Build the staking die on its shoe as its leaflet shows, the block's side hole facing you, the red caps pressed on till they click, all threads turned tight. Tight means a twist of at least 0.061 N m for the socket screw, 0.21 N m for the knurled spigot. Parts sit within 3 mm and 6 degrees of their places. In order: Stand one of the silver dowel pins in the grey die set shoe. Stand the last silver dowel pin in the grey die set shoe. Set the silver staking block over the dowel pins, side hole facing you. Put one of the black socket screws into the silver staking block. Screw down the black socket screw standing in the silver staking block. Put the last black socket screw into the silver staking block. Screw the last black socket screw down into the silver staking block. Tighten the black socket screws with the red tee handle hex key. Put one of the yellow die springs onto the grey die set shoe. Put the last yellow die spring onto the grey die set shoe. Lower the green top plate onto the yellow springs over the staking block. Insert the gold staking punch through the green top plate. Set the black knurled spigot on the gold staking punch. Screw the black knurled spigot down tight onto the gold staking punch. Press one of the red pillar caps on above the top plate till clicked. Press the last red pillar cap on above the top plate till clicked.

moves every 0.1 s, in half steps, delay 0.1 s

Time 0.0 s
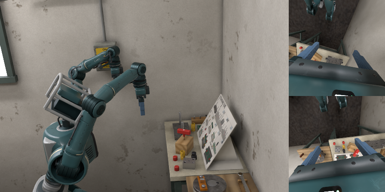C521 R485669632500600500490500599110e436637580 L448661701500600500491500600110e387641725

hold
B504500496
B513501485
B526502470
B539503455
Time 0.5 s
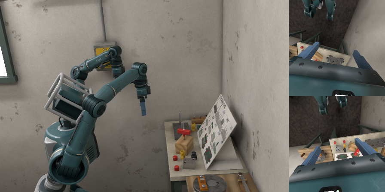C521 R488668629500600500493500600110e437637579 L453660699500600500494500600110e391641725

B549503443
B557503434
B562502429
B564502427
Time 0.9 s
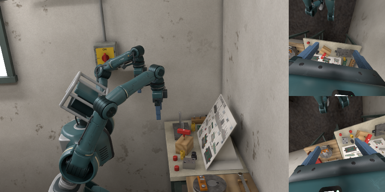C521 R510669613500600500510500599110e449637574 L488661688500600500511500599110e427641725

B561502429
B556502434
B550502441
B541502452
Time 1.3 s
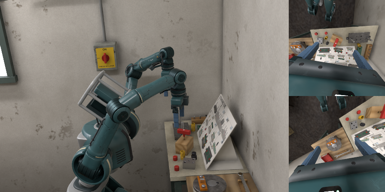C521 R531669589500600500531500595110e464637563 L525661667499600500532500595110e474641716

B529502466
B516502481
hold
hold
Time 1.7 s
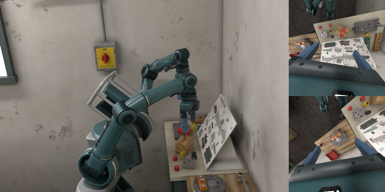C521 R539669578500600500539500592110e470637556 L540661656499600501540500592110e497641707

hold
hold
hold
hold
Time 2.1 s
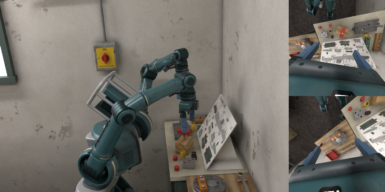C521 R538669578500600500539500592110e470637556 L539661656500600500540500592110e497641707

hold
R500498500 L500498500
R500488500e500488500 L500488500e500488500
R500474500e500472500 L500474500e500472500
R500460500e500460500 L500460500e500460500
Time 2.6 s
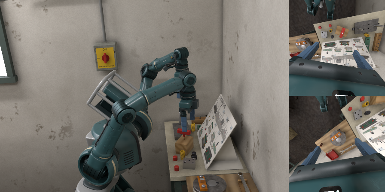C521 R538667578500600500539500592110e470636556 L539659656500600500540500592110e497640707

R500450500e503458501 L500450500e501456497
R500448500e503458503 L500448500e500454496
R500452500e503458501 L500452500e498456496
R500456500e500458500 L500456500e499456498
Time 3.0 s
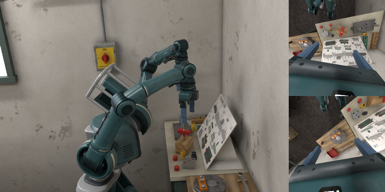C521 R538656578500600500539500592110e471628557 L539648656500600500540500592110e497631706

R500460500e500458500 L500458500e500458500
R500462500e500458500 L500460500e500460500
R500458500e500460500 L500460500e500460500
R500460500e500458500 L500462500e501460502
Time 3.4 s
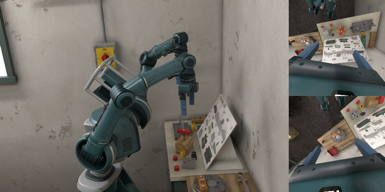C521 R538647578500600500539500592110e471619557 L539639656500600500540500592110e497622706

R500462500e500458500 L500462500e501460502
R500458500e500458500 L500458500e500458500
R500462500e499458498 L500462500e501460502
R500476500e496460495 L500476500e500466506
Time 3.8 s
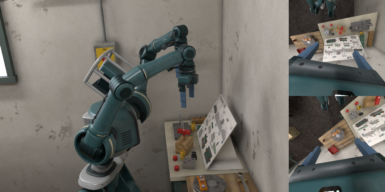C521 R538638578500600500539500592110e471610557 L539630657500600500540500592110e497613706

Re497476497 L500490500
hold
hold
R500496500
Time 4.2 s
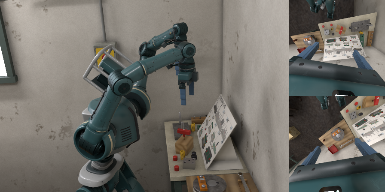C521 R538637578500600500539500592110e470605556 L539629657500600500540500592110e497609707

hold
hold
L502500506500498500500
L508500518499492498500
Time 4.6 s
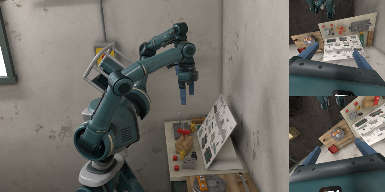C521 R538636578500600500539500592110e470605556 L539628657500600500540500592110e497609707

L516502537498486494500e488508518
L522504558497480493500e481514527
L526508576497472493500e479520537
L529514594497466493500e476528545
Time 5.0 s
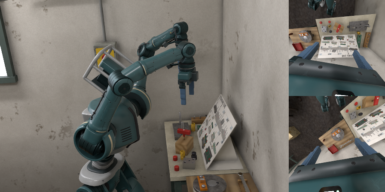C521 R538636578500600500539500592110e470605556 L543629666503600499528500596110e495611711

L531524609496462491500e473536550
L528534618495460493500e472544553
L525546626496458495500e475550554
L523560627497460497500e479556552
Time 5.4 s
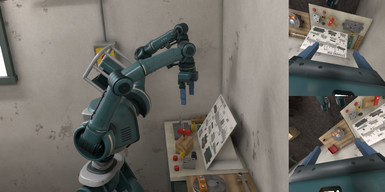C521 R538636578500600500539500592110e470605556 L549635689509600496500504600110e489619722

L521574621496462502500e482562551
L519584611497464503500e489566546
L517590597500468504500
L516596584500472506500
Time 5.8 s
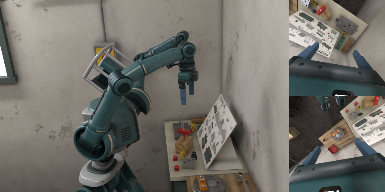C521 R538636578500600500539500592110e470604556 L554651714509599495473507596110e486632733

L515592567501478508500e507562527
L515588552504482509500e509558522
L514582539504486509500e516552517
L514570527503490507500e514542512
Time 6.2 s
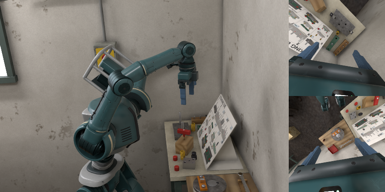C521 R538636578500600500539500592110e470605556 L557671727504600497458504591110e487645739

L511556517504494505500e512534508
L509544511504496505500e513526505
L507528506503498503500e508518503
L503514503e501508502
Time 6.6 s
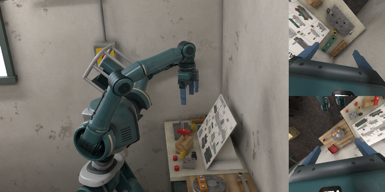C521 R538636578500600500539500592110e470605556 L560682731500600499454501589110e490653741

Le498502501
L500500500
hold
hold
R487500486 L500512506500498500500e493490499
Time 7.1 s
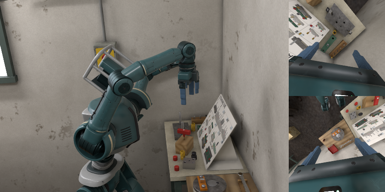C521 R538636578500600500539500592110e470605556 L560683731500600500454500589110e490654741

R473500468e475492452 L503524512502496499500e484480498
R456500447e466494419 L503534518501494497500
R446500434e459500407 L504542520501492497500
R443500433e452502418 L507552527503490497500
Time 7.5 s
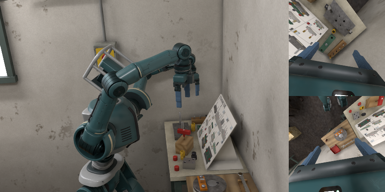C521 R531636570500600500539500592110e466603547 L561689734501600500451500587110e488652741

R448500439e455506430 L509562531503490497500
R457500449e466510440 L509570537502488495500
R468500459 L510574539504488494500
R478500474 L509574537505488496500
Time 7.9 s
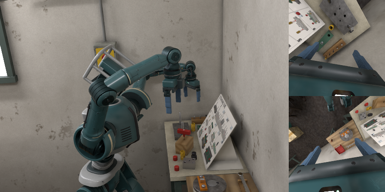C521 R521636558501600500539500592110e456605531 L563703741504600502444500583110e486652741

R487500486 L508572536505488496500
R495500493 L508566534503488497500
L507560532503490497500
L506554530503490497500
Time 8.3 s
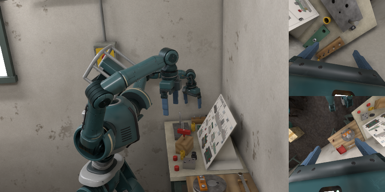C521 R519636555500600500539500592110e453606527 L564718749506600505436500577110e487654742

L506548526503492497500
L505544522503492497500
L506540519504494498500
L504534516502494499500
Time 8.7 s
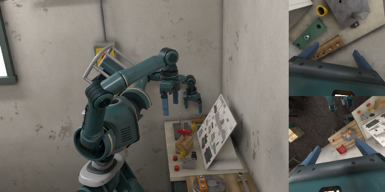C521 R519636555500600500539500592110e453606527 L566728754508599507432500573110e489655742

L503528512
L501522508501498497500
L500518504502498499460
L499512503500498500460
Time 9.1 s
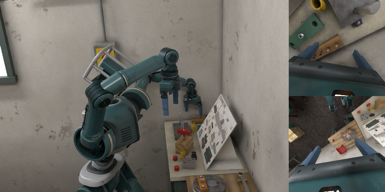C521 R519636555500600500539500592110e453606527 L566734756508599508430500571110e491657742

L500508500500500500460
L502504499500500500460
L500502500500500500460
L500500500500500500460
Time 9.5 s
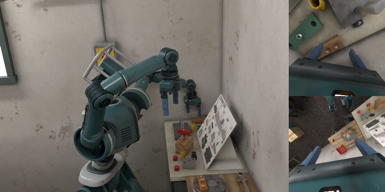C521 R519636555500600500539500592110e453606527 L567735756508599508430500571079e492657742

L500498500500500500460
L500498500500500500460
L500500500500500500461
hold
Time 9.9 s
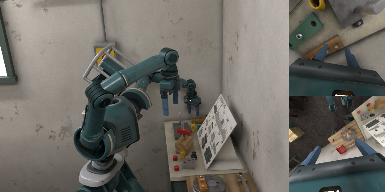C521 R519636555500600500539500592110e453606527 L566735756508599508430500571051e492657742

hold
hold
hold
hold
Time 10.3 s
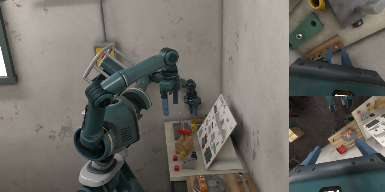C521 R519636555500600500539500592110e453606527 L566735756508599508430500571026e492657742

L503502501
L505506502
L506508504
L503508503
L503510501
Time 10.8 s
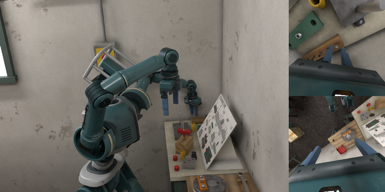C521 R519636555500600500539500592110e453606527 L567737757508599508429500571026e493658741

L503512501499502498500
L500512500
L500510500
L500510500
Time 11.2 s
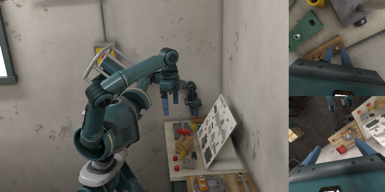C521 R519636555500600500539500592110e453606527 L568739757509599508430500572026e493659741

L500512500
L500512500
L500512500
L500510500
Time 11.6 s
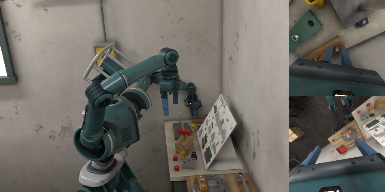C521 R519636555500600500539500592110e453606527 L568741757509599508430500572026e494659741

hold
hold
L500498500500500500474
hold
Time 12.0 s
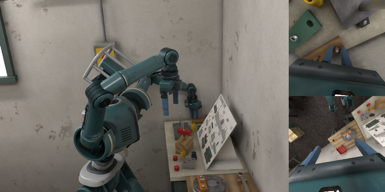C521 R519636555500600500539500592110e453606527 L568742757509599508430500571026e494659741

hold
hold
hold
hold
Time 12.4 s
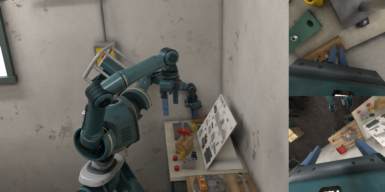C521 R519636555500600500539500592110e453606527 L568742757509599508430500572009e494659741

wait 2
L500478500
L496456495
L471456467e462476503
L444472435e440464501
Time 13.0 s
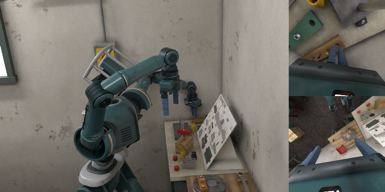C521 R519636555500600500539500592110e453605527 L567738757509599508430500571008e493658741

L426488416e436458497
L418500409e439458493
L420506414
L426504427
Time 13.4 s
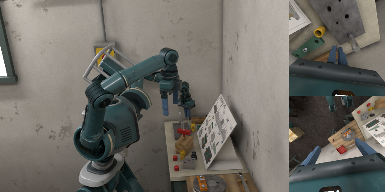C521 R519636555500600500539500592110e453606527 L553734741509599509430500572008e479650741

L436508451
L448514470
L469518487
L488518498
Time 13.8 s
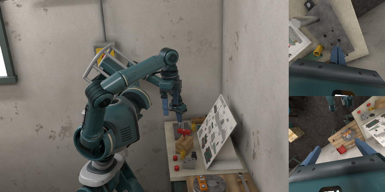C521 R519636555500600500539500592110e453605527 L539736729509599508430500571000e471643739

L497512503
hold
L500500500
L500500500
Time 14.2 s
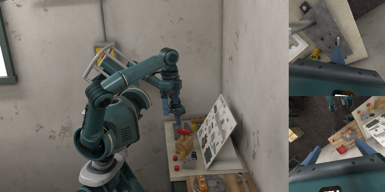C521 R519636555500600500539500592110e453605527 L538738729509599508430500571000e471643739

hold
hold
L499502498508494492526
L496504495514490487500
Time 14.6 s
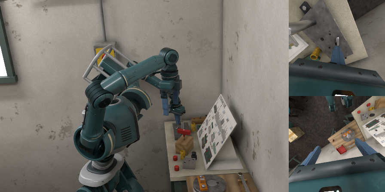C521 R519636555500600500539500592110e453605527 L538738729509599508430500571000e471643739

L494506492519486483500
L494506492523484482500
L494506492525484481500
L494506492525482481500
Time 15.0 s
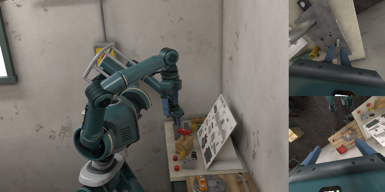C521 R519636555500600500539500592110e453605527 L536739728518596523423499564025e471642738

L494504492521484483500
L495502493520486485500
L497500497515490489500
L499500498508494492500
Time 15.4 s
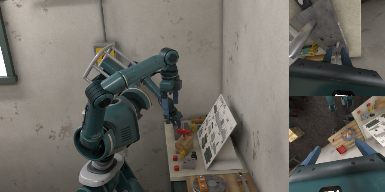C521 R519636555500600500539500592110e453605527 L535740727526588540416500555026e474645740

L499500498
hold
hold
hold
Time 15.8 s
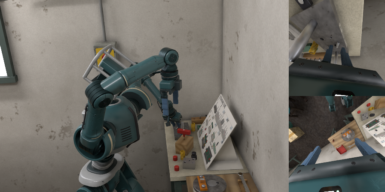C521 R519636555500600500539500592110e453605527 L535740726528585544415501553026e475646740

hold
L501504502
L499508503503500501500
L498510501
L500508500
L500508500
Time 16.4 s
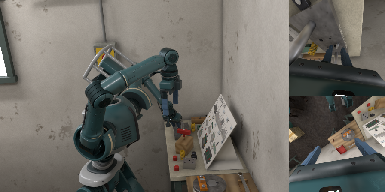C521 R519636555500600500539500592110e453605527 L535742726528585545415500553026e477647740

L500510500
L500510500
L498510501
L498510501
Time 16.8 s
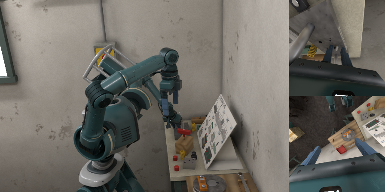C521 R519636555500600500539500592110e453605527 L535744726528585545415500553026e478648741

L500510500
L500508500
L500500500
hold
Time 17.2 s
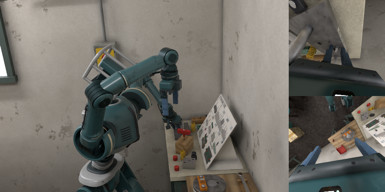C521 R518636555500600500539500592110e453605527 L535745726528585545415500553026e479649741

hold
hold
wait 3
L500498500500500500474
hold
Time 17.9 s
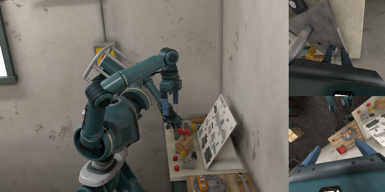C521 R519636555500600500539500592110e453605527 L535745726528585545415500553026e479649741

hold
hold
hold
hold
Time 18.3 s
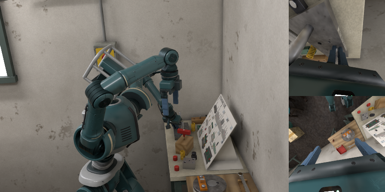C521 R519636555500600500539500592110e453605527 L535745726528585545415500553009e479648741

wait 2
L500482500
L500466500499498503500
L489462500492490506500
L477468501484482509500
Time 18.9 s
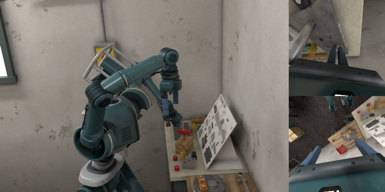C521 R519636555500600500539500592110e453605527 L534740726526586544414499552009e476647740

L465480500476472510500
L460490497471466512500
L457496496466462512500e457490490
L455498497463460509500e451496488
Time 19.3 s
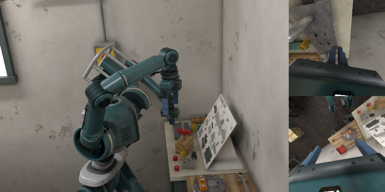C521 R519636555500600500539500592110e453605527 L527736726510594532405499532008e468641738

L455500497460458508500e449496487
L457500496461460506500e449498487
L459500496461460501500e442506485
L460500497461460499500
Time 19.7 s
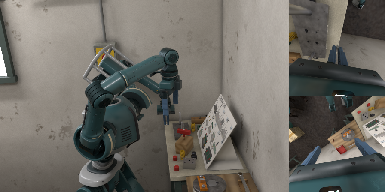C521 R519636555500600500539500592110e453605527 L518736725500600505400500503008e457640735

L464502502462460497500
L472502505463460494500e462494481
L499500507463460490500e483496490
L525498509464460487500
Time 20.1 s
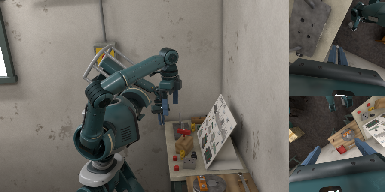C521 R519636555500600500539500592110e453605527 L511736726506597477404500472008e446642732

L542500506465460484500
L547502504466460482500
L549502503467460479500
L548500501469460478500e480548504
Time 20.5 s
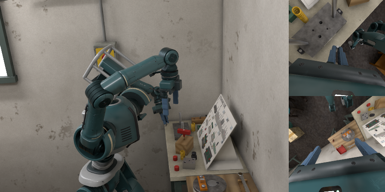C521 R519636555500600500539500592110e453605527 L520736727528586457416500445008e443650733

L545500503473462477500e487530501
L544502506477464475500e489524500
L539504505482468477500e491526499
L533504506484472478500e488530498
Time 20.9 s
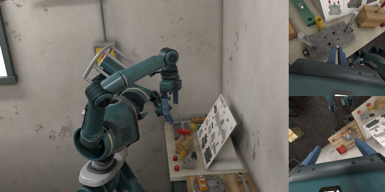C521 R519636555500600500539500592110e453605527 L530736728554570453434500425008e440658734

L528504504488476481500e488528497
L524506505490480482500e493524499
L519508503492486486500e498520501
L514508503493488490500e498520501
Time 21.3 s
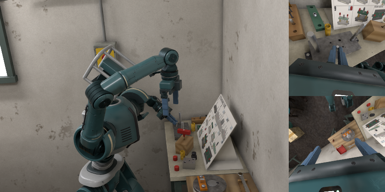C521 R519636555500600500539500592110e453606527 L536737729570557458448500415008e438664733

L511508500498492494500e501514502
L504508500498496496500e501504502
L502506499499498498500e503506501
Le500502500
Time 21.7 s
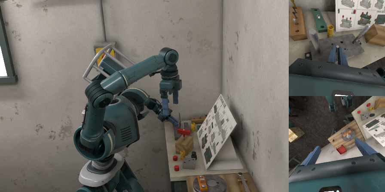C521 R519636555500600500539500592110e453605527 L538739729575553460452500412008e438667734

hold
hold
hold
hold
L501500502
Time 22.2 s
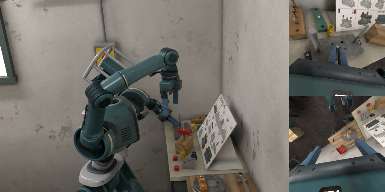C521 R519636555500600500539500592110e453605527 L538739729575553460453500412008e438667734

L503502501
L503506501497500499500e509500505
L500510500e509498505
L500510500500500500500e506498504
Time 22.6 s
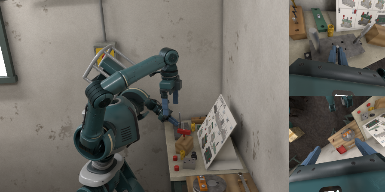C521 R519636555500600500539500592110e453605527 L538740729575552459453500412008e439667734

L500510500
L501510502
L500512500
L500510500
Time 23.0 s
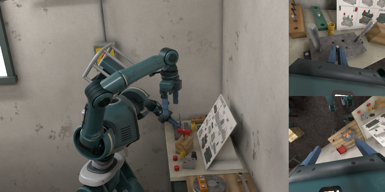C521 R519636555500600500539500592110e453605527 L538742730575553460453500412008e440668735

hold
L500500500
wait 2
L500500500500500500512
hold
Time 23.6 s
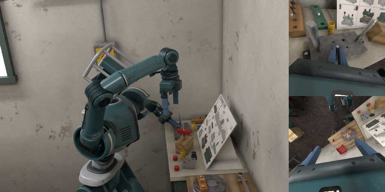C521 R519636555500600500539500592110e453605527 L538743730575553460453500412008e440668735

hold
hold
hold
hold
L500488500
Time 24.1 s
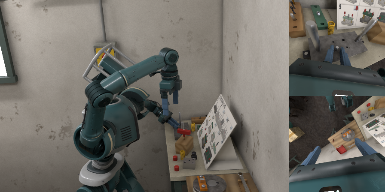C521 R519636555500600500539500592110e453605527 L538743730575553460453500412020e440668735

L500468500
L513456499506510508505
L536454498513526521500
L559466497522540532500
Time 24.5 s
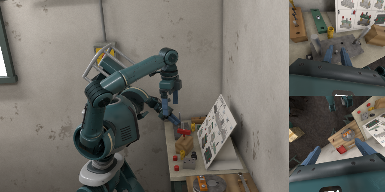C521 R518636555500600500539500592110e453605527 L540736729570557458448500415025e441662735

L570480501531548537500
L572490511534552535500
L595488529540552527500
L585504538543556534500
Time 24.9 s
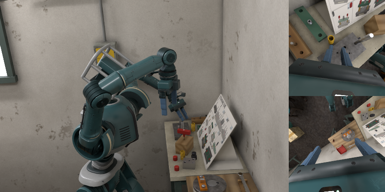C521 R517636555501600500539500592110e453605527 L553731731538581456422502437025e469645740

L567504546545554529500
L555496557545552520500
L554498566547550515500
L550502566545546509500
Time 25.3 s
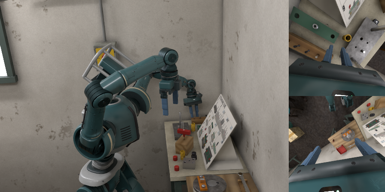C521 R518636555500600500539500592110e453605527 L567733741506597477404500472025e495649739

L542502563542542506500
L532504556536536502500
L527508547528530499500
L518510533521522498500
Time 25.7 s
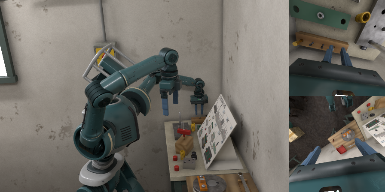C521 R519636555500600500539500592110e453605527 L576734753499600504400499501025e505657738

L510512519513512499500
L504510509506506500500
L502504504
hold
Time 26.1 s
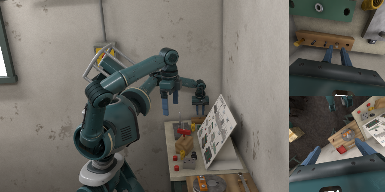C521 R519636555500600500539500592110e453605527 L578736757500599512400499509025e507660738

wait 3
L500502500
L502506499
L502512499
L502512499
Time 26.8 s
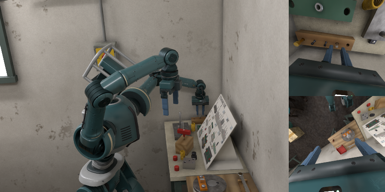C521 R519636555500600500539500592110e453605527 L578737757501599512400500509025e507661738

L500512500
L500510500
L500512500
L500512500
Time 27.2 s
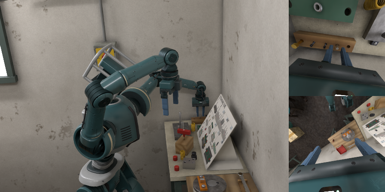C521 R519636555500600500539500592110e453605527 L578739757501599512400500509025e507662737

L500510500
L500510500
L500508500
hold
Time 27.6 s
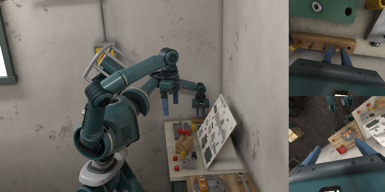C521 R519636555500600500539500592110e453605527 L578742757501599512400500509025e508663737

hold
L500500500499500498475
hold
hold
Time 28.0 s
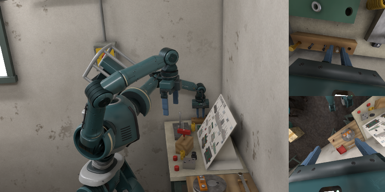C521 R519636555500600500539500592110e453605527 L578742757501599512400500509019e508663737

hold
L500500500
hold
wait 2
L500478500
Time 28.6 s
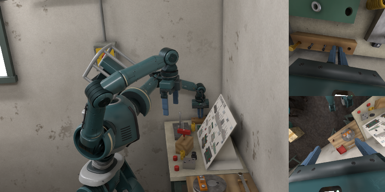C521 R519636555500600500539500592110e453605527 L578742757501599511400500509008e508663737

L496458495
L478446473
L457450444
L439464422
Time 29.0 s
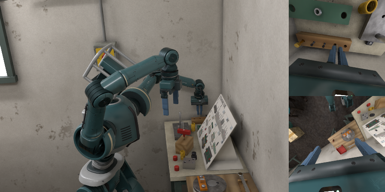C521 R519636555500600500539500592110e453605527 L575734753502599512400501509008e505656738

L427482409
L420496403
L424506406
L432514416e471470488
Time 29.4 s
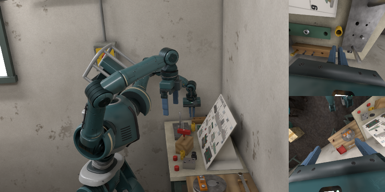C521 R519636555500600500539500592110e453605527 L559730734502599512400501509008e495639735

L444520428
L460528447
L473532466498502501500
L485530480
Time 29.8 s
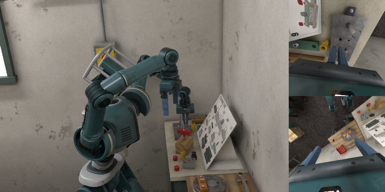C521 R519636555500600500539500592110e453605527 L548735721501599512400500509008e491634733

L494522492
hold
hold
L501500502
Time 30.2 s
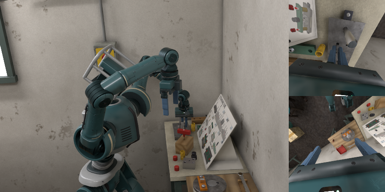C521 R519636555500600500539500592110e453605527 L547739719501599511400500510008e493636734

hold
hold
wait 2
L499504498
L497506499
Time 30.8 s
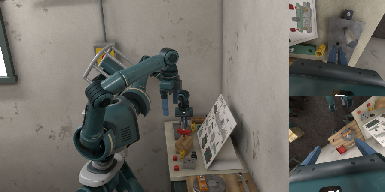C521 R519636555500600500539500592110e453605527 L547739719501599511400500510008e493636734

L497510499
L500510500500498500500
L500510500
L501510502
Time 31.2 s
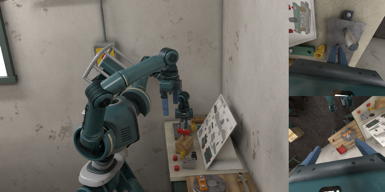C521 R519636555500600500539500592110e453605527 L547741719501599511400500509008e494637734

L500512500
L500512500
L501512502
L501510502
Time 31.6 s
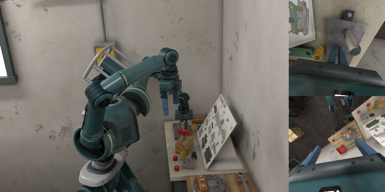C521 R519636555500600500539500592110e453605527 L546744719501599511400500509008e495638734

L501510502
L501510502
hold
L500500500
hold
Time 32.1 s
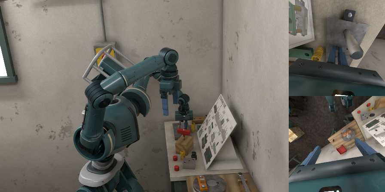C521 R518636555500600500539500592110e453605527 L546745719501599511400500509008e496639734

hold
hold
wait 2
L501500502500500500512
hold
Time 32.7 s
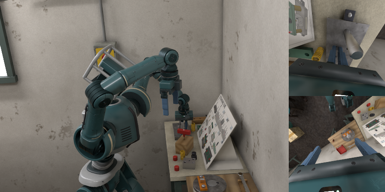C521 R519636555500600500539500592110e453605527 L546745719501599511400500509009e496639734

hold
hold
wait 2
L500490500
L500468500
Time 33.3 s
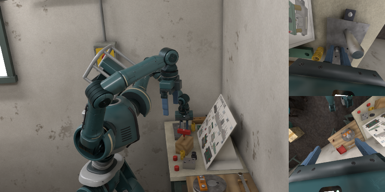C521 R519636555500600500539500592110e453605527 L546745719501599511400500509020e496639734

L500440494500500500540
L500412480500502500540
L500398459500502500540
L496404428497502499540
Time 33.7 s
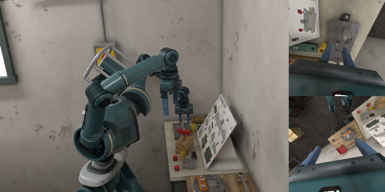C521 R519636555500600500539500592110e453605527 L546730716501599511400500510040e490633732

L495422400496502500540
L494444379494504502533
L493466370494504502500
L493482364494504502500e571510489
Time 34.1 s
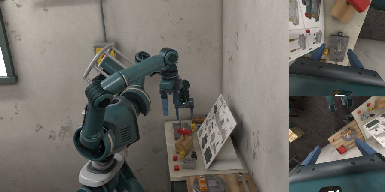C521 R519636555500600500539500592110e453605527 L545715695502600509401500512076e488628730

L494494363494504500500e589506475
L494502363494504500500e599494456
L494508362492504501500e600476428
L494518363492504501500e596464403
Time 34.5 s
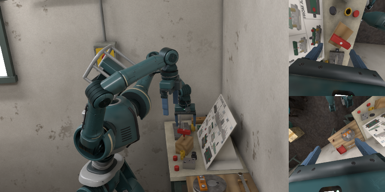C521 R519636555500600500539500592110e453605527 L543713666501600507401500515086e506628724

L495530365492504501500e599486400
L496546372492504501500e606522407
L494562383492504501500e605552419
L496574408e590562430
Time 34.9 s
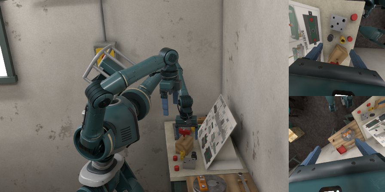C521 R519636555500600500539500592110e453605527 L542721639500600503402500519086e527625702

L497578436494502500500e570566444
L499574461e549558462
L500560480e530540474
L501542493e517524484
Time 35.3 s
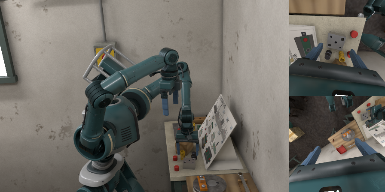C521 R519636555500600500539500592110e453605527 L541736627500600501402500520086e542637689

L501524497
hold
L500502500
hold
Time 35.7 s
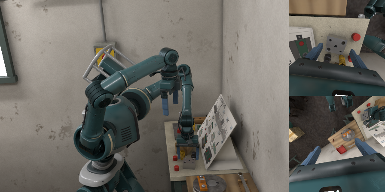C521 R519636555500600500539500592110e453605527 L541740626500600500402500520086e545640686

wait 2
L500502500
L503504497
L505508496
L505508496
L503510497500502500500
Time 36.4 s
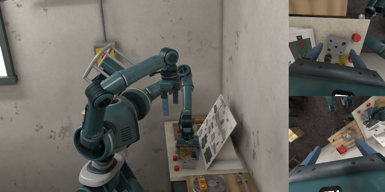C521 R519636555500600500539500592110e453605527 L541741626500600500402500520086e545641686

L502510499
L502510499
L500510500
L500510500
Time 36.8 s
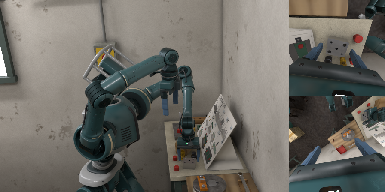C521 R519636555500600500539500592110e453605527 L542743625500600500402500521086e546642685

L500510500
L500510500
L500510500
L500510500
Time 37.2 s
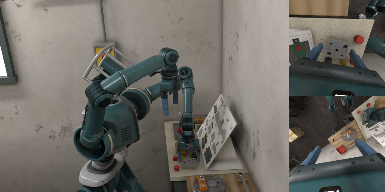C521 R519636555500600500539500592110e453605527 L542745625500600500402500521086e547643684

L500510500
L500510500
L500510500
L500510500
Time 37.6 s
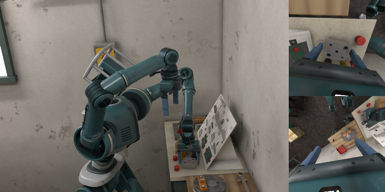C521 R519636555500600500539500592110e453605527 L542747625500600500402500521086e547644683

hold
hold
L500500500500500500460
L500500500500500500460
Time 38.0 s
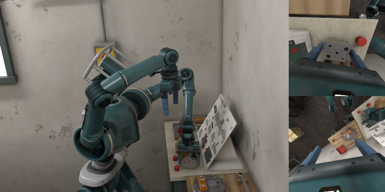C521 R519636555500600500539500592110e453605527 L542749625500600500402500521086e548645682

L500500500500500500460
L500500500500500500460
L500500500500500500460
L500500500500500500490
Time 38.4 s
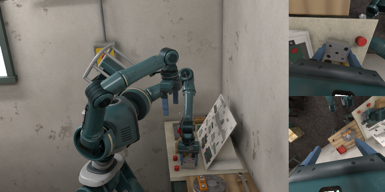C521 R519636555500600500539500592110e453605527 L542749625500600500402500521064e548645682

L500500500500500500490
L500500500500500500490
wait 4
L500476500
L499448503500498500500
L501410508497494499500
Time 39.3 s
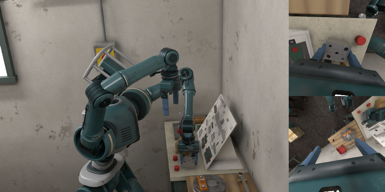C521 R519636555500600500539500592110e453605527 L542746626499600500402499521064e547644683

L499386524499486498500e454456571
L501380548499474498500
L500388572500464500500
L499408596500452500500
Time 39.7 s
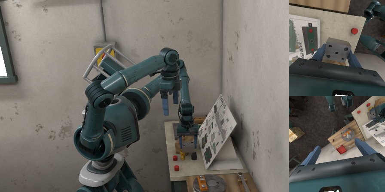C521 R519636555500600500539500592110e453605527 L542724633500600500400500507064e538635697

L499424611500442500500
L497446616500440500500e414580625
L498462614500440500500e423622611
L497476606501444502500
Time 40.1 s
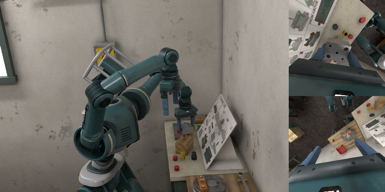C521 R519636555500600500539500592110e453605527 L542710656501600499406500467064e520643725

L498484594501450502500
L499490585501454502500e465674521
L498496577501458502500e462614507
L498498568503464501500e453544513
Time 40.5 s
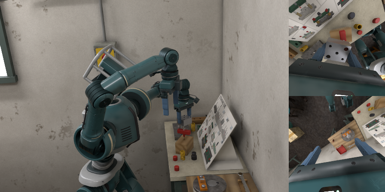C521 R519636555500600500539500592110e453605527 L542708676500600498424499436064e510680737

L499496559502470499500e448506520
L500496556502470499500e448496520
L499498559503470501500e451498517
L499506581503458501500e433508517
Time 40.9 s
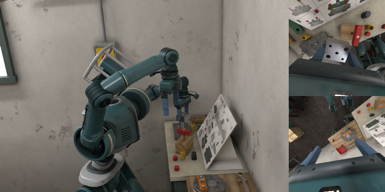C521 R519636555500600500539500592110e453605527 L542709689500600499440499420064e499686740

L498516609502444499500e415518514
L497534621502438499500e415534503
L499552616500440500500e427536496
L499568591500452500500e440532493
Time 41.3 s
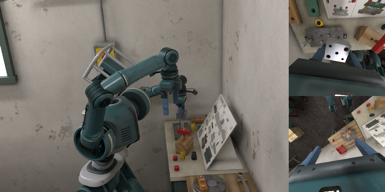C521 R519636555500600500538500592110e453605527 L542715711500600499476500403064e483690742

L499578565503466501500
L498572538502480499500
L499560518500490500500
L500540506
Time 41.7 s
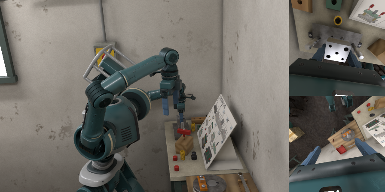C521 R519636555500600500539500592110e453605527 L542731724500600500499500400064e472696740

L500522500
L499508498
hold
hold
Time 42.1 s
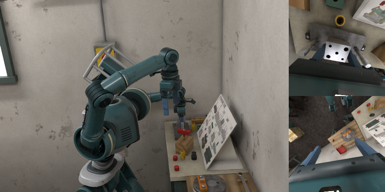C521 R519636555500600500539500592110e453605527 L542737724500600499499499400064e470697740

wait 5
L499492498
hold
hold
hold
L501496497
L501498497502500499500
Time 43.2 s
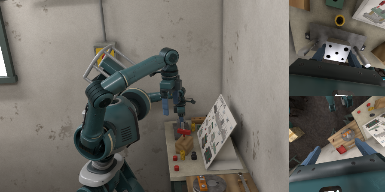C521 R519636555500600500539500592110e453605527 L542737724500600499499499400064e470697740

L501500497
L499502498
L500502500
L500504500
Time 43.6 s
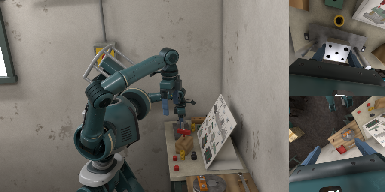C521 R519636555500600500539500592110e453605527 L542738724500600500499500400064e470697740

L500504500e496516495
L499504498e500518494
L499504498e500516494
L499504498
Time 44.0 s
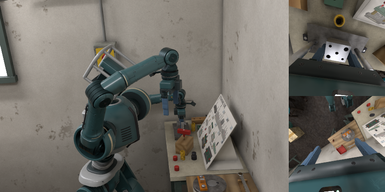C521 R519636555500600500539500592110e453605527 L543740724500600500499500400064e470700739

L500504500
L500504500
L499504498
L499504498
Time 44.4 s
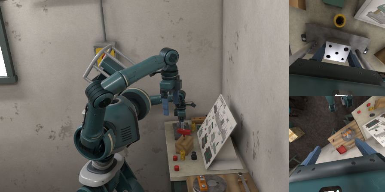C521 R519636555500600500539500592110e453605527 L542743724500600500499500400064e470701738

L499502498
hold
hold
L499504498500500500512
L499502498
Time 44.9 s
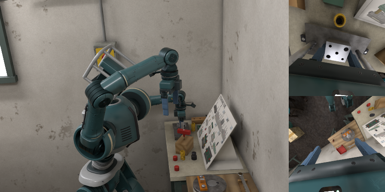C521 R519636555500600500539500592110e453605527 L542743724500600500500500400064e470701738

L500500500
L498494501
L498478501
L501458502500502500500
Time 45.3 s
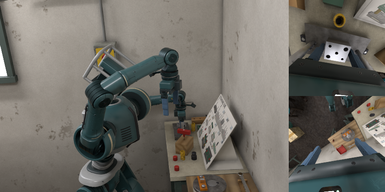C521 R519636555500600500539500592110e453605527 L542743724500600500499500400076e470701738

L512434508500508500500
L527422519501516502460
L556444541500534506460
L582474561501550508460
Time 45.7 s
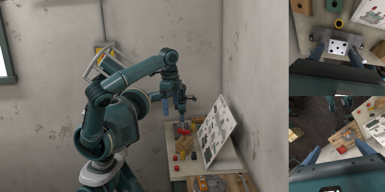C521 R519636555500600500539500592110e453605527 L545730726500600500493500400074e475698740

L596496573503558507460
L598508574505560507468
L598512572505560507500
L595512571504558505500
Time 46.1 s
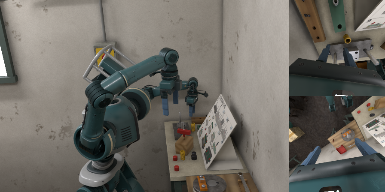C521 R519636555500600500539500592110e453605527 L564727739495600502455500411038e493686741

L584514565505552502500
L569516556505544502500
Re501500502 L553522543505534502500e570446464
L540524533504524500500e557458465
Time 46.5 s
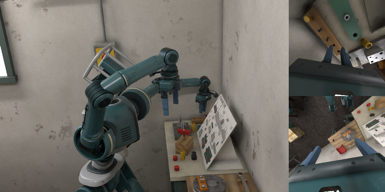C521 R519636555500600500539500592110e453605527 L582730752493600507425499434024e512672736

L523520525504512498500e536478476
L509518511502506499500e519492488
L502512504e503496497
L501504502
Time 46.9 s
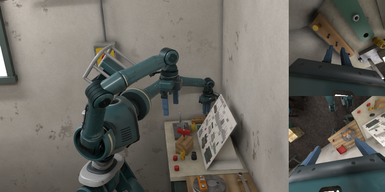C521 R519636555500600500539500592110e453605527 L588735757493599509418500443024e521666730

hold
L500500500
hold
hold
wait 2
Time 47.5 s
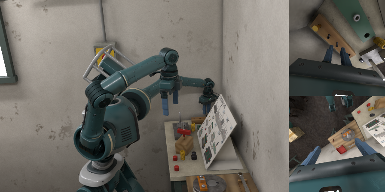C521 R519636555500600500539500592110e453605527 L588735757493599510418500443024e521665730

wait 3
L500504500
L502508499
L502510499
L502510499
L501512502e506492493
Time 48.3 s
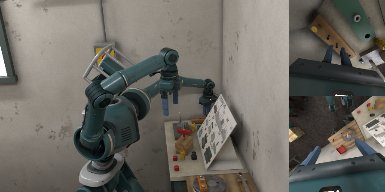C521 R519636555500600500539500592110e453605527 L588737757493599509418500443024e522665730

L501512502
L502510499502500499500
L499512498
L500510500
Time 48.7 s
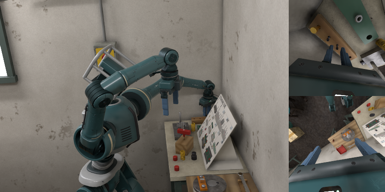C521 R519636555500600500539500592110e453605527 L588739757493599510418500443024e523665729

hold
hold
hold
L498498501500500500476
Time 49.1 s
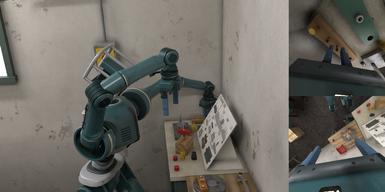C521 R519636555500600500539500592110e453605527 L588740757493599510418501443024e523665729

hold
L500500500
hold
hold
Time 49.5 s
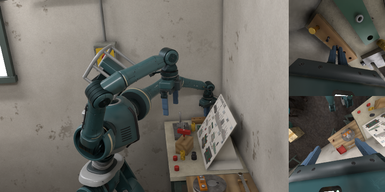C521 R519636555500600500539500592110e453605527 L588740757493599510418500443008e523665729

hold
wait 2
L500480500
L497458499500496500500
L485442489498480501500
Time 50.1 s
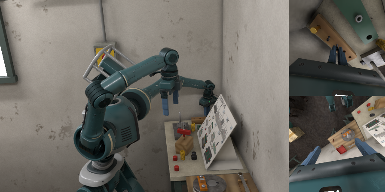C521 R519636555500600500539500592110e453605527 L588737757494599510418501443007e522664729

L467440479498462501500
L454454469500444500500
L447472462501432502500
L444482459499426503500e454602515
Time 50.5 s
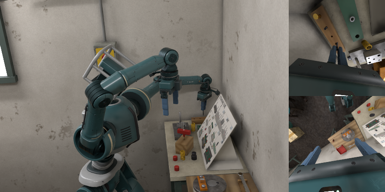C521 R519636555500600500539500592110e453605527 L581726752491599507440501420007e513669735

L442484461499424503500e461586506
L439486463501424502500e461562506
L441486462501424502500e456536508
L441488462501424502500e447512514
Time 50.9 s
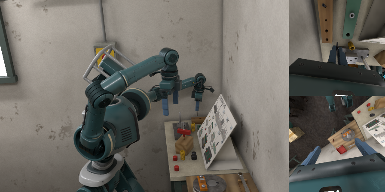C521 R519636555500600500539500592110e453606527 L569722744489599502491501400007e504688738

L442490461498424501500e444498517
L443492463498426501500e443496515
L445494462499428503500e446502510
L451496466499434503500e450508506
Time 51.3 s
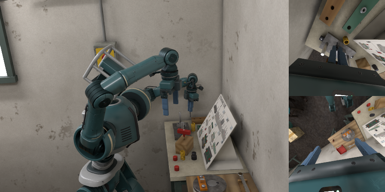C521 R519636555500600500539500592110e453605527 L557720736490599495544500410007e492690741

L457500470498442501500e458514503
L467506477498454501500e465516500
L473510481498466501500
L484512487498478501500
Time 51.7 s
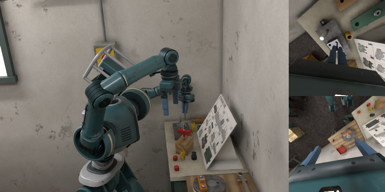C521 R519636555500600500539500592110e453605527 L548721730493599491576500435007e483693741

L492512492500488500500
L497508497
hold
hold
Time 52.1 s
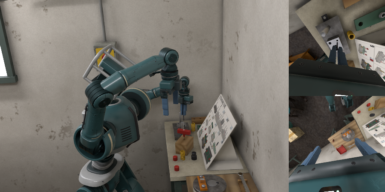C521 R519636555500600500539500592110e453605527 L546723729493599490581500441007e480695741

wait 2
L501502502
L502504504
L499506503
L498510501
L500512500
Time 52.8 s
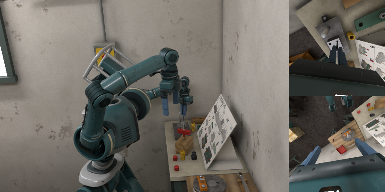C521 R519636555500600500539500592110e453605527 L547723729493599490580500441007e480695741

L500512500
L500510500
L500510500500498500500
L500512500
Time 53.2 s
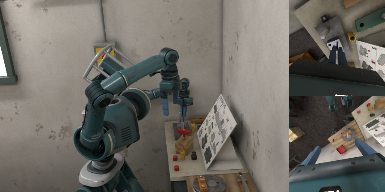C521 R519636555500600500539500592110e453605527 L547726729493599490580500441007e479695741

L500512500
L500512500
L500512500
L500512500
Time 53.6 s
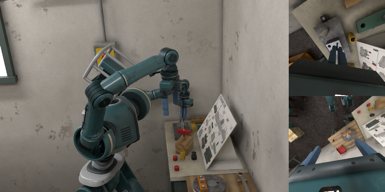C521 R519636555500600500539500592110e453605527 L547728729493599490581500441007e479696741

L500510500
L500510500
L500512500
L500512500
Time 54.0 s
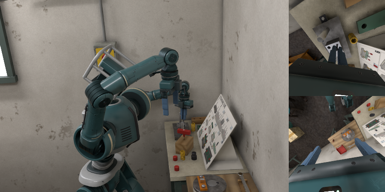C521 R519636555500600500539500592110e453605527 L547731729493599490581500441007e478696740

L500512500
L500512500
L500512500
L498510501
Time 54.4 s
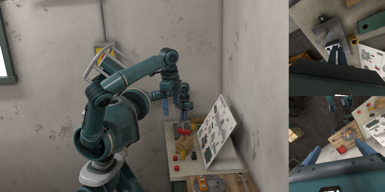C521 R519636555500600500539500592110e453605527 L547733729493599490581500441007e477697740

L500510500
L501512502
L501512502
L500508500
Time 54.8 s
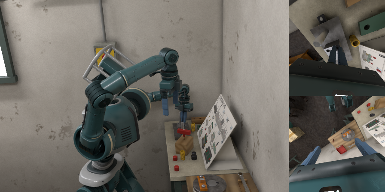C521 R519636555500600500539500592110e453605527 L547736729493599490581500441007e477697740

hold
L499504503
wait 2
L500500500
hold
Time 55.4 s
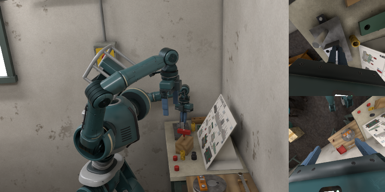C521 R519636555500600500539500592110e453605527 L547736729493599490581499441007e477697740

hold
hold
L500500500500500500510
L500500500500500500508
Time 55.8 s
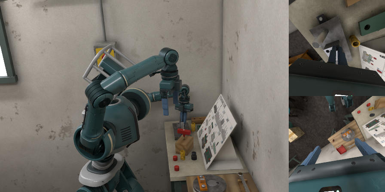C521 R519636555500600500539500592110e453605527 L547736729493599490581500441008e477697740

hold
hold
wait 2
L500500500504500498500
L501502502510500493500
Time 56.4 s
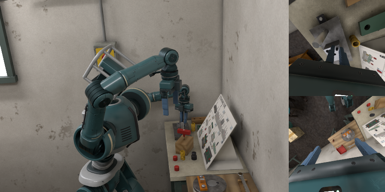C521 R519636555500600500539500592110e453605527 L547736729493599490581500441015e477697740

L501502502513500490500
L500500500511500491500
L500500500508500494500
hold
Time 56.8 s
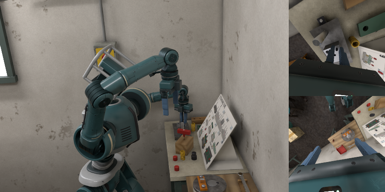C521 R519636555500600500539500592110e453605527 L547736729499600498581500441015e474698740

hold
L500500500500500500485
hold
hold
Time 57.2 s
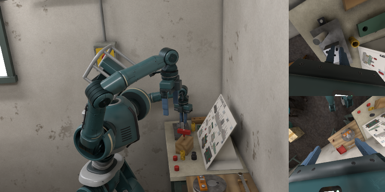C521 R519636555500600500539500592110e453605527 L547737729500600500581500441013e474698740

hold
hold
hold
L500500500500514500500
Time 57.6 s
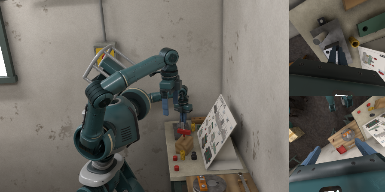C521 R519636555500600500539500592110e453605527 L547737729500600500581500441007e474698740

L500500500500532500500
L500500500500564500500
L500500500500592500500
L500500500500606500500e501494502
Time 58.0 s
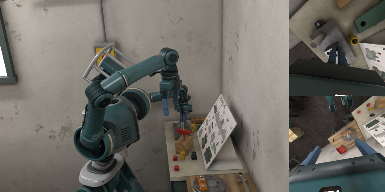C521 R519636555500600500539500592110e453605527 L547737729500600500564500423007e474697740

L500500500500608500500e502502499
L500500500500610500500
L500500500500610500500
L500500500500608500500e501506497
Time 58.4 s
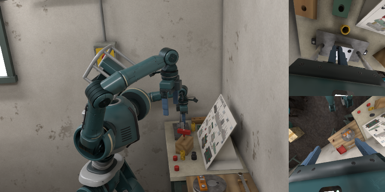C521 R519636555500600500539500592110e453605527 L547737729500600500490500401007e474696740

L500500500501608502500
L500500500501610502500
L500500500500608500500e501494502
L500500500498610501500e500514496
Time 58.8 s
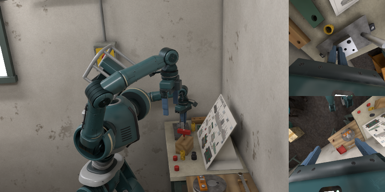C521 R519636555500600500539500592110e453605527 L547737729500600501421500438007e474696741

L500500500498610501500
L500500500500610500500
L501500502500608500500
L501500502500608500500e504506498
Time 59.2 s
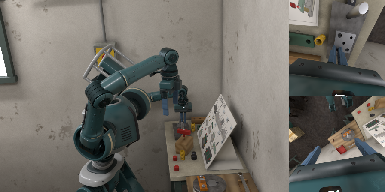C521 R519636555500600500539500592110e453605527 L547737729500600500401500515007e474696740

L501500502500610500500
L501500502500608500500
L500500500500606500500
L503500501500586500500
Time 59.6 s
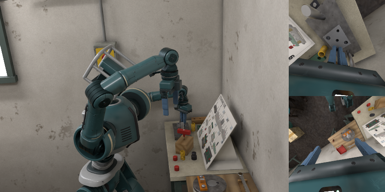C521 R519636555500600500539500592110e453605527 L547737729500600500442500581007e473696741

L503500501500562500500
L501500502500534500500
hold
hold
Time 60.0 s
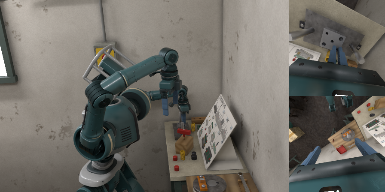C521 R519636555500600500539500592110e453605527 L547737729500600500486500599007e473694741

L502500499502486499510
L502500499502468499508
L502500499500434500500
L500502500500406500500
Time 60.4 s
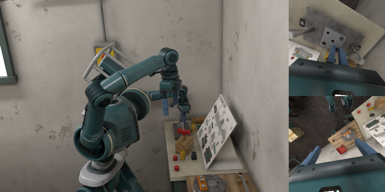C521 R519636555500600500539500592110e453605527 L547737729500600500477500597015e474694741

L498502501500392500500
L500500500500388500500
L500500500500388500500
L500500500500390500500
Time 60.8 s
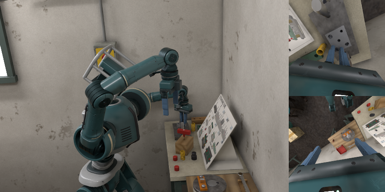C521 R519636555500600500539500592110e453605527 L547737729500600500416500555015e474698740

L500500500500388500500
L500500500502390499500
L500500500502390499500
L500500500500388500500e503506497
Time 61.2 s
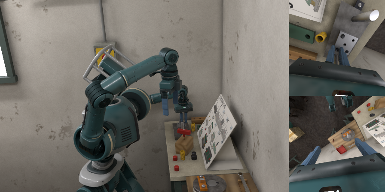C521 R519636555500600500539500592110e453605527 L547737729500600500403500477015e475702738

L500500500500390500500e498496501
L500500500502388499500
L500500500502390499500e496496502
L500500500500390500500
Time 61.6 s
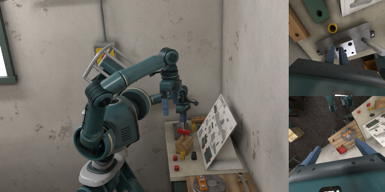C521 R519636555500600500539500592110e453605527 L547737729500600500451500413015e475703738

L500500500500390500500e501506497
L500500500500388500500e496500502
L500500500502388499500e497494503
L500500500502390499500
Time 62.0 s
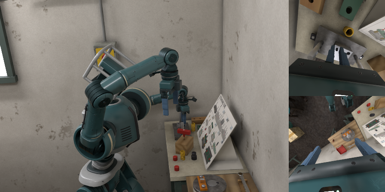C521 R519636555500600500539500592110e453605527 L547737729500600500531500405015e475703738

L500500500500390500500e499494503
L500500500500390500500
L500500500502390499500e501506497
L499500498500388500500e498498501
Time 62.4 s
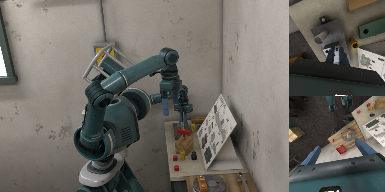C521 R519636555500600500539500592110e453605527 L547737729500600500590500457015e475702738

L500500500500388500500
L500500500500392500500e501506497
L500500500500414500500e499494503
L500500500500440500485
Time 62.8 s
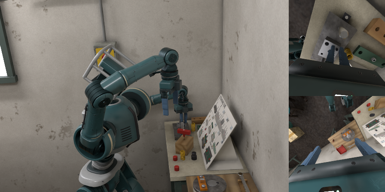C521 R519636555500600500539500592110e453605527 L547737729500600500593500537015e475703738

L500500500500480500500e495492504
L500500500500518500500
L500500500500562500500
L500500500500596500500
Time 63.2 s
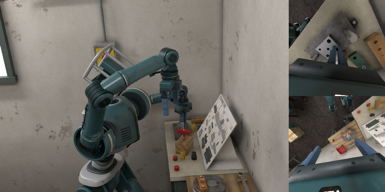C521 R519636555500600500539500592110e453605527 L547737729500600500584500554007e475701738

L500500500500608500500
L500500500500610500500
L501500502500610500500
L501500502500612500500
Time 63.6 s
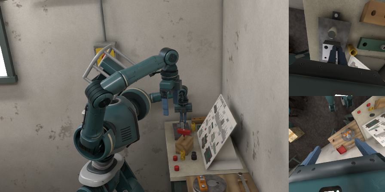C521 R519636555500600500539500592110e453605527 L547737729500600500598500482007e474698740

L501500502500612500500e500500500
L501500502500610500500
L503500501500612500500
L503500501500610500500
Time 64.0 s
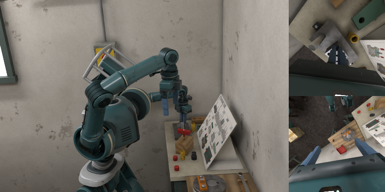C521 R519636555500600500539500592110e453605527 L547737729500600500553500415007e474697740

L502500499500612500500e501508497
L502500499500612500500
L502500499500612500500
L502500499500612500500e500500500
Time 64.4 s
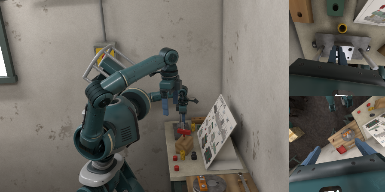C521 R519636555500600500539500592110e453605527 L547737729500600500474500403007e474697740

L502500499498610501500e501510497
L502500499498610501500
L502500499498612501500
L502500499498612501500e499506498
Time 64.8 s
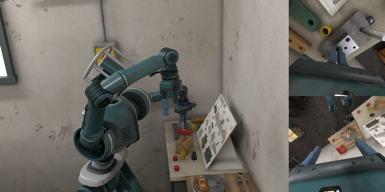C521 R519636555500600500539500592110e453605527 L547737729500600500412500453007e474697740

L502500499498612501500
L502500499500612500500
L500500500500610500500e496496502
L500500500500612500500e501508497
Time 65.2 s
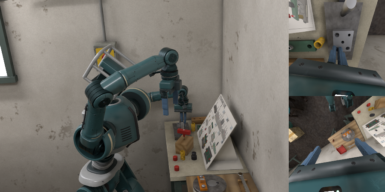C521 R519636555500600500539500592110e453605527 L547737729500600500405500532007e474696740

L500500500500612500500
L500500500500608500500
L500500500501588502500
L500500500501562502500
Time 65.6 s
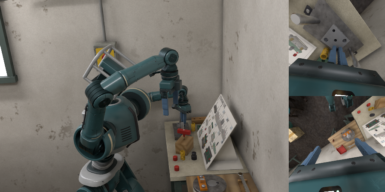C521 R519636555500600500539500592110e453605527 L547737729500600500459500591007e473696740

L500500500500534500500
L500500500500512500500
hold
hold
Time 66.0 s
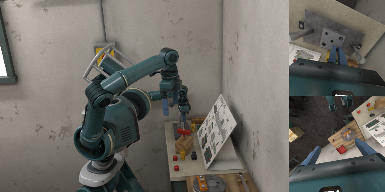C521 R519636555500600500539500592110e453605527 L547737729500600500488500599007e473695741

L500500500500486500510
L500500500500468500508
L500500500500436500500
L500500500500406500500
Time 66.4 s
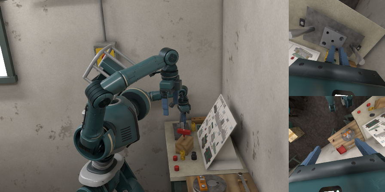C521 R519636555500600500539500592110e453605527 L547737729500600500477500597017e473695741

L500500500500392500500
L500500500500390500500
L500500500500388500500
L500500500500388500500
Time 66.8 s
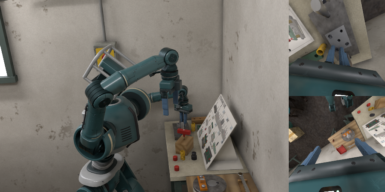C521 R519636555500600500539500592110e453605527 L547737729500600500417500556015e474698740

L500500500500388500500
L500500500502390499500
L500500500500388500500e503508497
L499500498500388500500e500498500
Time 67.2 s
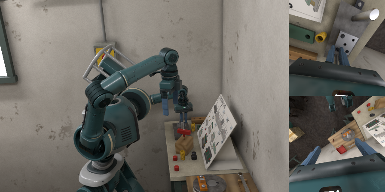C521 R519636555500600500539500592110e453605527 L547737729500600500403500477015e475703738

L500500500500388500500
L500500500502390499500e499496503
L500500500502390499500
L500500500500388500500e501506497
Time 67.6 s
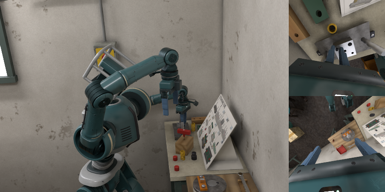C521 R519636555500600500539500592110e453605527 L547737729500600500451500413015e475703738

L500500500499388498500e498496501
L500500500500388500500
L500500500500388500500e502502499
L500500500500390500500e499492503
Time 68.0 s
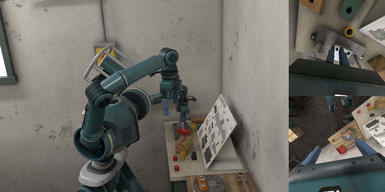C521 R519636555500600500539500592110e453605527 L547737729500600500531500405015e475703738

L500500500502390499500
L500500500502390499500e501506497
L500500500500388500500e501496502
L500498500500388500500
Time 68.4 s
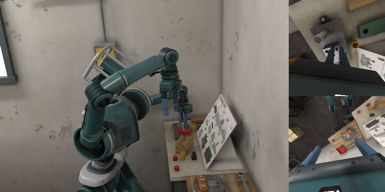C521 R519636555500600500539500592110e453605527 L547737729500600500590500457015e475703738

L500498500500388500500e501498502
L500500500500392500500e499494503
L500500500500412500500
L502500499500440500485
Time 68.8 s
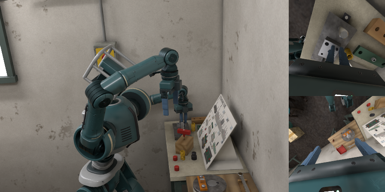C521 R519636555500600500539500592110e453605527 L547737729500600500593500536015e475702738

L500502500500480500500
L500500500500518500500
L500500500500562500500
L500500500500596500500
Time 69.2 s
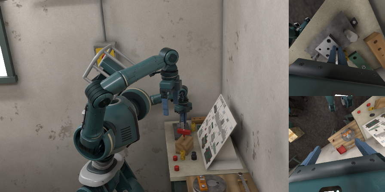C521 R519636555500600500539500592110e453605527 L547737729500600500584500554007e475703738

L501500502500610500500
L501500502500610500500
L501500502500612500500e495476509
L501500502500610500500
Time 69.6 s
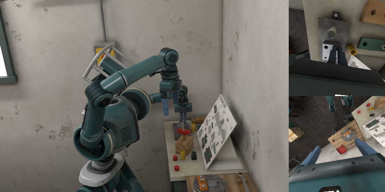C521 R519636555500600500539500592110e453605527 L547737729500600500598500481007e474700739

L501500502500610500500
L501500502500612500500e500502500
L503500501500612500500
L503500501500612500500
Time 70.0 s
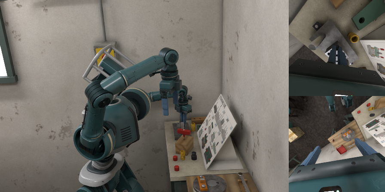C521 R519636555500600500539500592110e453605527 L546737729500600500553500415007e474697740

L503500501500612500500e498496501
L503500501500612500500e498512496
L502500499500612500500
L502500499498610501500
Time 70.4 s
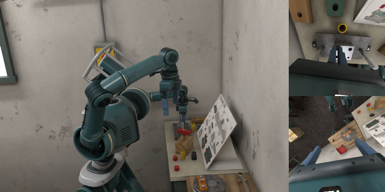C521 R519636555500600500539500592110e453605527 L546737729500600500474500404007e474697740

L502500499498612501500e500500500
L502500499497610499500e503508497
L502502499497610499500
L502502499500612500500
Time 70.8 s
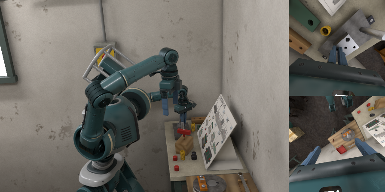C521 R519636555500600500539500592110e453605527 L547737729500600500412500453007e474697740

L502502499500612500500e504504498
L501502497498610501500
L501502497498612501500
L499502498500612500500e498496501
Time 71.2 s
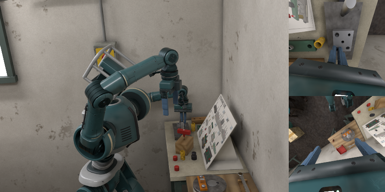C521 R519636555500600500539500592110e453605527 L547737729500600500406500533007e474696740

L499502498500610500500e500512496
L499502498498606501500
L500502500499588503500
L500502500501564502500
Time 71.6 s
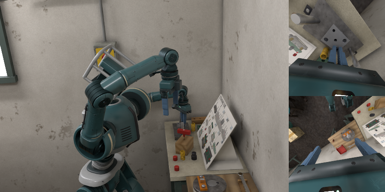C521 R519636555500600500539500592110e453605527 L547737729500600500459500591007e474697740

L500502500500534500500
hold
hold
L500502500500486500510
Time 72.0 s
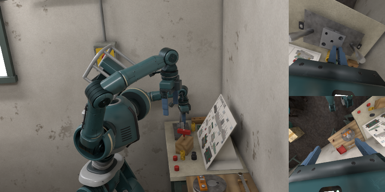C521 R519636555500600500539500592110e453605527 L547737729500600500488500599007e474695741

L500502500500468500508
L500500500500436500500
L500500500500406500500
L500500500500390500500
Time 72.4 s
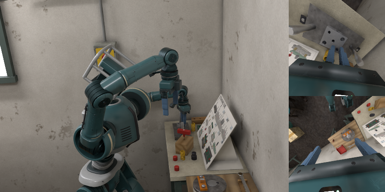C521 R519636555500600500539500592110e453605527 L547737729500600500464500593015e474696740

L500500500500388500500
L500500500502386499500
L500500500502390499500
L500500500499390498500
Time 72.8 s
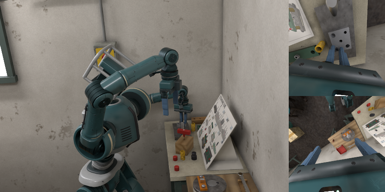C521 R519636555500600500539500592110e453605527 L547737729500600500407500537015e475700739

L500500500499388498500e500510496
L500500500500388500500e500500500
L500500500500388500500
L500500500500390500500e501496502
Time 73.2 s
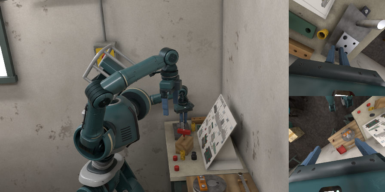C521 R519636555500600500539500592110e453605527 L547737729500600500410500457015e475703738

L500500500500390500500
L500500500502390499500e506504498
L502500499502388499500e499496503
L500500500500388500500
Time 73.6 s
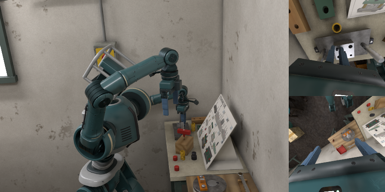C521 R519636555500600500539500592110e453605527 L547737729500600500469500405015e475703738

L500500500500388500500e502502499
L500500500500388500500e499494503
L500500500500388500500
L500500500500388500500e498498501
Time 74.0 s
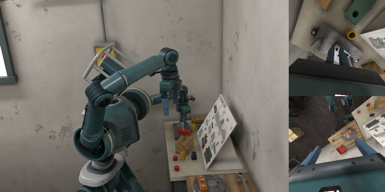C521 R519636555500600500539500592110e453605527 L547737729500600500549500413015e475703738

L500500500500390500500e499492503
L500500500502390499500
L500500500502388499500e500502500
L500500500500388500500e499496503
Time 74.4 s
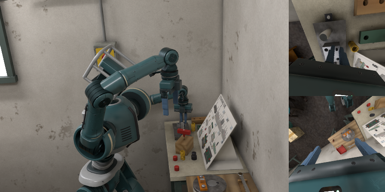C521 R519636555500600500539500592110e453605527 L547737729500600500597500477015e475703738

L500498500500392500500
L500500500500412500500
L500500500500440500485e500500500
L500500500500478500500
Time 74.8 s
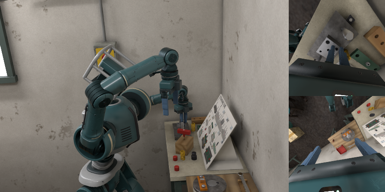C521 R519636555500600500539500592110e453605527 L547737729500600500587500550015e475704737

L500500500500520500500
L500500500500562500500
L500500500500594500500
L500500500500610500500
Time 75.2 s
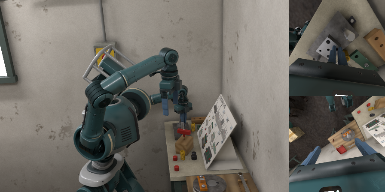C521 R519636555500600500539500592110e453605527 L547737729500600500591500542007e475702738

L500500500500612500500
L500500500500610500500e497476508
L500500500500610500500
L500500500501612502500
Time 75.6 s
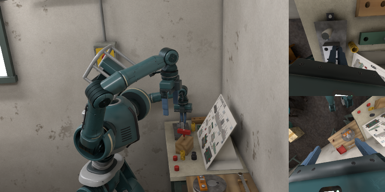C521 R519636555500600500539500592110e453605527 L547737729500600500593500463007e474698740

L500500500501612502500e504504498
L500500500498612501500
L500500500498612501500
L500500500500612500500e500500500
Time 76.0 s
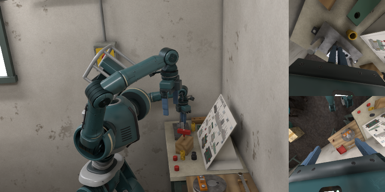C521 R519636555500600500539500592110e453605527 L547737729500600500535500406007e474697740

L500500500500610500500e501510497
L502500499500612500500
L500500500498612501500
L500500500498612501500e499504498
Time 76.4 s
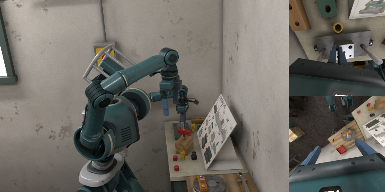C521 R519636555500600500539500592110e453605527 L547737729500600500456500410007e474697740

L500500500500610500500
L500500500500612500500
L500500500500612500500e501494502
L500502500498612501500e503510497
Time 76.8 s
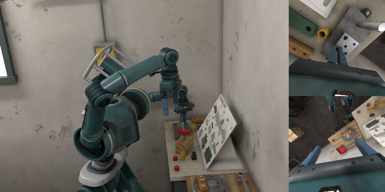C521 R519636555500600500539500592110e453605527 L547737729500600500404500472007e473696740

L500502500499612503500
L500502500500610500500
L500502500500610500500e500500500
L500502500500612500500e503510497
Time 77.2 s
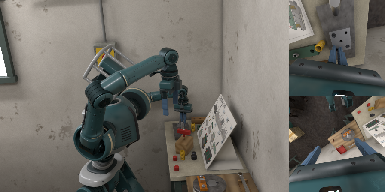C521 R519636555500600500539500592110e453605527 L547737729500600500414500551007e474696740

L500502500500606500500
L500502500500588500500
L500502500501562502500
L500502500501534502500
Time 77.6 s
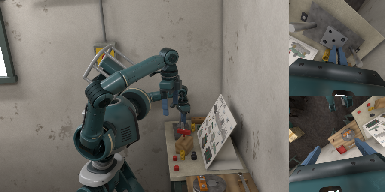C521 R519636555500600500539500592110e453605527 L547737729500600500473500596007e473696740

hold
hold
hold
L500500500500486500510
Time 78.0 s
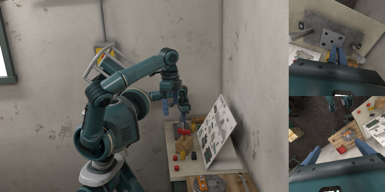C521 R519636555500600500539500592110e453605527 L547737729500600500488500599007e474695741

L500500500500468500508
L500500500500434500500
L500500500500404500500
L500500500500392500500
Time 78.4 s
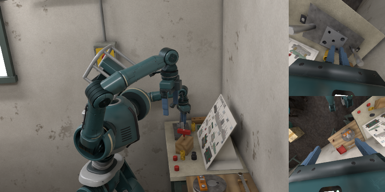C521 R519636555500600500539500592110e453605527 L547737729500600500463500593015e474696740

L500500500500390500500
L500500500502390499500
L500500500502388499500
L502500499499388498500
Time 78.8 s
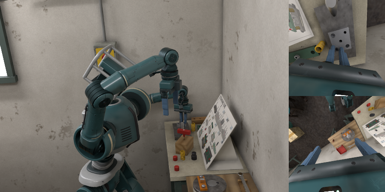C521 R519636555500600500539500592110e453605527 L547737729499600500407499538015e475700739

L500500500499388498500
L500500500500390500500e500498500
L500500500501390502500
L500500500502390499500e499494503
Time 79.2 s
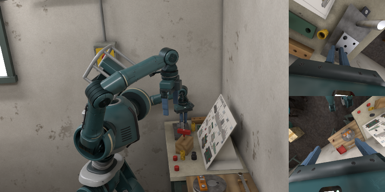C521 R519636555500600500539500592110e453605527 L547737729500600500410500457015e475703738

L500500500502388499500e497496503
L500500500500390500500
L500500500500388500500e499504498
L500500500500390500500e498496501
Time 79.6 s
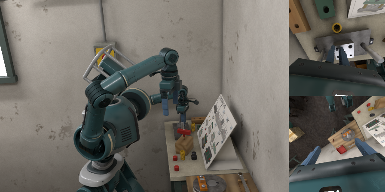C521 R519636555500600500539500592110e453605527 L547737729500600500470500405015e475703738

L500500500502388499500
L500500500502388499500e499496503
L500500500500388500500
L500500500500390500500e500500500
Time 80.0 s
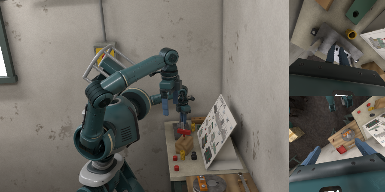C521 R519636555500600500539500592110e453605527 L547737729500600500550500413015e475703738

L500500500500390500500e497492503
L500500500502390499500
L500500500500388500500e501506497
L500500500500390500500e501494502
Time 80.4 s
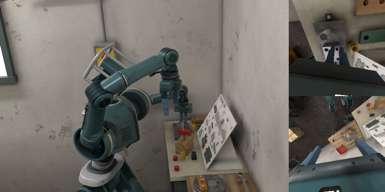C521 R519636555500600500539500592110e453605527 L547737729500600500597500477015e475703738

L500500500500392500500
L500500500500412500500
L500500500500440500485
L500500500500478500500
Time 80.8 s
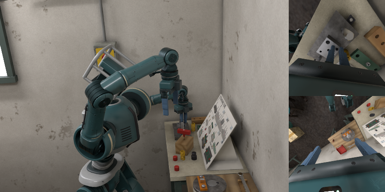C521 R519636555500600500539500592110e453605527 L547737729500600500587500550015e475704737

L500500500500518500500
L500500500500562500500
L500500500500596500500
L500500500500610500500e494474511
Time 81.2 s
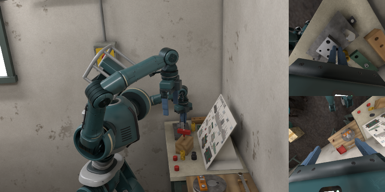C521 R519636555500600500539500592110e453605527 L547737729500600500591500542007e475703738

L500500500500612500500
L500500500500612500500
L500500500500610500500
L500500500500610500500
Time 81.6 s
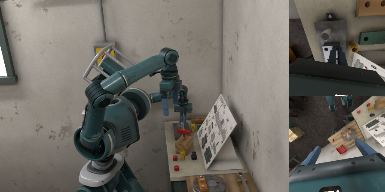C521 R519636555500600500539500592110e453605527 L547737729500600500593500462007e474699740

L500500500500610500500
L500500500500612500500e502500499
L500500500501612502500
L500500500500610500500
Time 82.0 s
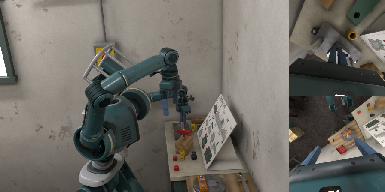C521 R519636555500600500539500592110e453605527 L547737729500600500535500406007e474697740

L500500500498610501500e502502499
L500500500498610501500e503510497
L500500500500612500500
L500500500500612500500
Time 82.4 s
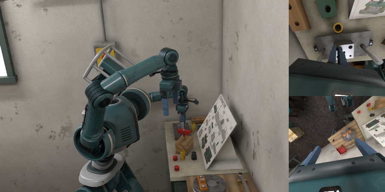C521 R519636555500600500539500592110e453605527 L547737729500600500456500410007e474697740

L500500500500612500500e504502498
L500500500500610500500
L500500500500610500500
L500500500501612502500e503496501
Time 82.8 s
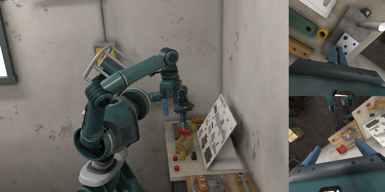C521 R519636555500600500539500592110e453605527 L547737729500600500404500472007e473697740

L500500500501612502500e503512497
L500500500498612501500
L500500500498612501500
L500500500500610500500e504496500
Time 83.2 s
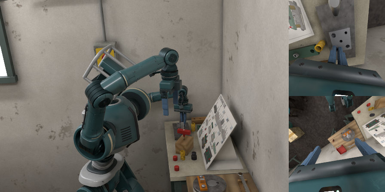C521 R519636555500600500539500592110e453605527 L547737729500600500415500552007e474697740

L500500500500608500500e503508497
L500500500500588500500
L500500500500564500500
L500500500501534502500
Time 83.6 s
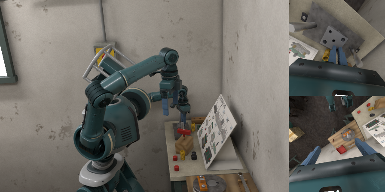C521 R519636555500600500539500592110e453605527 L547737729500600500473500596007e474697740

hold
hold
L500500500500486500510
L500500500500468500508
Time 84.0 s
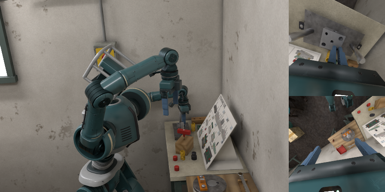C521 R519636555500600500539500592110e453605527 L547737729500600500488500599007e474696740

L500500500500436500500
L500500500502406499500
L500500500502392499500
L500500500500388500500
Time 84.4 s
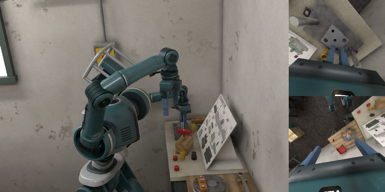C521 R519636555500600500539500592110e453605527 L547737729500600500446500584015e474698740

L500500500500388500500
L500500500500390500500
L500500500500388500500
L500500500500386500500e500500500
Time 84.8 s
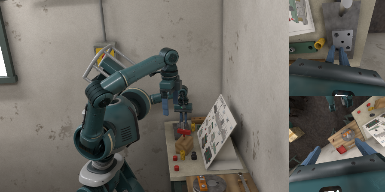C521 R519636555500600500539500592110e453605527 L547737729500600500402500518015e475702738

L500500500500388500500
L500500500502388499500e499496503
L500500500502388499500e499496503
L500500500500388500500
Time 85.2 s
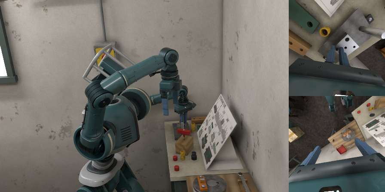C521 R519636555500600500539500592110e453605527 L547737729500600500420500440015e475703738

L500500500499388498500e498496501
L500500500500390500500
L500500500502388499500e501504497
L500500500502388499500e498498501
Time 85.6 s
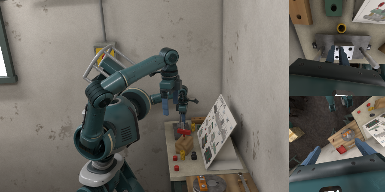C521 R519636555500600500539500592110e453605527 L547737729500600500490500400015e475702738

L500500500500390500500e499496503
L500500500500390500500e502502499
L500500500500390500500e499496503
L500500500500388500500
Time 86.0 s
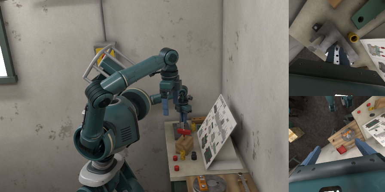C521 R519636555500600500539500592110e453605527 L547737729500600500566500425015e475703738

L500500500500388500500e501506497
L502500499500388500500e499492503
L500500500502390499500
L500500500502394499500e500500500
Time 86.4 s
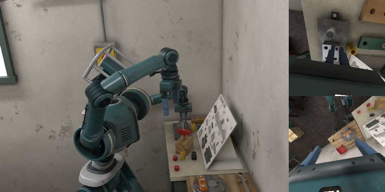C521 R519636555500600500539500592110e453605527 L547737729500600500600500498015e475702738

L500500500500412500500e499494503
L500500500500438500485
L500500500500478500500
L500500500500518500500
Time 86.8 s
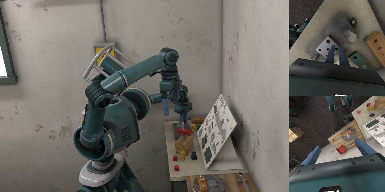C521 R519636555500600500539500592110e453605527 L547737729500600500581500558013e475702738

L500500500500562500500
L500500500500596500500
L500500500500610500500
L500500500500612500500e497476508
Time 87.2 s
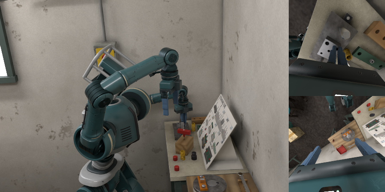C521 R519636555500600500539500592110e453605527 L547737729500600500597500523007e474700739

L501500502500612500500
L501500502500612500500
L501500502501610502500e500504500
L500500500501610502500
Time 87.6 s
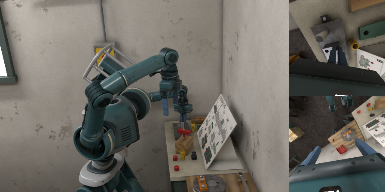C521 R519636555500600500539500592110e453605527 L547737729500600500583500444007e473696740

L500500500500612500500
L502500499498612501500
L502500499498610501500e503510497
L502500499500612500500
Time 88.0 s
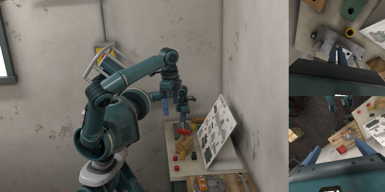C521 R519636555500600500539500592110e453605527 L547737729500600500516500401007e474695741

L502500499499612498500
L502500499500610500500e500500500
L502500499498610501500e501508497
L502500499498612501500
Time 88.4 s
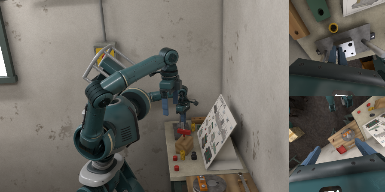C521 R519636555500600500539500592110e453605527 L547737729500600501438500421007e474696740

L502500499500612500500
L502500499500610500500e500502500
L502500499498610501500
L500500500498612501500
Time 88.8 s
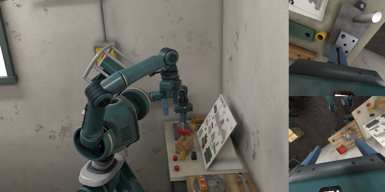C521 R519636555500600500539500592110e453605527 L547737729500600500400500491007e474696740

L500500500500614500500e499506498
L500500500500612500500e502514495
L500500500500610500500
L500500500500606500500
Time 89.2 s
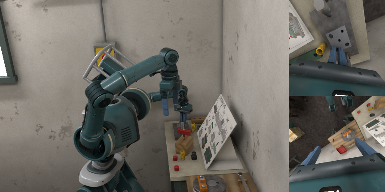C521 R519636555500600500539500592110e453605527 L547737729500600500426500568007e474697740

L500500500500590500500
L500500500501564502500
L500500500501534502500
hold
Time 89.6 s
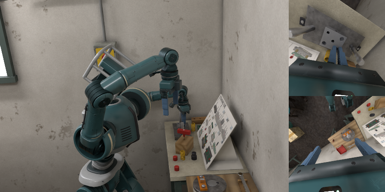C521 R519636555500600500539500592110e453605527 L547737729500600500482500598007e473695741

L500500500500502500500
hold
hold
L500500500500486500510
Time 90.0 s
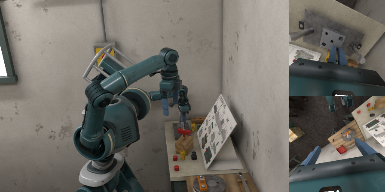C521 R519636555500600500539500592110e453605527 L547737729500600500488500599007e473695741

L500500500500468500508
L500500500500438500500
L500500500500408500500
L500500500500396500500
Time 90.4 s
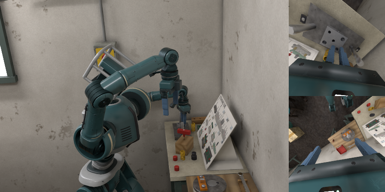C521 R519636555500600500539500592110e453605527 L547737729500600500463500593015e474696740

L500500500500394500500
L500502500500394500500
L500502500500392500500
L500500500502394499500
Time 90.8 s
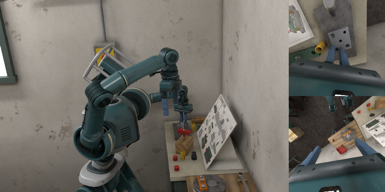C521 R519636555500600500539500592110e453605527 L547737729500600500409500541015e474699739

L500500500502394499500
L500500500500394500500e502514495
L500500500500392500500e499498503
L500500500500392500500
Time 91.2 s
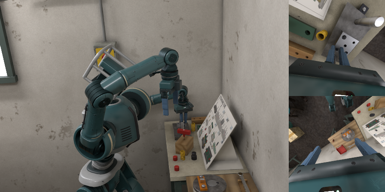C521 R519636555500600500539500592110e453605527 L547737729500600500407500464015e475703738

L500500500500394500500e501504497
L500502500500394500500e498494501
L500502500502394499500
L500500500502394499500e501506497
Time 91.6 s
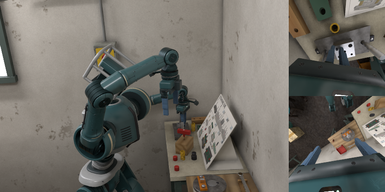C521 R519636555500600500538500592110e453605527 L547737729500600500461500408015e475702738

L500500500500394500500e499496503
L500500500500392500500
L500500500502394499500e502504499
L502500499502394499500e499494503
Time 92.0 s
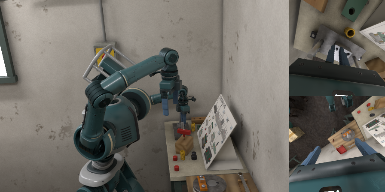C521 R519636555500600500539500592110e453605527 L547737729500600500538500407015e475703738

L501500502500394500500
L501502502500392500500e498498501
L500502500500394500500e497494503
L500500500500394500500
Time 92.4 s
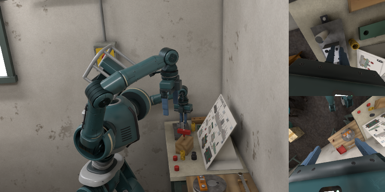C521 R519636555500600500539500592110e453605527 L547737729500600500592500461015e475703738

L500500500500392500500e500500500
L500502500500392500500e499494503
L500502500502396499500
L500500500500416500500
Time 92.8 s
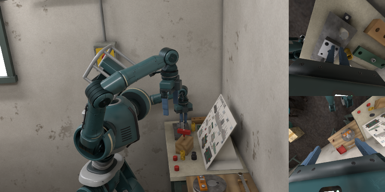C521 R519636555500600500539500592110e453605527 L547737729500600500592500538015e475702738

L500500500500442500485
L500500500500480500500
L500500500500520500500
L500500500500562500500
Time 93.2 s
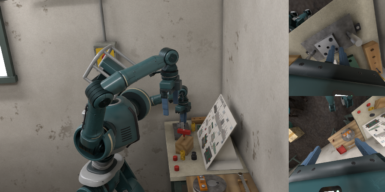C521 R519636555500600500539500592110e453605527 L547737729500600500568500573015e475705737

L500500500500594500500
L500502500500608500500
L500502500500610500500
L500502500501610502500e498474510
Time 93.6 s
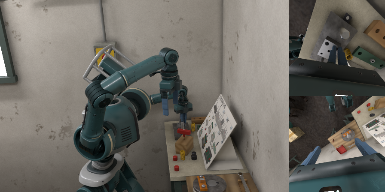C521 R519636555500600500539500592110e453605527 L547737729500600500598500522007e474702738

L500502500501612502500
L500502500500612500500
L501502502500612500500
L500502500500610500500e502500499
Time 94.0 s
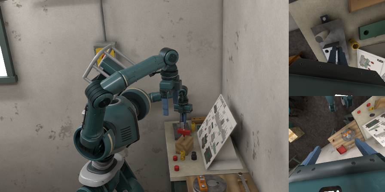C521 R519636555500600500539500592110e453605527 L547737729500600500582500443007e474697740

L500502500500612500500
L500502500500612500500
L500502500501612502500e501496502
L500502500501612502500e503510497
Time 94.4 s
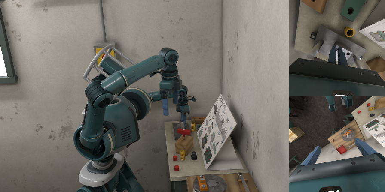C521 R519636555500600500539500592110e453605527 L547737729500600500515500401007e473696740

L500502500498612501500
L500502500498612501500
L500502500500614500500e502502499
L500502500500614500500e501508497
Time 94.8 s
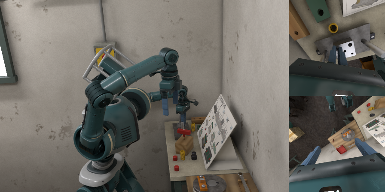C521 R519636555500600500539500592110e453605527 L547737729500600500438500421007e474696740

L500502500500612500500
L501502502501612502500
L501502502501610502500e504506498
L501502502500610500500
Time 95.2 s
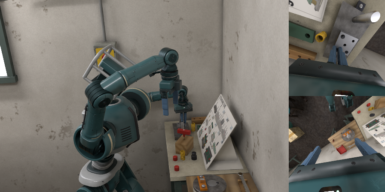C521 R519636555500600500539500592110e453605527 L547737729500600500400500493007e474696741

L500502500498612501500
L500502500500612500500e500498500
L500504500500610500500e498510496
L500504500500590500500
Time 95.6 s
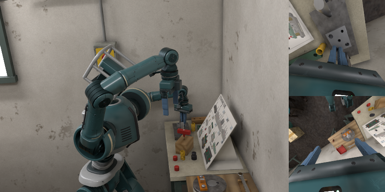C521 R519636555500600500539500592110e453605527 L547737729500600500427500568007e474696740

L500504500501564502500
L500502500501534502500
hold
L500504500500502500500
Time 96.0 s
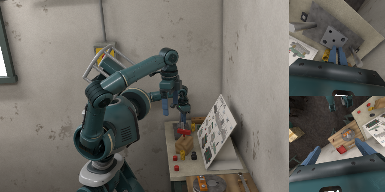C521 R519636555500600500539500592110e453605527 L547737729500600500467500595007e474696740

hold
L500500500
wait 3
L500500500500500500512
hold
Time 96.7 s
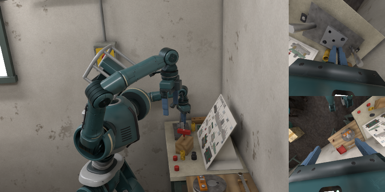C521 R519636555500600500539500592110e453605527 L547737729500600500468500595007e474696740

hold
hold
hold
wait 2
L503488501
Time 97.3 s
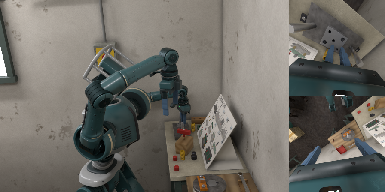C521 R519636555500600500539500592110e453605527 L547737729500600500469500595019e474696740

L505470502500498500505
L528464514501490497500
L559472532500482496500
L585484547502474495500
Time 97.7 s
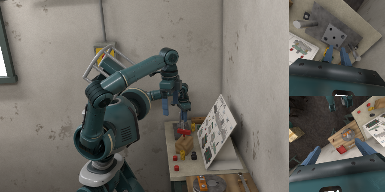C521 R519636555500600500539500592110e453605527 L549732731501600500466500594024e476695741

L599494554504468494500
L607498559506466493500
L609504558506466493500
L601508555504468494500
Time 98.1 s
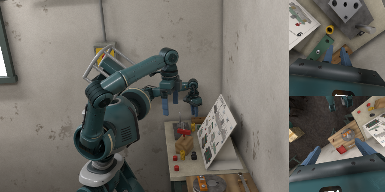C521 R519636555500600500539500592110e453605527 L569730741504600503446500584024e493687741

L591510551504472494500
L577510544507476495500
L565512540507478495500
L551514533505484496500e569452458
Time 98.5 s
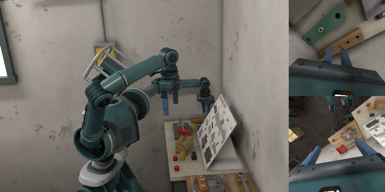C521 R519636555500600500539500592110e453605527 L589732751506600506430500571024e512672736

L539518525503488497500e558466458
L526516515503492497500e541482470
L512514508e519494483
L504508505
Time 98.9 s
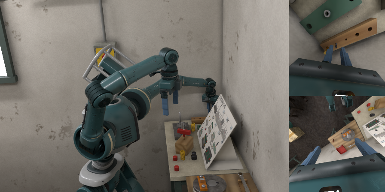C521 R519636555500600500539500592110e453605527 L597735756507599509423500564024e524664728

hold
hold
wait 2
L500502500
L501506497
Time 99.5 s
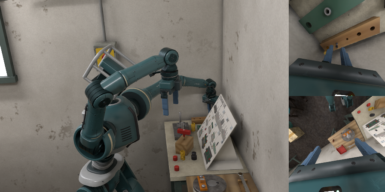C521 R519636555500600500539500592110e453605527 L598736757507599509423500564024e525664727

L501508497
L502510499e504498494
L500510500e507498495
L500508500e505498496
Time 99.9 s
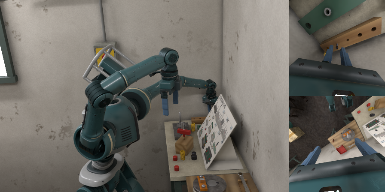C521 R519636555500600500539500592110e453605527 L598738757507599509423500564024e526665726

L500508500e501500497
L500510500e501502497
L500510500e503502497
Le501500497
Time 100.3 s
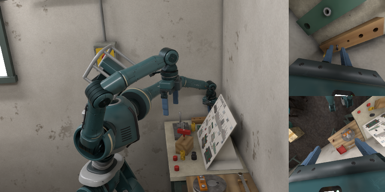C521 R519636555500600500539500592110e453605527 L598740756507599509423500564024e527665726

hold
L500500500500500500476
hold
hold
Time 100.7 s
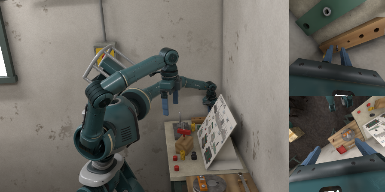C521 R519636555500600500539500592110e453605527 L598741757507599509423500564024e527665725

hold
hold
hold
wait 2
L500478500
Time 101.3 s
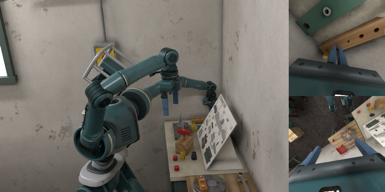C521 R519636555500600500539500592110e453605527 L598741757507599509423500564007e527665725

L497456499500496500500
L483440490500480500500
L465438480500462500500e439506545
L450452469500444500500e427546553
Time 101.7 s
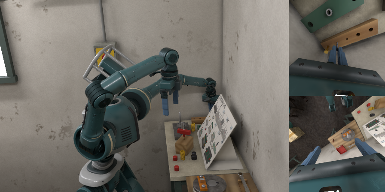C521 R519636555500600500539500592110e453605527 L597733756507599510419500559007e523662728

L440470465500430500500
L437482459500424500500
L436486457500422500500
L435490460499422503500
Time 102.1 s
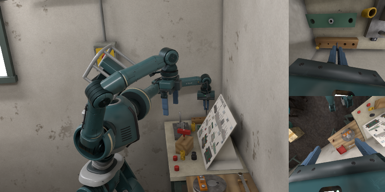C521 R519636555500600500539500592110e453605527 L585724749503599512401501516007e509677737

L434490461499424503500
L434492461499424503500e464532507
L434494461500424500500e460508513
L433494459500422500500e456498514
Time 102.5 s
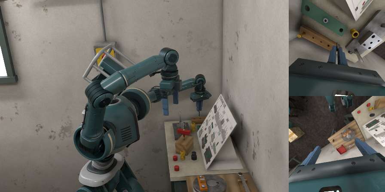C521 R519636555500600500539500592110e453605527 L572722740496599511408501461007e502689738

L433494459498422501500e457498512
L435496460497424503500e459496511
L435496458499422503500e455494511
L437498459498424501500e454494509
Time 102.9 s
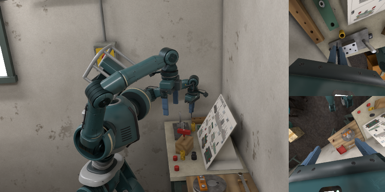C521 R519636555500600500539500592110e453605527 L558721732491599507444501417007e492689741

L437498459498426501500e453496507
L443502463498432501500e456504503
L452504468499442503500e463508500
L460508473499454503500e467512499
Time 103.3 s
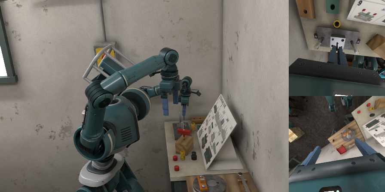C521 R519636555500600500539500592110e453605527 L545720724489599501494501400007e482690742

L470510480500464500500e477510497
L481512486500476500500
L491512493498488501500
hold
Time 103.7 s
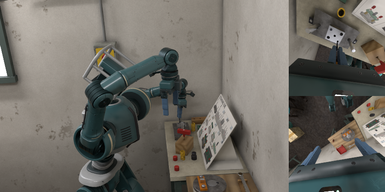C521 R519636555500600500539500592110e453605527 L538722719489599498522500402007e477692742

L500502500
L500500500500500500500
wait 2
L500502500
L500504500
L502506499
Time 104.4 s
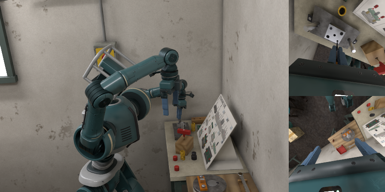C521 R519636555500600500539500592110e453605527 L538724719489599497524500403007e476692742

L502510499
L500512500
L498512501
L500510500
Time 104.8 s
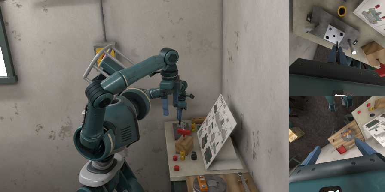C521 R519636555500600500539500592110e453605527 L538725719489599497524500403007e476693742

L500510500
L500512500
L500512500
L500512500502500499500
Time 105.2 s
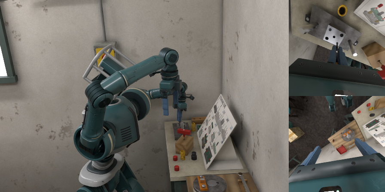C521 R519636555500600500539500592110e453605527 L538728719489599497524500403007e475693741

L500512500
L500512500
L500510500
L500510500
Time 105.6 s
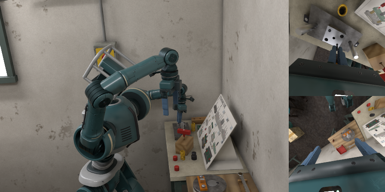C521 R519636555500600500539500592110e453605527 L538730719489599498524500403007e474693741

L500512500
L500512500
L500512500
L500512500
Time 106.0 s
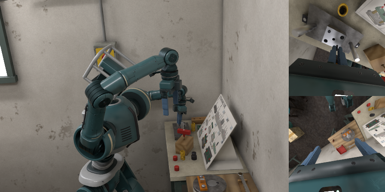C521 R519636555500600500539500592110e453605527 L538733719489599498524500403007e474694741

L500510500
L500510500
L500512500
L500512500
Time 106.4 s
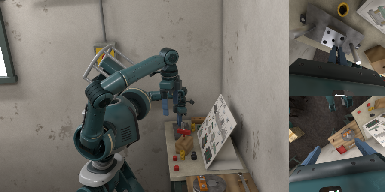C521 R519636555500600500539500592110e453605527 L538735719489599498524500403007e473694741

L500512500
L500508500e503508497
L500500500e500500500
hold
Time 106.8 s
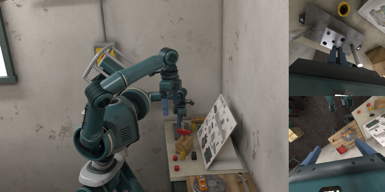C521 R518636555500600500539500592110e453605527 L538737719489599498523501403007e473695741

hold
hold
hold
hold
L502500499500500500510
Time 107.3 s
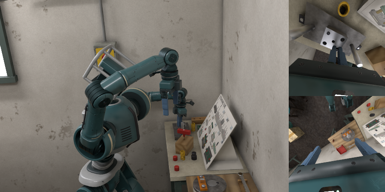C521 R519636555500600500539500592110e453605527 L538737719489599498524500403007e473694741

L502500499500500500508
hold
hold
hold
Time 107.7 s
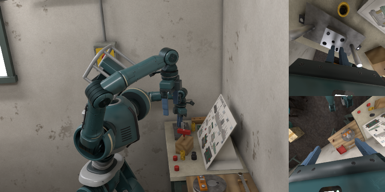C521 R519636555500600500539500592110e453605527 L538737719489599498524500403015e473694741

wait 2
L500500500500500496500
L500498500503500486500
L500498500504500483500
L500498500503500488500e479520491
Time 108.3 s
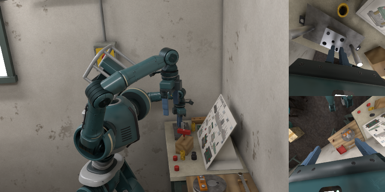C521 R519636555500600500539500592110e453605527 L538736719495600499524500403015e471695741

L500500500503500492500
hold
hold
L500500500500500500485
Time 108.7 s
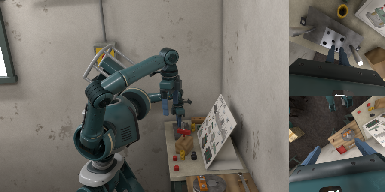C521 R519636555500600500539500592110e453605527 L538736719500600500524500403015e468698739

hold
hold
hold
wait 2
L502500499500514500500
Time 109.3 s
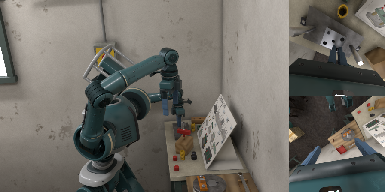C521 R519636555500600500539500592110e453605527 L538736719500600501524501403007e468698739

L502500499500532500500
L500500500498562501500e500500500
L500500500498588501500e500512496
L500500500500600500500
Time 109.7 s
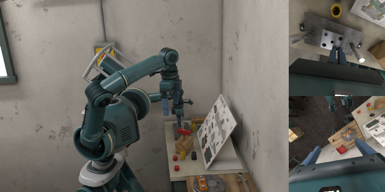C521 R519636555500600500539500592110e453605527 L538736719500600500499500400007e468697739

L502500499500602500500
L502500499500602500500e502502499
L502500499500604500500e503510497
L502500499500604500500
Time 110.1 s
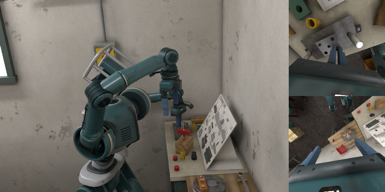C521 R519636555500600500539500592110e453605527 L538736719500600500431500427007e468698739

L502500499500604500500
L502500499498604501500e499508498
L502500499498604501500
L502500499500604500500
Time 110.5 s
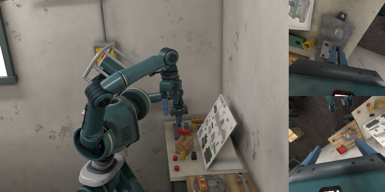C521 R519636555500600500539500592110e453605527 L538736719500600500400500495007e468698739

L502500499500604500500e499494503
L502500499500604500500e503510497
L502500499500604500500
L502500499500604500500
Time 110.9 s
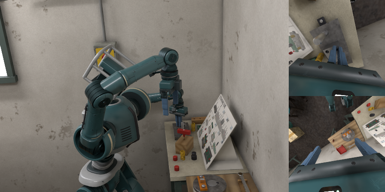C521 R519636555500600500539500592110e453605527 L538736719500600500425500566007e468698739

L502500499500600500500
L502500499500584500500
L504500498500562500500
L504500498500534500500
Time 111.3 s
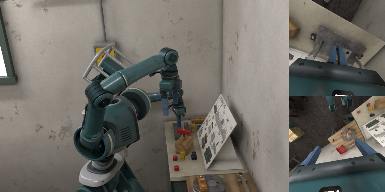C521 R519636555500600500539500592110e453605527 L538736719500600501486499599007e467696740

hold
hold
L500500500500500500500
hold
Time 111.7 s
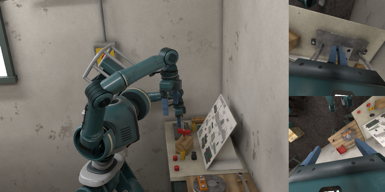C521 R519636555500600500539500592110e453605527 L538737719500600501502499600007e467695740

hold
hold
L502500499500484500510e502518495
L504500498499466498508e504532490
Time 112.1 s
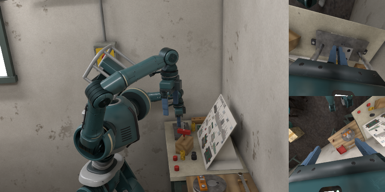C521 R519636555500600500539500592110e453605527 L538737719500600501501499600007e467695740

L504500498499438498500
L504500498499412498500
L502500499499396498500
L502500499499392498500e500510496
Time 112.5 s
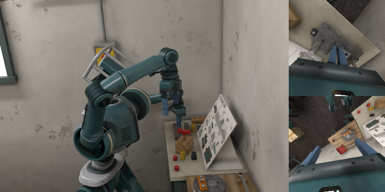C521 R519636555500600500539500592110e453605527 L538736719500600500452500588009e468701738

L500500500500394500500
L500500500500396500500
L500500500500396500500
L500500500500396500500e502512495
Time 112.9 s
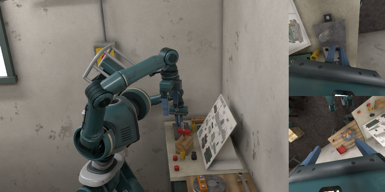C521 R519636555500600500539500592110e453605527 L538736719500600500404500529015e469704737

L500500500500394500500e499504498
L500500500500394500500e497492503
L500500500502396499500
L500500500502396499500e499496503
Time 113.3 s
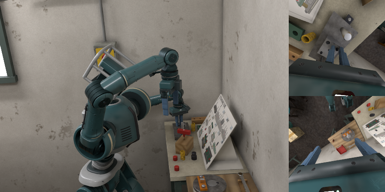C521 R519636555500600500539500592110e453605527 L538736719500600500412500453015e469704737

L500500500499394498500e497494503
L500500500499396498500
L500500500500396500500e500502500
L500500500500396500500e501494502
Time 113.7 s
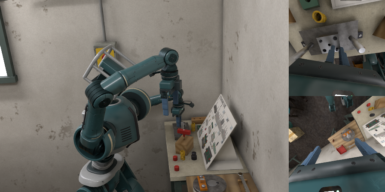C521 R519636555500600500539500592110e453605527 L538736719500600500470500405015e469705737

L500500500500396500500
L500500500500394500500e500500500
L500500500502396499500e499494503
L500500500502394499500
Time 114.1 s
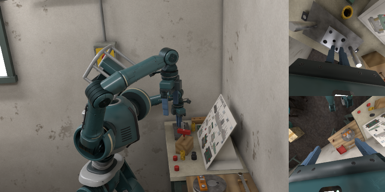C521 R519636555500600500539500592110e453605527 L538736719500600500545500411015e469705737

L500500500500396500500e500502500
L500500500500394500500e499494503
L500500500500396500500
L502500499500396500500e500500500
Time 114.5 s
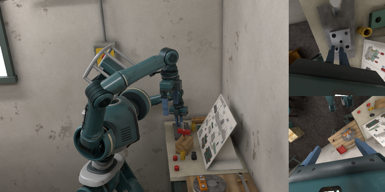C521 R519636555500600500539500592110e453605527 L538736719500600500595500468015e469704737

L500500500500396500500e499494503
L500500500500400500500
L500500500500416500500
L500500500500442500485
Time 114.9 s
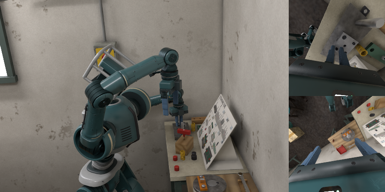C521 R519636555500600500539500592110e453605527 L538736719500600500591500540015e469705736

L500500500500480500500
L500500500500518500500
L501500502500560500500
L501500502500590500500e492476512
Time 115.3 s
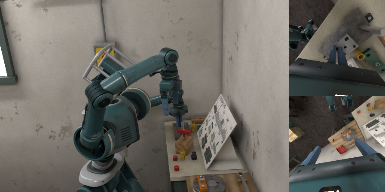C521 R519636555500600500539500592110e453605527 L538736719500600500589500545007e469707736

L501500502500602500500
L501500502500604500500
L503500501500606500500
L503500501502608499500
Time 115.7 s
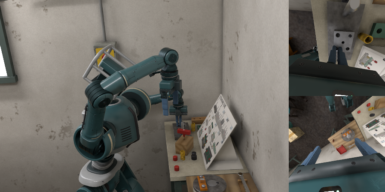C521 R519636555500600500539500592110e453605527 L538736719499600500596500473007e468702738

L503500501501606497500
L503500501499604498500
L504500500500606500500e501496502
L504500500500608500500
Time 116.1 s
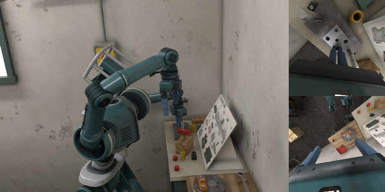C521 R519636555500600500539500592110e453605527 L538736719500600500550500413007e468699739

L504500500500606500500
L504500500499606498500e498498501
L504500500497606499500e500512496
L504500498497608499500
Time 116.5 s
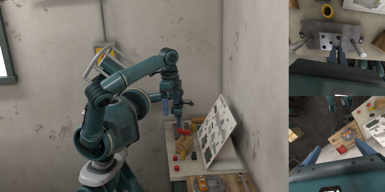C521 R519636555500600500539500592110e453605527 L538736719500600501475500403007e468697739

L504500498499608498500
L504500498500606500500e503502501
L504500498500604500500e506510498
L503500497498606501500
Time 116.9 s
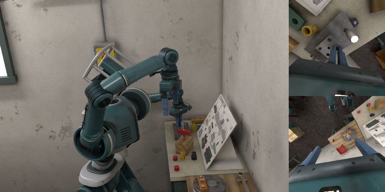C521 R519636555500600500539500592110e453605527 L538737719499600501415500448007e468698739

L503500497497608499500
L503500497498608501500e501506497
L503500497500606500500
L503500497498606501500
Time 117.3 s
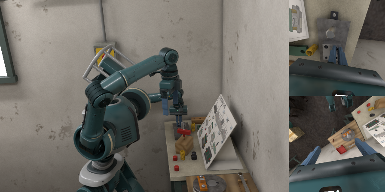C521 R519636555500600500538500592110e453605527 L538737719500600501403499524007e468698739

L501500497498604501500e499496503
L501500497498606501500e501512497
L501498497498606501500
L501498497498602501500
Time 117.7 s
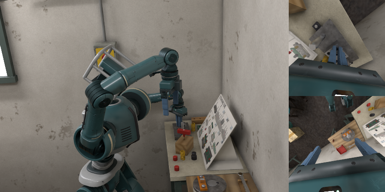C521 R519636555500600500539500592110e453605527 L538737719500600501447499585007e468698739

L499498498500584500500
L499498498500564500500
L499498498500534500500
L499498498500512500500
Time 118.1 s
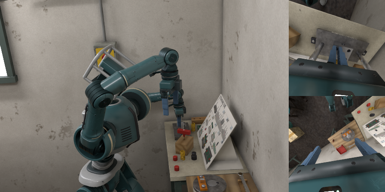C521 R519636555500600500539500592110e453605527 L538737719500600500500500600007e468696740

hold
hold
L500498500500486500510
L500498500500468500509
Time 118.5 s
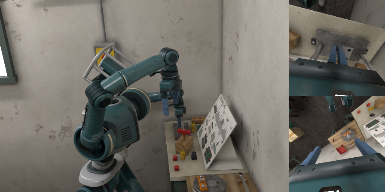C521 R519636555500600500539500592110e453605527 L538737719500600500501500600008e468696740

L500500500500436500500
L500502500500410500500
L500500500500398500500
L500500500500396500500
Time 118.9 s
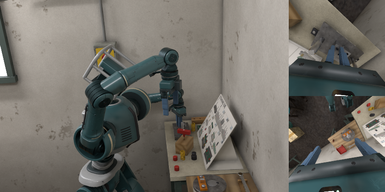C521 R519636555500600500539500592110e453605527 L538736719500600500452500588016e468698739

L500500500500394500500
L500500500499396498500
L500500500499396498500
L499500498500396500500
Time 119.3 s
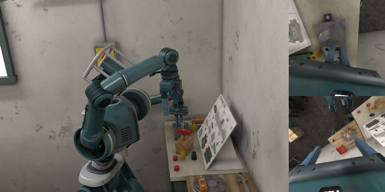C521 R519636555500600500539500592110e453605527 L538736719500600500404500529016e469703738

L500500500500394500500e502500499
L500500500502396499500
L500500500500394500500e501506497
L500500500500396500500e499494503
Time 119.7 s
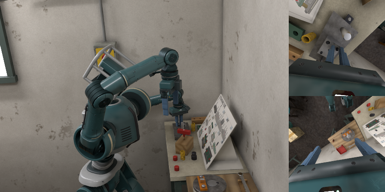C521 R519636555500600500539500592110e453605527 L538736719500600500411500454016e469705737

L500502500500396500500
L500500500502394499500e501506497
L500500500500396500500e499496503
L500500500500396500500
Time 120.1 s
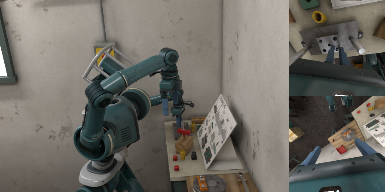C521 R519636555500600500539500592110e453605527 L538736719500600500470500405016e469705736

L500500500500396500500e503506497
L500500500502394499500e499492503
L498500501502394499500
L500500500499396498500e499504498
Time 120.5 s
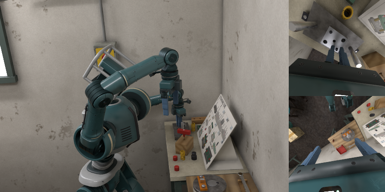C521 R519636555500600500539500592110e453605527 L538737719500600501545501411016e469704737

L502500499499396498500e499494503
L500500500500396500500
L500500500500394500500e501506497
L500500500500394500500e499494503
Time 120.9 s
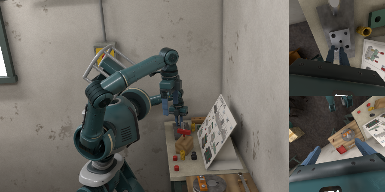C521 R519636555500600500539500592110e453605527 L538736719500600500594500467016e469705737

L500500500500394500500
L500500500500398500500e505508496
L500500500500418500500e501506497
L500500500500442500484e498488505
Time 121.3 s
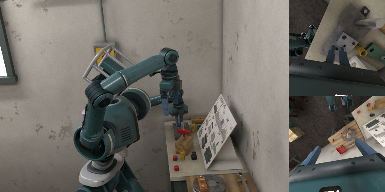C521 R519636555500600500539500592110e453605527 L538736719500600500591500541016e469705736

L500500500500480500500
L500500500500518500500
L500500500500560500500
L500500500500590500500
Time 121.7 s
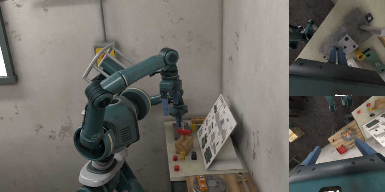C521 R519636555500600500539500592110e453605527 L538737719500600500589500545007e469704737

L501500502500602500500e496474510
L503500501500604500500
L503500501500604500500
L503498501500606500500
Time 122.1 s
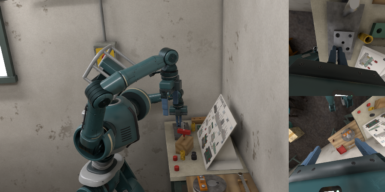C521 R519636555500600500539500592110e453605527 L538737719500600500596500472007e468699739

L503498501500604500500e501508497
L503498501500604500500
L504498500499604498500
L504498500499604498500e498498501
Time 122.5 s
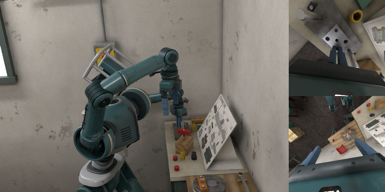C521 R519636555500600500539500592110e453605527 L538737719499600500549501413007e468699739

L504498500499604498500e501508497
L504498500499604498500
L504498498499604498500
L504498498499606498500e501506497
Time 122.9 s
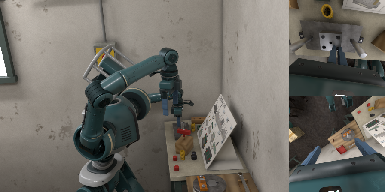C521 R519636555500600500539500592110e453605527 L538737719499600500475500403007e468698739

L504498498499604498500
L504498498500606500500
L504498498500604500500e503492503
L503498497498604501500e503512497
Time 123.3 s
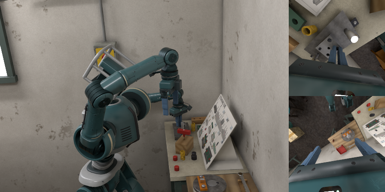C521 R519636555500600500539500592110e453605527 L538737719500600501414500449007e468697739

L503498497497606499500
L503498497498606501500
L503498497498604501500e504500500
L501498497498604501500e503510497
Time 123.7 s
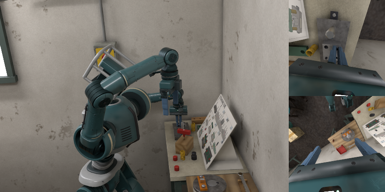C521 R519636555500600500539500592110e453605527 L538737719500600501403499523007e468697739

L501498497497606499500
L501498497500604500500
L501498497500604500500e504504498
L501498497498600501500
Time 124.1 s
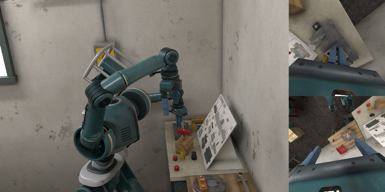C521 R519636555500600500539500592110e453605527 L538737719500600501446499584007e468697740

L501498497498586501500
L499498498500562500500
L499498498500534500500
hold
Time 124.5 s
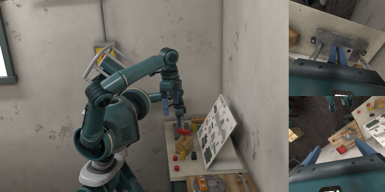C521 R519636555500600500539500592110e453605527 L538737719500600500499500600007e468697740

hold
hold
L500498500500486500510
L500498500500468500509
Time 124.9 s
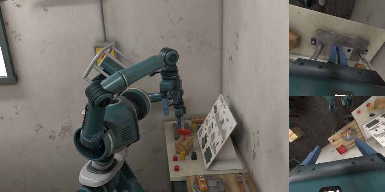C521 R519636555500600500539500592110e453605527 L538737719500600500501500600007e468697740

L500498500500438500500
L500500500500410500500
L500502500500396500500
L500502500500394500500
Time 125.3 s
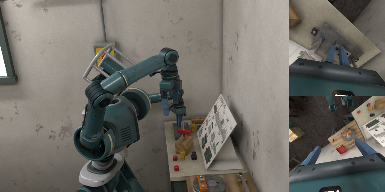C521 R519636555500600500539500592110e453605527 L538736719500600500451500587016e468699739

L500500500500396500500
L498500501500394500500
L500500500500396500500
L500500500502396499500e499504498
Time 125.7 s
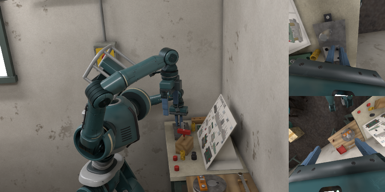C521 R519636555500600500539500592110e453605527 L538736719500600500404500528016e469703737

L500500500502396499500
L500500500499394498500e498508496
L502500499499396498500e499496503
L500500500500394500500
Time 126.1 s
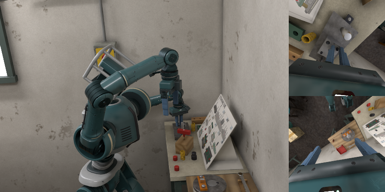C521 R519636555500600500539500592110e453605527 L538737719500600500412500453016e469705736

L500500500500394500500e501504497
L500500500500396500500e499494503
L500500500502394499500
L500500500502394499500e501506497
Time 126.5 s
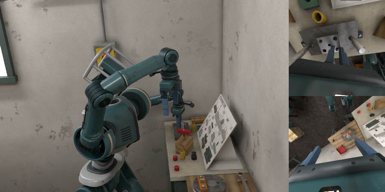C521 R519636555500600500539500592110e453605527 L538737719500600500470500405016e469704737

L499500498500394500500e496498502
L500500500500396500500
L500500500500396500500e499496503
L500500500500396500500e497492503
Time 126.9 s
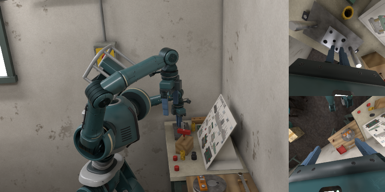C521 R519636555500600500539500592110e453605527 L538736719500600500545500411016e469705736

L500500500500394500500
L502500499502396499500e500502500
L500500500502396499500e497494503
L498500501500396500500
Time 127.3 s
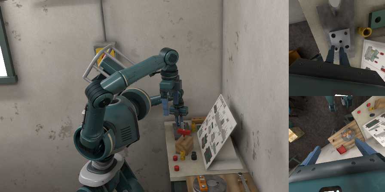C521 R519636555500600500539500592110e453605527 L538737719500600501595500468016e469705737

L500500500499394498500e499504498
L500500500500396500500e499494503
L500498500500416500500
L502500499500440500484
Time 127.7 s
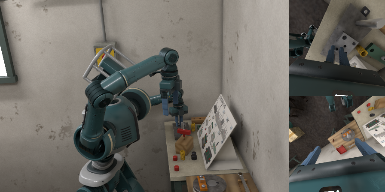C521 R519636555500600500539500592110e453605527 L538736719500600500591500541016e469704737

L500502500500480500500
L498500501500520500500
L500498500500560500500
L500500500500590500500
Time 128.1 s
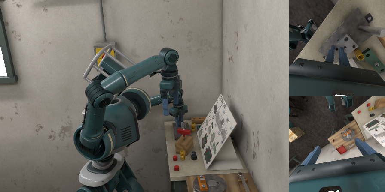C521 R519636555500600500539500592110e453605527 L538736719500600500589500545015e469705736

L500500500500602500500e496474510
L503500501500604500500
L503500501500604500500
L503500501500606500500
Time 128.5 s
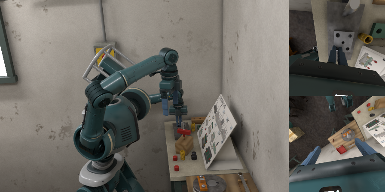C521 R519636555500600500539500592110e453605527 L538736719500600500596500473007e468701738

L503500501500604500500
L503500501500606500500e500502500
L503500501499606498500
L504500500499604498500
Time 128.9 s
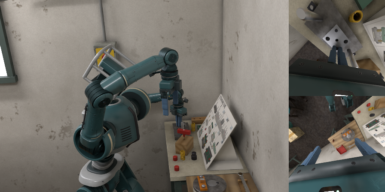C521 R519636555500600500539500592110e453605527 L538736719499600500550501413007e468698739

L504500500499604498500
L504500500500604500500e503510497
L504500498500606500500
L504500498499606498500
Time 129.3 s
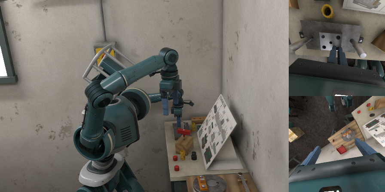C521 R519636555500600500539500592110e453605527 L538736719499600501476500403007e468698739

L504500498497606499500e500500500
L504500498497606499500e503510497
L504500498499604498500
L503500497499606498500
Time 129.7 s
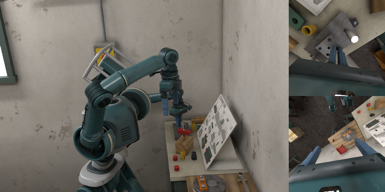C521 R519636555500600500539500592110e453605527 L538736719500600500414500448007e468698739

L503500497500604500500e504506498
L503500497498606501500
L503500497498604501500
L501500497498604501500e501494502
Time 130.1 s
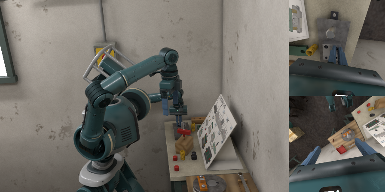C521 R519636555500600500539500592110e453605527 L538736719500600500403500523007e468698739

L501500497500606500500e502512495
L501500497500606500500
L501500497498604501500
L501500497498602501500
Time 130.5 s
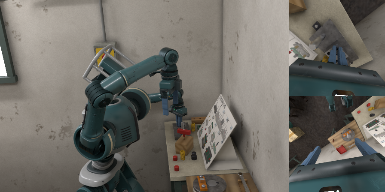C521 R519636555500600500539500592110e453605527 L538737719500600501446500584007e468698739

L501500497500584500500
L499500498500560500500
L499500498500534500500
hold
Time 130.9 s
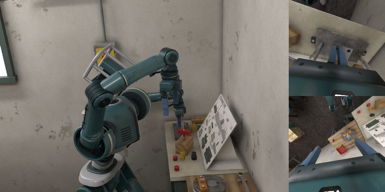C521 R519636555500600500539500592110e453605527 L538737719500600500499500600007e467696740

hold
hold
L500500500500486500510
L500500500500468500508
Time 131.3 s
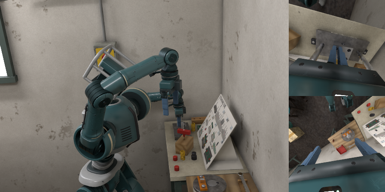C521 R519636555500600500539500592110e453605527 L538737719500600500500500600008e467695740

L500500500500438500500
L500500500500410500500
L500500500500398500500
L500500500500394500500
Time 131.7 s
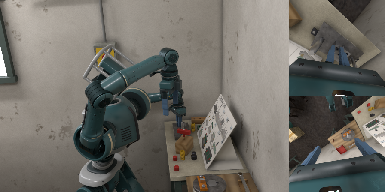C521 R519636555500600500539500592110e453605527 L538736719500600501451500587015e468698739

L500500500500396500500
L500500500500396500500
L500500500500394500500
L500500500499396498500
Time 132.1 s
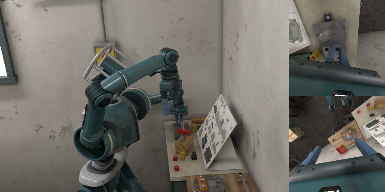C521 R519636555500600500539500592110e453605527 L538736719500600500404500528015e469702738

L500500500499396498500
L500500500502394499500e501496502
L500500500500396500500
L499500498500396500500e501504497
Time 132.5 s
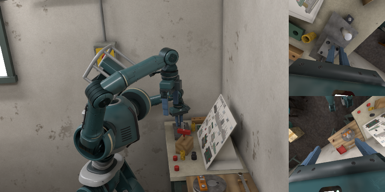C521 R519636555500600500539500592110e453605527 L538736719500600501412500453015e469705737

L500500500500396500500e499496503
L500500500500398500500e500490504
L500500500500396500500
L500500500502394499500e500500500
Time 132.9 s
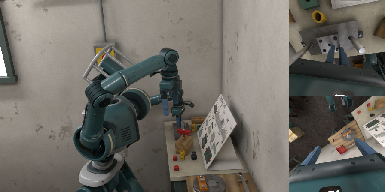C521 R519636555500600500539500592110e453605527 L538736719500600500469500405015e469704737

L500500500502394499500e499494503
L500500500500396500500
L500500500499398498500e499502498
L500500500500396500500e498498501
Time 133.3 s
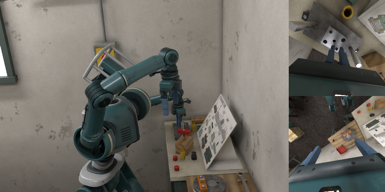C521 R519636555500600500539500592110e453605527 L538736719500600500545500411015e469705737

L500500500500396500500
L502500499500394500500e501498502
L500500500500396500500e499496503
L500500500502396499500e498500501
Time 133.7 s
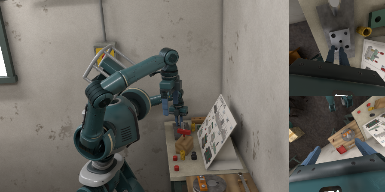C521 R519636555500600500539500592110e453605527 L538737719500600500595500468015e469705736

L500500500502396499500e499494503
L500500500500400500500
L500500500500416500500e501506497
L500500500500438500485
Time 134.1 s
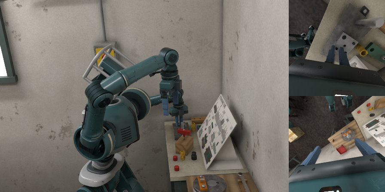C521 R519636555500600500539500592110e453605527 L538736719500600500591500540015e469705737

L500500500500480500500
L500500500500520500500
L500500500500560500500
L501500502500590500500
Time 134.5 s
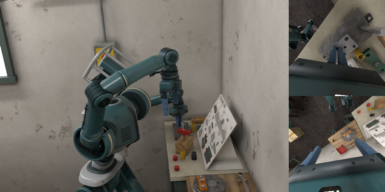C521 R519636555500600500539500592110e453605527 L538736719500600501589500546007e469705736

L501500502500604500500
L501500502500606500500
L503500501500604500500
L503500501500604500500
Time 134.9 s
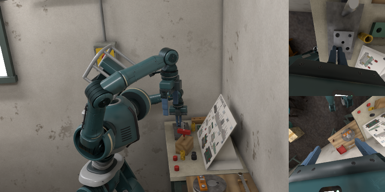C521 R519636555500600500539500592110e453605527 L538736719500600500596500472007e468702738

L503500501500606500500
L503500501500606500500
L504500500500604500500e503500501
L504500500500604500500
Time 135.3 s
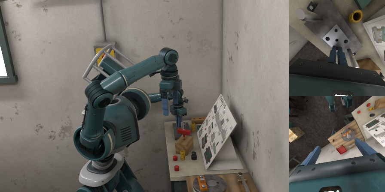C521 R519636555500600500539500592110e453605527 L538736719499600500549500413007e468698739

L504500500499604498500
L504500500499604498500e499506498
L504500500499604498500
L504500498499606498500
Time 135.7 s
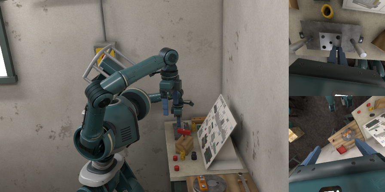C521 R519636555500600500539500592110e453605527 L538736719499600501475500403007e468698739

L504500498499604498500e500496500
L504500498498606501500e505510496
L504500498498606501500
L503500497498606501500
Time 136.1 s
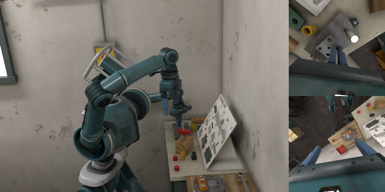C521 R519636555500600500539500592110e453605527 L538736719499600501414500448007e468698739

L503500497499606498500e500500500
L503500497499604498500e502514495
L503500497498606501500
L503500497498604501500
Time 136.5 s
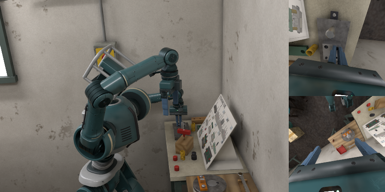C521 R519636555500600500539500592110e453605527 L538737719500600501403500523007e468699739

L501500497498606501500e502502499
L501500497500606500500
L501500497500606500500
L501500497498602501500
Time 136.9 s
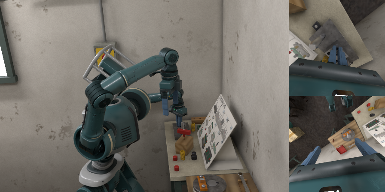C521 R519636555500600500539500592110e453605527 L538737719500600501447500585007e468698739

L499500498498584501500
L499498498500562500500
L499498498500534500500
hold
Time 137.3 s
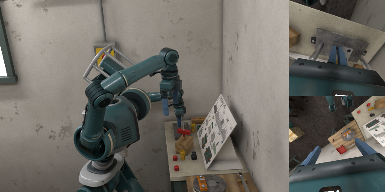C521 R519636555500600500539500592110e453605527 L538737719500600500499500600007e467696740

hold
L499498498500486500510
L499498498500468500509
L500500500500438500500
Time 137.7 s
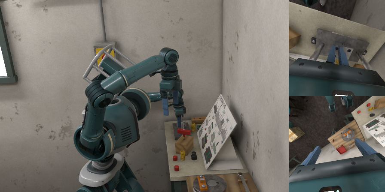C521 R519636555500600500539500592110e453605527 L538736719500600500495500600016e467695740

L501502502500412500500
L501502502500398500500
L500500500500396500500
L500500500500396500500
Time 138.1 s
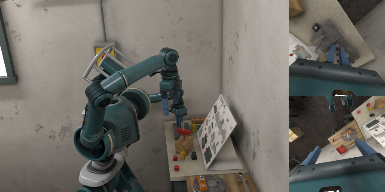C521 R519636555500600500539500592110e453605527 L538737719500600500435500576016e468698739

L500500500500396500500
L500500500500394500500
L500500500500394500500
L500500500500396500500
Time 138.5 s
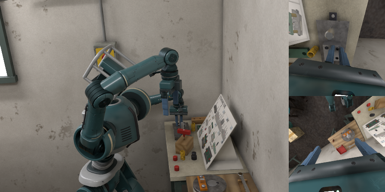C521 R519636555500600500539500592110e453605527 L538736719500600500400500510016e469703738

L500500500502396499500e500500500
L500500500502396499500
L500500500499396498500e501502497
L500500500499396498500e496496502
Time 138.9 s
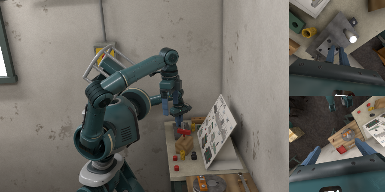C521 R519636555500600500539500592110e453605527 L538736719500600500422500438016e469704737

L498500501500394500500
L500500500502394499500e501506497
L502500499500394500500e499494503
L499500498500396500500
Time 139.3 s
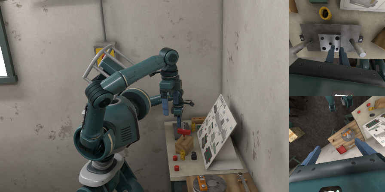C521 R519636555500600500539500592110e453605527 L538736719500600500488500401016e469705736

L500500500500396500500e498498501
L500500500502396499500e499494503
L500500500502396499500
L500500500500396500500e500502500
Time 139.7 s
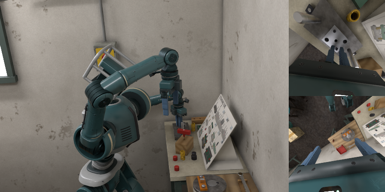C521 R519636555500600500539500592110e453605527 L538736719500600501561501421016e469704737

L500500500499394498500e499494503
L500500500500394500500
L500500500500396500500e502500499
L500500500500394500500e499494503
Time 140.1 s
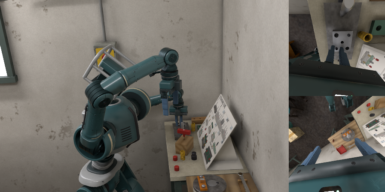C521 R519636555500600500539500592110e453605527 L538736719500600500599500485016e469705737

L500500500500398500500
L500500500500416500500
L500500500500440500484
L500500500500480500500
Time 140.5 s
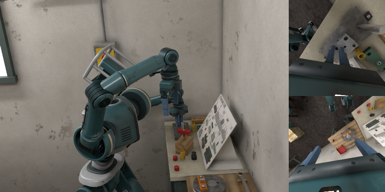C521 R519636555500600500539500592110e453605527 L538736719500600500586500551015e469706736

L500500500500520500500
L500500500500560500500
L502500499500590500500
L502500499500602500500e495472513
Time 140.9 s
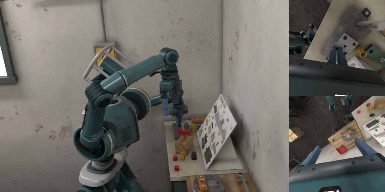C521 R519636555500600500539500592110e453605527 L538736719500600500596500529007e469706736

L503500501500604500500
L503500501500606500500
L503500501500606500500
L503500501500604500500
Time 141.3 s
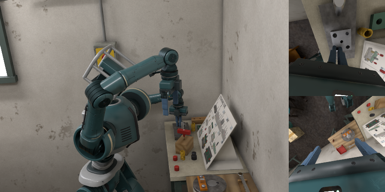C521 R519636555500600500539500592110e453605527 L538737719499600500589501454007e468700738

L503500501499604498500
L503500501499606498500e499500498
L504500500499604498500
L504500500500604500500
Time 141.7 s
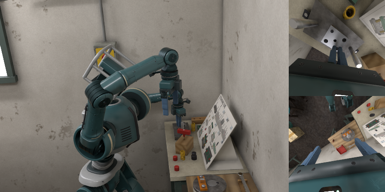C521 R519636555500600500538500592110e453605527 L538737719500600500531500405007e468698739

L504500500500606500500e501496502
L504500498499604498500e500512496
L504500498499604498500
L504498498499604498500
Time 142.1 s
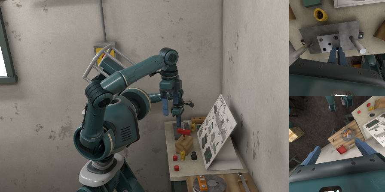C521 R519636555500600500539500592110e453605527 L538737719500600501456500410007e468698739

L504498498498604501500e500504500
L504498498498606501500e503512497
L504498498498604501500
L503498497499604498500
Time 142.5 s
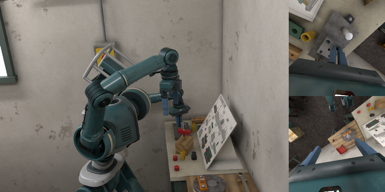C521 R519636555500600500539500592110e453605527 L538737719499600500406500467007e468699739

L503498497499606498500e499506498
L503498497498606501500
L501498497498604501500
L501498497498604501500e496498502
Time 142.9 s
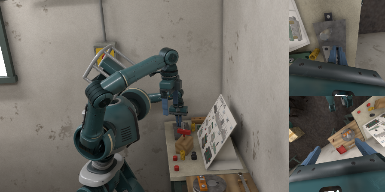C521 R519636555500600500539500592110e453605527 L538737719499600500410499543007e468698739

L501498497500604500500e500514496
L501498497500604500500
L501498497498602501500
L501498497498584501500
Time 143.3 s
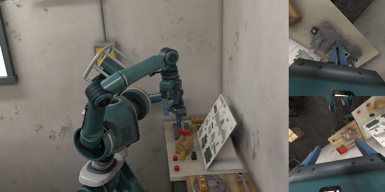C521 R519636555500600500539500592110e453605527 L538737719500600501464499593007e468698739

L501498497500562500500
L500498500500534500500
hold
hold
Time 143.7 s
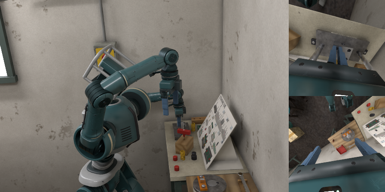C521 R519636555500600500539500592110e453605527 L538737719500600500502500600007e468696740

hold
hold
L500500500500488500510
L500500500500468500509
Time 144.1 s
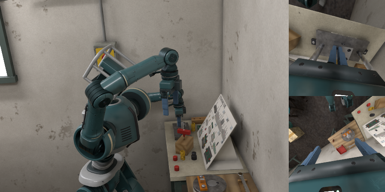C521 R519636555500600500539500592110e453605527 L538737719500600500501500600006e468696740

L499500498500436500500
L500500500500408500500
L500500500502394499500
L500500500500392500500
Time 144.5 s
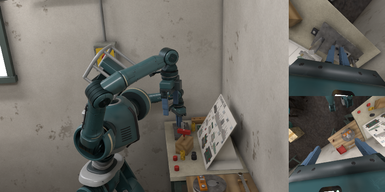C521 R519636555500600500539500592110e453605527 L538736719500600500450500587015e468698739

L500500500499392498500
L500500500500390500500
L499500498500390500500
L500500500500390500500e504514494
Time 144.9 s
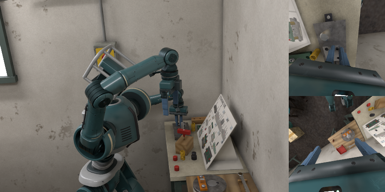C521 R519636555500600500539500592110e453605527 L538736719500600500403500524015e469703737

L500500500502392499500e499496503
L500500500502392499500
L502500499500390500500e501506497
L502500499499390498500e498496501
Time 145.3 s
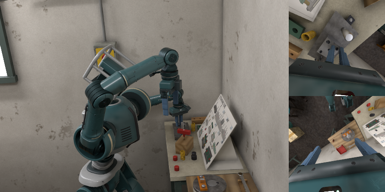C521 R519636555500600500539500592110e453605527 L538736719500600501415500447015e469704737

L500500500500390500500
L498500501500390500500e498498501
L500500500500390500500e499496503
L500500500502390499500
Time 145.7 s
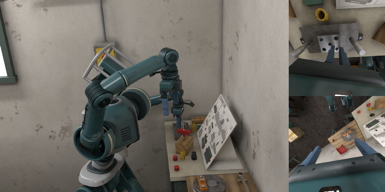C521 R519636555500600500539500592110e453605527 L538736719500600500480500402015e469705737

L500500500502392499500e500502500
L500500500500392500500e499494503
L500500500500392500500
L500500500499390498500e498496501
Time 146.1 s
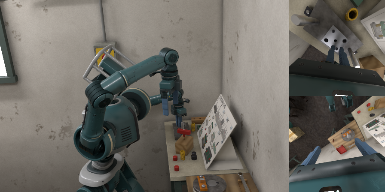C521 R519636555500600500539500592110e453605527 L538736719500600500556500417015e469704737

L500500500500390500500
L500500500500392500500e503506497
L502500499502392499500e503496501
L500500500502390499500e499494503
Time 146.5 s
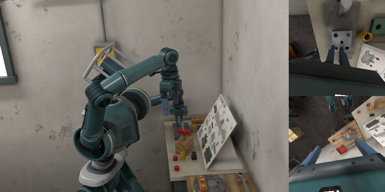C521 R519636555500600500539500592110e453605527 L538736719500600500599500484015e469705736

L500500500500392500500
L500500500500396500500e500500500
L500500500500414500500e498488505
L498500501500440500485
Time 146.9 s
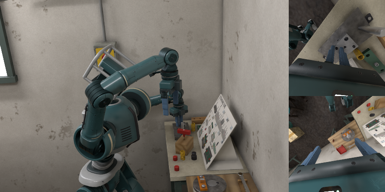C521 R519636555500600500539500592110e453605527 L538736719500600501582500558015e469705737

L500500500500480500500
L500500500500518500500
L500500500500560500500
L500500500500590500500
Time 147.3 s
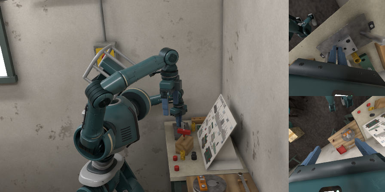C521 R519636555500600500539500592110e453605527 L538736719500600500578500562006e469704737

L500500500500604500500
L501500502500606500500
L503500501500606500500
L503500501500604500500
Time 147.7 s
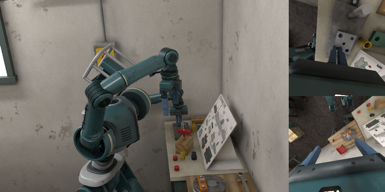C521 R519636555500600500539500592110e453605527 L538736719500600500600500492006e468701738

L503500501500604500500
L503500501500606500500e500500500
L503500501500604500500
L503500501500604500500
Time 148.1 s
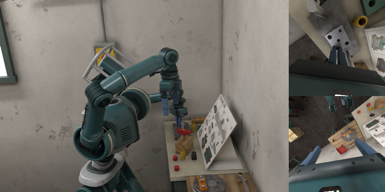C521 R519636555500600500539500592110e453605527 L538736719499600500565501424006e468698739

L504500500500604500500e501498502
L504500500499604498500e503510497
L504500500499606498500
L504500498499606498500
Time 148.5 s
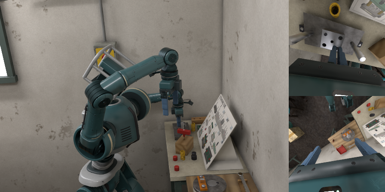C521 R519636555500600500539500592110e453605527 L538736719500600500494500400006e468698739

L504500498500604500500e502502499
L504500498500604500500
L504500498498604501500
L504500498498606501500e501496502
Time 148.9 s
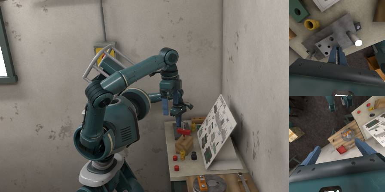C521 R519636555500600500539500592110e453605527 L538736719500600501426500433006e468698739

L502500499499606498500e501516493
L502500499499606498500
L503500501500604500500
L503500501500606500500e502502499
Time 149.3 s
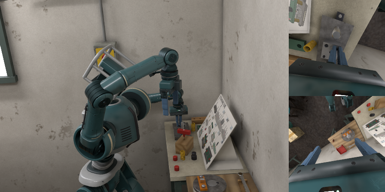C521 R519636555500600500539500592110e453605527 L538736719500600500400500504007e468699739

L503500501500604500500e503510497
L502500499500606500500
L502500499500606500500
L502500499500604500500e503508497
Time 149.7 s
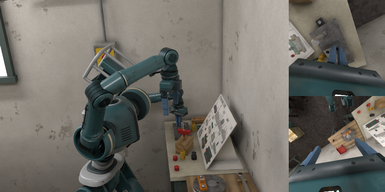C521 R519636555500600500539500592110e453605527 L538736719500600500431500572007e468698739

L502500499500584500500
L501500497500562500500
L501500497500534500500
hold
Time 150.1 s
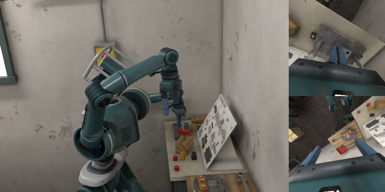C521 R519636555500600500539500592110e453605527 L538736719500600501480499598006e468698739

hold
L499500498498500501512
hold
L500500500500500500500
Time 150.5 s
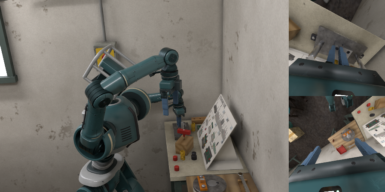C521 R519636555500600500539500592110e453605527 L538736719500600500482500598017e468698739

hold
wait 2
L500496500
L500478500
L500456500500500500540
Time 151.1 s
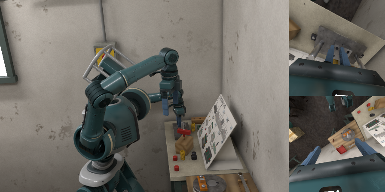C521 R519636555500600500539500592110e453605527 L538736719500600500482500598018e468698739

L501430497500498500540
L502412488500494500540
L502426454500476500540
L502452412500456500540e558474508
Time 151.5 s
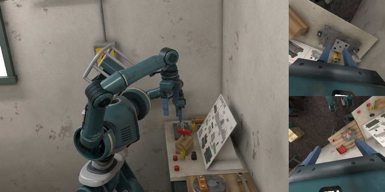C521 R519636555500600500539500592110e453605527 L538720717501600500478500598044e472696740

L503472388501446502540e566460511
L504482381498442501540
L504488381498440501500
L503488384498442501500
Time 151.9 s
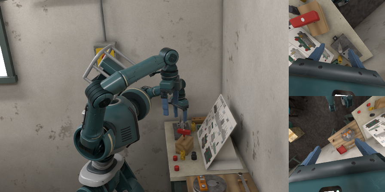C521 R519636555500600500539500592110e453605527 L539714693500600501442500581080e486689742

L501490395498448501500
L501492409497454499500
L500500428497464499500
L502508447498474501500
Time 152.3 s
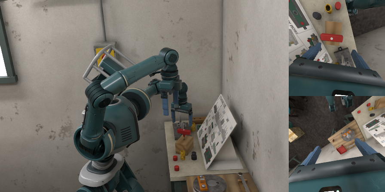C521 R519636555500600500539500592110e453605527 L539712673501600501417500555098e505676739

L500514470498484501500
L501516487
hold
hold
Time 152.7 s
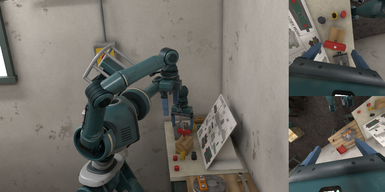C521 R519636555500600500539500592110e453605527 L539715667500600501412500547098e512671736

hold
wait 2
L506502500502500499500
L511504500504502498500
L509504501
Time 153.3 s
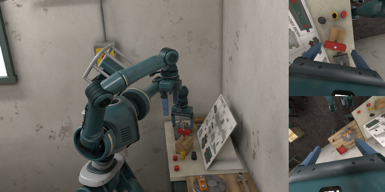C521 R519636555500600500539500592110e453605527 L539715667500600501412500547098e512670736

hold
L500500500
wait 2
L500502500
L500506500
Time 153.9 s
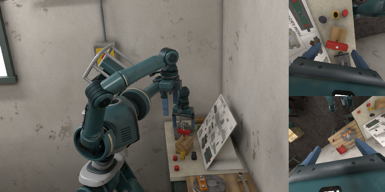C521 R519636555500600500539500592110e453605527 L541716667501600502412500548098e513670735

L500510500
L500512500
L500512500
L500510500
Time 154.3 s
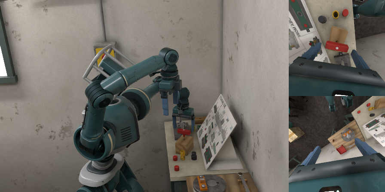C521 R519636555500600500539500592110e453605527 L541717667501600502412500548098e513670736

L500510500
L500512500
L500512500
L500510500
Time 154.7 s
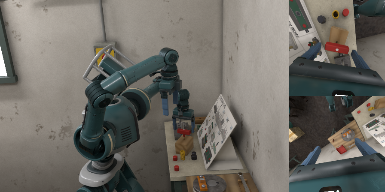C521 R519636555500600500539500592110e453605527 L541720667501600502412500548098e512670736

L500510500
L500512500
L500512500
L500510500
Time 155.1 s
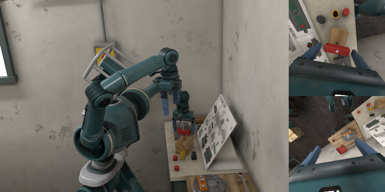C521 R519636555500600500539500592110e453605527 L541722667501600502412500548098e512671736

L500508500
hold
hold
L500500500499500498460
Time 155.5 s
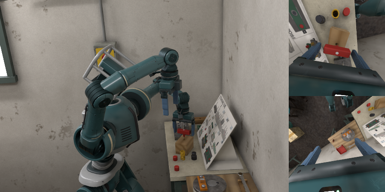C521 R519636555500600500539500592110e453605527 L541724667501600502412500548098e512671736

L500500500499500498460
L500500500500500500460
L500500500500500500460
L500500500500500500460
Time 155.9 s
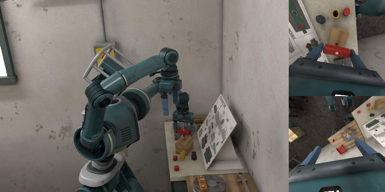C521 R519636555500600500539500592110e453605527 L541724667501600501412500548079e512671736

L500500500500500500490
L500500500500500500490
L500500500500500500490
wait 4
R500496500 L500496500
R500486500e500486500 L500486500e500486500
R500472500e500470500 L500472500e500468500
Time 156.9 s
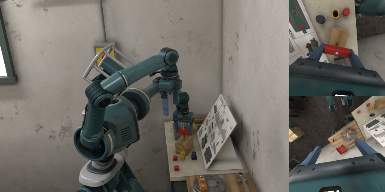C521 R519636555500600500539500592110e453605527 L540724667501600501412500548075e512671736

R500458500e500458500 L500458500e500458500
R500448500e502456504 L500446500e502454499
R500448500e502456504 L500448500e502456499
R500454500e501458502 L500454500e502458499
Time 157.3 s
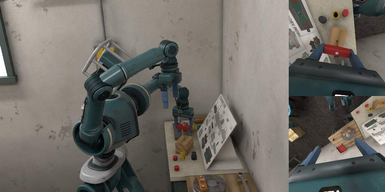C521 R519627555500600500539500592110e453597528 L541715667501600502412501548075e512663736

R500458500e500458500 L500458500e500458500
R500462500e499460498 L500460500e500458500
R500460500e499458498 L500458500e500458500
R500458500e500458500 L500458500e500458500
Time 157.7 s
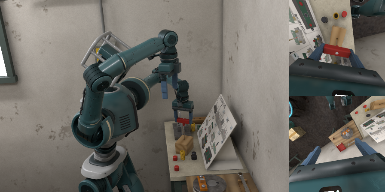C521 R519618555500600500539500592110e453588528 L541706667501600501412500548075e512654736

R500456500e500458500 L500458500e500458500
R500462500e499460498 L500462500e500460500
R500474500e498460494 L500472500e500460500
R500488500 L500488500
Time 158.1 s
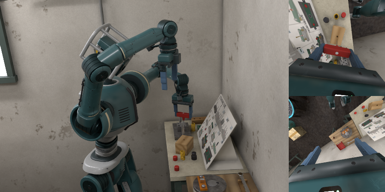C521 R519609555500600500538500592110e453579528 L541697667501600501412500548075e512645736

hold
R500500500
hold
hold
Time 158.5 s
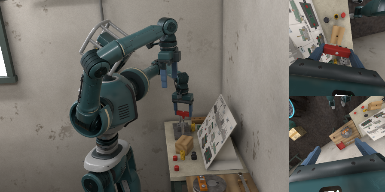C521 R519608555500600500539500592110e453577527 L541695667501600501412500548075e512643736

L500498511500486500500
L500498522500472500500
L503498533500454500500
L503498542500442500500
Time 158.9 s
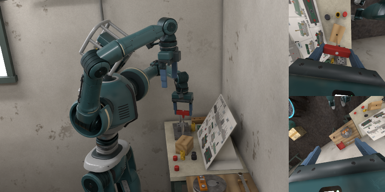C521 R519607555500600500539500592110e453577527 L541695670501600501406500535075e510644737

L503498549500432500500e454548515
L503498553500426500500e453552511
L503498553500426500500e456544508
L504498555500426500500
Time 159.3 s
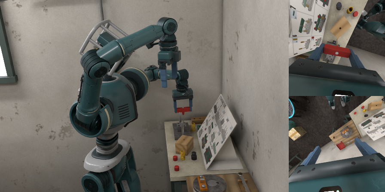C521 R519607555500600500539500592110e453577527 L542695681500600501401500484075e500654740

L504498555500426500500
L504498555500426500500e460518504
L503498553500426500500e466514501
L505498554502426499500
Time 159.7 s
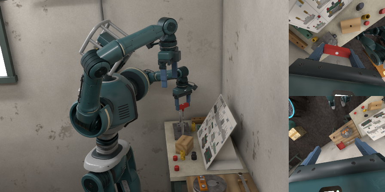C521 R519607555500600500539500592110e453577527 L543694692500600500425500434075e491661741

L505498554502426499500
L504498555500426500500
L503500553500426500500
L503502553500428500500
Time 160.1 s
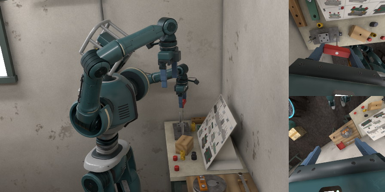C521 R519607555500600500539500592110e453577527 L544694704500600500471500404075e485666741

L505504552502426499500
L505506554502426499500e482508499
L504510555502428499500e482506499
L503516553500430500500
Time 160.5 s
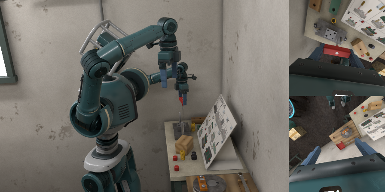C521 R519607555500600500539500592110e453577527 L545695716500600500525500403075e480669740

L502520547500436500500
L504524540502444499500
L502528532502456499500
L501532523502468499500
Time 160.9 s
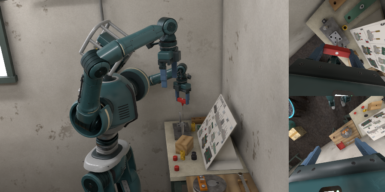C521 R519607555500600500539500592110e453577527 L546700725500600500566500424075e477672739

L501528513500482500500
L500520504500492500500
L501510502
hold
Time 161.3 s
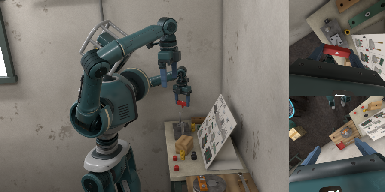C521 R519607555500600500539500592110e453577527 L546705728500600500574500433075e475674738

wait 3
L501500502
L504502505
L505504507
L503508503
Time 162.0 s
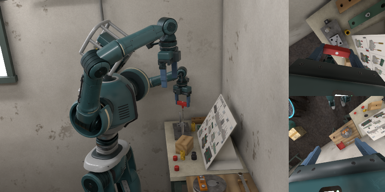C521 R519607555500600500539500592110e453577527 L546706728500600500574500433075e475673738

L501510502
L498510501
L498510501
L500512500
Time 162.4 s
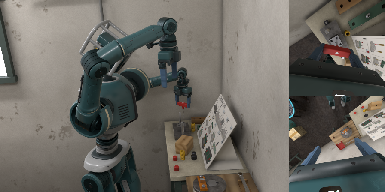C521 R519607555500600500539500592110e453577527 L546708729500600500574500433075e475674738

L500512500
L500510500
L500510500
L500500500
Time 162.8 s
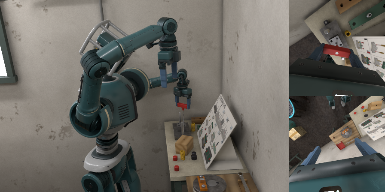C521 R518607555500600500539500592110e453577527 L546709729500600501574500433075e475674738

hold
hold
hold
hold
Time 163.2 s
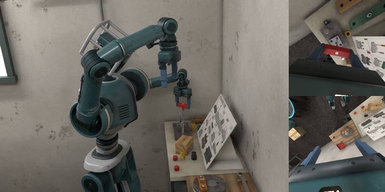C521 R519607555500600500539500592110e453577527 L546709729500600500574500433075e475674738

hold
L502502504500546500500
L504502505500592500500
L502502506500612500500
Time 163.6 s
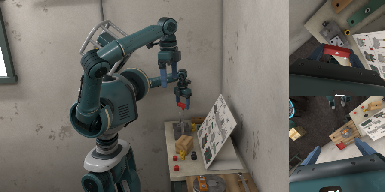C521 R519607555500600500539500592110e453577527 L547709729500600500557500418075e474673738

L500502504500614500500
L498502501500614500500
L497500499500598500500
L497500497500520500500
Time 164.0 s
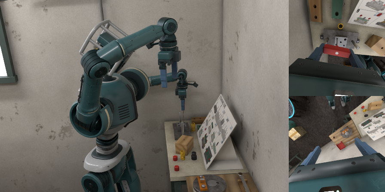C521 R519607555500600500539500592110e453577527 L547710729500600500478500402075e473670740

L498500496500436500500
L500500496500394500500
L503500497498388501500e509512496
L503500497498388501500
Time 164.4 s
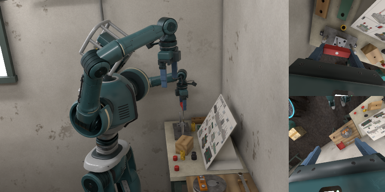C521 R519607555500600500539500592110e453577527 L547710729501600501523501403075e473671739

L504500498498404501500
L504500500497480499500
L503498503497564499500
L503498501499606498500
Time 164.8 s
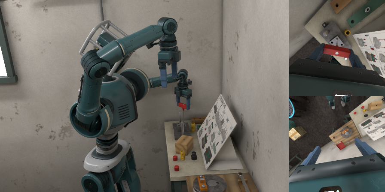C521 R519607555500600500539500592110e453577527 L547710729499600501557501418075e475673739

L503500501499612498500
L504502500499614498500
L503504501499608498500
L502504499499566498500
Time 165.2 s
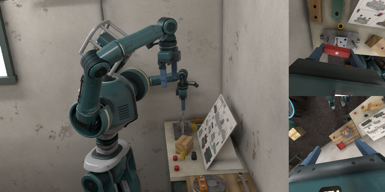C521 R519607555500600500539500592110e453577527 L547710729499600500477500403075e474669740

L502504499499524498500
hold
hold
L500508500
L498512501
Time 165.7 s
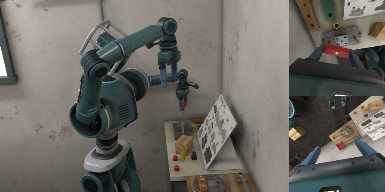C521 R519607555500600500539500592110e453577527 L547710729499600500458500409075e474668740

L498518501
L498522501499502498500e491516493
L498524501499516498500e494520492
L499526503498534501500e493514494
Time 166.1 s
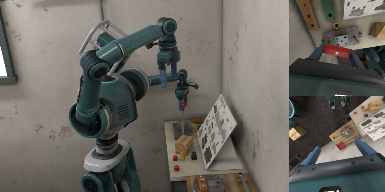C521 R518607555500600500539500592110e453577527 L547710729500600501458501409075e474669740

L501526502498556501500
L499526503498574501500
L499526503498586501500e491502499
L499526503498590501500e494512496
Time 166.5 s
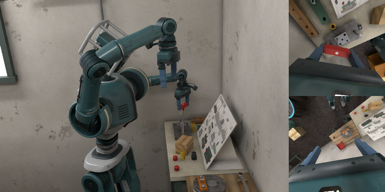C521 R518608554500600500539500592110e453576527 L547710729501600501427501432075e474669740

L499526503498590501500e494510496
L499526503498584501500
L499526503498570501500
L499526503498554501500e495506498
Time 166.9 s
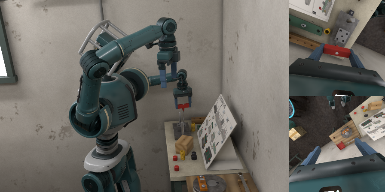C521 R518607554500600500539500592110e453577527 L547710729501600500401501490075e474669740

L501526502498530501500e496512495
hold
hold
hold
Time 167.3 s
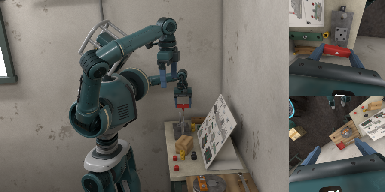C521 R518607554500600500539500592110e453577527 L547710729500600500401500515075e474669740

L499518503
L499510503
L499504503
L499498503500496500500
L500490500500480500500
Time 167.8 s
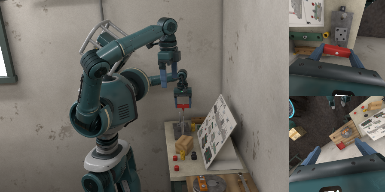C521 R519607555500600500539500592110e453577527 L547710729500600499401500516075e474669740

L499482498502458499500
L494484492502432499500
L488492488500410500500
L485498485498400501500
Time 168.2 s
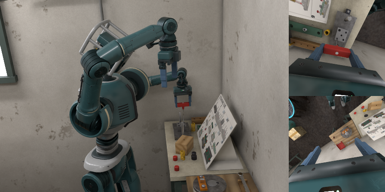C521 R519607555500600500539500592110e453577527 L546707729501600500401501486075e474671739

L486500482500396500500
L486500482501396502500e495516493
L486500482500396500500e491500499
L486500482500396500500e491502499
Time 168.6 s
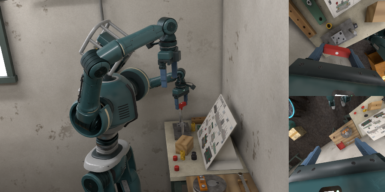C521 R519607555500600500539500592110e453577527 L543707725500600500437500422075e472675737

L487500484500396500500e491500499
L487500484500398500500e491498499
L487500484500402500500e492506497
L489502485500412500500e491514495
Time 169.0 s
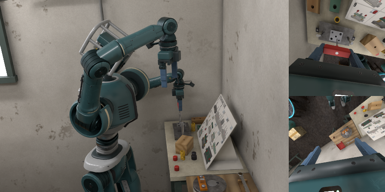C521 R519607555500600500539500592110e453577527 L540707722500600501509501400075e470675737

L491502489500426500500e492496501
L493502494500448500500e495486504
L497502497500468500500
L499502498500486500500
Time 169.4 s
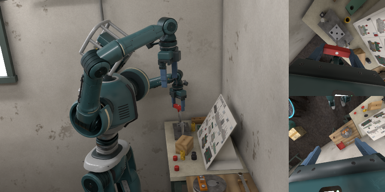C521 R519607555500600500539500592110e453577527 L538708719500600501559500419075e469675737

hold
L500500500500500500500
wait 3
L502504499
L501506497
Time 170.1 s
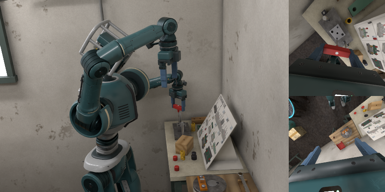C521 R519607555500600500539500592110e453577527 L538708719500600500564500423075e469675737

L500508500
L500508500
L500510500
L500510500
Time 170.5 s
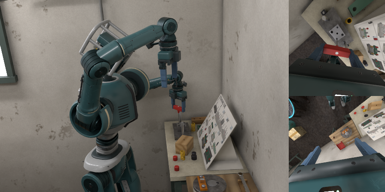C521 R519607555500600500539500592110e453577527 L538709719500600500564500423075e468675737

L500500500
hold
hold
hold
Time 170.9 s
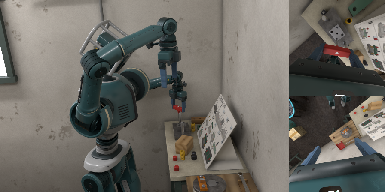C521 R519607555500600500539500592110e453577527 L538709719500600500564500423075e468675737

hold
hold
L501502502498546501500
L501502502498592501500
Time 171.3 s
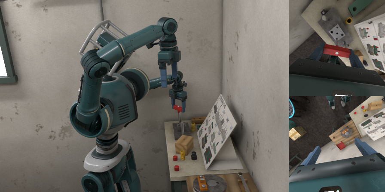C521 R519607555500600500539500592110e453577527 L538709719500600500561500421075e468675737

L499502503500610500500
L496502502500614500500
L497502499500614500500
L497500499500596500500e497502499
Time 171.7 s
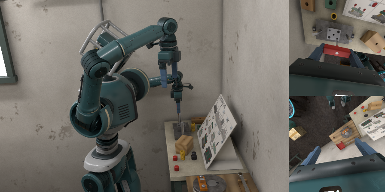C521 R519607555500600500539500592110e453577527 L538710719500600500485500401075e467672738

L497500499500522500500
L498500496501436502500
L500500496499394503500e509514496
L500500496498388501500
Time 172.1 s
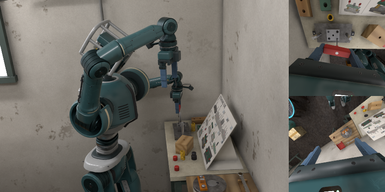C521 R519607555500600500539500592110e453577527 L538710719501600501488501401075e467673738

L503500497498388501500
L504500498498400501500
L504500500497480499500
L504500500497564499500
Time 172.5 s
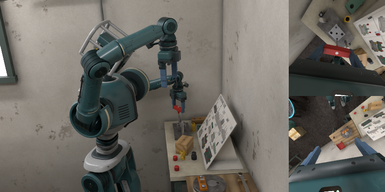C521 R519607555500600500539500592110e453577527 L538710719499600501556501417075e469677736

L503498501497606499500
L503498501497614499500
L502502499499614498500
L502504499499604498500
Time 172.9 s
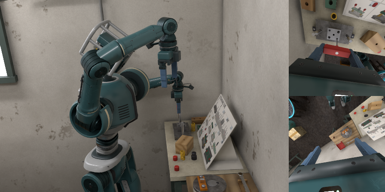C521 R519607555500600500539500592110e453577527 L539710719499600500484500401075e469674738

L503504501499566498500
hold
L503504501499504498500
hold
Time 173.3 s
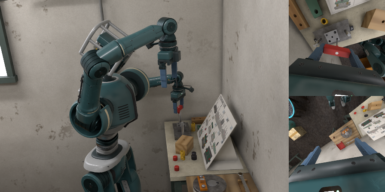C521 R519607555500600500539500592110e453577527 L539710719499600500447500415075e468671739

hold
L500508500
L497512499
L497516499
L500522500499502498500
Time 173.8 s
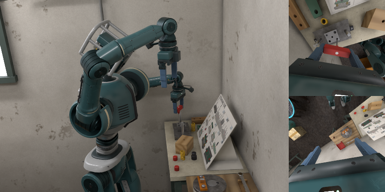C521 R518607555500600500539500592110e453577527 L538710719500600500446500416075e468671739

L500524500498516501500
L500524500498534501500
L501524502498556501500
L501524502496574502500e492518492
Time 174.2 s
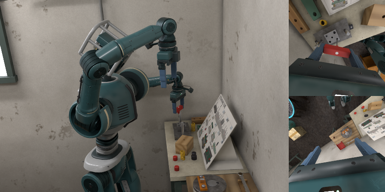C521 R518607554500600500539500592110e453577527 L538710719500600501436501423075e468670739

L501524502496586502500e491518493
L500524500497590499500
L500524500497588499500e488500498
L501524502498584501500e493514494
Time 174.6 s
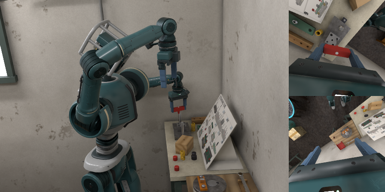C521 R518608554500600500539500592110e453577527 L538710719500600500404500472075e468671739

L501524502498570501500e493514494
L501524502497554499500
L501524502497530499500
hold
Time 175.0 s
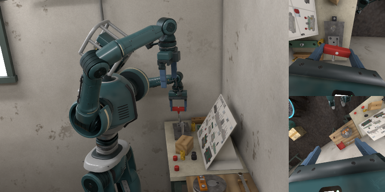C521 R518607554500600500539500592110e453577527 L538710718500600500403500524075e468671739

L501524502
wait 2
L501516502
L501510502
L501504502
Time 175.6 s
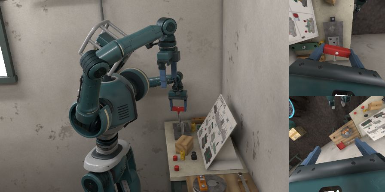C521 R518607555500600500539500592110e453577527 L538710719500600500404500528075e468671739

L500494500499500498500
L500476500
L501454493
L502434469500502500500
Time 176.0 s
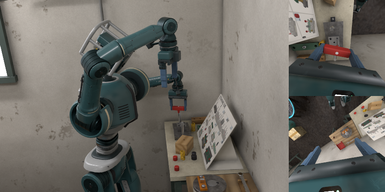C521 R519607555500600500539500592110e453577527 L538708719501600499404501529075e468671739

L505428439501506502500
L509446407501512502500
L510474385500514500500
L508496375498514501500
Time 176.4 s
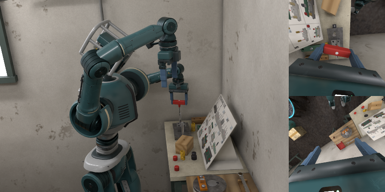C521 R519607555500600500539500592110e453577527 L539695707500600500406500533075e478667741

L509510377498514501500e590436503
L509520388497514499500e589434495
L505528404497512499500e581446485
L505534429497508499500
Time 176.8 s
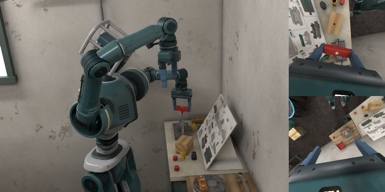C521 R519607555500600500539500592110e453577527 L541696681500600500410500543075e497655741

L504538453498506501500
L503534475
L502524490
L501512497499500498500
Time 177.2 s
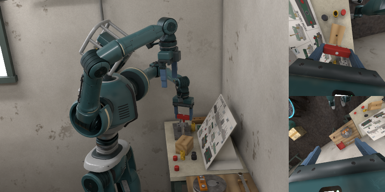C521 R519607555500600500539500592110e453577527 L541703670500600500412500548075e508647738

hold
hold
hold
hold
L499500498
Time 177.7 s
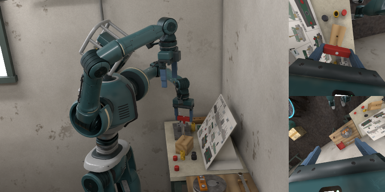C521 R519607555500600500539500592110e453577527 L541705670500600499412501548075e508646738

L498502494
L498502490
L497504488
L499506492
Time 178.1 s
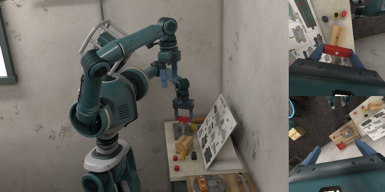C521 R519607555500600500539500592110e453577527 L541705668500600499412501548075e510645737

L499508498
L500510500
L500512500
L500512500
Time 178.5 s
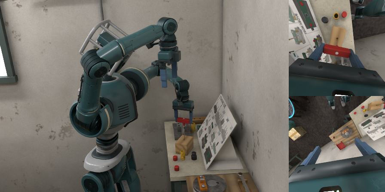C521 R519607555500600500539500592110e453577527 L541707667500600499412501548075e511644736

L500512500
L500510500
L500510500
L500510500
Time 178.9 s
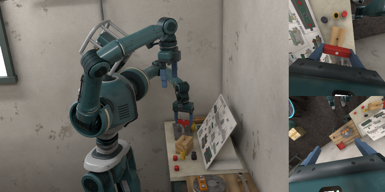C521 R519607555500600500539500592110e453577527 L541709667500600499412501548075e511644736

L500510500
L500508500
hold
hold
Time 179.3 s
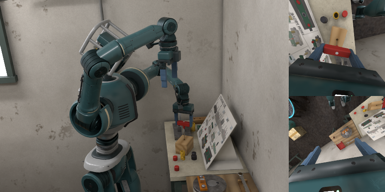C521 R519607555500600500539500592110e453577527 L541711667500600499412501548075e512644736

hold
L500520500
L500540500
L500550500
Re500502500 L500548500e524476485
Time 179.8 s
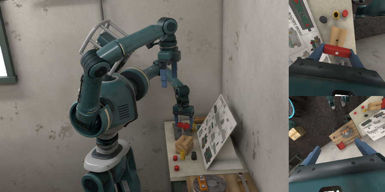C521 R519607555500600500539500592110e453577527 L541716667500600499412500547075e513643735

L498538501e523476484
L501522502e513486490
Le508496494
L500502500500500500512
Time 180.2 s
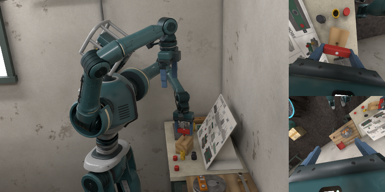C521 R519607555500600500539500592110e453577527 L541724668500600499412500547075e517639733

hold
hold
hold
hold
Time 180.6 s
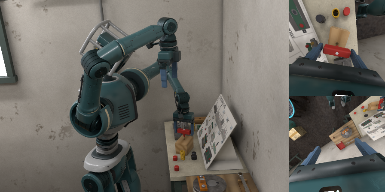C521 R519607555500600500539500592110e453577527 L541724668500600500412500547087e517639733

hold
L500498500
L500486500
L499470498
L500458496
L498456490500500500461
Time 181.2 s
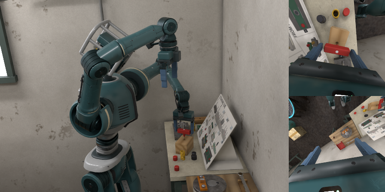C521 R519607555500600500539500592110e453577527 L541721667500600499412501547087e516640734

L495478467
L489504444
L485526435503500501500
L485536435e592440398
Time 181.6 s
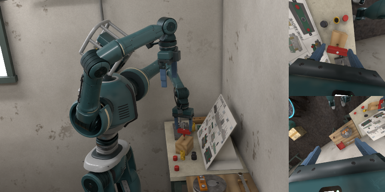C521 R519607555500600500539500592110e453577527 L540716661501600500412501547067e523631728

L487540443e577456400
L488540451e563468402
L490540461e547490421
L493538468
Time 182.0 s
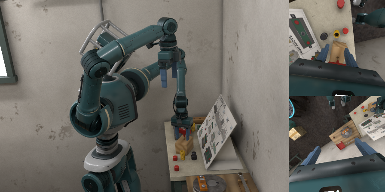C521 R519607555500600500539500592110e453577527 L536724649500600501412500547048e540621706

L495536478
L496532486
L499526492e514510477
L498520496e511498474
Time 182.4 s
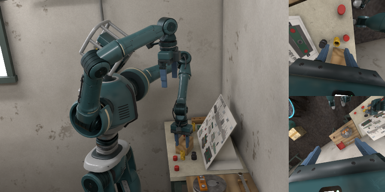C521 R519607555500600500539500592110e453577527 L535732644500600501412500547048e546625696

L499514498e508496477
L500508500e505496485
L500504500e502496490
hold
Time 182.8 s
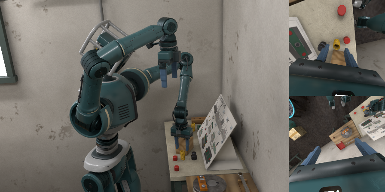C521 R519607555500600500539500592110e453577527 L535735643500600500412500547048e548624691

hold
hold
hold
L500502500
L502506499e503498492
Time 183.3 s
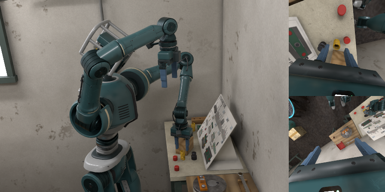C521 R519607555500600500539500592110e453577527 L535735643500600500412500547048e548624691

L501508497e505494481
L499510498e506492478
L502510499e505494476
L500510500e505494476
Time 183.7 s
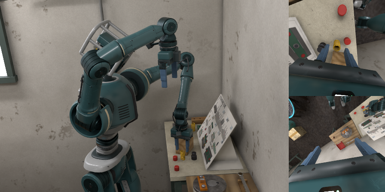C521 R519607555500600500539500592110e453577527 L535737643500600500412500547048e549623688

L500510500e505492476
L500510500e504494474
L500508500498500501500e503494481
L500506500e502496488
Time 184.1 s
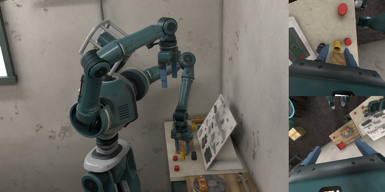C521 R519607555500600500539500592110e453577527 L535740643500600500412500547048e550622682

L501504502e501498491
Le500500500
hold
hold
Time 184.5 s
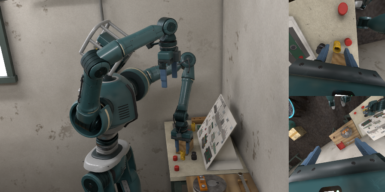C521 R519607555500600500539500592110e453577527 L535740643500600500412500547048e550621681

L501476502e491484519
L501456502e483474537
L501460502e484480539
L501480502e491494525
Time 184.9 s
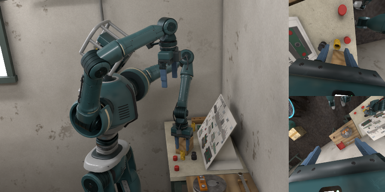C521 R519607555500600500539500592110e453577527 L535734643500600499412500547048e548619685

L500494500
L502498499
hold
hold
L500500500
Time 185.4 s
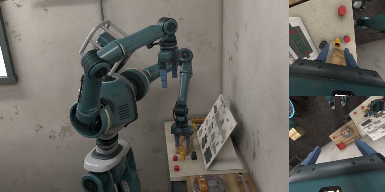C521 R519607555500600500539500592110e453577527 L536733644500600500412500547048e547618688

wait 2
R500504500 L500504500
R500518500e500516500 L500518500e499518503
R500534500e500534500 L500534500e499534503
R500540500e501544502 L500542500e499542503
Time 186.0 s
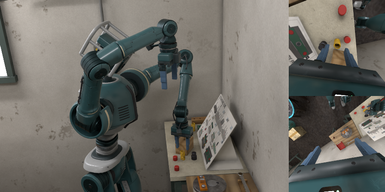C521 R519610555500600500539500592110e453578527 L536735644500600500412500547048e547619688

R500536500e501540502 L500536500e499538503
R500524500e501526502 L500524500e499524503
Le500510500
R500502500
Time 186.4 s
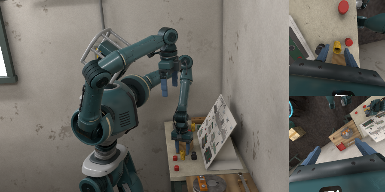C521 R519617555500600500539500592110e453586527 L536742644500600500412500547048e547627688

hold
hold
hold
L498504496
L496506495500500500460e503516507
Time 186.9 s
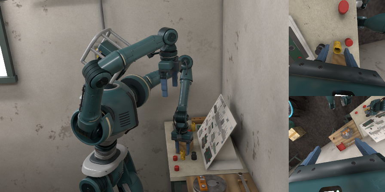C521 R519617555500600500539500592110e453586527 L536742644500600500412500547048e547627688

L497506497500500500460e502514506
L500502500500500500460e500506506
L502500499499500498461
hold
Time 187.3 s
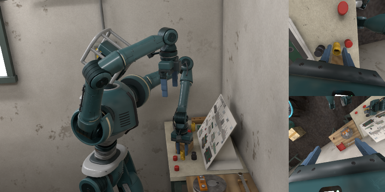C521 R519617555500600500539500592110e453586527 L535743643500600500412500547030e547630689

hold
hold
hold
L498480501e492492516
L499454503e479482537
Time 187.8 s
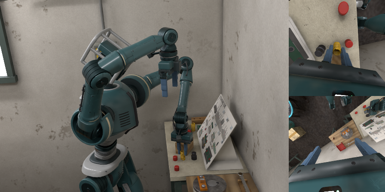C521 R519617555500600500539500592110e453586527 L535743643500600499412501547025e547630689

L501424508e462462553
L503404516e446438553
L503394533e426434572
L502396551503498501500e410458595
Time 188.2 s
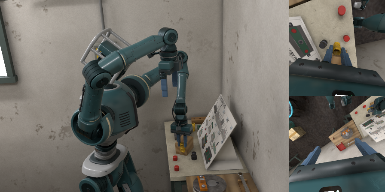C521 R519617555500600500539500592110e453586527 L536728645501600499412501547025e540621700

L502418562e408492602
L502440566e414518595
L504454566e419528582
L503466568e418508558
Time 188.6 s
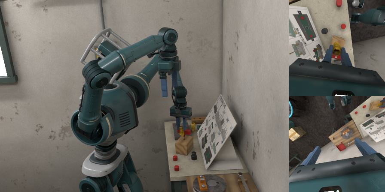C521 R519617555500600500539500592110e453586527 L536710657500600499411501547025e520618721

L504476572503502501500e420470527
L504480576e419446508
L505484589e413450504
L507490610e405462507
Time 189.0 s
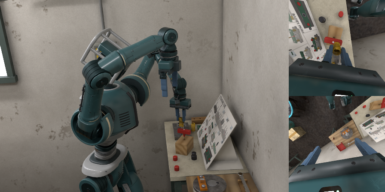C521 R519617555500600500539500592110e453586527 L537704671500600500412500548025e503615729

L509498624500498500500e413476504
L509504629
L509510629
L508512627
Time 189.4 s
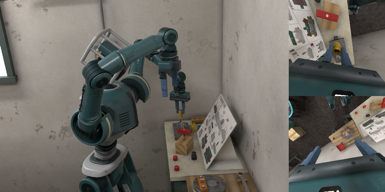C521 R519617555500600500539500592110e453586527 L539703696500600498412501547025e485609731

L507514625
L506516623
L506518612
L505520600
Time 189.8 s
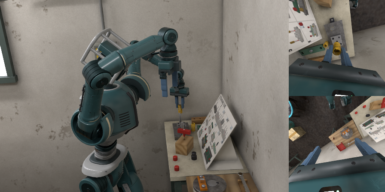C521 R519617555500600500539500592110e453586527 L541706722500600498412501547025e478612732

L506520580
L505520563503500501500
L504518540
L503516523
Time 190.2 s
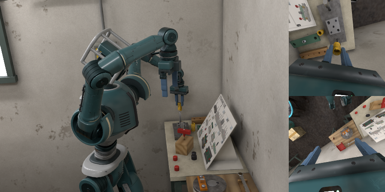C521 R519617555500600500539500592110e453586527 L542711740500600499412501547025e479616735

L502510510
L499504503
hold
hold
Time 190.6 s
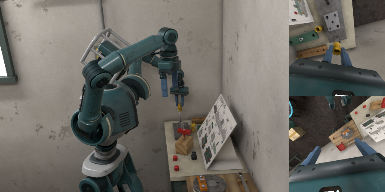C521 R519617555500600500539500592110e453586527 L543713743500600499412500547025e480618736

L500500500
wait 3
L500502496
L500504494500502500500
L498508496
L500510500
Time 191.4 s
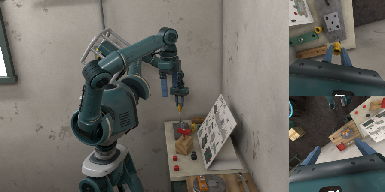C521 R519617555500600500539500592110e453586527 L542713742500600500412500547025e480618736

L500510500
L500510500
L500510500
L500510500
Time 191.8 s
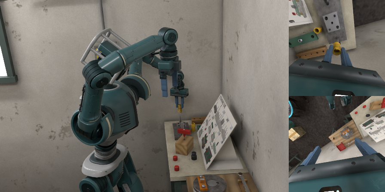C521 R519617555500600500539500592110e453586527 L542716742500600499412500547025e481618736

hold
hold
hold
L500516500
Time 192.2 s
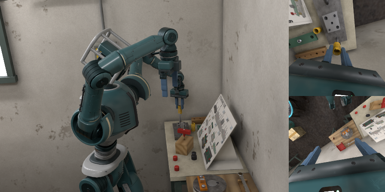C521 R519617555500600500539500592110e453586527 L542717742500600499412500547025e481619736

L500532500
L500544500
L500548500
L500548500
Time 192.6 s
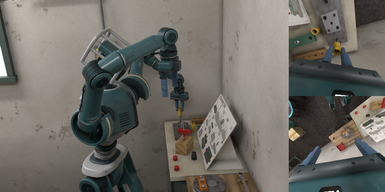C521 R519617555500600500539500592110e453586527 L542723742500600499412500547025e484621737

L500546500
L500544500
L500540500
L500528500
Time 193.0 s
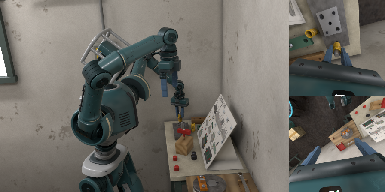C521 R519617555500600500539500592110e453586527 L542733742500600499412500547025e489626739

L500516500
L500508500
L500504500500500500512
hold
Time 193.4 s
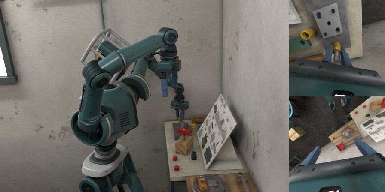C521 R519617555500600500539500592110e453586527 L542737742500600499412500547025e491628739

hold
hold
hold
L500498500
L500494500
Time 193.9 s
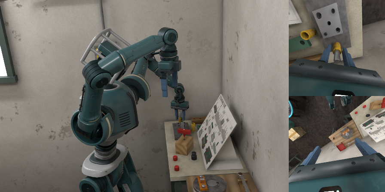C521 R519617555500600500539500592110e453586527 L542738742500600499412500547037e491628739

L500476500
L501454497
L506424493500504500500
L517410484500514500511
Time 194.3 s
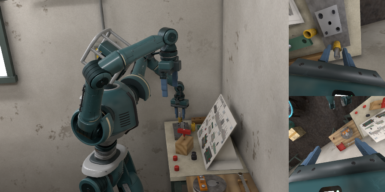C521 R519617555500600500539500592110e453586527 L542733742500600499412500547037e489626738

L546442461500536500500
L574490438500556500500
L576534438501558502500
L560554451500546500500
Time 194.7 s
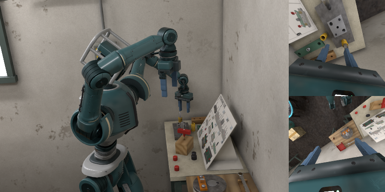C521 R518617555500600500539500592110e453586527 L551721734500600500426500567048e489625738

L536558467500530500500
L520552481500516500500
L510538492499506498500
L503524497
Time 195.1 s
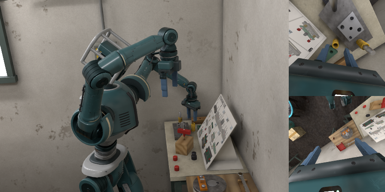C521 R519617555500600500539500592110e453586527 L560732727499600500445500583048e499636739

L500512500
hold
hold
hold
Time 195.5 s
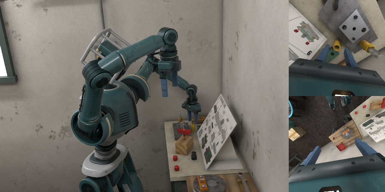C521 R519617555500600500539500592110e453586527 L561736726500600500445500584048e500638739

hold
L500502500
L503506501
L503510501
L503512501
L500512500
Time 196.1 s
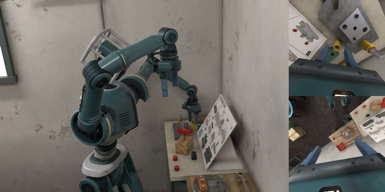C521 R519617555500600500539500592110e453586527 L561737726500600500445500584048e501638739

L500512500
L500510500
L500510500
L500512500
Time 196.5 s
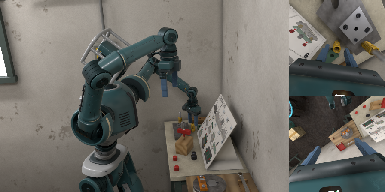C521 R519617555500600500539500592110e453586527 L561739726500600500445500584048e502640739

L500512500501500502500
L500512500
L502510499
L500508500
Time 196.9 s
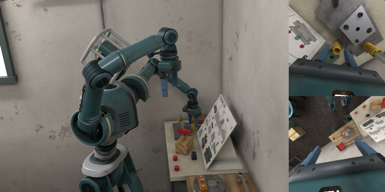C521 R519617555500600500539500592110e453586527 L561742726499600500445500584048e503641739

hold
hold
L500500500502500499460
L500500500500500500460
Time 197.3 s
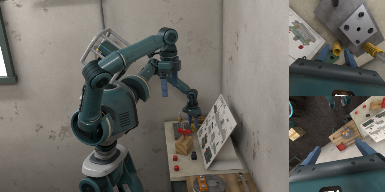C521 R519617555500600500539500592110e453586527 L561743726499600500445500584048e503642739

L500500500500500500460
L500500500500500500464
hold
hold
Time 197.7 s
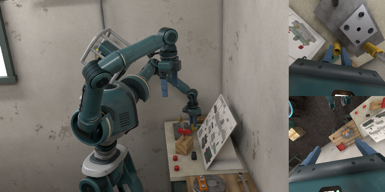C521 R519617555500600500539500592110e453586527 L561743726500600500445500584025e503642739

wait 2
L499478498
L497454497
L487428486
L477412471
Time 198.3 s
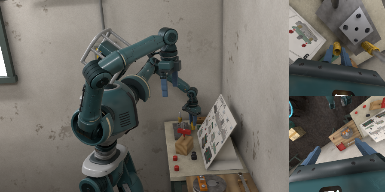C521 R519617555500600500539500592110e453586527 L561738726500600500445499584025e502639739

L461408454e449440498
L449416441e448446496
L447430436
L451448440498500501500
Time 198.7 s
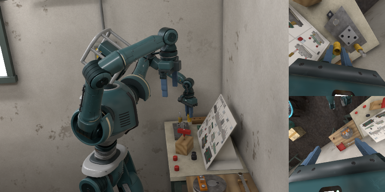C521 R519617555500600500539500592110e453586527 L553720717500600501445499584025e492627738

L457468449
L465482458
L478498474
L491508489
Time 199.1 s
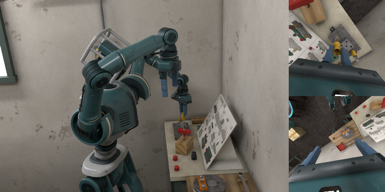C521 R519617555500600500539500592110e453586527 L544712706500600500446500584025e485620737

L498510496
L499504498
hold
hold
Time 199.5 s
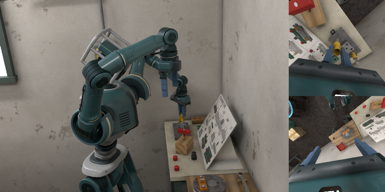C521 R519617555500600500539500592110e453586527 L542713705500600500445500584025e486621737

hold
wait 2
L496504502
L496508502
L496510502
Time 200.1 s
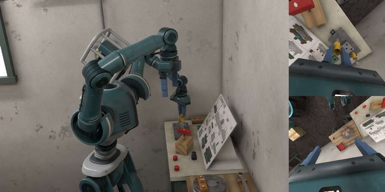C521 R519617555500600500539500592110e453586527 L542713705500600500445500584025e486620737

L500510500
L499510498
L500510500
L500512500
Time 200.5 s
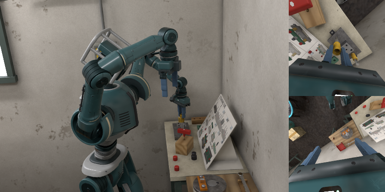C521 R519617555500600500539500592110e453586527 L542715705500600500445500584025e487621737

L500510500
hold
hold
hold
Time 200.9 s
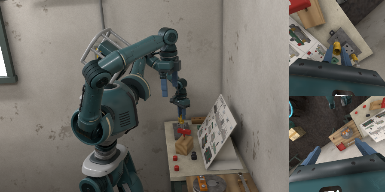C521 R519617555500600500539500592110e453586527 L542717705500600500446500584025e487622737

L500516500
L500532500
L500544500
L499546498
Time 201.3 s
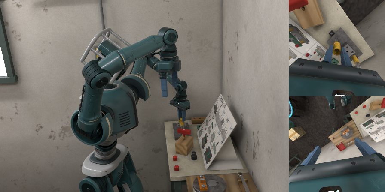C521 R519617555500600500539500592110e453586527 L542722705500600500445500584025e489623737

L497548499
L499548498
L499544498
L499540498
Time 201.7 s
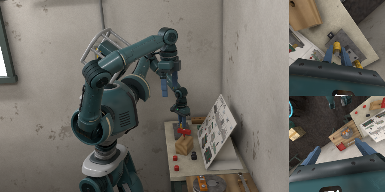C521 R519617555500600500539500592110e453586527 L542732705500600500445500584025e495628738

L499528498
L499518498
hold
L499502498500500500512
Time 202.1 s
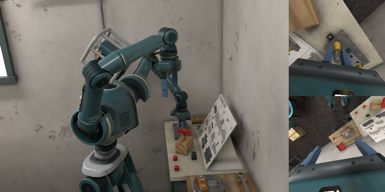C521 R519617555500600500539500592110e453586527 L542737705500600500445500584025e498632738

hold
hold
hold
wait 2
L501496502
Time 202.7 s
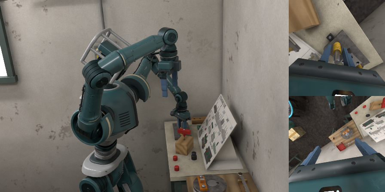C521 R519617555500600500539500592110e453586527 L542738705500600500445500584037e498632738

L501476502
L503458503500496500500
L515456520498474501500
L531466537498450501535
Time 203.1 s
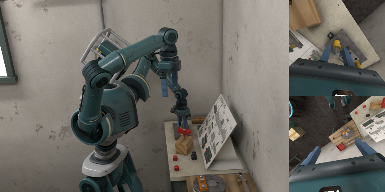C521 R519617555500600500539500592110e453586527 L542732705500600500443500582037e496629738

L543482549498434501500
L547494554497426503500
L547502556496424502500
L549506555498424501500e513528505
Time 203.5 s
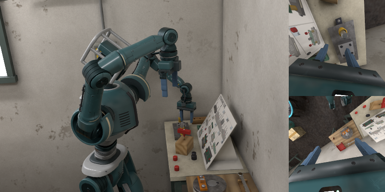C521 R519617555500600500539500592110e453586527 L551728716498600497410500544059e495629738

L551508554498424501500
L552508552497424499500
L552508552497424499500
L554508551497424497500
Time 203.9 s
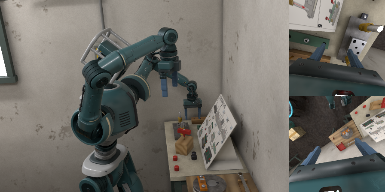C521 R519617555500600500539500592110e453586527 L563730728500600495401500488072e499635739

L556510550497426497500
L560512549498424496500
L562514543499424498500
L563514536498424496500
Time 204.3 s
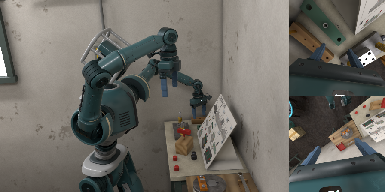C521 R519617555500600500539500592110e453586527 L575732738505600494423500437072e504643739

L568516521500426496500
L569518504500428496500
L555520481500434496500
L540520466500440496500
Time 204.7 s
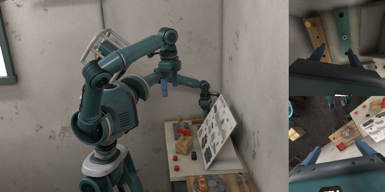C521 R519617555500600500539500592110e453586527 L589736741509599496467499406072e512656736

L523520462501452497500
L511522465501462497500
L504522479501478497500
L502520488499490498500
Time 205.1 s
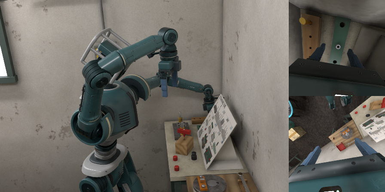C521 R519617555500600500539500592110e453586527 L593740734512599500500500400072e515662733

L500510496500496500500
hold
hold
L500500500
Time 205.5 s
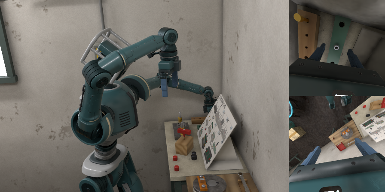C521 R519617555500600500539500592110e453586527 L593742733512599500502500400072e516663733

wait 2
L500502500
L500506500
L499510503
L499512503
L500512500
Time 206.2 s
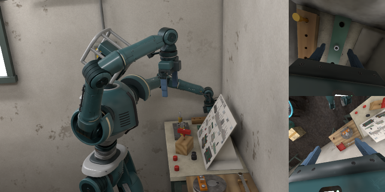C521 R519617555500600500539500592110e453586527 L593743733512599500502500400072e516664733

L499510498
L499510498
L500512500
L500512500
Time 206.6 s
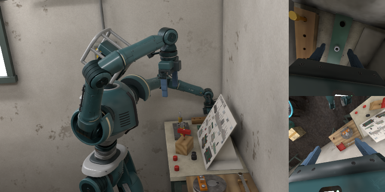C521 R519617555500600500539500592110e453586527 L593746733512599500502500400072e516665732

L500512500
L500510500
L500510500
L500512500
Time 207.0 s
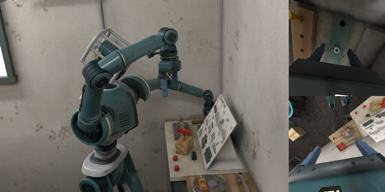C521 R519617555500600500539500592110e453586527 L593748733512599500502500400072e517666732

L500512500
L500508500
hold
hold
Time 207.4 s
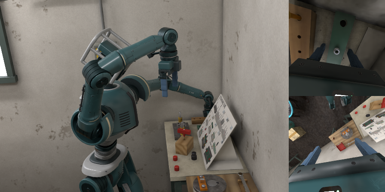C521 R519617555500600500539500592110e453586527 L593750733512599500502500400072e517667731

L500500500500500500460
L500500500500500500460
L500500500500500500460
L500500500500500500460
L500500500500500500460
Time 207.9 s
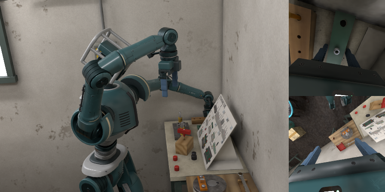C521 R519617555500600500539500592110e453586527 L593750733512599500502500400053e517667731

L500500500500500500490
L500500500500500500490
L500500500500500500490
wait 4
L500488500
L498476501500502500500
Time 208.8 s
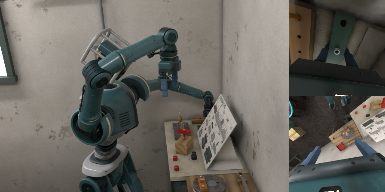C521 R519617555500600500539500592110e453586527 L593750733512599500502500400048e517667731

L492456506500510500500
L481438510499520498500
L461424521501534497500
L444424526500548500500
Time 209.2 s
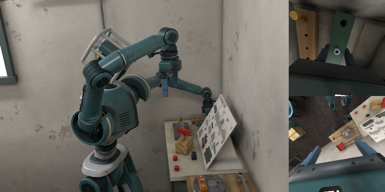C521 R519617555500600500539500592110e453586527 L590743734512599499491500400048e515662734

L426428525500560500500
L415434519500568500500e442404516
L406436509500574500500e437410509
L405440497500574500500
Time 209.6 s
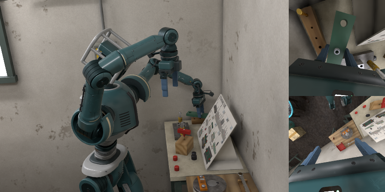C521 R519617555500600500539500592110e453586527 L574729739510599494447500415048e504642739

L411448485501570502500
L419454473501566502500
L431460464500560500500
L441466462500554500500
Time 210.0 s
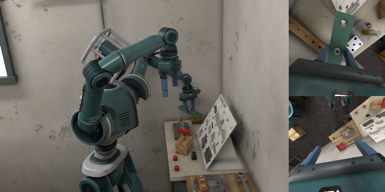C521 R519617555500600500539500592110e453586527 L556720735506599490412500452048e490627739

L450474463500548500500
L458482463500544500500
L466492466498536501500
L473498472498530501500
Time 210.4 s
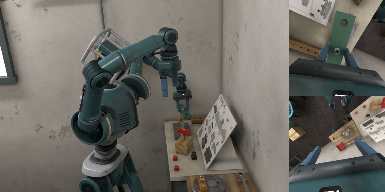C521 R519617555500600500539500592110e453586527 L546717727502599489401500485048e482621737

L481506480500522500500
L487512486500514500500
L492512490500508500500
L496506495
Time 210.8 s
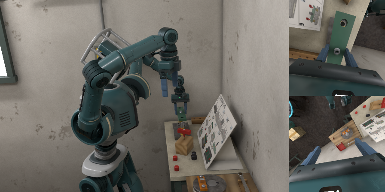C521 R519617555500600500539500592110e453586527 L542720724500599488400500500048e481621737

L499498498
hold
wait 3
L500494500
L503496501
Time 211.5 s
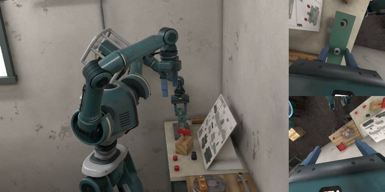C521 R519617555500600500539500592110e453586527 L542721723500599488400500500048e482621738

L503500503
L501502502
L500504500
L499504498
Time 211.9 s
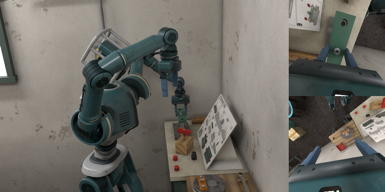C521 R519617555500600500539500592110e453586527 L542722724500599488400500500048e483622738

L497504499
L498502501
L500502500
L500504500
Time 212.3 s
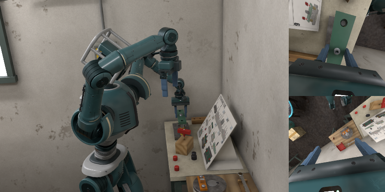C521 R519617555500600500539500592110e453586527 L542725724500599488400500500048e484623738

L500504500
L500504500
L500504500
L500504500
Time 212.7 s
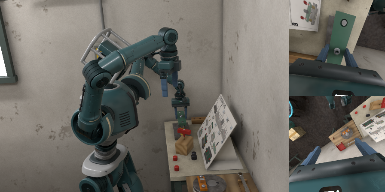C521 R519617555500600500539500592110e453586527 L542727724500599488400500500048e485624738

L500504500
L500504500
L500504500
L500504500
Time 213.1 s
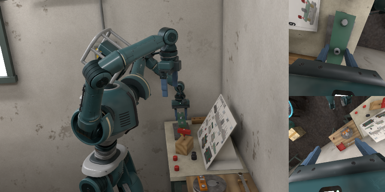C521 R519617555500600500539500592110e453586527 L542729724500599488400500500048e486625739

L500504500
L500504500
L500500500
hold
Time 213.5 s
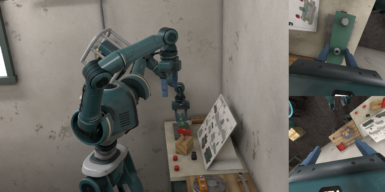C521 R519617555500600500539500592110e453586527 L542731724500599488400500500048e487626739

hold
L500504500500500500512
L500502500
L500500500
L498494501
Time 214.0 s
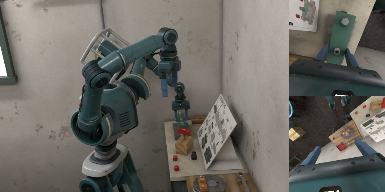C521 R519617555500600500539500592110e453586527 L542731724500599488400500500057e488626739

L497474499
L505454502503502501500
L539452520509516501500
L574462541517532499470
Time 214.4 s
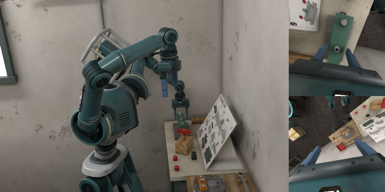C521 R519617555500600500539500592110e453586527 L543726724500599489400500501060e485624738

L603482554523544497500e551550509
L617496561524548494500
L622506563525550492500
L622510563526550489500
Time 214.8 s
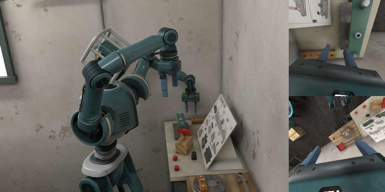C521 R519617555500600500539500592110e453586527 L563721735501600503405500530040e495633739

L624514563527550486500
L621516562524550485500
L612520555520546485500
L603522548517540484500
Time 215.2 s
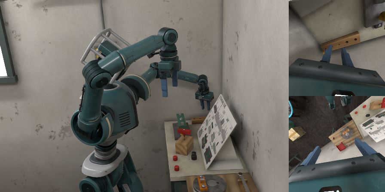C521 R519617555500600500539500592110e453586527 L589724748514597518422500562030e509650737

L581526537513532486500
L557528526511524489500
L535524516508514492500
L518518507504508494500
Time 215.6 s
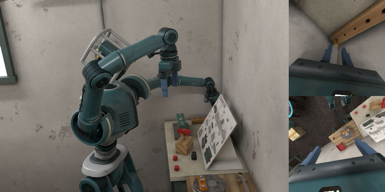C521 R519617555500600500539500592110e453586527 L606729756527594521439500579030e518664731

L507510501
hold
hold
hold
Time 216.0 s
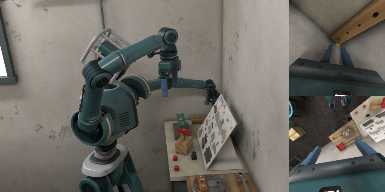C521 R519617555500600500539500592110e453586527 L608732757530593522441500581030e520666730

hold
L501502502
L501506502
L501508502
L498510501
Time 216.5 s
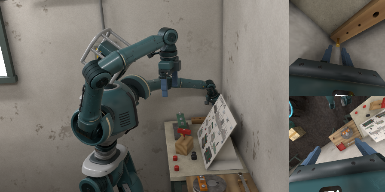C521 R519617555500600500539500592110e453586527 L608732757530593522441500581030e520666730

L498510501
L500510500
L502510499
L500510500
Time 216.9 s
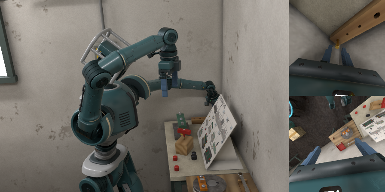C521 R519617555500600500539500592110e453586527 L608734757530593522441500581030e520667730

L500510500
L500510500
L500508500
hold
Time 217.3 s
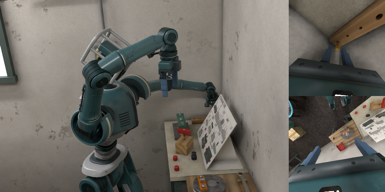C521 R519617555500600500539500592110e453586527 L608737757530593522441500581030e520668729

hold
L500500500500500500470
hold
hold
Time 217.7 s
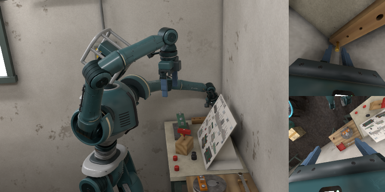C521 R519617555500600500539500592110e453586527 L608737757530593522441500581027e520668729

hold
hold
hold
hold
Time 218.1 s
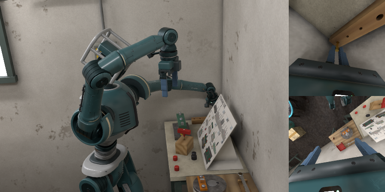C521 R519617555500600500539500592110e453586527 L608737757530593522441500581012e521668729

hold
L500478500
L497454497
L481432491500498500500
L459424480
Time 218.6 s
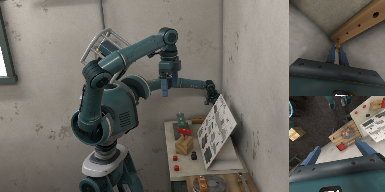C521 R519617555500600500539500592110e453586527 L608731756530593522441500581012e519666730

L431430466
L409444454498498501500
L395458447e422388520
L392464444
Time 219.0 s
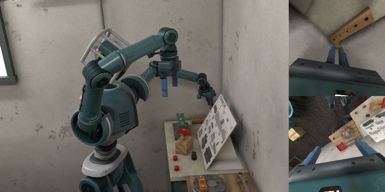C521 R519617555500600500539500592110e453586527 L592717749530592523440500580012e506646738

L392468444498498501500
L389470443499496503500
L390474444
L395476447498498501500
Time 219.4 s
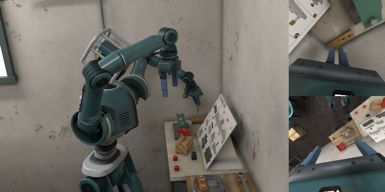C521 R519617555500600500539500592110e453586527 L569710737529593524439499579012e490625738

L404482452
L415488458498498501500
L433496465
L449502472
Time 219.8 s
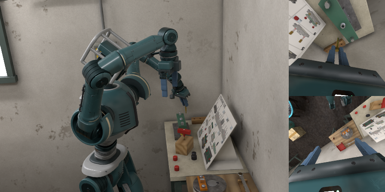C521 R519617555500600500539500592110e453586527 L549706727529593524438500578012e475613734

L469508483500498500500
L484510492
hold
hold
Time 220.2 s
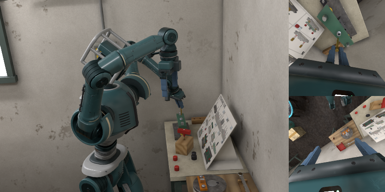C521 R519617555500600500539500592110e453586527 L543708724529593524437500578012e471611732

L500500500
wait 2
L499502498
L498504496
L498508496
L499510498
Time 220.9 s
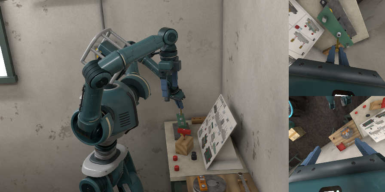C521 R519617555500600500539500592110e453586527 L543709724529593524437500578012e471611732

L500510500
L501510502
L498512501
L500512500
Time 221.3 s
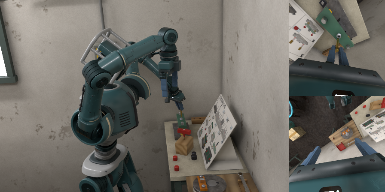C521 R519617555500600500539500592110e453586527 L543711724529593524437500578012e473612733

L500512500
L500512500
L500510500
L499510498
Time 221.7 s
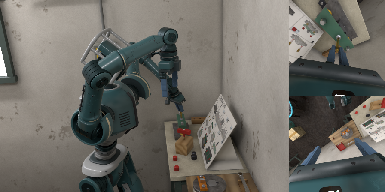C521 R519617555500600500539500592110e453586527 L543713724529593524437500578012e474614734

L500512500
L500512500498502501500
L500512500
L499512498
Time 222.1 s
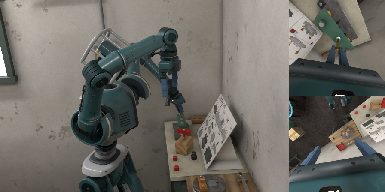C521 R519617555500600500539500592110e453586527 L542716724529593523438500578012e475615735

L499512498
L499512498
L501510497
L501510497
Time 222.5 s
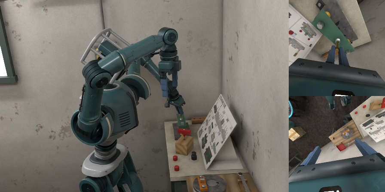C521 R519617555500600500539500592110e453586527 L542718724529593524438500578012e477617735

L501512497
L501512497
L499512498
L499512498
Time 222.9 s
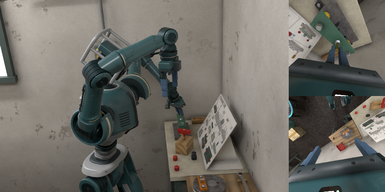C521 R519617555500600500539500592110e453586527 L542721724529593524437499578012e478618736

L501512497
L501512497
L501512497
L498512496
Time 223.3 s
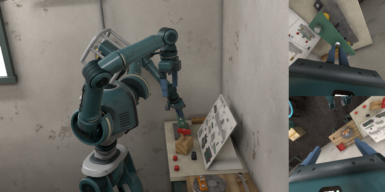C521 R519617555500600500539500592110e453586527 L542723724529593524437500578012e479620737

L498510496
L499512498
L501510497
L500500500
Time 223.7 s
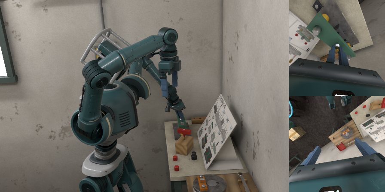C521 R519617555500600500539500592110e453586527 L542725724529593524438500578012e481621738

hold
hold
hold
hold
hold
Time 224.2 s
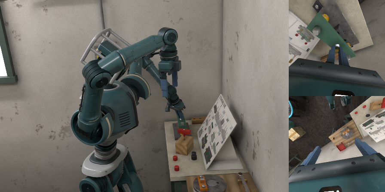C521 R519617555500600500539500592110e453586527 L542725724529593523438500578012e481621737

L501500497500500500512
hold
hold
hold
hold
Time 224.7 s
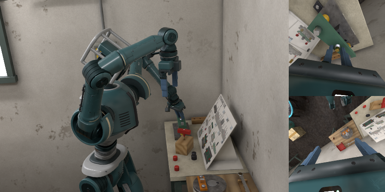C521 R519617555500600500539500592110e453586527 L542725724529593523438500578024e481621738

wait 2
L500486500500498500500
L499468498500496500526
L501460482499482503500
L504464457495462504500
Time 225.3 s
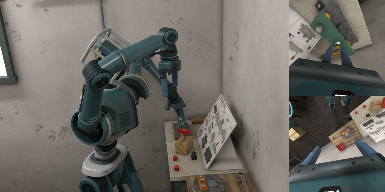C521 R519617555500600500539500592110e453586527 L542721723528593524435500576031e479619737

L505476435493444505500
L506484422492432506500
L505492415489426505500
L507494413489424505500
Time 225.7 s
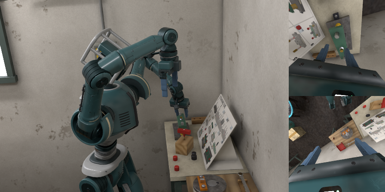C521 R519617555500600500539500592110e453586527 L543716709513595528409500542050e487625739

L506496411488424503500
L508498412487424501500
L508498410488424498500
L508498412488426497500
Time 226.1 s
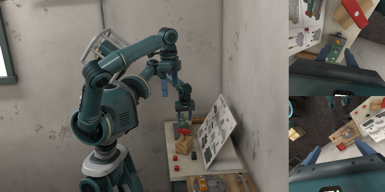C521 R519617555500600500539500592110e453586527 L544715690497598522401499487050e503643739

L509496409489424494500
L511496408489424494500
L512498410491426493500
L513498412492424490500e551556457
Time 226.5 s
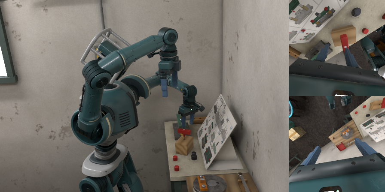C521 R519617555500600500539500592110e453586527 L546714671491599510422500437050e516659733

L512504410493424490500e551550452
L513516412493424490500
L512536421495432489500
L511560433498440490500
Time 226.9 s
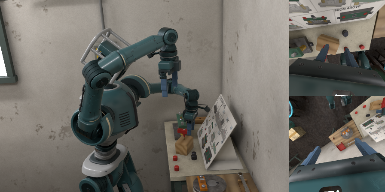C521 R519617555500600500539500592110e453586527 L549716652496600501468500405050e527671723

L506574452500458494500
L504576472498476496500
L502566490
L500554500499498498500
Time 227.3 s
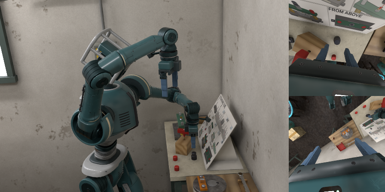C521 R519617555500600500539500592110e453586527 L550731643499600500493500400050e530682715

L498538501
L500526500
L500514500
hold
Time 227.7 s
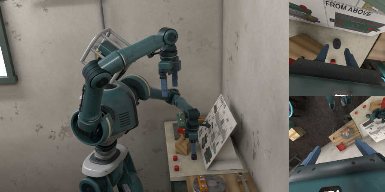C521 R519617555500600500539500592110e453586527 L550739643500600500494500400050e529684715

hold
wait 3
L503504501
L504508500
L504510500
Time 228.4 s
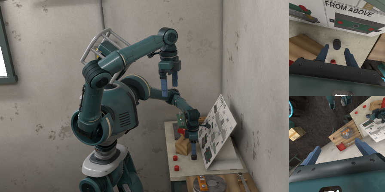C521 R519617555500600500539500592110e453586527 L551740643500600500494500400050e529685715

L503510501
L503510501
L500510500
L500510500
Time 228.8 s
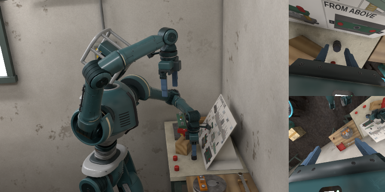C521 R519617555500600500539500592110e453586527 L551742643500600500493500400050e529685714

L500510500
L500510500
L500512500
L500510500
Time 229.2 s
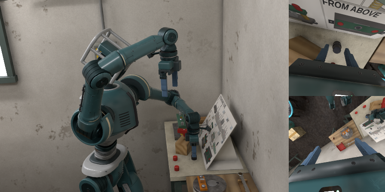C521 R519617555500600500539500592110e453586527 L551744643500600500493500400050e528686714

L500510500
L500510500
L500510500
L500510500
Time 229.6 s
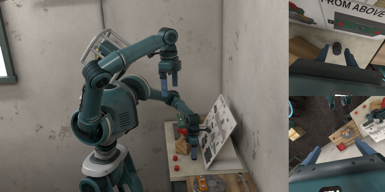C521 R519617555500600500539500592110e453586527 L551746643500600500494500400050e528687714

L500512500
L500512500
L500510500
hold
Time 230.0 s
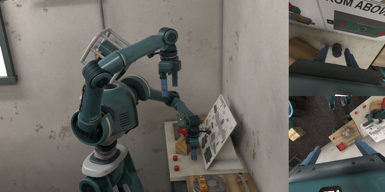C521 R519617555500600500539500592110e453586527 L551749643500600500494500400050e528688714

hold
L500500500500500500460
L500500500500500500460
L500500500500500500460
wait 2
L500500500500500500460
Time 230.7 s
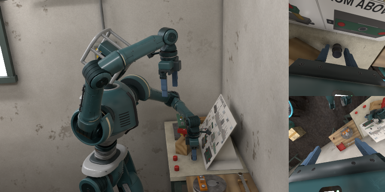C521 R519617555500600500539500592110e453586527 L551749643500600500494500400043e527688714

L500500500500500500466
hold
hold
hold
L500478500
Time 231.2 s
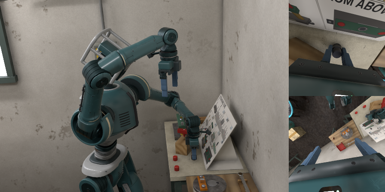C521 R519617555500600500539500592110e453586527 L551749643500600500494500400029e527688714

L500452500
L502420504500496500500
L499398509500490500500
L497384525500480500500
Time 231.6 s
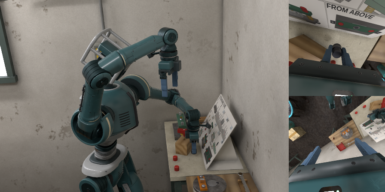C521 R519617555500600500539500592110e453586527 L551737644500600500496500400029e529685715

L494384544500468500500
L492398564500450500500
L490416585500434500500
L488444594501426502500
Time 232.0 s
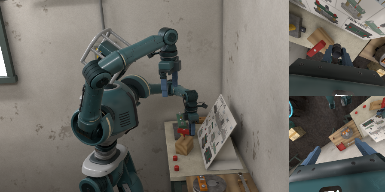C521 R519617555500600500539500592110e453586527 L550714654501600500524500403029e527673723

L489464598501424502500
L489482598500424500500
L489494598500426500500
L487502599500424500500e407394522
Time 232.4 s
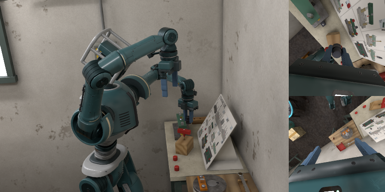C521 R519617555500600500539500592110e453586527 L548708675500600500572500431029e510651737

L487508599500424500500
L489512598500424500500
L487514599500424500500
L487514599500424500500
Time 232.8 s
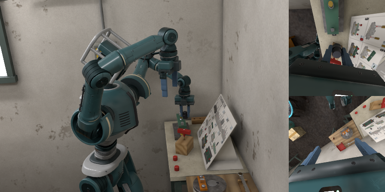C521 R519617555500600500539500592110e453586527 L545710696500600499598500481029e492631740

L488516594500428500500
L490518585503436501500
L490520574503444501500
L491520560500454500500e487498499
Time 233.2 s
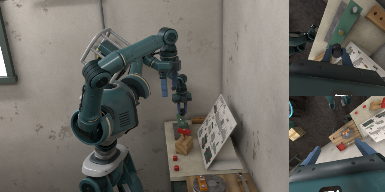C521 R519617555500600500539500592110e453586527 L543714715500600500595500532029e482622738

L493520546500464500500
L496518528500478500500
L497516514500490500500
L500508504502496499500
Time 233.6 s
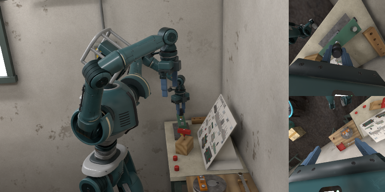C521 R519617555500600500539500592110e453586527 L542718724500600499585500553029e481622738

hold
hold
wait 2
L500500500
L500502500
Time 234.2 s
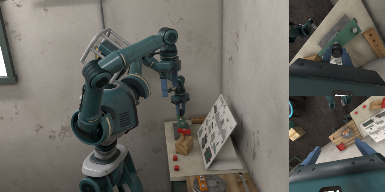C521 R519617555500600500539500592110e453586527 L542719724500600500584500554029e481622738

L500506500498502501500
L500510500
L500510500500500500500
L500510500
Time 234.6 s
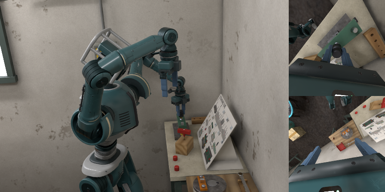C521 R519617555500600500539500592110e453586527 L542721724500600499585500553029e482623738

L499510498
L499512498
L500510500
L500510500
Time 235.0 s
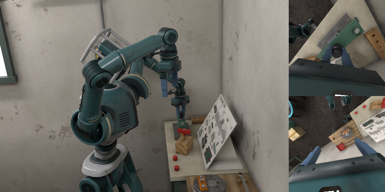C521 R519617555500600500539500592110e453586527 L542723724500600499584500553029e483624739

L500508500
hold
hold
hold
L499502498500514500500
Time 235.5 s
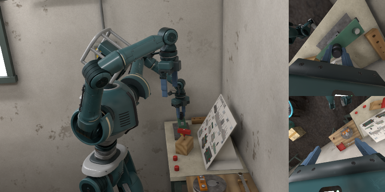C521 R519617555500600500539500592110e453586527 L542724724500600500584500554029e484624739

L499500498500532500500
L499500498500564500500
L499500498500594500500e497512503
L499500498500610500500
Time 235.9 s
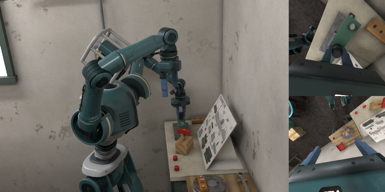C521 R519617555500600500539500592110e453586527 L542724724500600500598500522029e484624739

L499500498500612500500
L499500498500612500500
L499500498500612500500e495512504
L499500498500610500500
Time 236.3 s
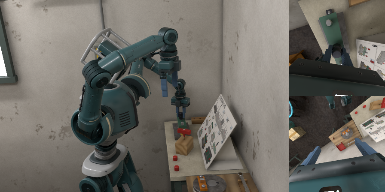C521 R519617555500600500539500592110e453586527 L542724724500600500582500443029e483626739

L499500498500610500500
L499500498500610500500
L499500498500612500500e496508502
L499500498501612502500
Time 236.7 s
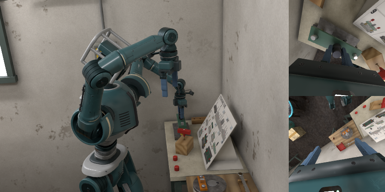C521 R519617555500600500539500592110e453586527 L542724724500600500515500401029e482627740

L499500498501610502500
L499500498500610500500e497508503
L499500498500612500500
L499500498500612500500
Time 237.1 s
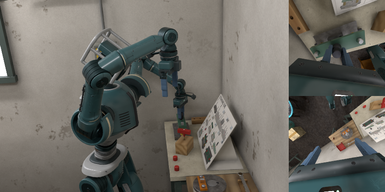C521 R519617555500600500538500592110e453586527 L542724724500600500438500422029e481629741

L499500498500612500500
L500500500500612500500e496510502
L500500500500610500500
L500500500501612502500
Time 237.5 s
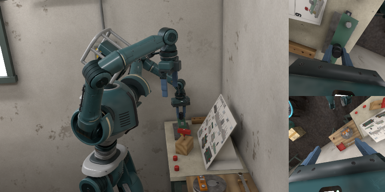C521 R519617555500600500539500592110e453586527 L542724724500600500400500492029e480630741

L500500500501612502500
L500500500500610500500e499510503
L500500500500610500500
L500500500501612502500
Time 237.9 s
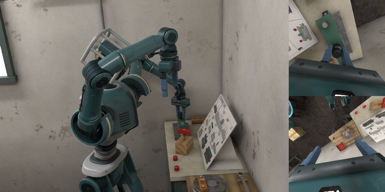C521 R519617555500600500538500592110e453586527 L542724724500600500427500568029e480631741

L500500500501608502500
L500500500501588502500e496506502
L500500500501564502500
L499500498500532500500
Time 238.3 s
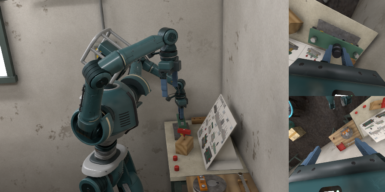C521 R519617555500600500539500592110e453586527 L542724724500600500489500599029e479632741

L499500498500512500500
hold
hold
L500502500500486500510
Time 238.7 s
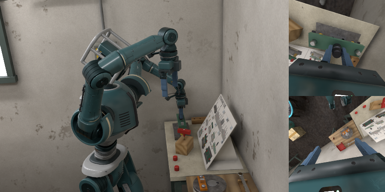C521 R519617555500600500539500592110e453586527 L542724724500600500498500600029e479632742

L500502500500468500508
L500502500500436500500
L500500500500410500500
L500498500500398500500e502500499
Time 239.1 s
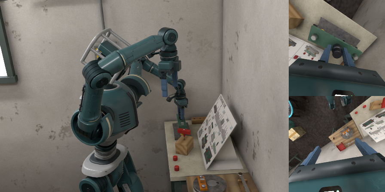C521 R519617555500600500539500592110e453586527 L542725724500600500465500594037e480632741

L500498500500396500500
L500500500500396500500
L500500500500396500500
L500500500500396500500e502500499
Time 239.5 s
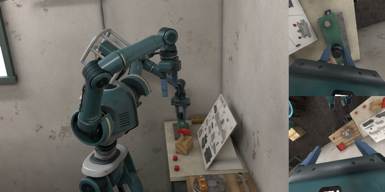C521 R519617555500600500539500592110e453586527 L542724724500600499410500543037e480631741

L500500500502396499500
L500500500502394499500
L500500500500396500500
L500500500500394500500e498498501
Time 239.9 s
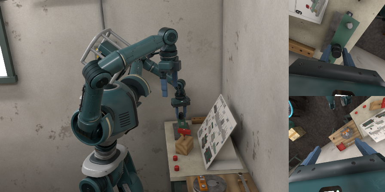C521 R519617555500600500539500592110e453586527 L542724724500600500405500467037e481630741

L500500500500396500500
L500500500500396500500
L500500500500396500500
L500500500502396499500e502496499
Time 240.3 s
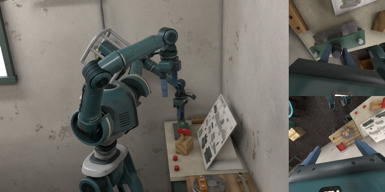C521 R519617555500600500539500592110e453586527 L542724724499600500455499411037e481629741

L500500500502394499500
L500500500499394498500
L500500500499394498500
L500500500500394500500e502498499
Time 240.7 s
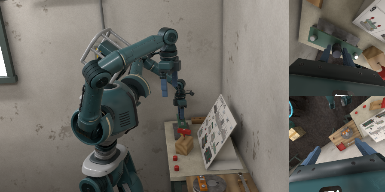C521 R519617555500600500539500592110e453586527 L542724724500600500531500405037e482628740

L500500500500396500500
L500500500500396500500
L500500500500394500500
L500500500500396500500
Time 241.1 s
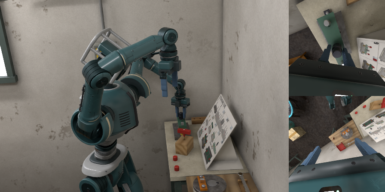C521 R519617555500600500539500592110e453586527 L542724724500600499589500454037e482627740

L500500500500396500500e502498499
L500500500500394500500
L502500499500398500500
L500500500500416500500
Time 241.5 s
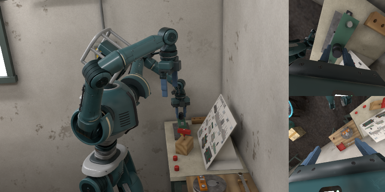C521 R519617555500600500539500592110e453586527 L542724724500600500596500529037e483625739

L500500500500442500463
L500500500500480500500
L500500500500518500500
L500500500500560500500e497512503
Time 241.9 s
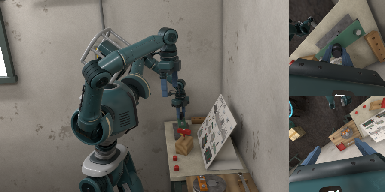C521 R519617555500600500539500592110e453586527 L542724724500600500582500557029e484624739

L500500500500590500500
L500500500500604500500
L500500500500606500500
L500500500500606500500e497512503
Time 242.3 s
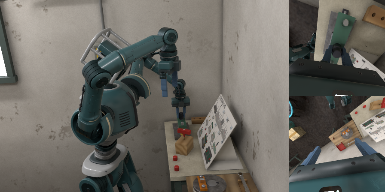C521 R519617555500600500539500592110e453586527 L542724724500600500600500496029e483626739

L500500500500606500500
L500500500500604500500
L500500500500606500500
L500500500500604500500e496506502
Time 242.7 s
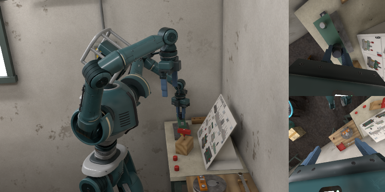C521 R519617555500600500539500592110e453586527 L542724724500600499568500427029e482627740

L500500500500606500500
L500500500500606500500
L500500500500606500500e497510503
L502500499500604500500
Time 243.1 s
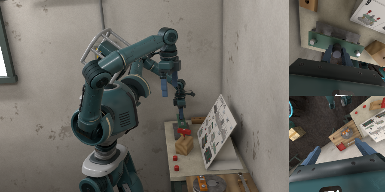C521 R519617555500600500539500592110e453586527 L542724724500600499497499400029e482628740

L502500499500606500500
L501500497500604500500
L499500498500606500500e496508502
L499500498500606500500
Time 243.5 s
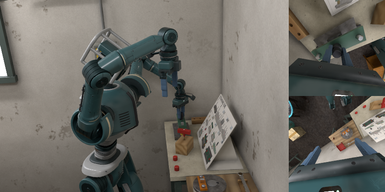C521 R519617555500600500539500592110e453586527 L542725724500600499428499431029e481629741

L499500498500606500500
L499500498500606500500
L499500498500606500500e499508503
L499500498500606500500
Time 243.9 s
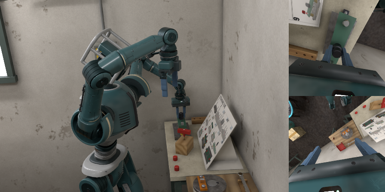C521 R519617555500600500539500592110e453586527 L542725724500600500400500502029e481630741

L499500498500606500500
L499500498500606500500
L499500498500606500500e498508501
L499500498500606500500
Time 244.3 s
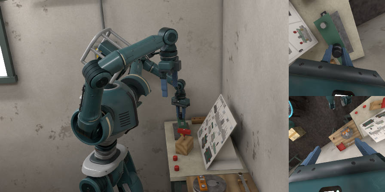C521 R519617555500600500539500592110e453586527 L542725724500600500430500572029e480631741

L499500498500602500500
L499500498500584500500
L499500498500562500500
L499500498500534500500
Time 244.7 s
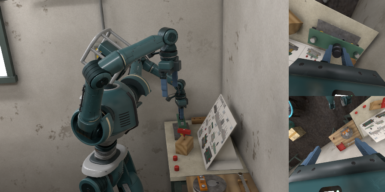C521 R519617555500600500539500592110e453586527 L542725724500600500490500599029e480632741

hold
hold
L499500498500486500510
L499500498500468500508e501508502
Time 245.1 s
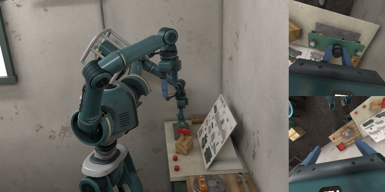C521 R519617555500600500539500592110e453586527 L542725724500600500499500600029e480632741

L500500500500438500500
L501500502500410500500
L501500502500396500500
L500500500500394500500
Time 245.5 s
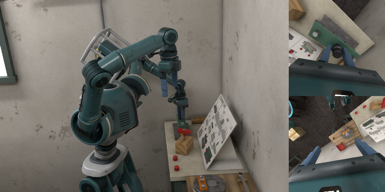C521 R519617555500600500539500592110e453586527 L542725724500600500450500586037e480632741

L500500500500394500500e500500500
L500500500500396500500
L500500500500396500500
L500500500500396500500
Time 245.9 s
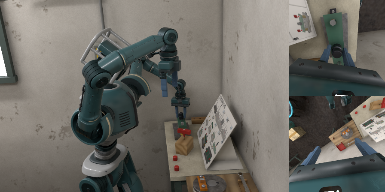C521 R519617555500600500539500592110e453586527 L542725724500600500404500527037e480631741

L500500500500394500500e500500500
L500500500502394499500
L500500500502394499500
L500500500500396500500
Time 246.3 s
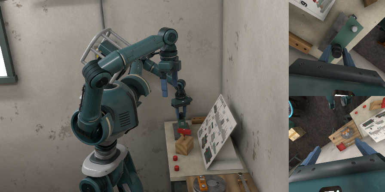C521 R519617555500600500539500592110e453586527 L542725724500600500413500451037e481630741

L500500500500394500500
L500500500500396500500e500500500
L498500501500396500500
L500500500502396499500
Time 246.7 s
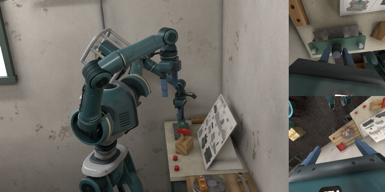C521 R519617555500600500539500592110e453586527 L542725724499600500472499404037e482629741

L500500500502394499500
L500500500499394498500
L500500500499394498500e499498498
L500500500500394500500
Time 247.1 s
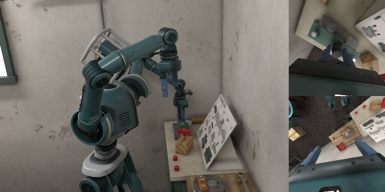C521 R519617555500600500539500592110e453586527 L542725724500600500548500412037e482628740

L500500500500396500500
L500500500500396500500
L500500500500394500500e504496498
L500500500500394500500
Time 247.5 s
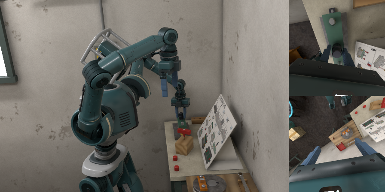C521 R519617555500600500539500592110e453586527 L542725724500600499596500471037e483626739

L500500500500394500500
L500500500500400500500
L500500500500416500500e502498499
L500500500500440500463
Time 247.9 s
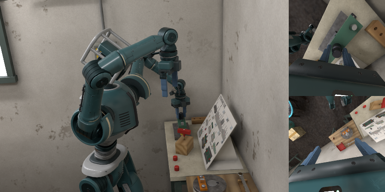C521 R519617555500600500539500592110e453586527 L542725724500600500590500545037e484625739

L500500500500480500500
L500500500500520500500
L500500500501560502500
L500500500501590502500
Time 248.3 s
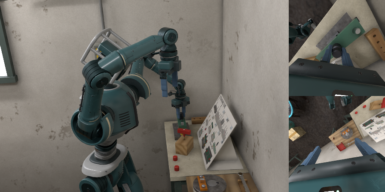C521 R519617555500600500539500592110e453586527 L542725724500600500587500549029e484625739

L500500500500604500500e493510505
L500500500500606500500
L500500500500606500500
L500500500500606500500
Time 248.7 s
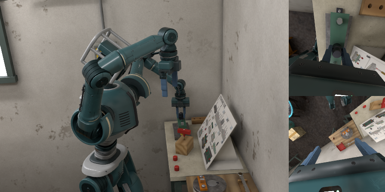C521 R519617555500600500539500592110e453586527 L542725724500600500597500476029e483626740

L500500500500604500500e494510502
L500500500500604500500
L500500500500606500500
L500500500501604502500
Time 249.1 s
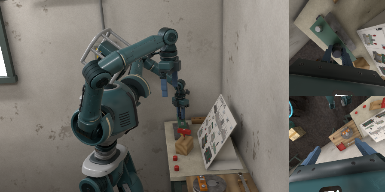C521 R519617555500600500539500592110e453586527 L542725724500600500552500415029e482628740

L500500500501606502500e497510503
L502500499500608500500
L502500499500606500500
L502500499500606500500
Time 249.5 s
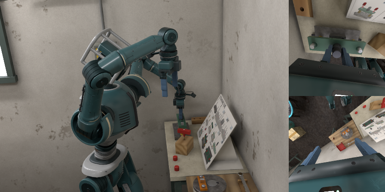C521 R519617555500600500539500592110e453586527 L542725724500600500477500403029e481629740

L501500497500606500500
L501500497500606500500e497508503
L501500497500604500500
L501500497498606501500
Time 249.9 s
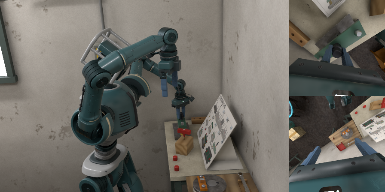C521 R519617555500600500538500592110e453586527 L542725724500600500415500447029e481630741

L500500500500606500500
L499500498500604500500e496508502
L499500498501606502500
L499500498501606502500
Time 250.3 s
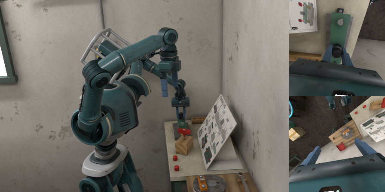C521 R519617555500600500539500592110e453586527 L542725724500600500402500521029e481630741

L500500500499606503500
L500500500499606503500e499510503
L499500498500606500500
L499500498500602500500
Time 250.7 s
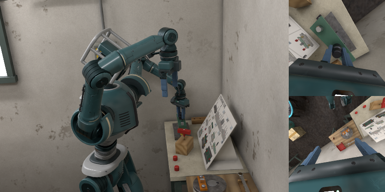C521 R519617555500600500539500592110e453586527 L542725724500600500446500584029e480632741

L499500498501584502500
L499500498501562502500
L499500498500536500500
hold
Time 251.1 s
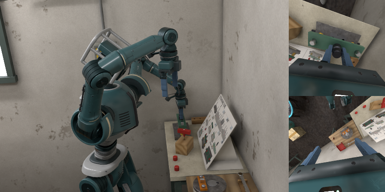C521 R519617555500600500539500592110e453586527 L542725724500600500498500600029e480632741

hold
hold
L499500498500486500510
L499500498500468500508e500504500
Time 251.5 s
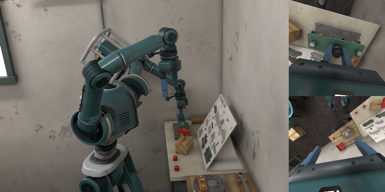C521 R519617555500600500539500592110e453586527 L542725724500600500500500600030e480632741

L500500500500436500500
L501500502500408500500
L501500502500396500500e502496499
L500500500500396500500
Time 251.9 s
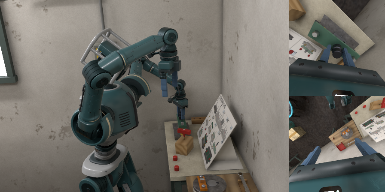C521 R519617555500600500539500592110e453586527 L542725724500600500450500587037e480632741

L500500500500396500500
L500500500500394500500e502500499
L500500500500394500500
L500500500500394500500
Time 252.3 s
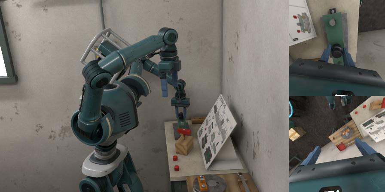C521 R519617555500600500539500592110e453586527 L542725724500600500404500526037e481631741

L500500500500396500500
L500500500500394500500e500498500
L500500500502394499500
L500500500502394499500
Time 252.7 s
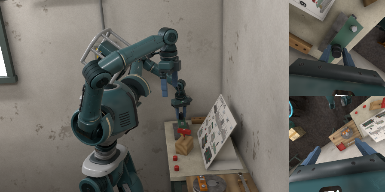C521 R519617555500600500539500592110e453586527 L542725724500600499413500451037e481630741

L500500500500394500500
L500500500500394500500e500500500
L500500500500396500500
L500500500500396500500
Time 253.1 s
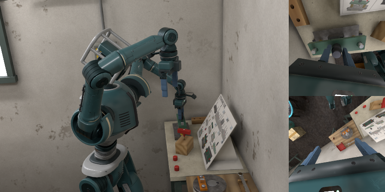C521 R519617555500600500539500592110e453586527 L542725724499600500472500404037e482629741

L500500500502394499500
L500500500502396499500
L500500500500394500500e500498500
L500500500499394498500
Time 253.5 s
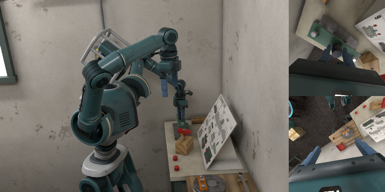C521 R519617555500600500539500592110e453586527 L542725724499600500548500412037e483628740

L500500500499396498500
L500500500500396500500
L500500500500394500500e504498498
L500500500500394500500
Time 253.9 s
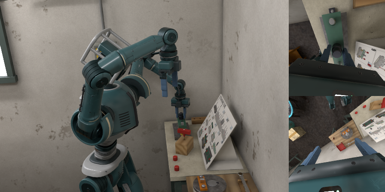C521 R519617555500600500539500592110e453586527 L542725724500600500596500471037e483627740

L500500500500394500500
L500500500500398500500
L500500500500416500500
L500500500500440500463e500500500
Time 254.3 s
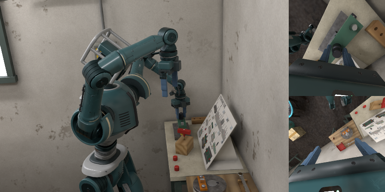C521 R519617555500600500539500592110e453586527 L542725724500600500589500545037e484625739

L500500500500480500500
L500500500500520500500
L500500500501560502500
L500500500501590502500
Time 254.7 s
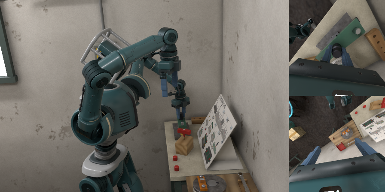C521 R519617555500600500539500592110e453586527 L542725724500600500587500549029e484625739

L500500500500604500500e495510504
L500500500500606500500
L500500500498604501500
L500500500498604501500
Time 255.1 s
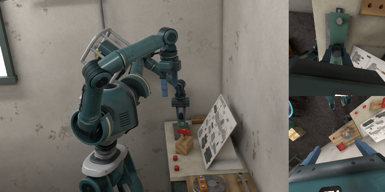C521 R519617555500600500539500592110e453586527 L542725724500600500597500475029e483627740

L500500500500604500500e494508502
L500500500500606500500
L500500500500604500500
L500500500500606500500
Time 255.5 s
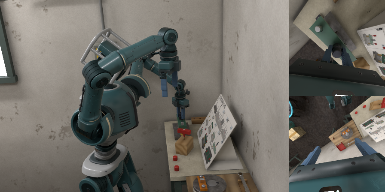C521 R519617555500600500539500592110e453586527 L542725724500600499552500415029e482628740

L500500500500606500500e499510503
L502500499500604500500
L502500499500604500500
L502500499500606500500
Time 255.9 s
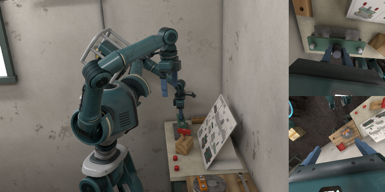C521 R519617555500600500539500592110e453586527 L542725724500600499478499402029e482629741

L501500497500608500500e494506502
L501500497500606500500
L501500497500604500500
L501500497500604500500
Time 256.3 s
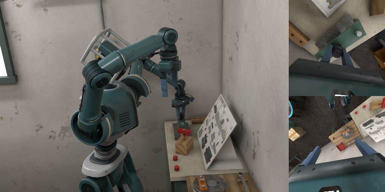C521 R519617555500600500539500592110e453586527 L542725724500600500415500447029e481630741

L501500497500606500500e497510503
L501500497500606500500
L499500498498604501500
L499500498498606501500
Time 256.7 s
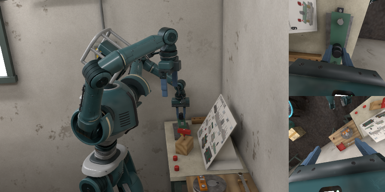C521 R519617555500600500539500592110e453586527 L542725724500600500402500521029e481631741

L499500498498606501500
L499500498500606500500e496508502
L499500498500606500500
L499500498501602502500
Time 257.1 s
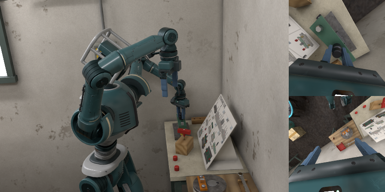C521 R519617555500600500539500592110e453586527 L542725724500600500446500584029e480631741

L499500498501584502500
L499500498500562500500
L499500498500534500500
hold
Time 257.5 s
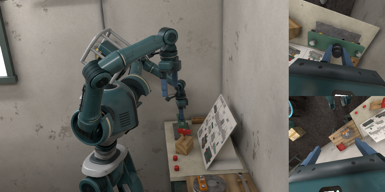C521 R519617555500600500539500592110e453586527 L542725724500600500498500600029e480632741

hold
L499500498500486500510
L499500498500468500508e501508502
L500500500500436500500
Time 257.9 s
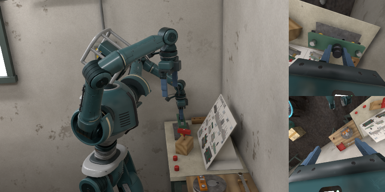C521 R519617555500600500539500592110e453586527 L542725724500600500494500600038e480632741

L499500503500406500500
L499500503500394500500
L500500500500392500500
L500500500500392500500e500500500
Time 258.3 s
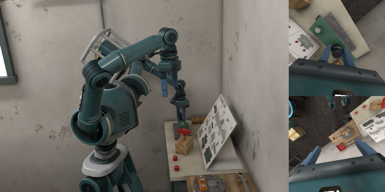C521 R519617555500600500539500592110e453586527 L542725724500600500433500574037e480631741

L500500500500390500500
L500500500500390500500
L500500500500390500500
L500500500500390500500e500500500
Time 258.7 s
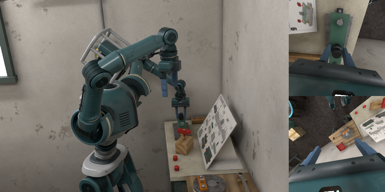C521 R519617555500600500539500592110e453586527 L542725724499600500400499502037e481631741

L500500500500390500500
L500500500502392499500
L500500500502390499500
L500500500500390500500
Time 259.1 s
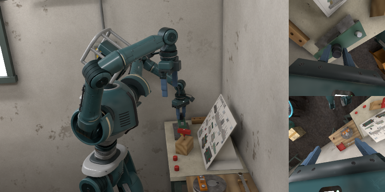C521 R519617555500600500539500592110e453586527 L542725724499600500429500429037e482630741

L502500499499390498500e500500500
L500500500500390500500
L499500498500390500500
L500500500502390499500
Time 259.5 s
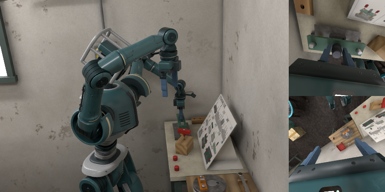C521 R519617555500600500539500592110e453586527 L542725724499600499503499400037e482629741

L500500500502392499500e499496498
L500500500500392500500
L500500500500392500500
L501500502500390500500
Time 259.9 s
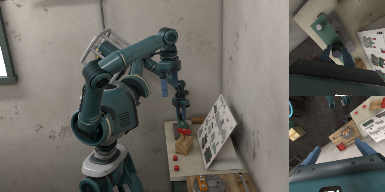C521 R519617555500600500539500592110e453586527 L542725724500600500574500433037e483628740

L500500500500390500500e502496499
L500498500500392500500
L500500500500392500500
L500500500502392499500
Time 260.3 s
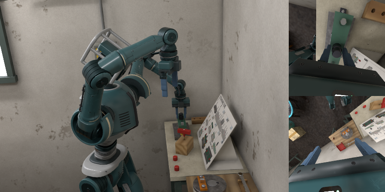C521 R519617555500600500539500592110e453586527 L542725724500600499600500507037e483627740

L500500500502394499500e502496499
L500500500500412500500
L500500500500440500463
L500500500500480500500
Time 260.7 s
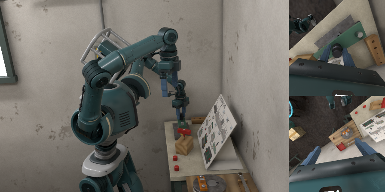C521 R519617555500600500539500592110e453586527 L542725724500600500572500570037e484626739

L500500500500520500500
L500500500500560500500
L500500500500590500500
L500500500498604501500e491508504
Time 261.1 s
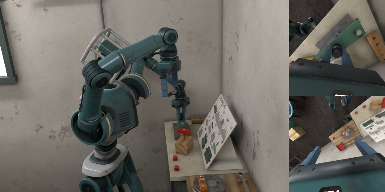C521 R519617555500600500539500592110e453586527 L542725724500600500586500551029e484625739

L500500500498606501500
L500500500500604500500
L500500500500606500500
L500500500500606500500e495510504
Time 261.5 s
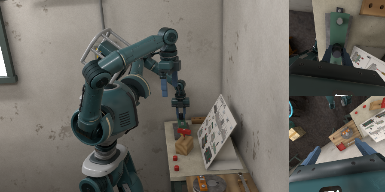C521 R519617555500600500539500592110e453586527 L542725724500600499597500476029e483627740

L500500500500604500500
L500500500500606500500
L500500500500606500500
L500500500500604500500e496508502
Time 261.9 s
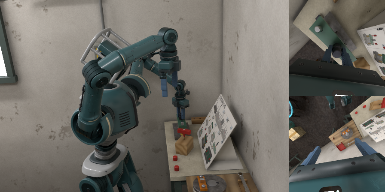C521 R519617555500600500539500592110e453586527 L542725724500600499552500415029e483628740

L500500500500606500500
L502500499500606500500
L502500499500606500500
L502500499500606500500e497508503
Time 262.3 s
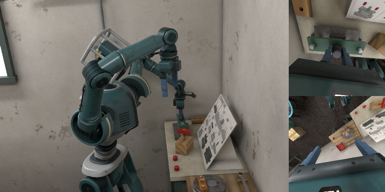C521 R519617555500600500539500592110e453586527 L542725724500600500477499403029e482629740

L501500497500606500500
L501500497500604500500
L501500497500604500500
L501500497500606500500e494506502
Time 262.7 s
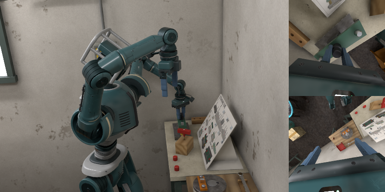C521 R519617555500600500539500592110e453586527 L542726724500600500416500446029e481630741

L501500497500608500500
L499500498498606501500
L499500498498606501500
L499500498500606500500e496506502
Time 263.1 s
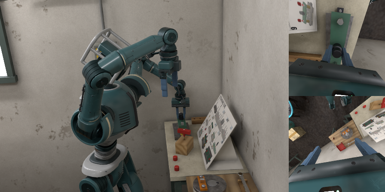C521 R519617555500600500539500592110e453586527 L542726724500600500402500522029e481631741

L499500498500606500500
L502500499500608500500
L502502499500602500500
L502502499500586500500e499508503
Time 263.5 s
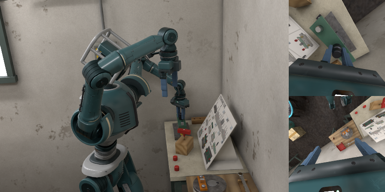C521 R519617555500600500539500592110e453586527 L542726724500600500445500583029e480631741

L499500498501564502500
L501500497500536500500
L501500497500514500500
hold
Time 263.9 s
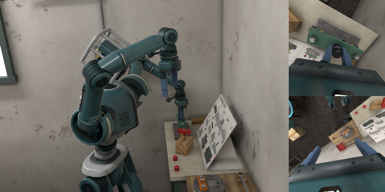C521 R519617555500600500539500592110e453586527 L542726724500600500481500598029e480632742

hold
L501500497500516500500
L501500497500528500500
L501500497500524500500
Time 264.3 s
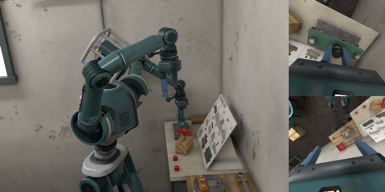C521 R519617555500600500539500592110e453586527 L542726724500600500487500599029e480632742

hold
hold
L501500497500502500511
hold
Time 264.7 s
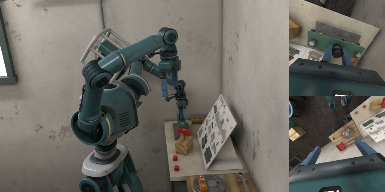C521 R519617555500600500539500592110e453586527 L542726724500600500494500600029e480632742

L500500500500502500500
hold
hold
L500500500
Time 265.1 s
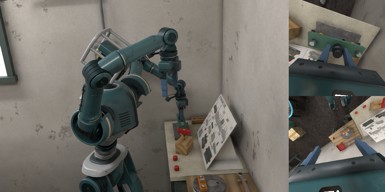C521 R519617555500600500539500592110e453586527 L542726724500600500495500600040e480632742

L500496500
L500484500
L500472500
L499458498
L500450494500500500508
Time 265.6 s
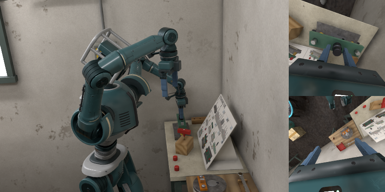C521 R519617555500600500539500592110e453586527 L542723724500600500495500600040e479631741

L501458467
L502474438e507506501
L501486415e523514503
L499492400500498500500e536518504
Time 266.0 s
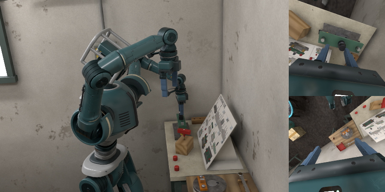C521 R519617555500600500539500592110e453586527 L542714717500600500495500600048e477630741

L496498387e554526503
L494502379e570536501
L489504370498500501500e585554497
L485506367
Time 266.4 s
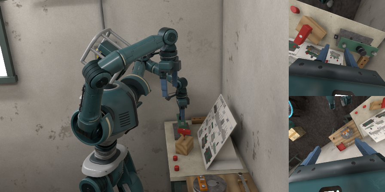C521 R519617555500600500539500592110e453586527 L541713694500600501494499600048e488636742

L484508370
L481510371498498501500
L477512379
L475516385
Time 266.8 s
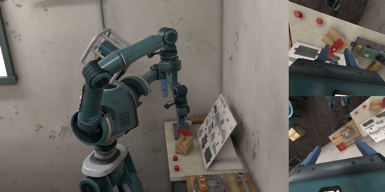C521 R519617555500600500539500592110e453586527 L537715666500600500494500600048e512653736

L476520391e596588408
L475524400500498500500e580572406
L475528409
L476532417
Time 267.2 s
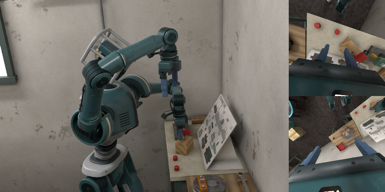C521 R519617555500600500539500592110e453586527 L532719643499600500493500600048e532673717

L479536429
L480542437
L481544449
L485546459
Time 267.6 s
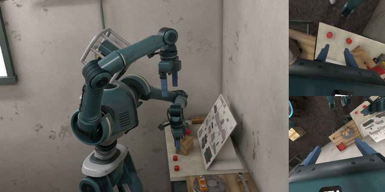C521 R519617555500600500539500592110e453586527 L527727627499600500493500600048e539684700

L489546470
L493542479
L495540487
L497534493
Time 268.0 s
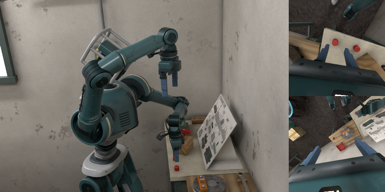C521 R519617555500600500539500592110e453586527 L525736620499600500493500600048e539690693

L498528494
L499522498
L500514500
L500508500
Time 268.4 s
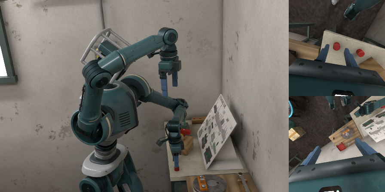C521 R519617555500600500539500592110e453586527 L524743619499600500493500600048e538693692

hold
hold
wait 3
L502502499
L504506500
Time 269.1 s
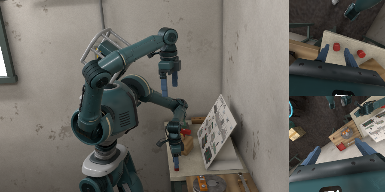C521 R519617555500600500539500592110e453586527 L524744619499600500493500600048e538693693

L504508500499500498500
L503510501
L502510499
L500510500
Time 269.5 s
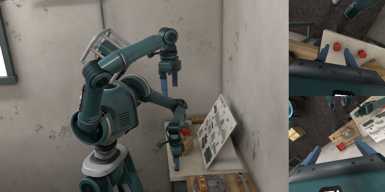C521 R519617555500600500539500592110e453586527 L525745619500600500493500600048e537693693

L500510500
L501510502
L500510500
L500510500
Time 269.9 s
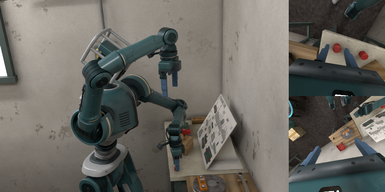C521 R519617555500600500539500592110e453586527 L525748619500600500493500600048e537694693

L500510500
L500510500
L500508500
hold
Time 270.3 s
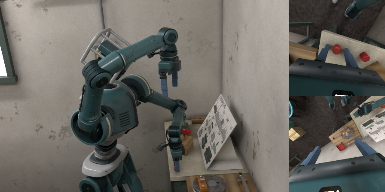C521 R519617555500600500539500592110e453586527 L525750619500600500493500600048e536695693

L500500500
L500500500500498500460
L500500500500498500460
L500500500500500500460
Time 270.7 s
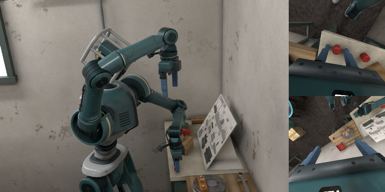C521 R519617555500600500539500592110e453586527 L525750619500600500492500600042e536695693

L500500500500500500462
hold
hold
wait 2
L500476500
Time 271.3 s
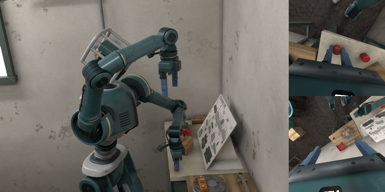C521 R519617555500600500539500592110e453586527 L525750619500600500492500600025e536695693

L502450504
L508420514
L516404532501496502500
L528400556501492502500
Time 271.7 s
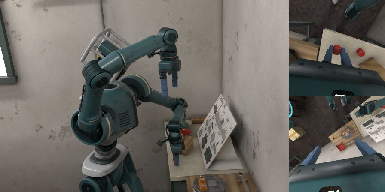C521 R519617555500600500539500592110e453586527 L526740620500600499492501600024e538691694

L535410578502490499500
L541426598502488499500
L543442608501486502500
L541456617501486502500
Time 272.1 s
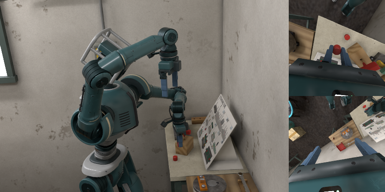C521 R519617555500600500539500592110e453586527 L533721636501600500485500599024e536677710

L539466623500486500500
L533476625500486500500
L529482626502486499500
L525486631502486499500
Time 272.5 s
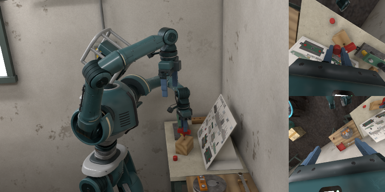C521 R519617555500600500539500592110e453586527 L541713661500600499475501597024e517658733

L519490629502484499500
L514494631502484499500e400428520
L508496633500486500500e407444511
L502498634500486500500
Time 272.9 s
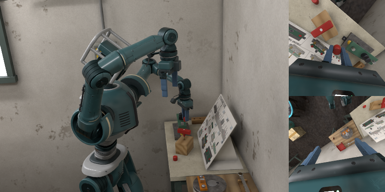C521 R519617555500600500539500592110e453586527 L546711689500600500464500593024e494639741

L497500632502484499500
L492504629503484501500
L486508627501486502500
L484514615500488500500
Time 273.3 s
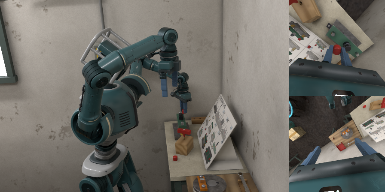C521 R519617555500600500539500592110e453586527 L545711717500600500454500589024e479630741

L485520598502490499500
L486526575502492499500e492508501
L490530554502494499500e497512503
L494528531
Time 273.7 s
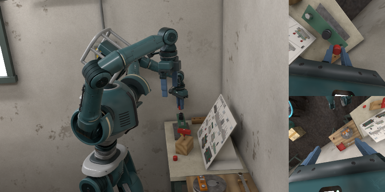C521 R519617555500600500539500592110e453586527 L543715738500600499447501585024e474629741

L498520512500498500500
L499510503
hold
hold
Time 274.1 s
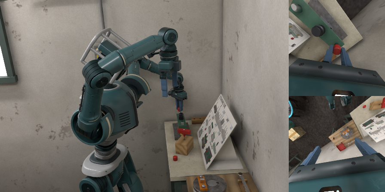C521 R519617555500600500539500592110e453586527 L542720742501600500445501584024e475631741

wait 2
L502502499
L502504499
L502506499501500502500
L502508499
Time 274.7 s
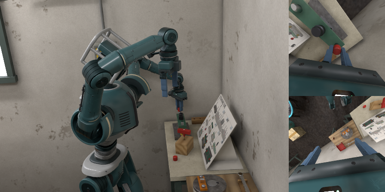C521 R519617555500600500539500592110e453586527 L542720742501600500445501584024e475631741

L502510499
L501512502
L499510503
L500510500
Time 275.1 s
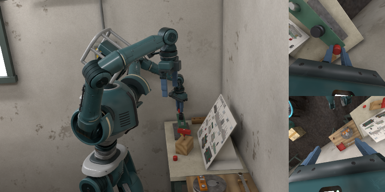C521 R519617555500600500539500592110e453586527 L542722742500600500445500584024e476631741

L500510500
L500510500
L499512498
L499512498
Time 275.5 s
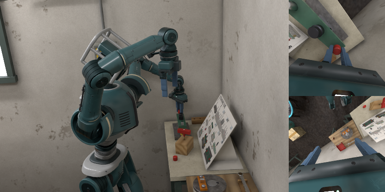C521 R519617555500600500539500592110e453586527 L542724742500600500445500584024e477632742

L499510498
L499510498
L499510498
L499512498
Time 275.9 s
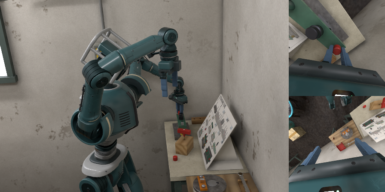C521 R519617555500600500539500592110e453586527 L542727742500600500445500584024e478632742

L499514498
hold
L499512498
hold
hold
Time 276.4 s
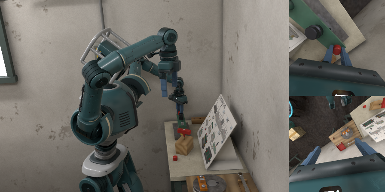C521 R518617555500600500539500592110e453586527 L542727743500600500445500584024e478632742

L499508498
L499504498
L499500498
L499498498
L499496498
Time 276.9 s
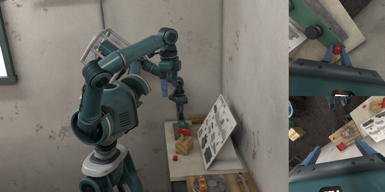C521 R519617555500600500539500592110e453586527 L542727743500600500445500584024e478632742

hold
hold
L500500500500500500500
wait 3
L499500498500500500512
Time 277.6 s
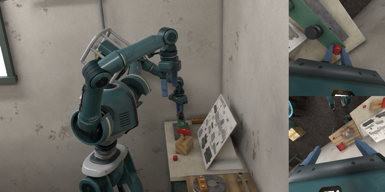C521 R519617555500600500539500592110e453586527 L542727743500600500445501584024e478632742

hold
hold
hold
L501498502
L500496500
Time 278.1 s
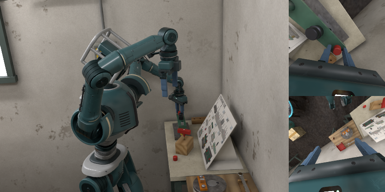C521 R519617555500600500539500592110e453586527 L542727742500600500445501584036e478632742

L500488500
L500470500
L503452486501500502512
L507442449
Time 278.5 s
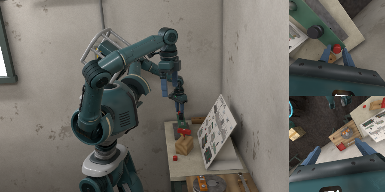C521 R519617555500600500539500592110e453586527 L542724742500600500445500584036e477631741

L510446415500500500500
L512462391
L511478378e523508503
L511488372e539520505
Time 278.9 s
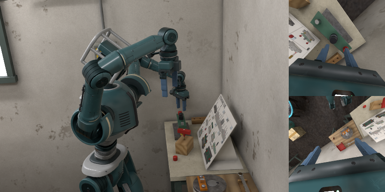C521 R519617555500600500539500592110e453586527 L544713726500600501445500584048e476628740

L509492368e556528505
L507496371e567538504
L502498371e575550503
L498502371
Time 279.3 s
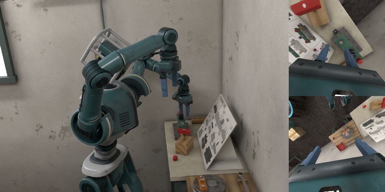C521 R519617555500600500539500592110e453586527 L545710699500600501446499584048e488634741

L492506369
L486512374
L476522376
L465532380
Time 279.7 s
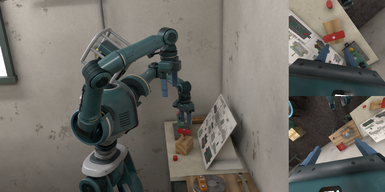C521 R519617555500600500539500592110e453586527 L543712671500600501446499584048e509651737

L454546391
L441564412
L438578435e535568448
L447584462
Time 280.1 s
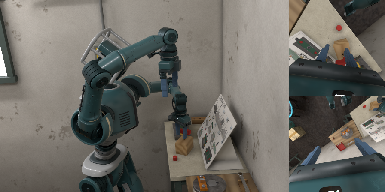C521 R519617555500600500539500592110e453586527 L534721649500600501445499584048e527672723

L462580481
L478570494
L488554498
L496536500
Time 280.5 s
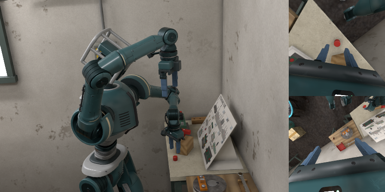C521 R519617555500600500539500592110e453586527 L525738643500600501445499584048e527681718

L500520500
hold
hold
hold
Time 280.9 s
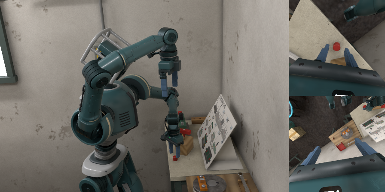C521 R519617555500600500539500592110e453586527 L525744643500600500445500584048e526683718

hold
L500500500
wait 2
L500502500
L503506501
L503508503
L503508503
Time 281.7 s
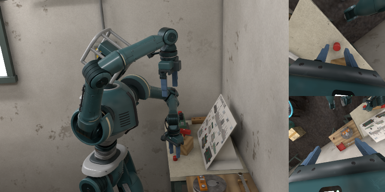C521 R519617555500600500539500592110e453586527 L525744643500600500445500584048e526683718

L501510502
L500510500
L500510500
L500510500
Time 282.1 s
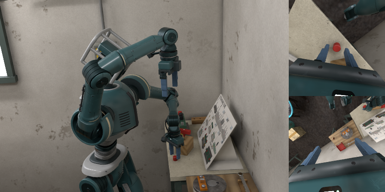C521 R519617555500600500539500592110e453586527 L525746644500600500445500584048e526684718

L500510500
L500510500
L500510500
L500510500
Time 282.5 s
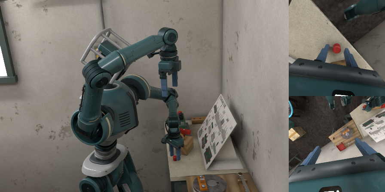C521 R519617555500600500539500592110e453586527 L525749644500600500445499584048e525684718

L500510500
hold
hold
L500500500499500498460
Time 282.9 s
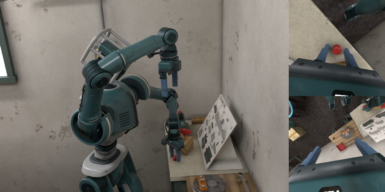C521 R519617555500600500539500592110e453586527 L525750644500600500445500584048e525685718

L500500500499500498460
L500500500500500500460
L500500500500500500466
hold
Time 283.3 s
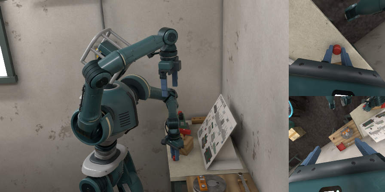C521 R519617555500600500539500592110e453586527 L525750644500600500445500584026e525685718

hold
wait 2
L500478500
L502454499
L508426499
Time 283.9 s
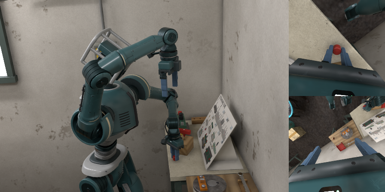C521 R519617555500600500539500592110e453586527 L525749644500600500445500584025e525684718

L518408501501500502500
L535398507
L552398515
L563412536
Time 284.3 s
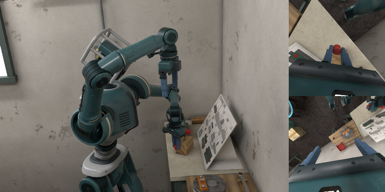C521 R519617555500600500539500592110e453586527 L529730644500600500445500584025e528677719

L568432563
L558452591
L539470607
L522486619
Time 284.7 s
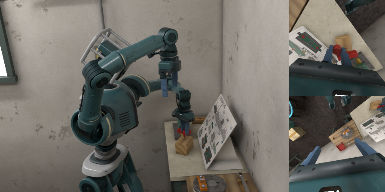C521 R519617555500600500539500592110e453586527 L542715656500600500446500584025e522664729

L509496624
L497502623
L491506617e403414517
L490510604e419440508
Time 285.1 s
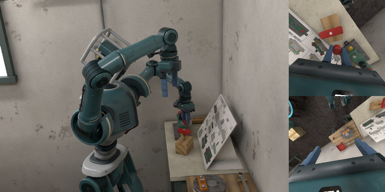C521 R519617555500600500539500592110e453586527 L545713682500600500445500584025e500642740

L488516590
L488520568
L491524550
L495522528
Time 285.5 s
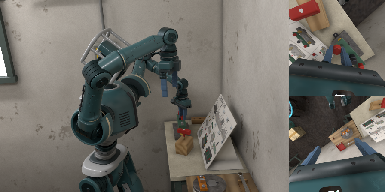C521 R519617555500600500539500592110e453586527 L543716701500600499445501584025e486631741

L497518512
L500510504
hold
hold
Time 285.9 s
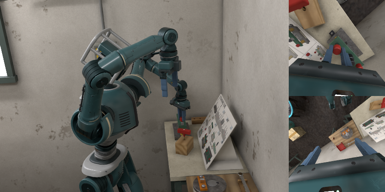C521 R519617555500600500539500592110e453586527 L542720705500600500445500584025e485631741

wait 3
L500504500
L500508500
L500510500
L500510500
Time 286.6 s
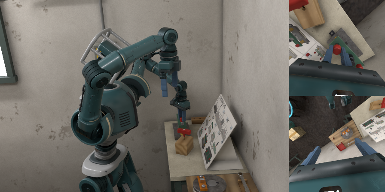C521 R519617555500600500539500592110e453586527 L542721705500600500445500584025e486631741

L500510500
L498510501
L498510501
L500510500
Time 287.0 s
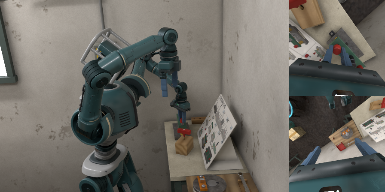C521 R519617555500600500539500592110e453586527 L542723705500600500445500584025e487631741

L499512498500500500500
L499510498
L499510498
L499510498
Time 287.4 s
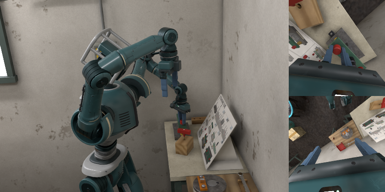C521 R519617555500600500539500592110e453586527 L542725705500600500445500584025e488632741

L499510498
L499510498
L499512498
L499514498
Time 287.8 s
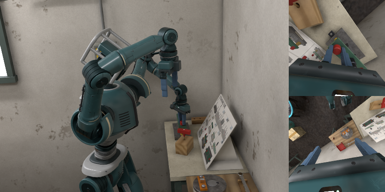C521 R519617555500600500539500592110e453586527 L542727705501600500445500584025e489632741

L499514498
hold
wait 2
L499508498
L499502498
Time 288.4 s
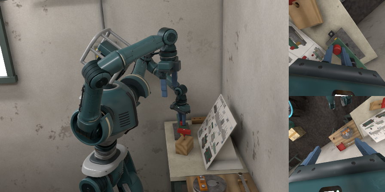C521 R518617555500600500539500592110e453586527 L542727705501600500445500584025e489632741

L499498498
L499496498
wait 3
L500500500500500500500
hold
hold
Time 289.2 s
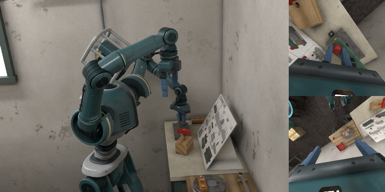C521 R519617555500600500539500592110e453586527 L542727705501600500445500584025e489632741

hold
L500500500500500500512
hold
hold
L500500500
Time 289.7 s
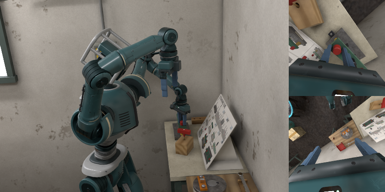C521 R519617555500600500539500592110e453586527 L542727705501600500445500584037e489632741

L500498500
L499496498
L499486498
L499466498
L497450488
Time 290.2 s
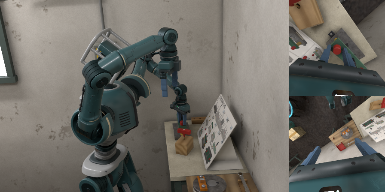C521 R519617555500600500539500592110e453586527 L542726705501600500445500584037e488632741

L493442462
L489444442
L488454440
L491466452
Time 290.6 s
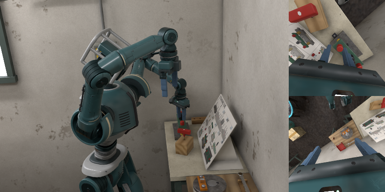C521 R519617555500600500539500592110e453586527 L540714698501600500445500584037e485630740

L493478468
L497488482498500501500
hold
hold
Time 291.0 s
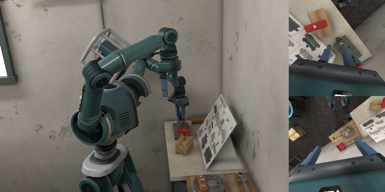C521 R519617555500600500539500592110e453586527 L539709691501600500445500584037e487631741

hold
hold
hold
hold
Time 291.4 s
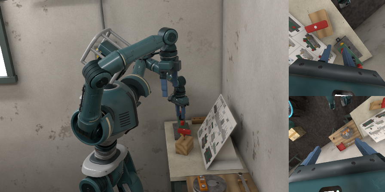C521 R519617555500600500539500592110e453586527 L539709690501600500445500584037e487631741

hold
hold
hold
hold
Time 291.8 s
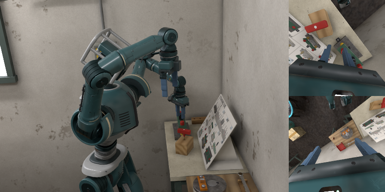C521 R519617555500600500539500592110e453586527 L539709690500600500445500584037e487631741

done
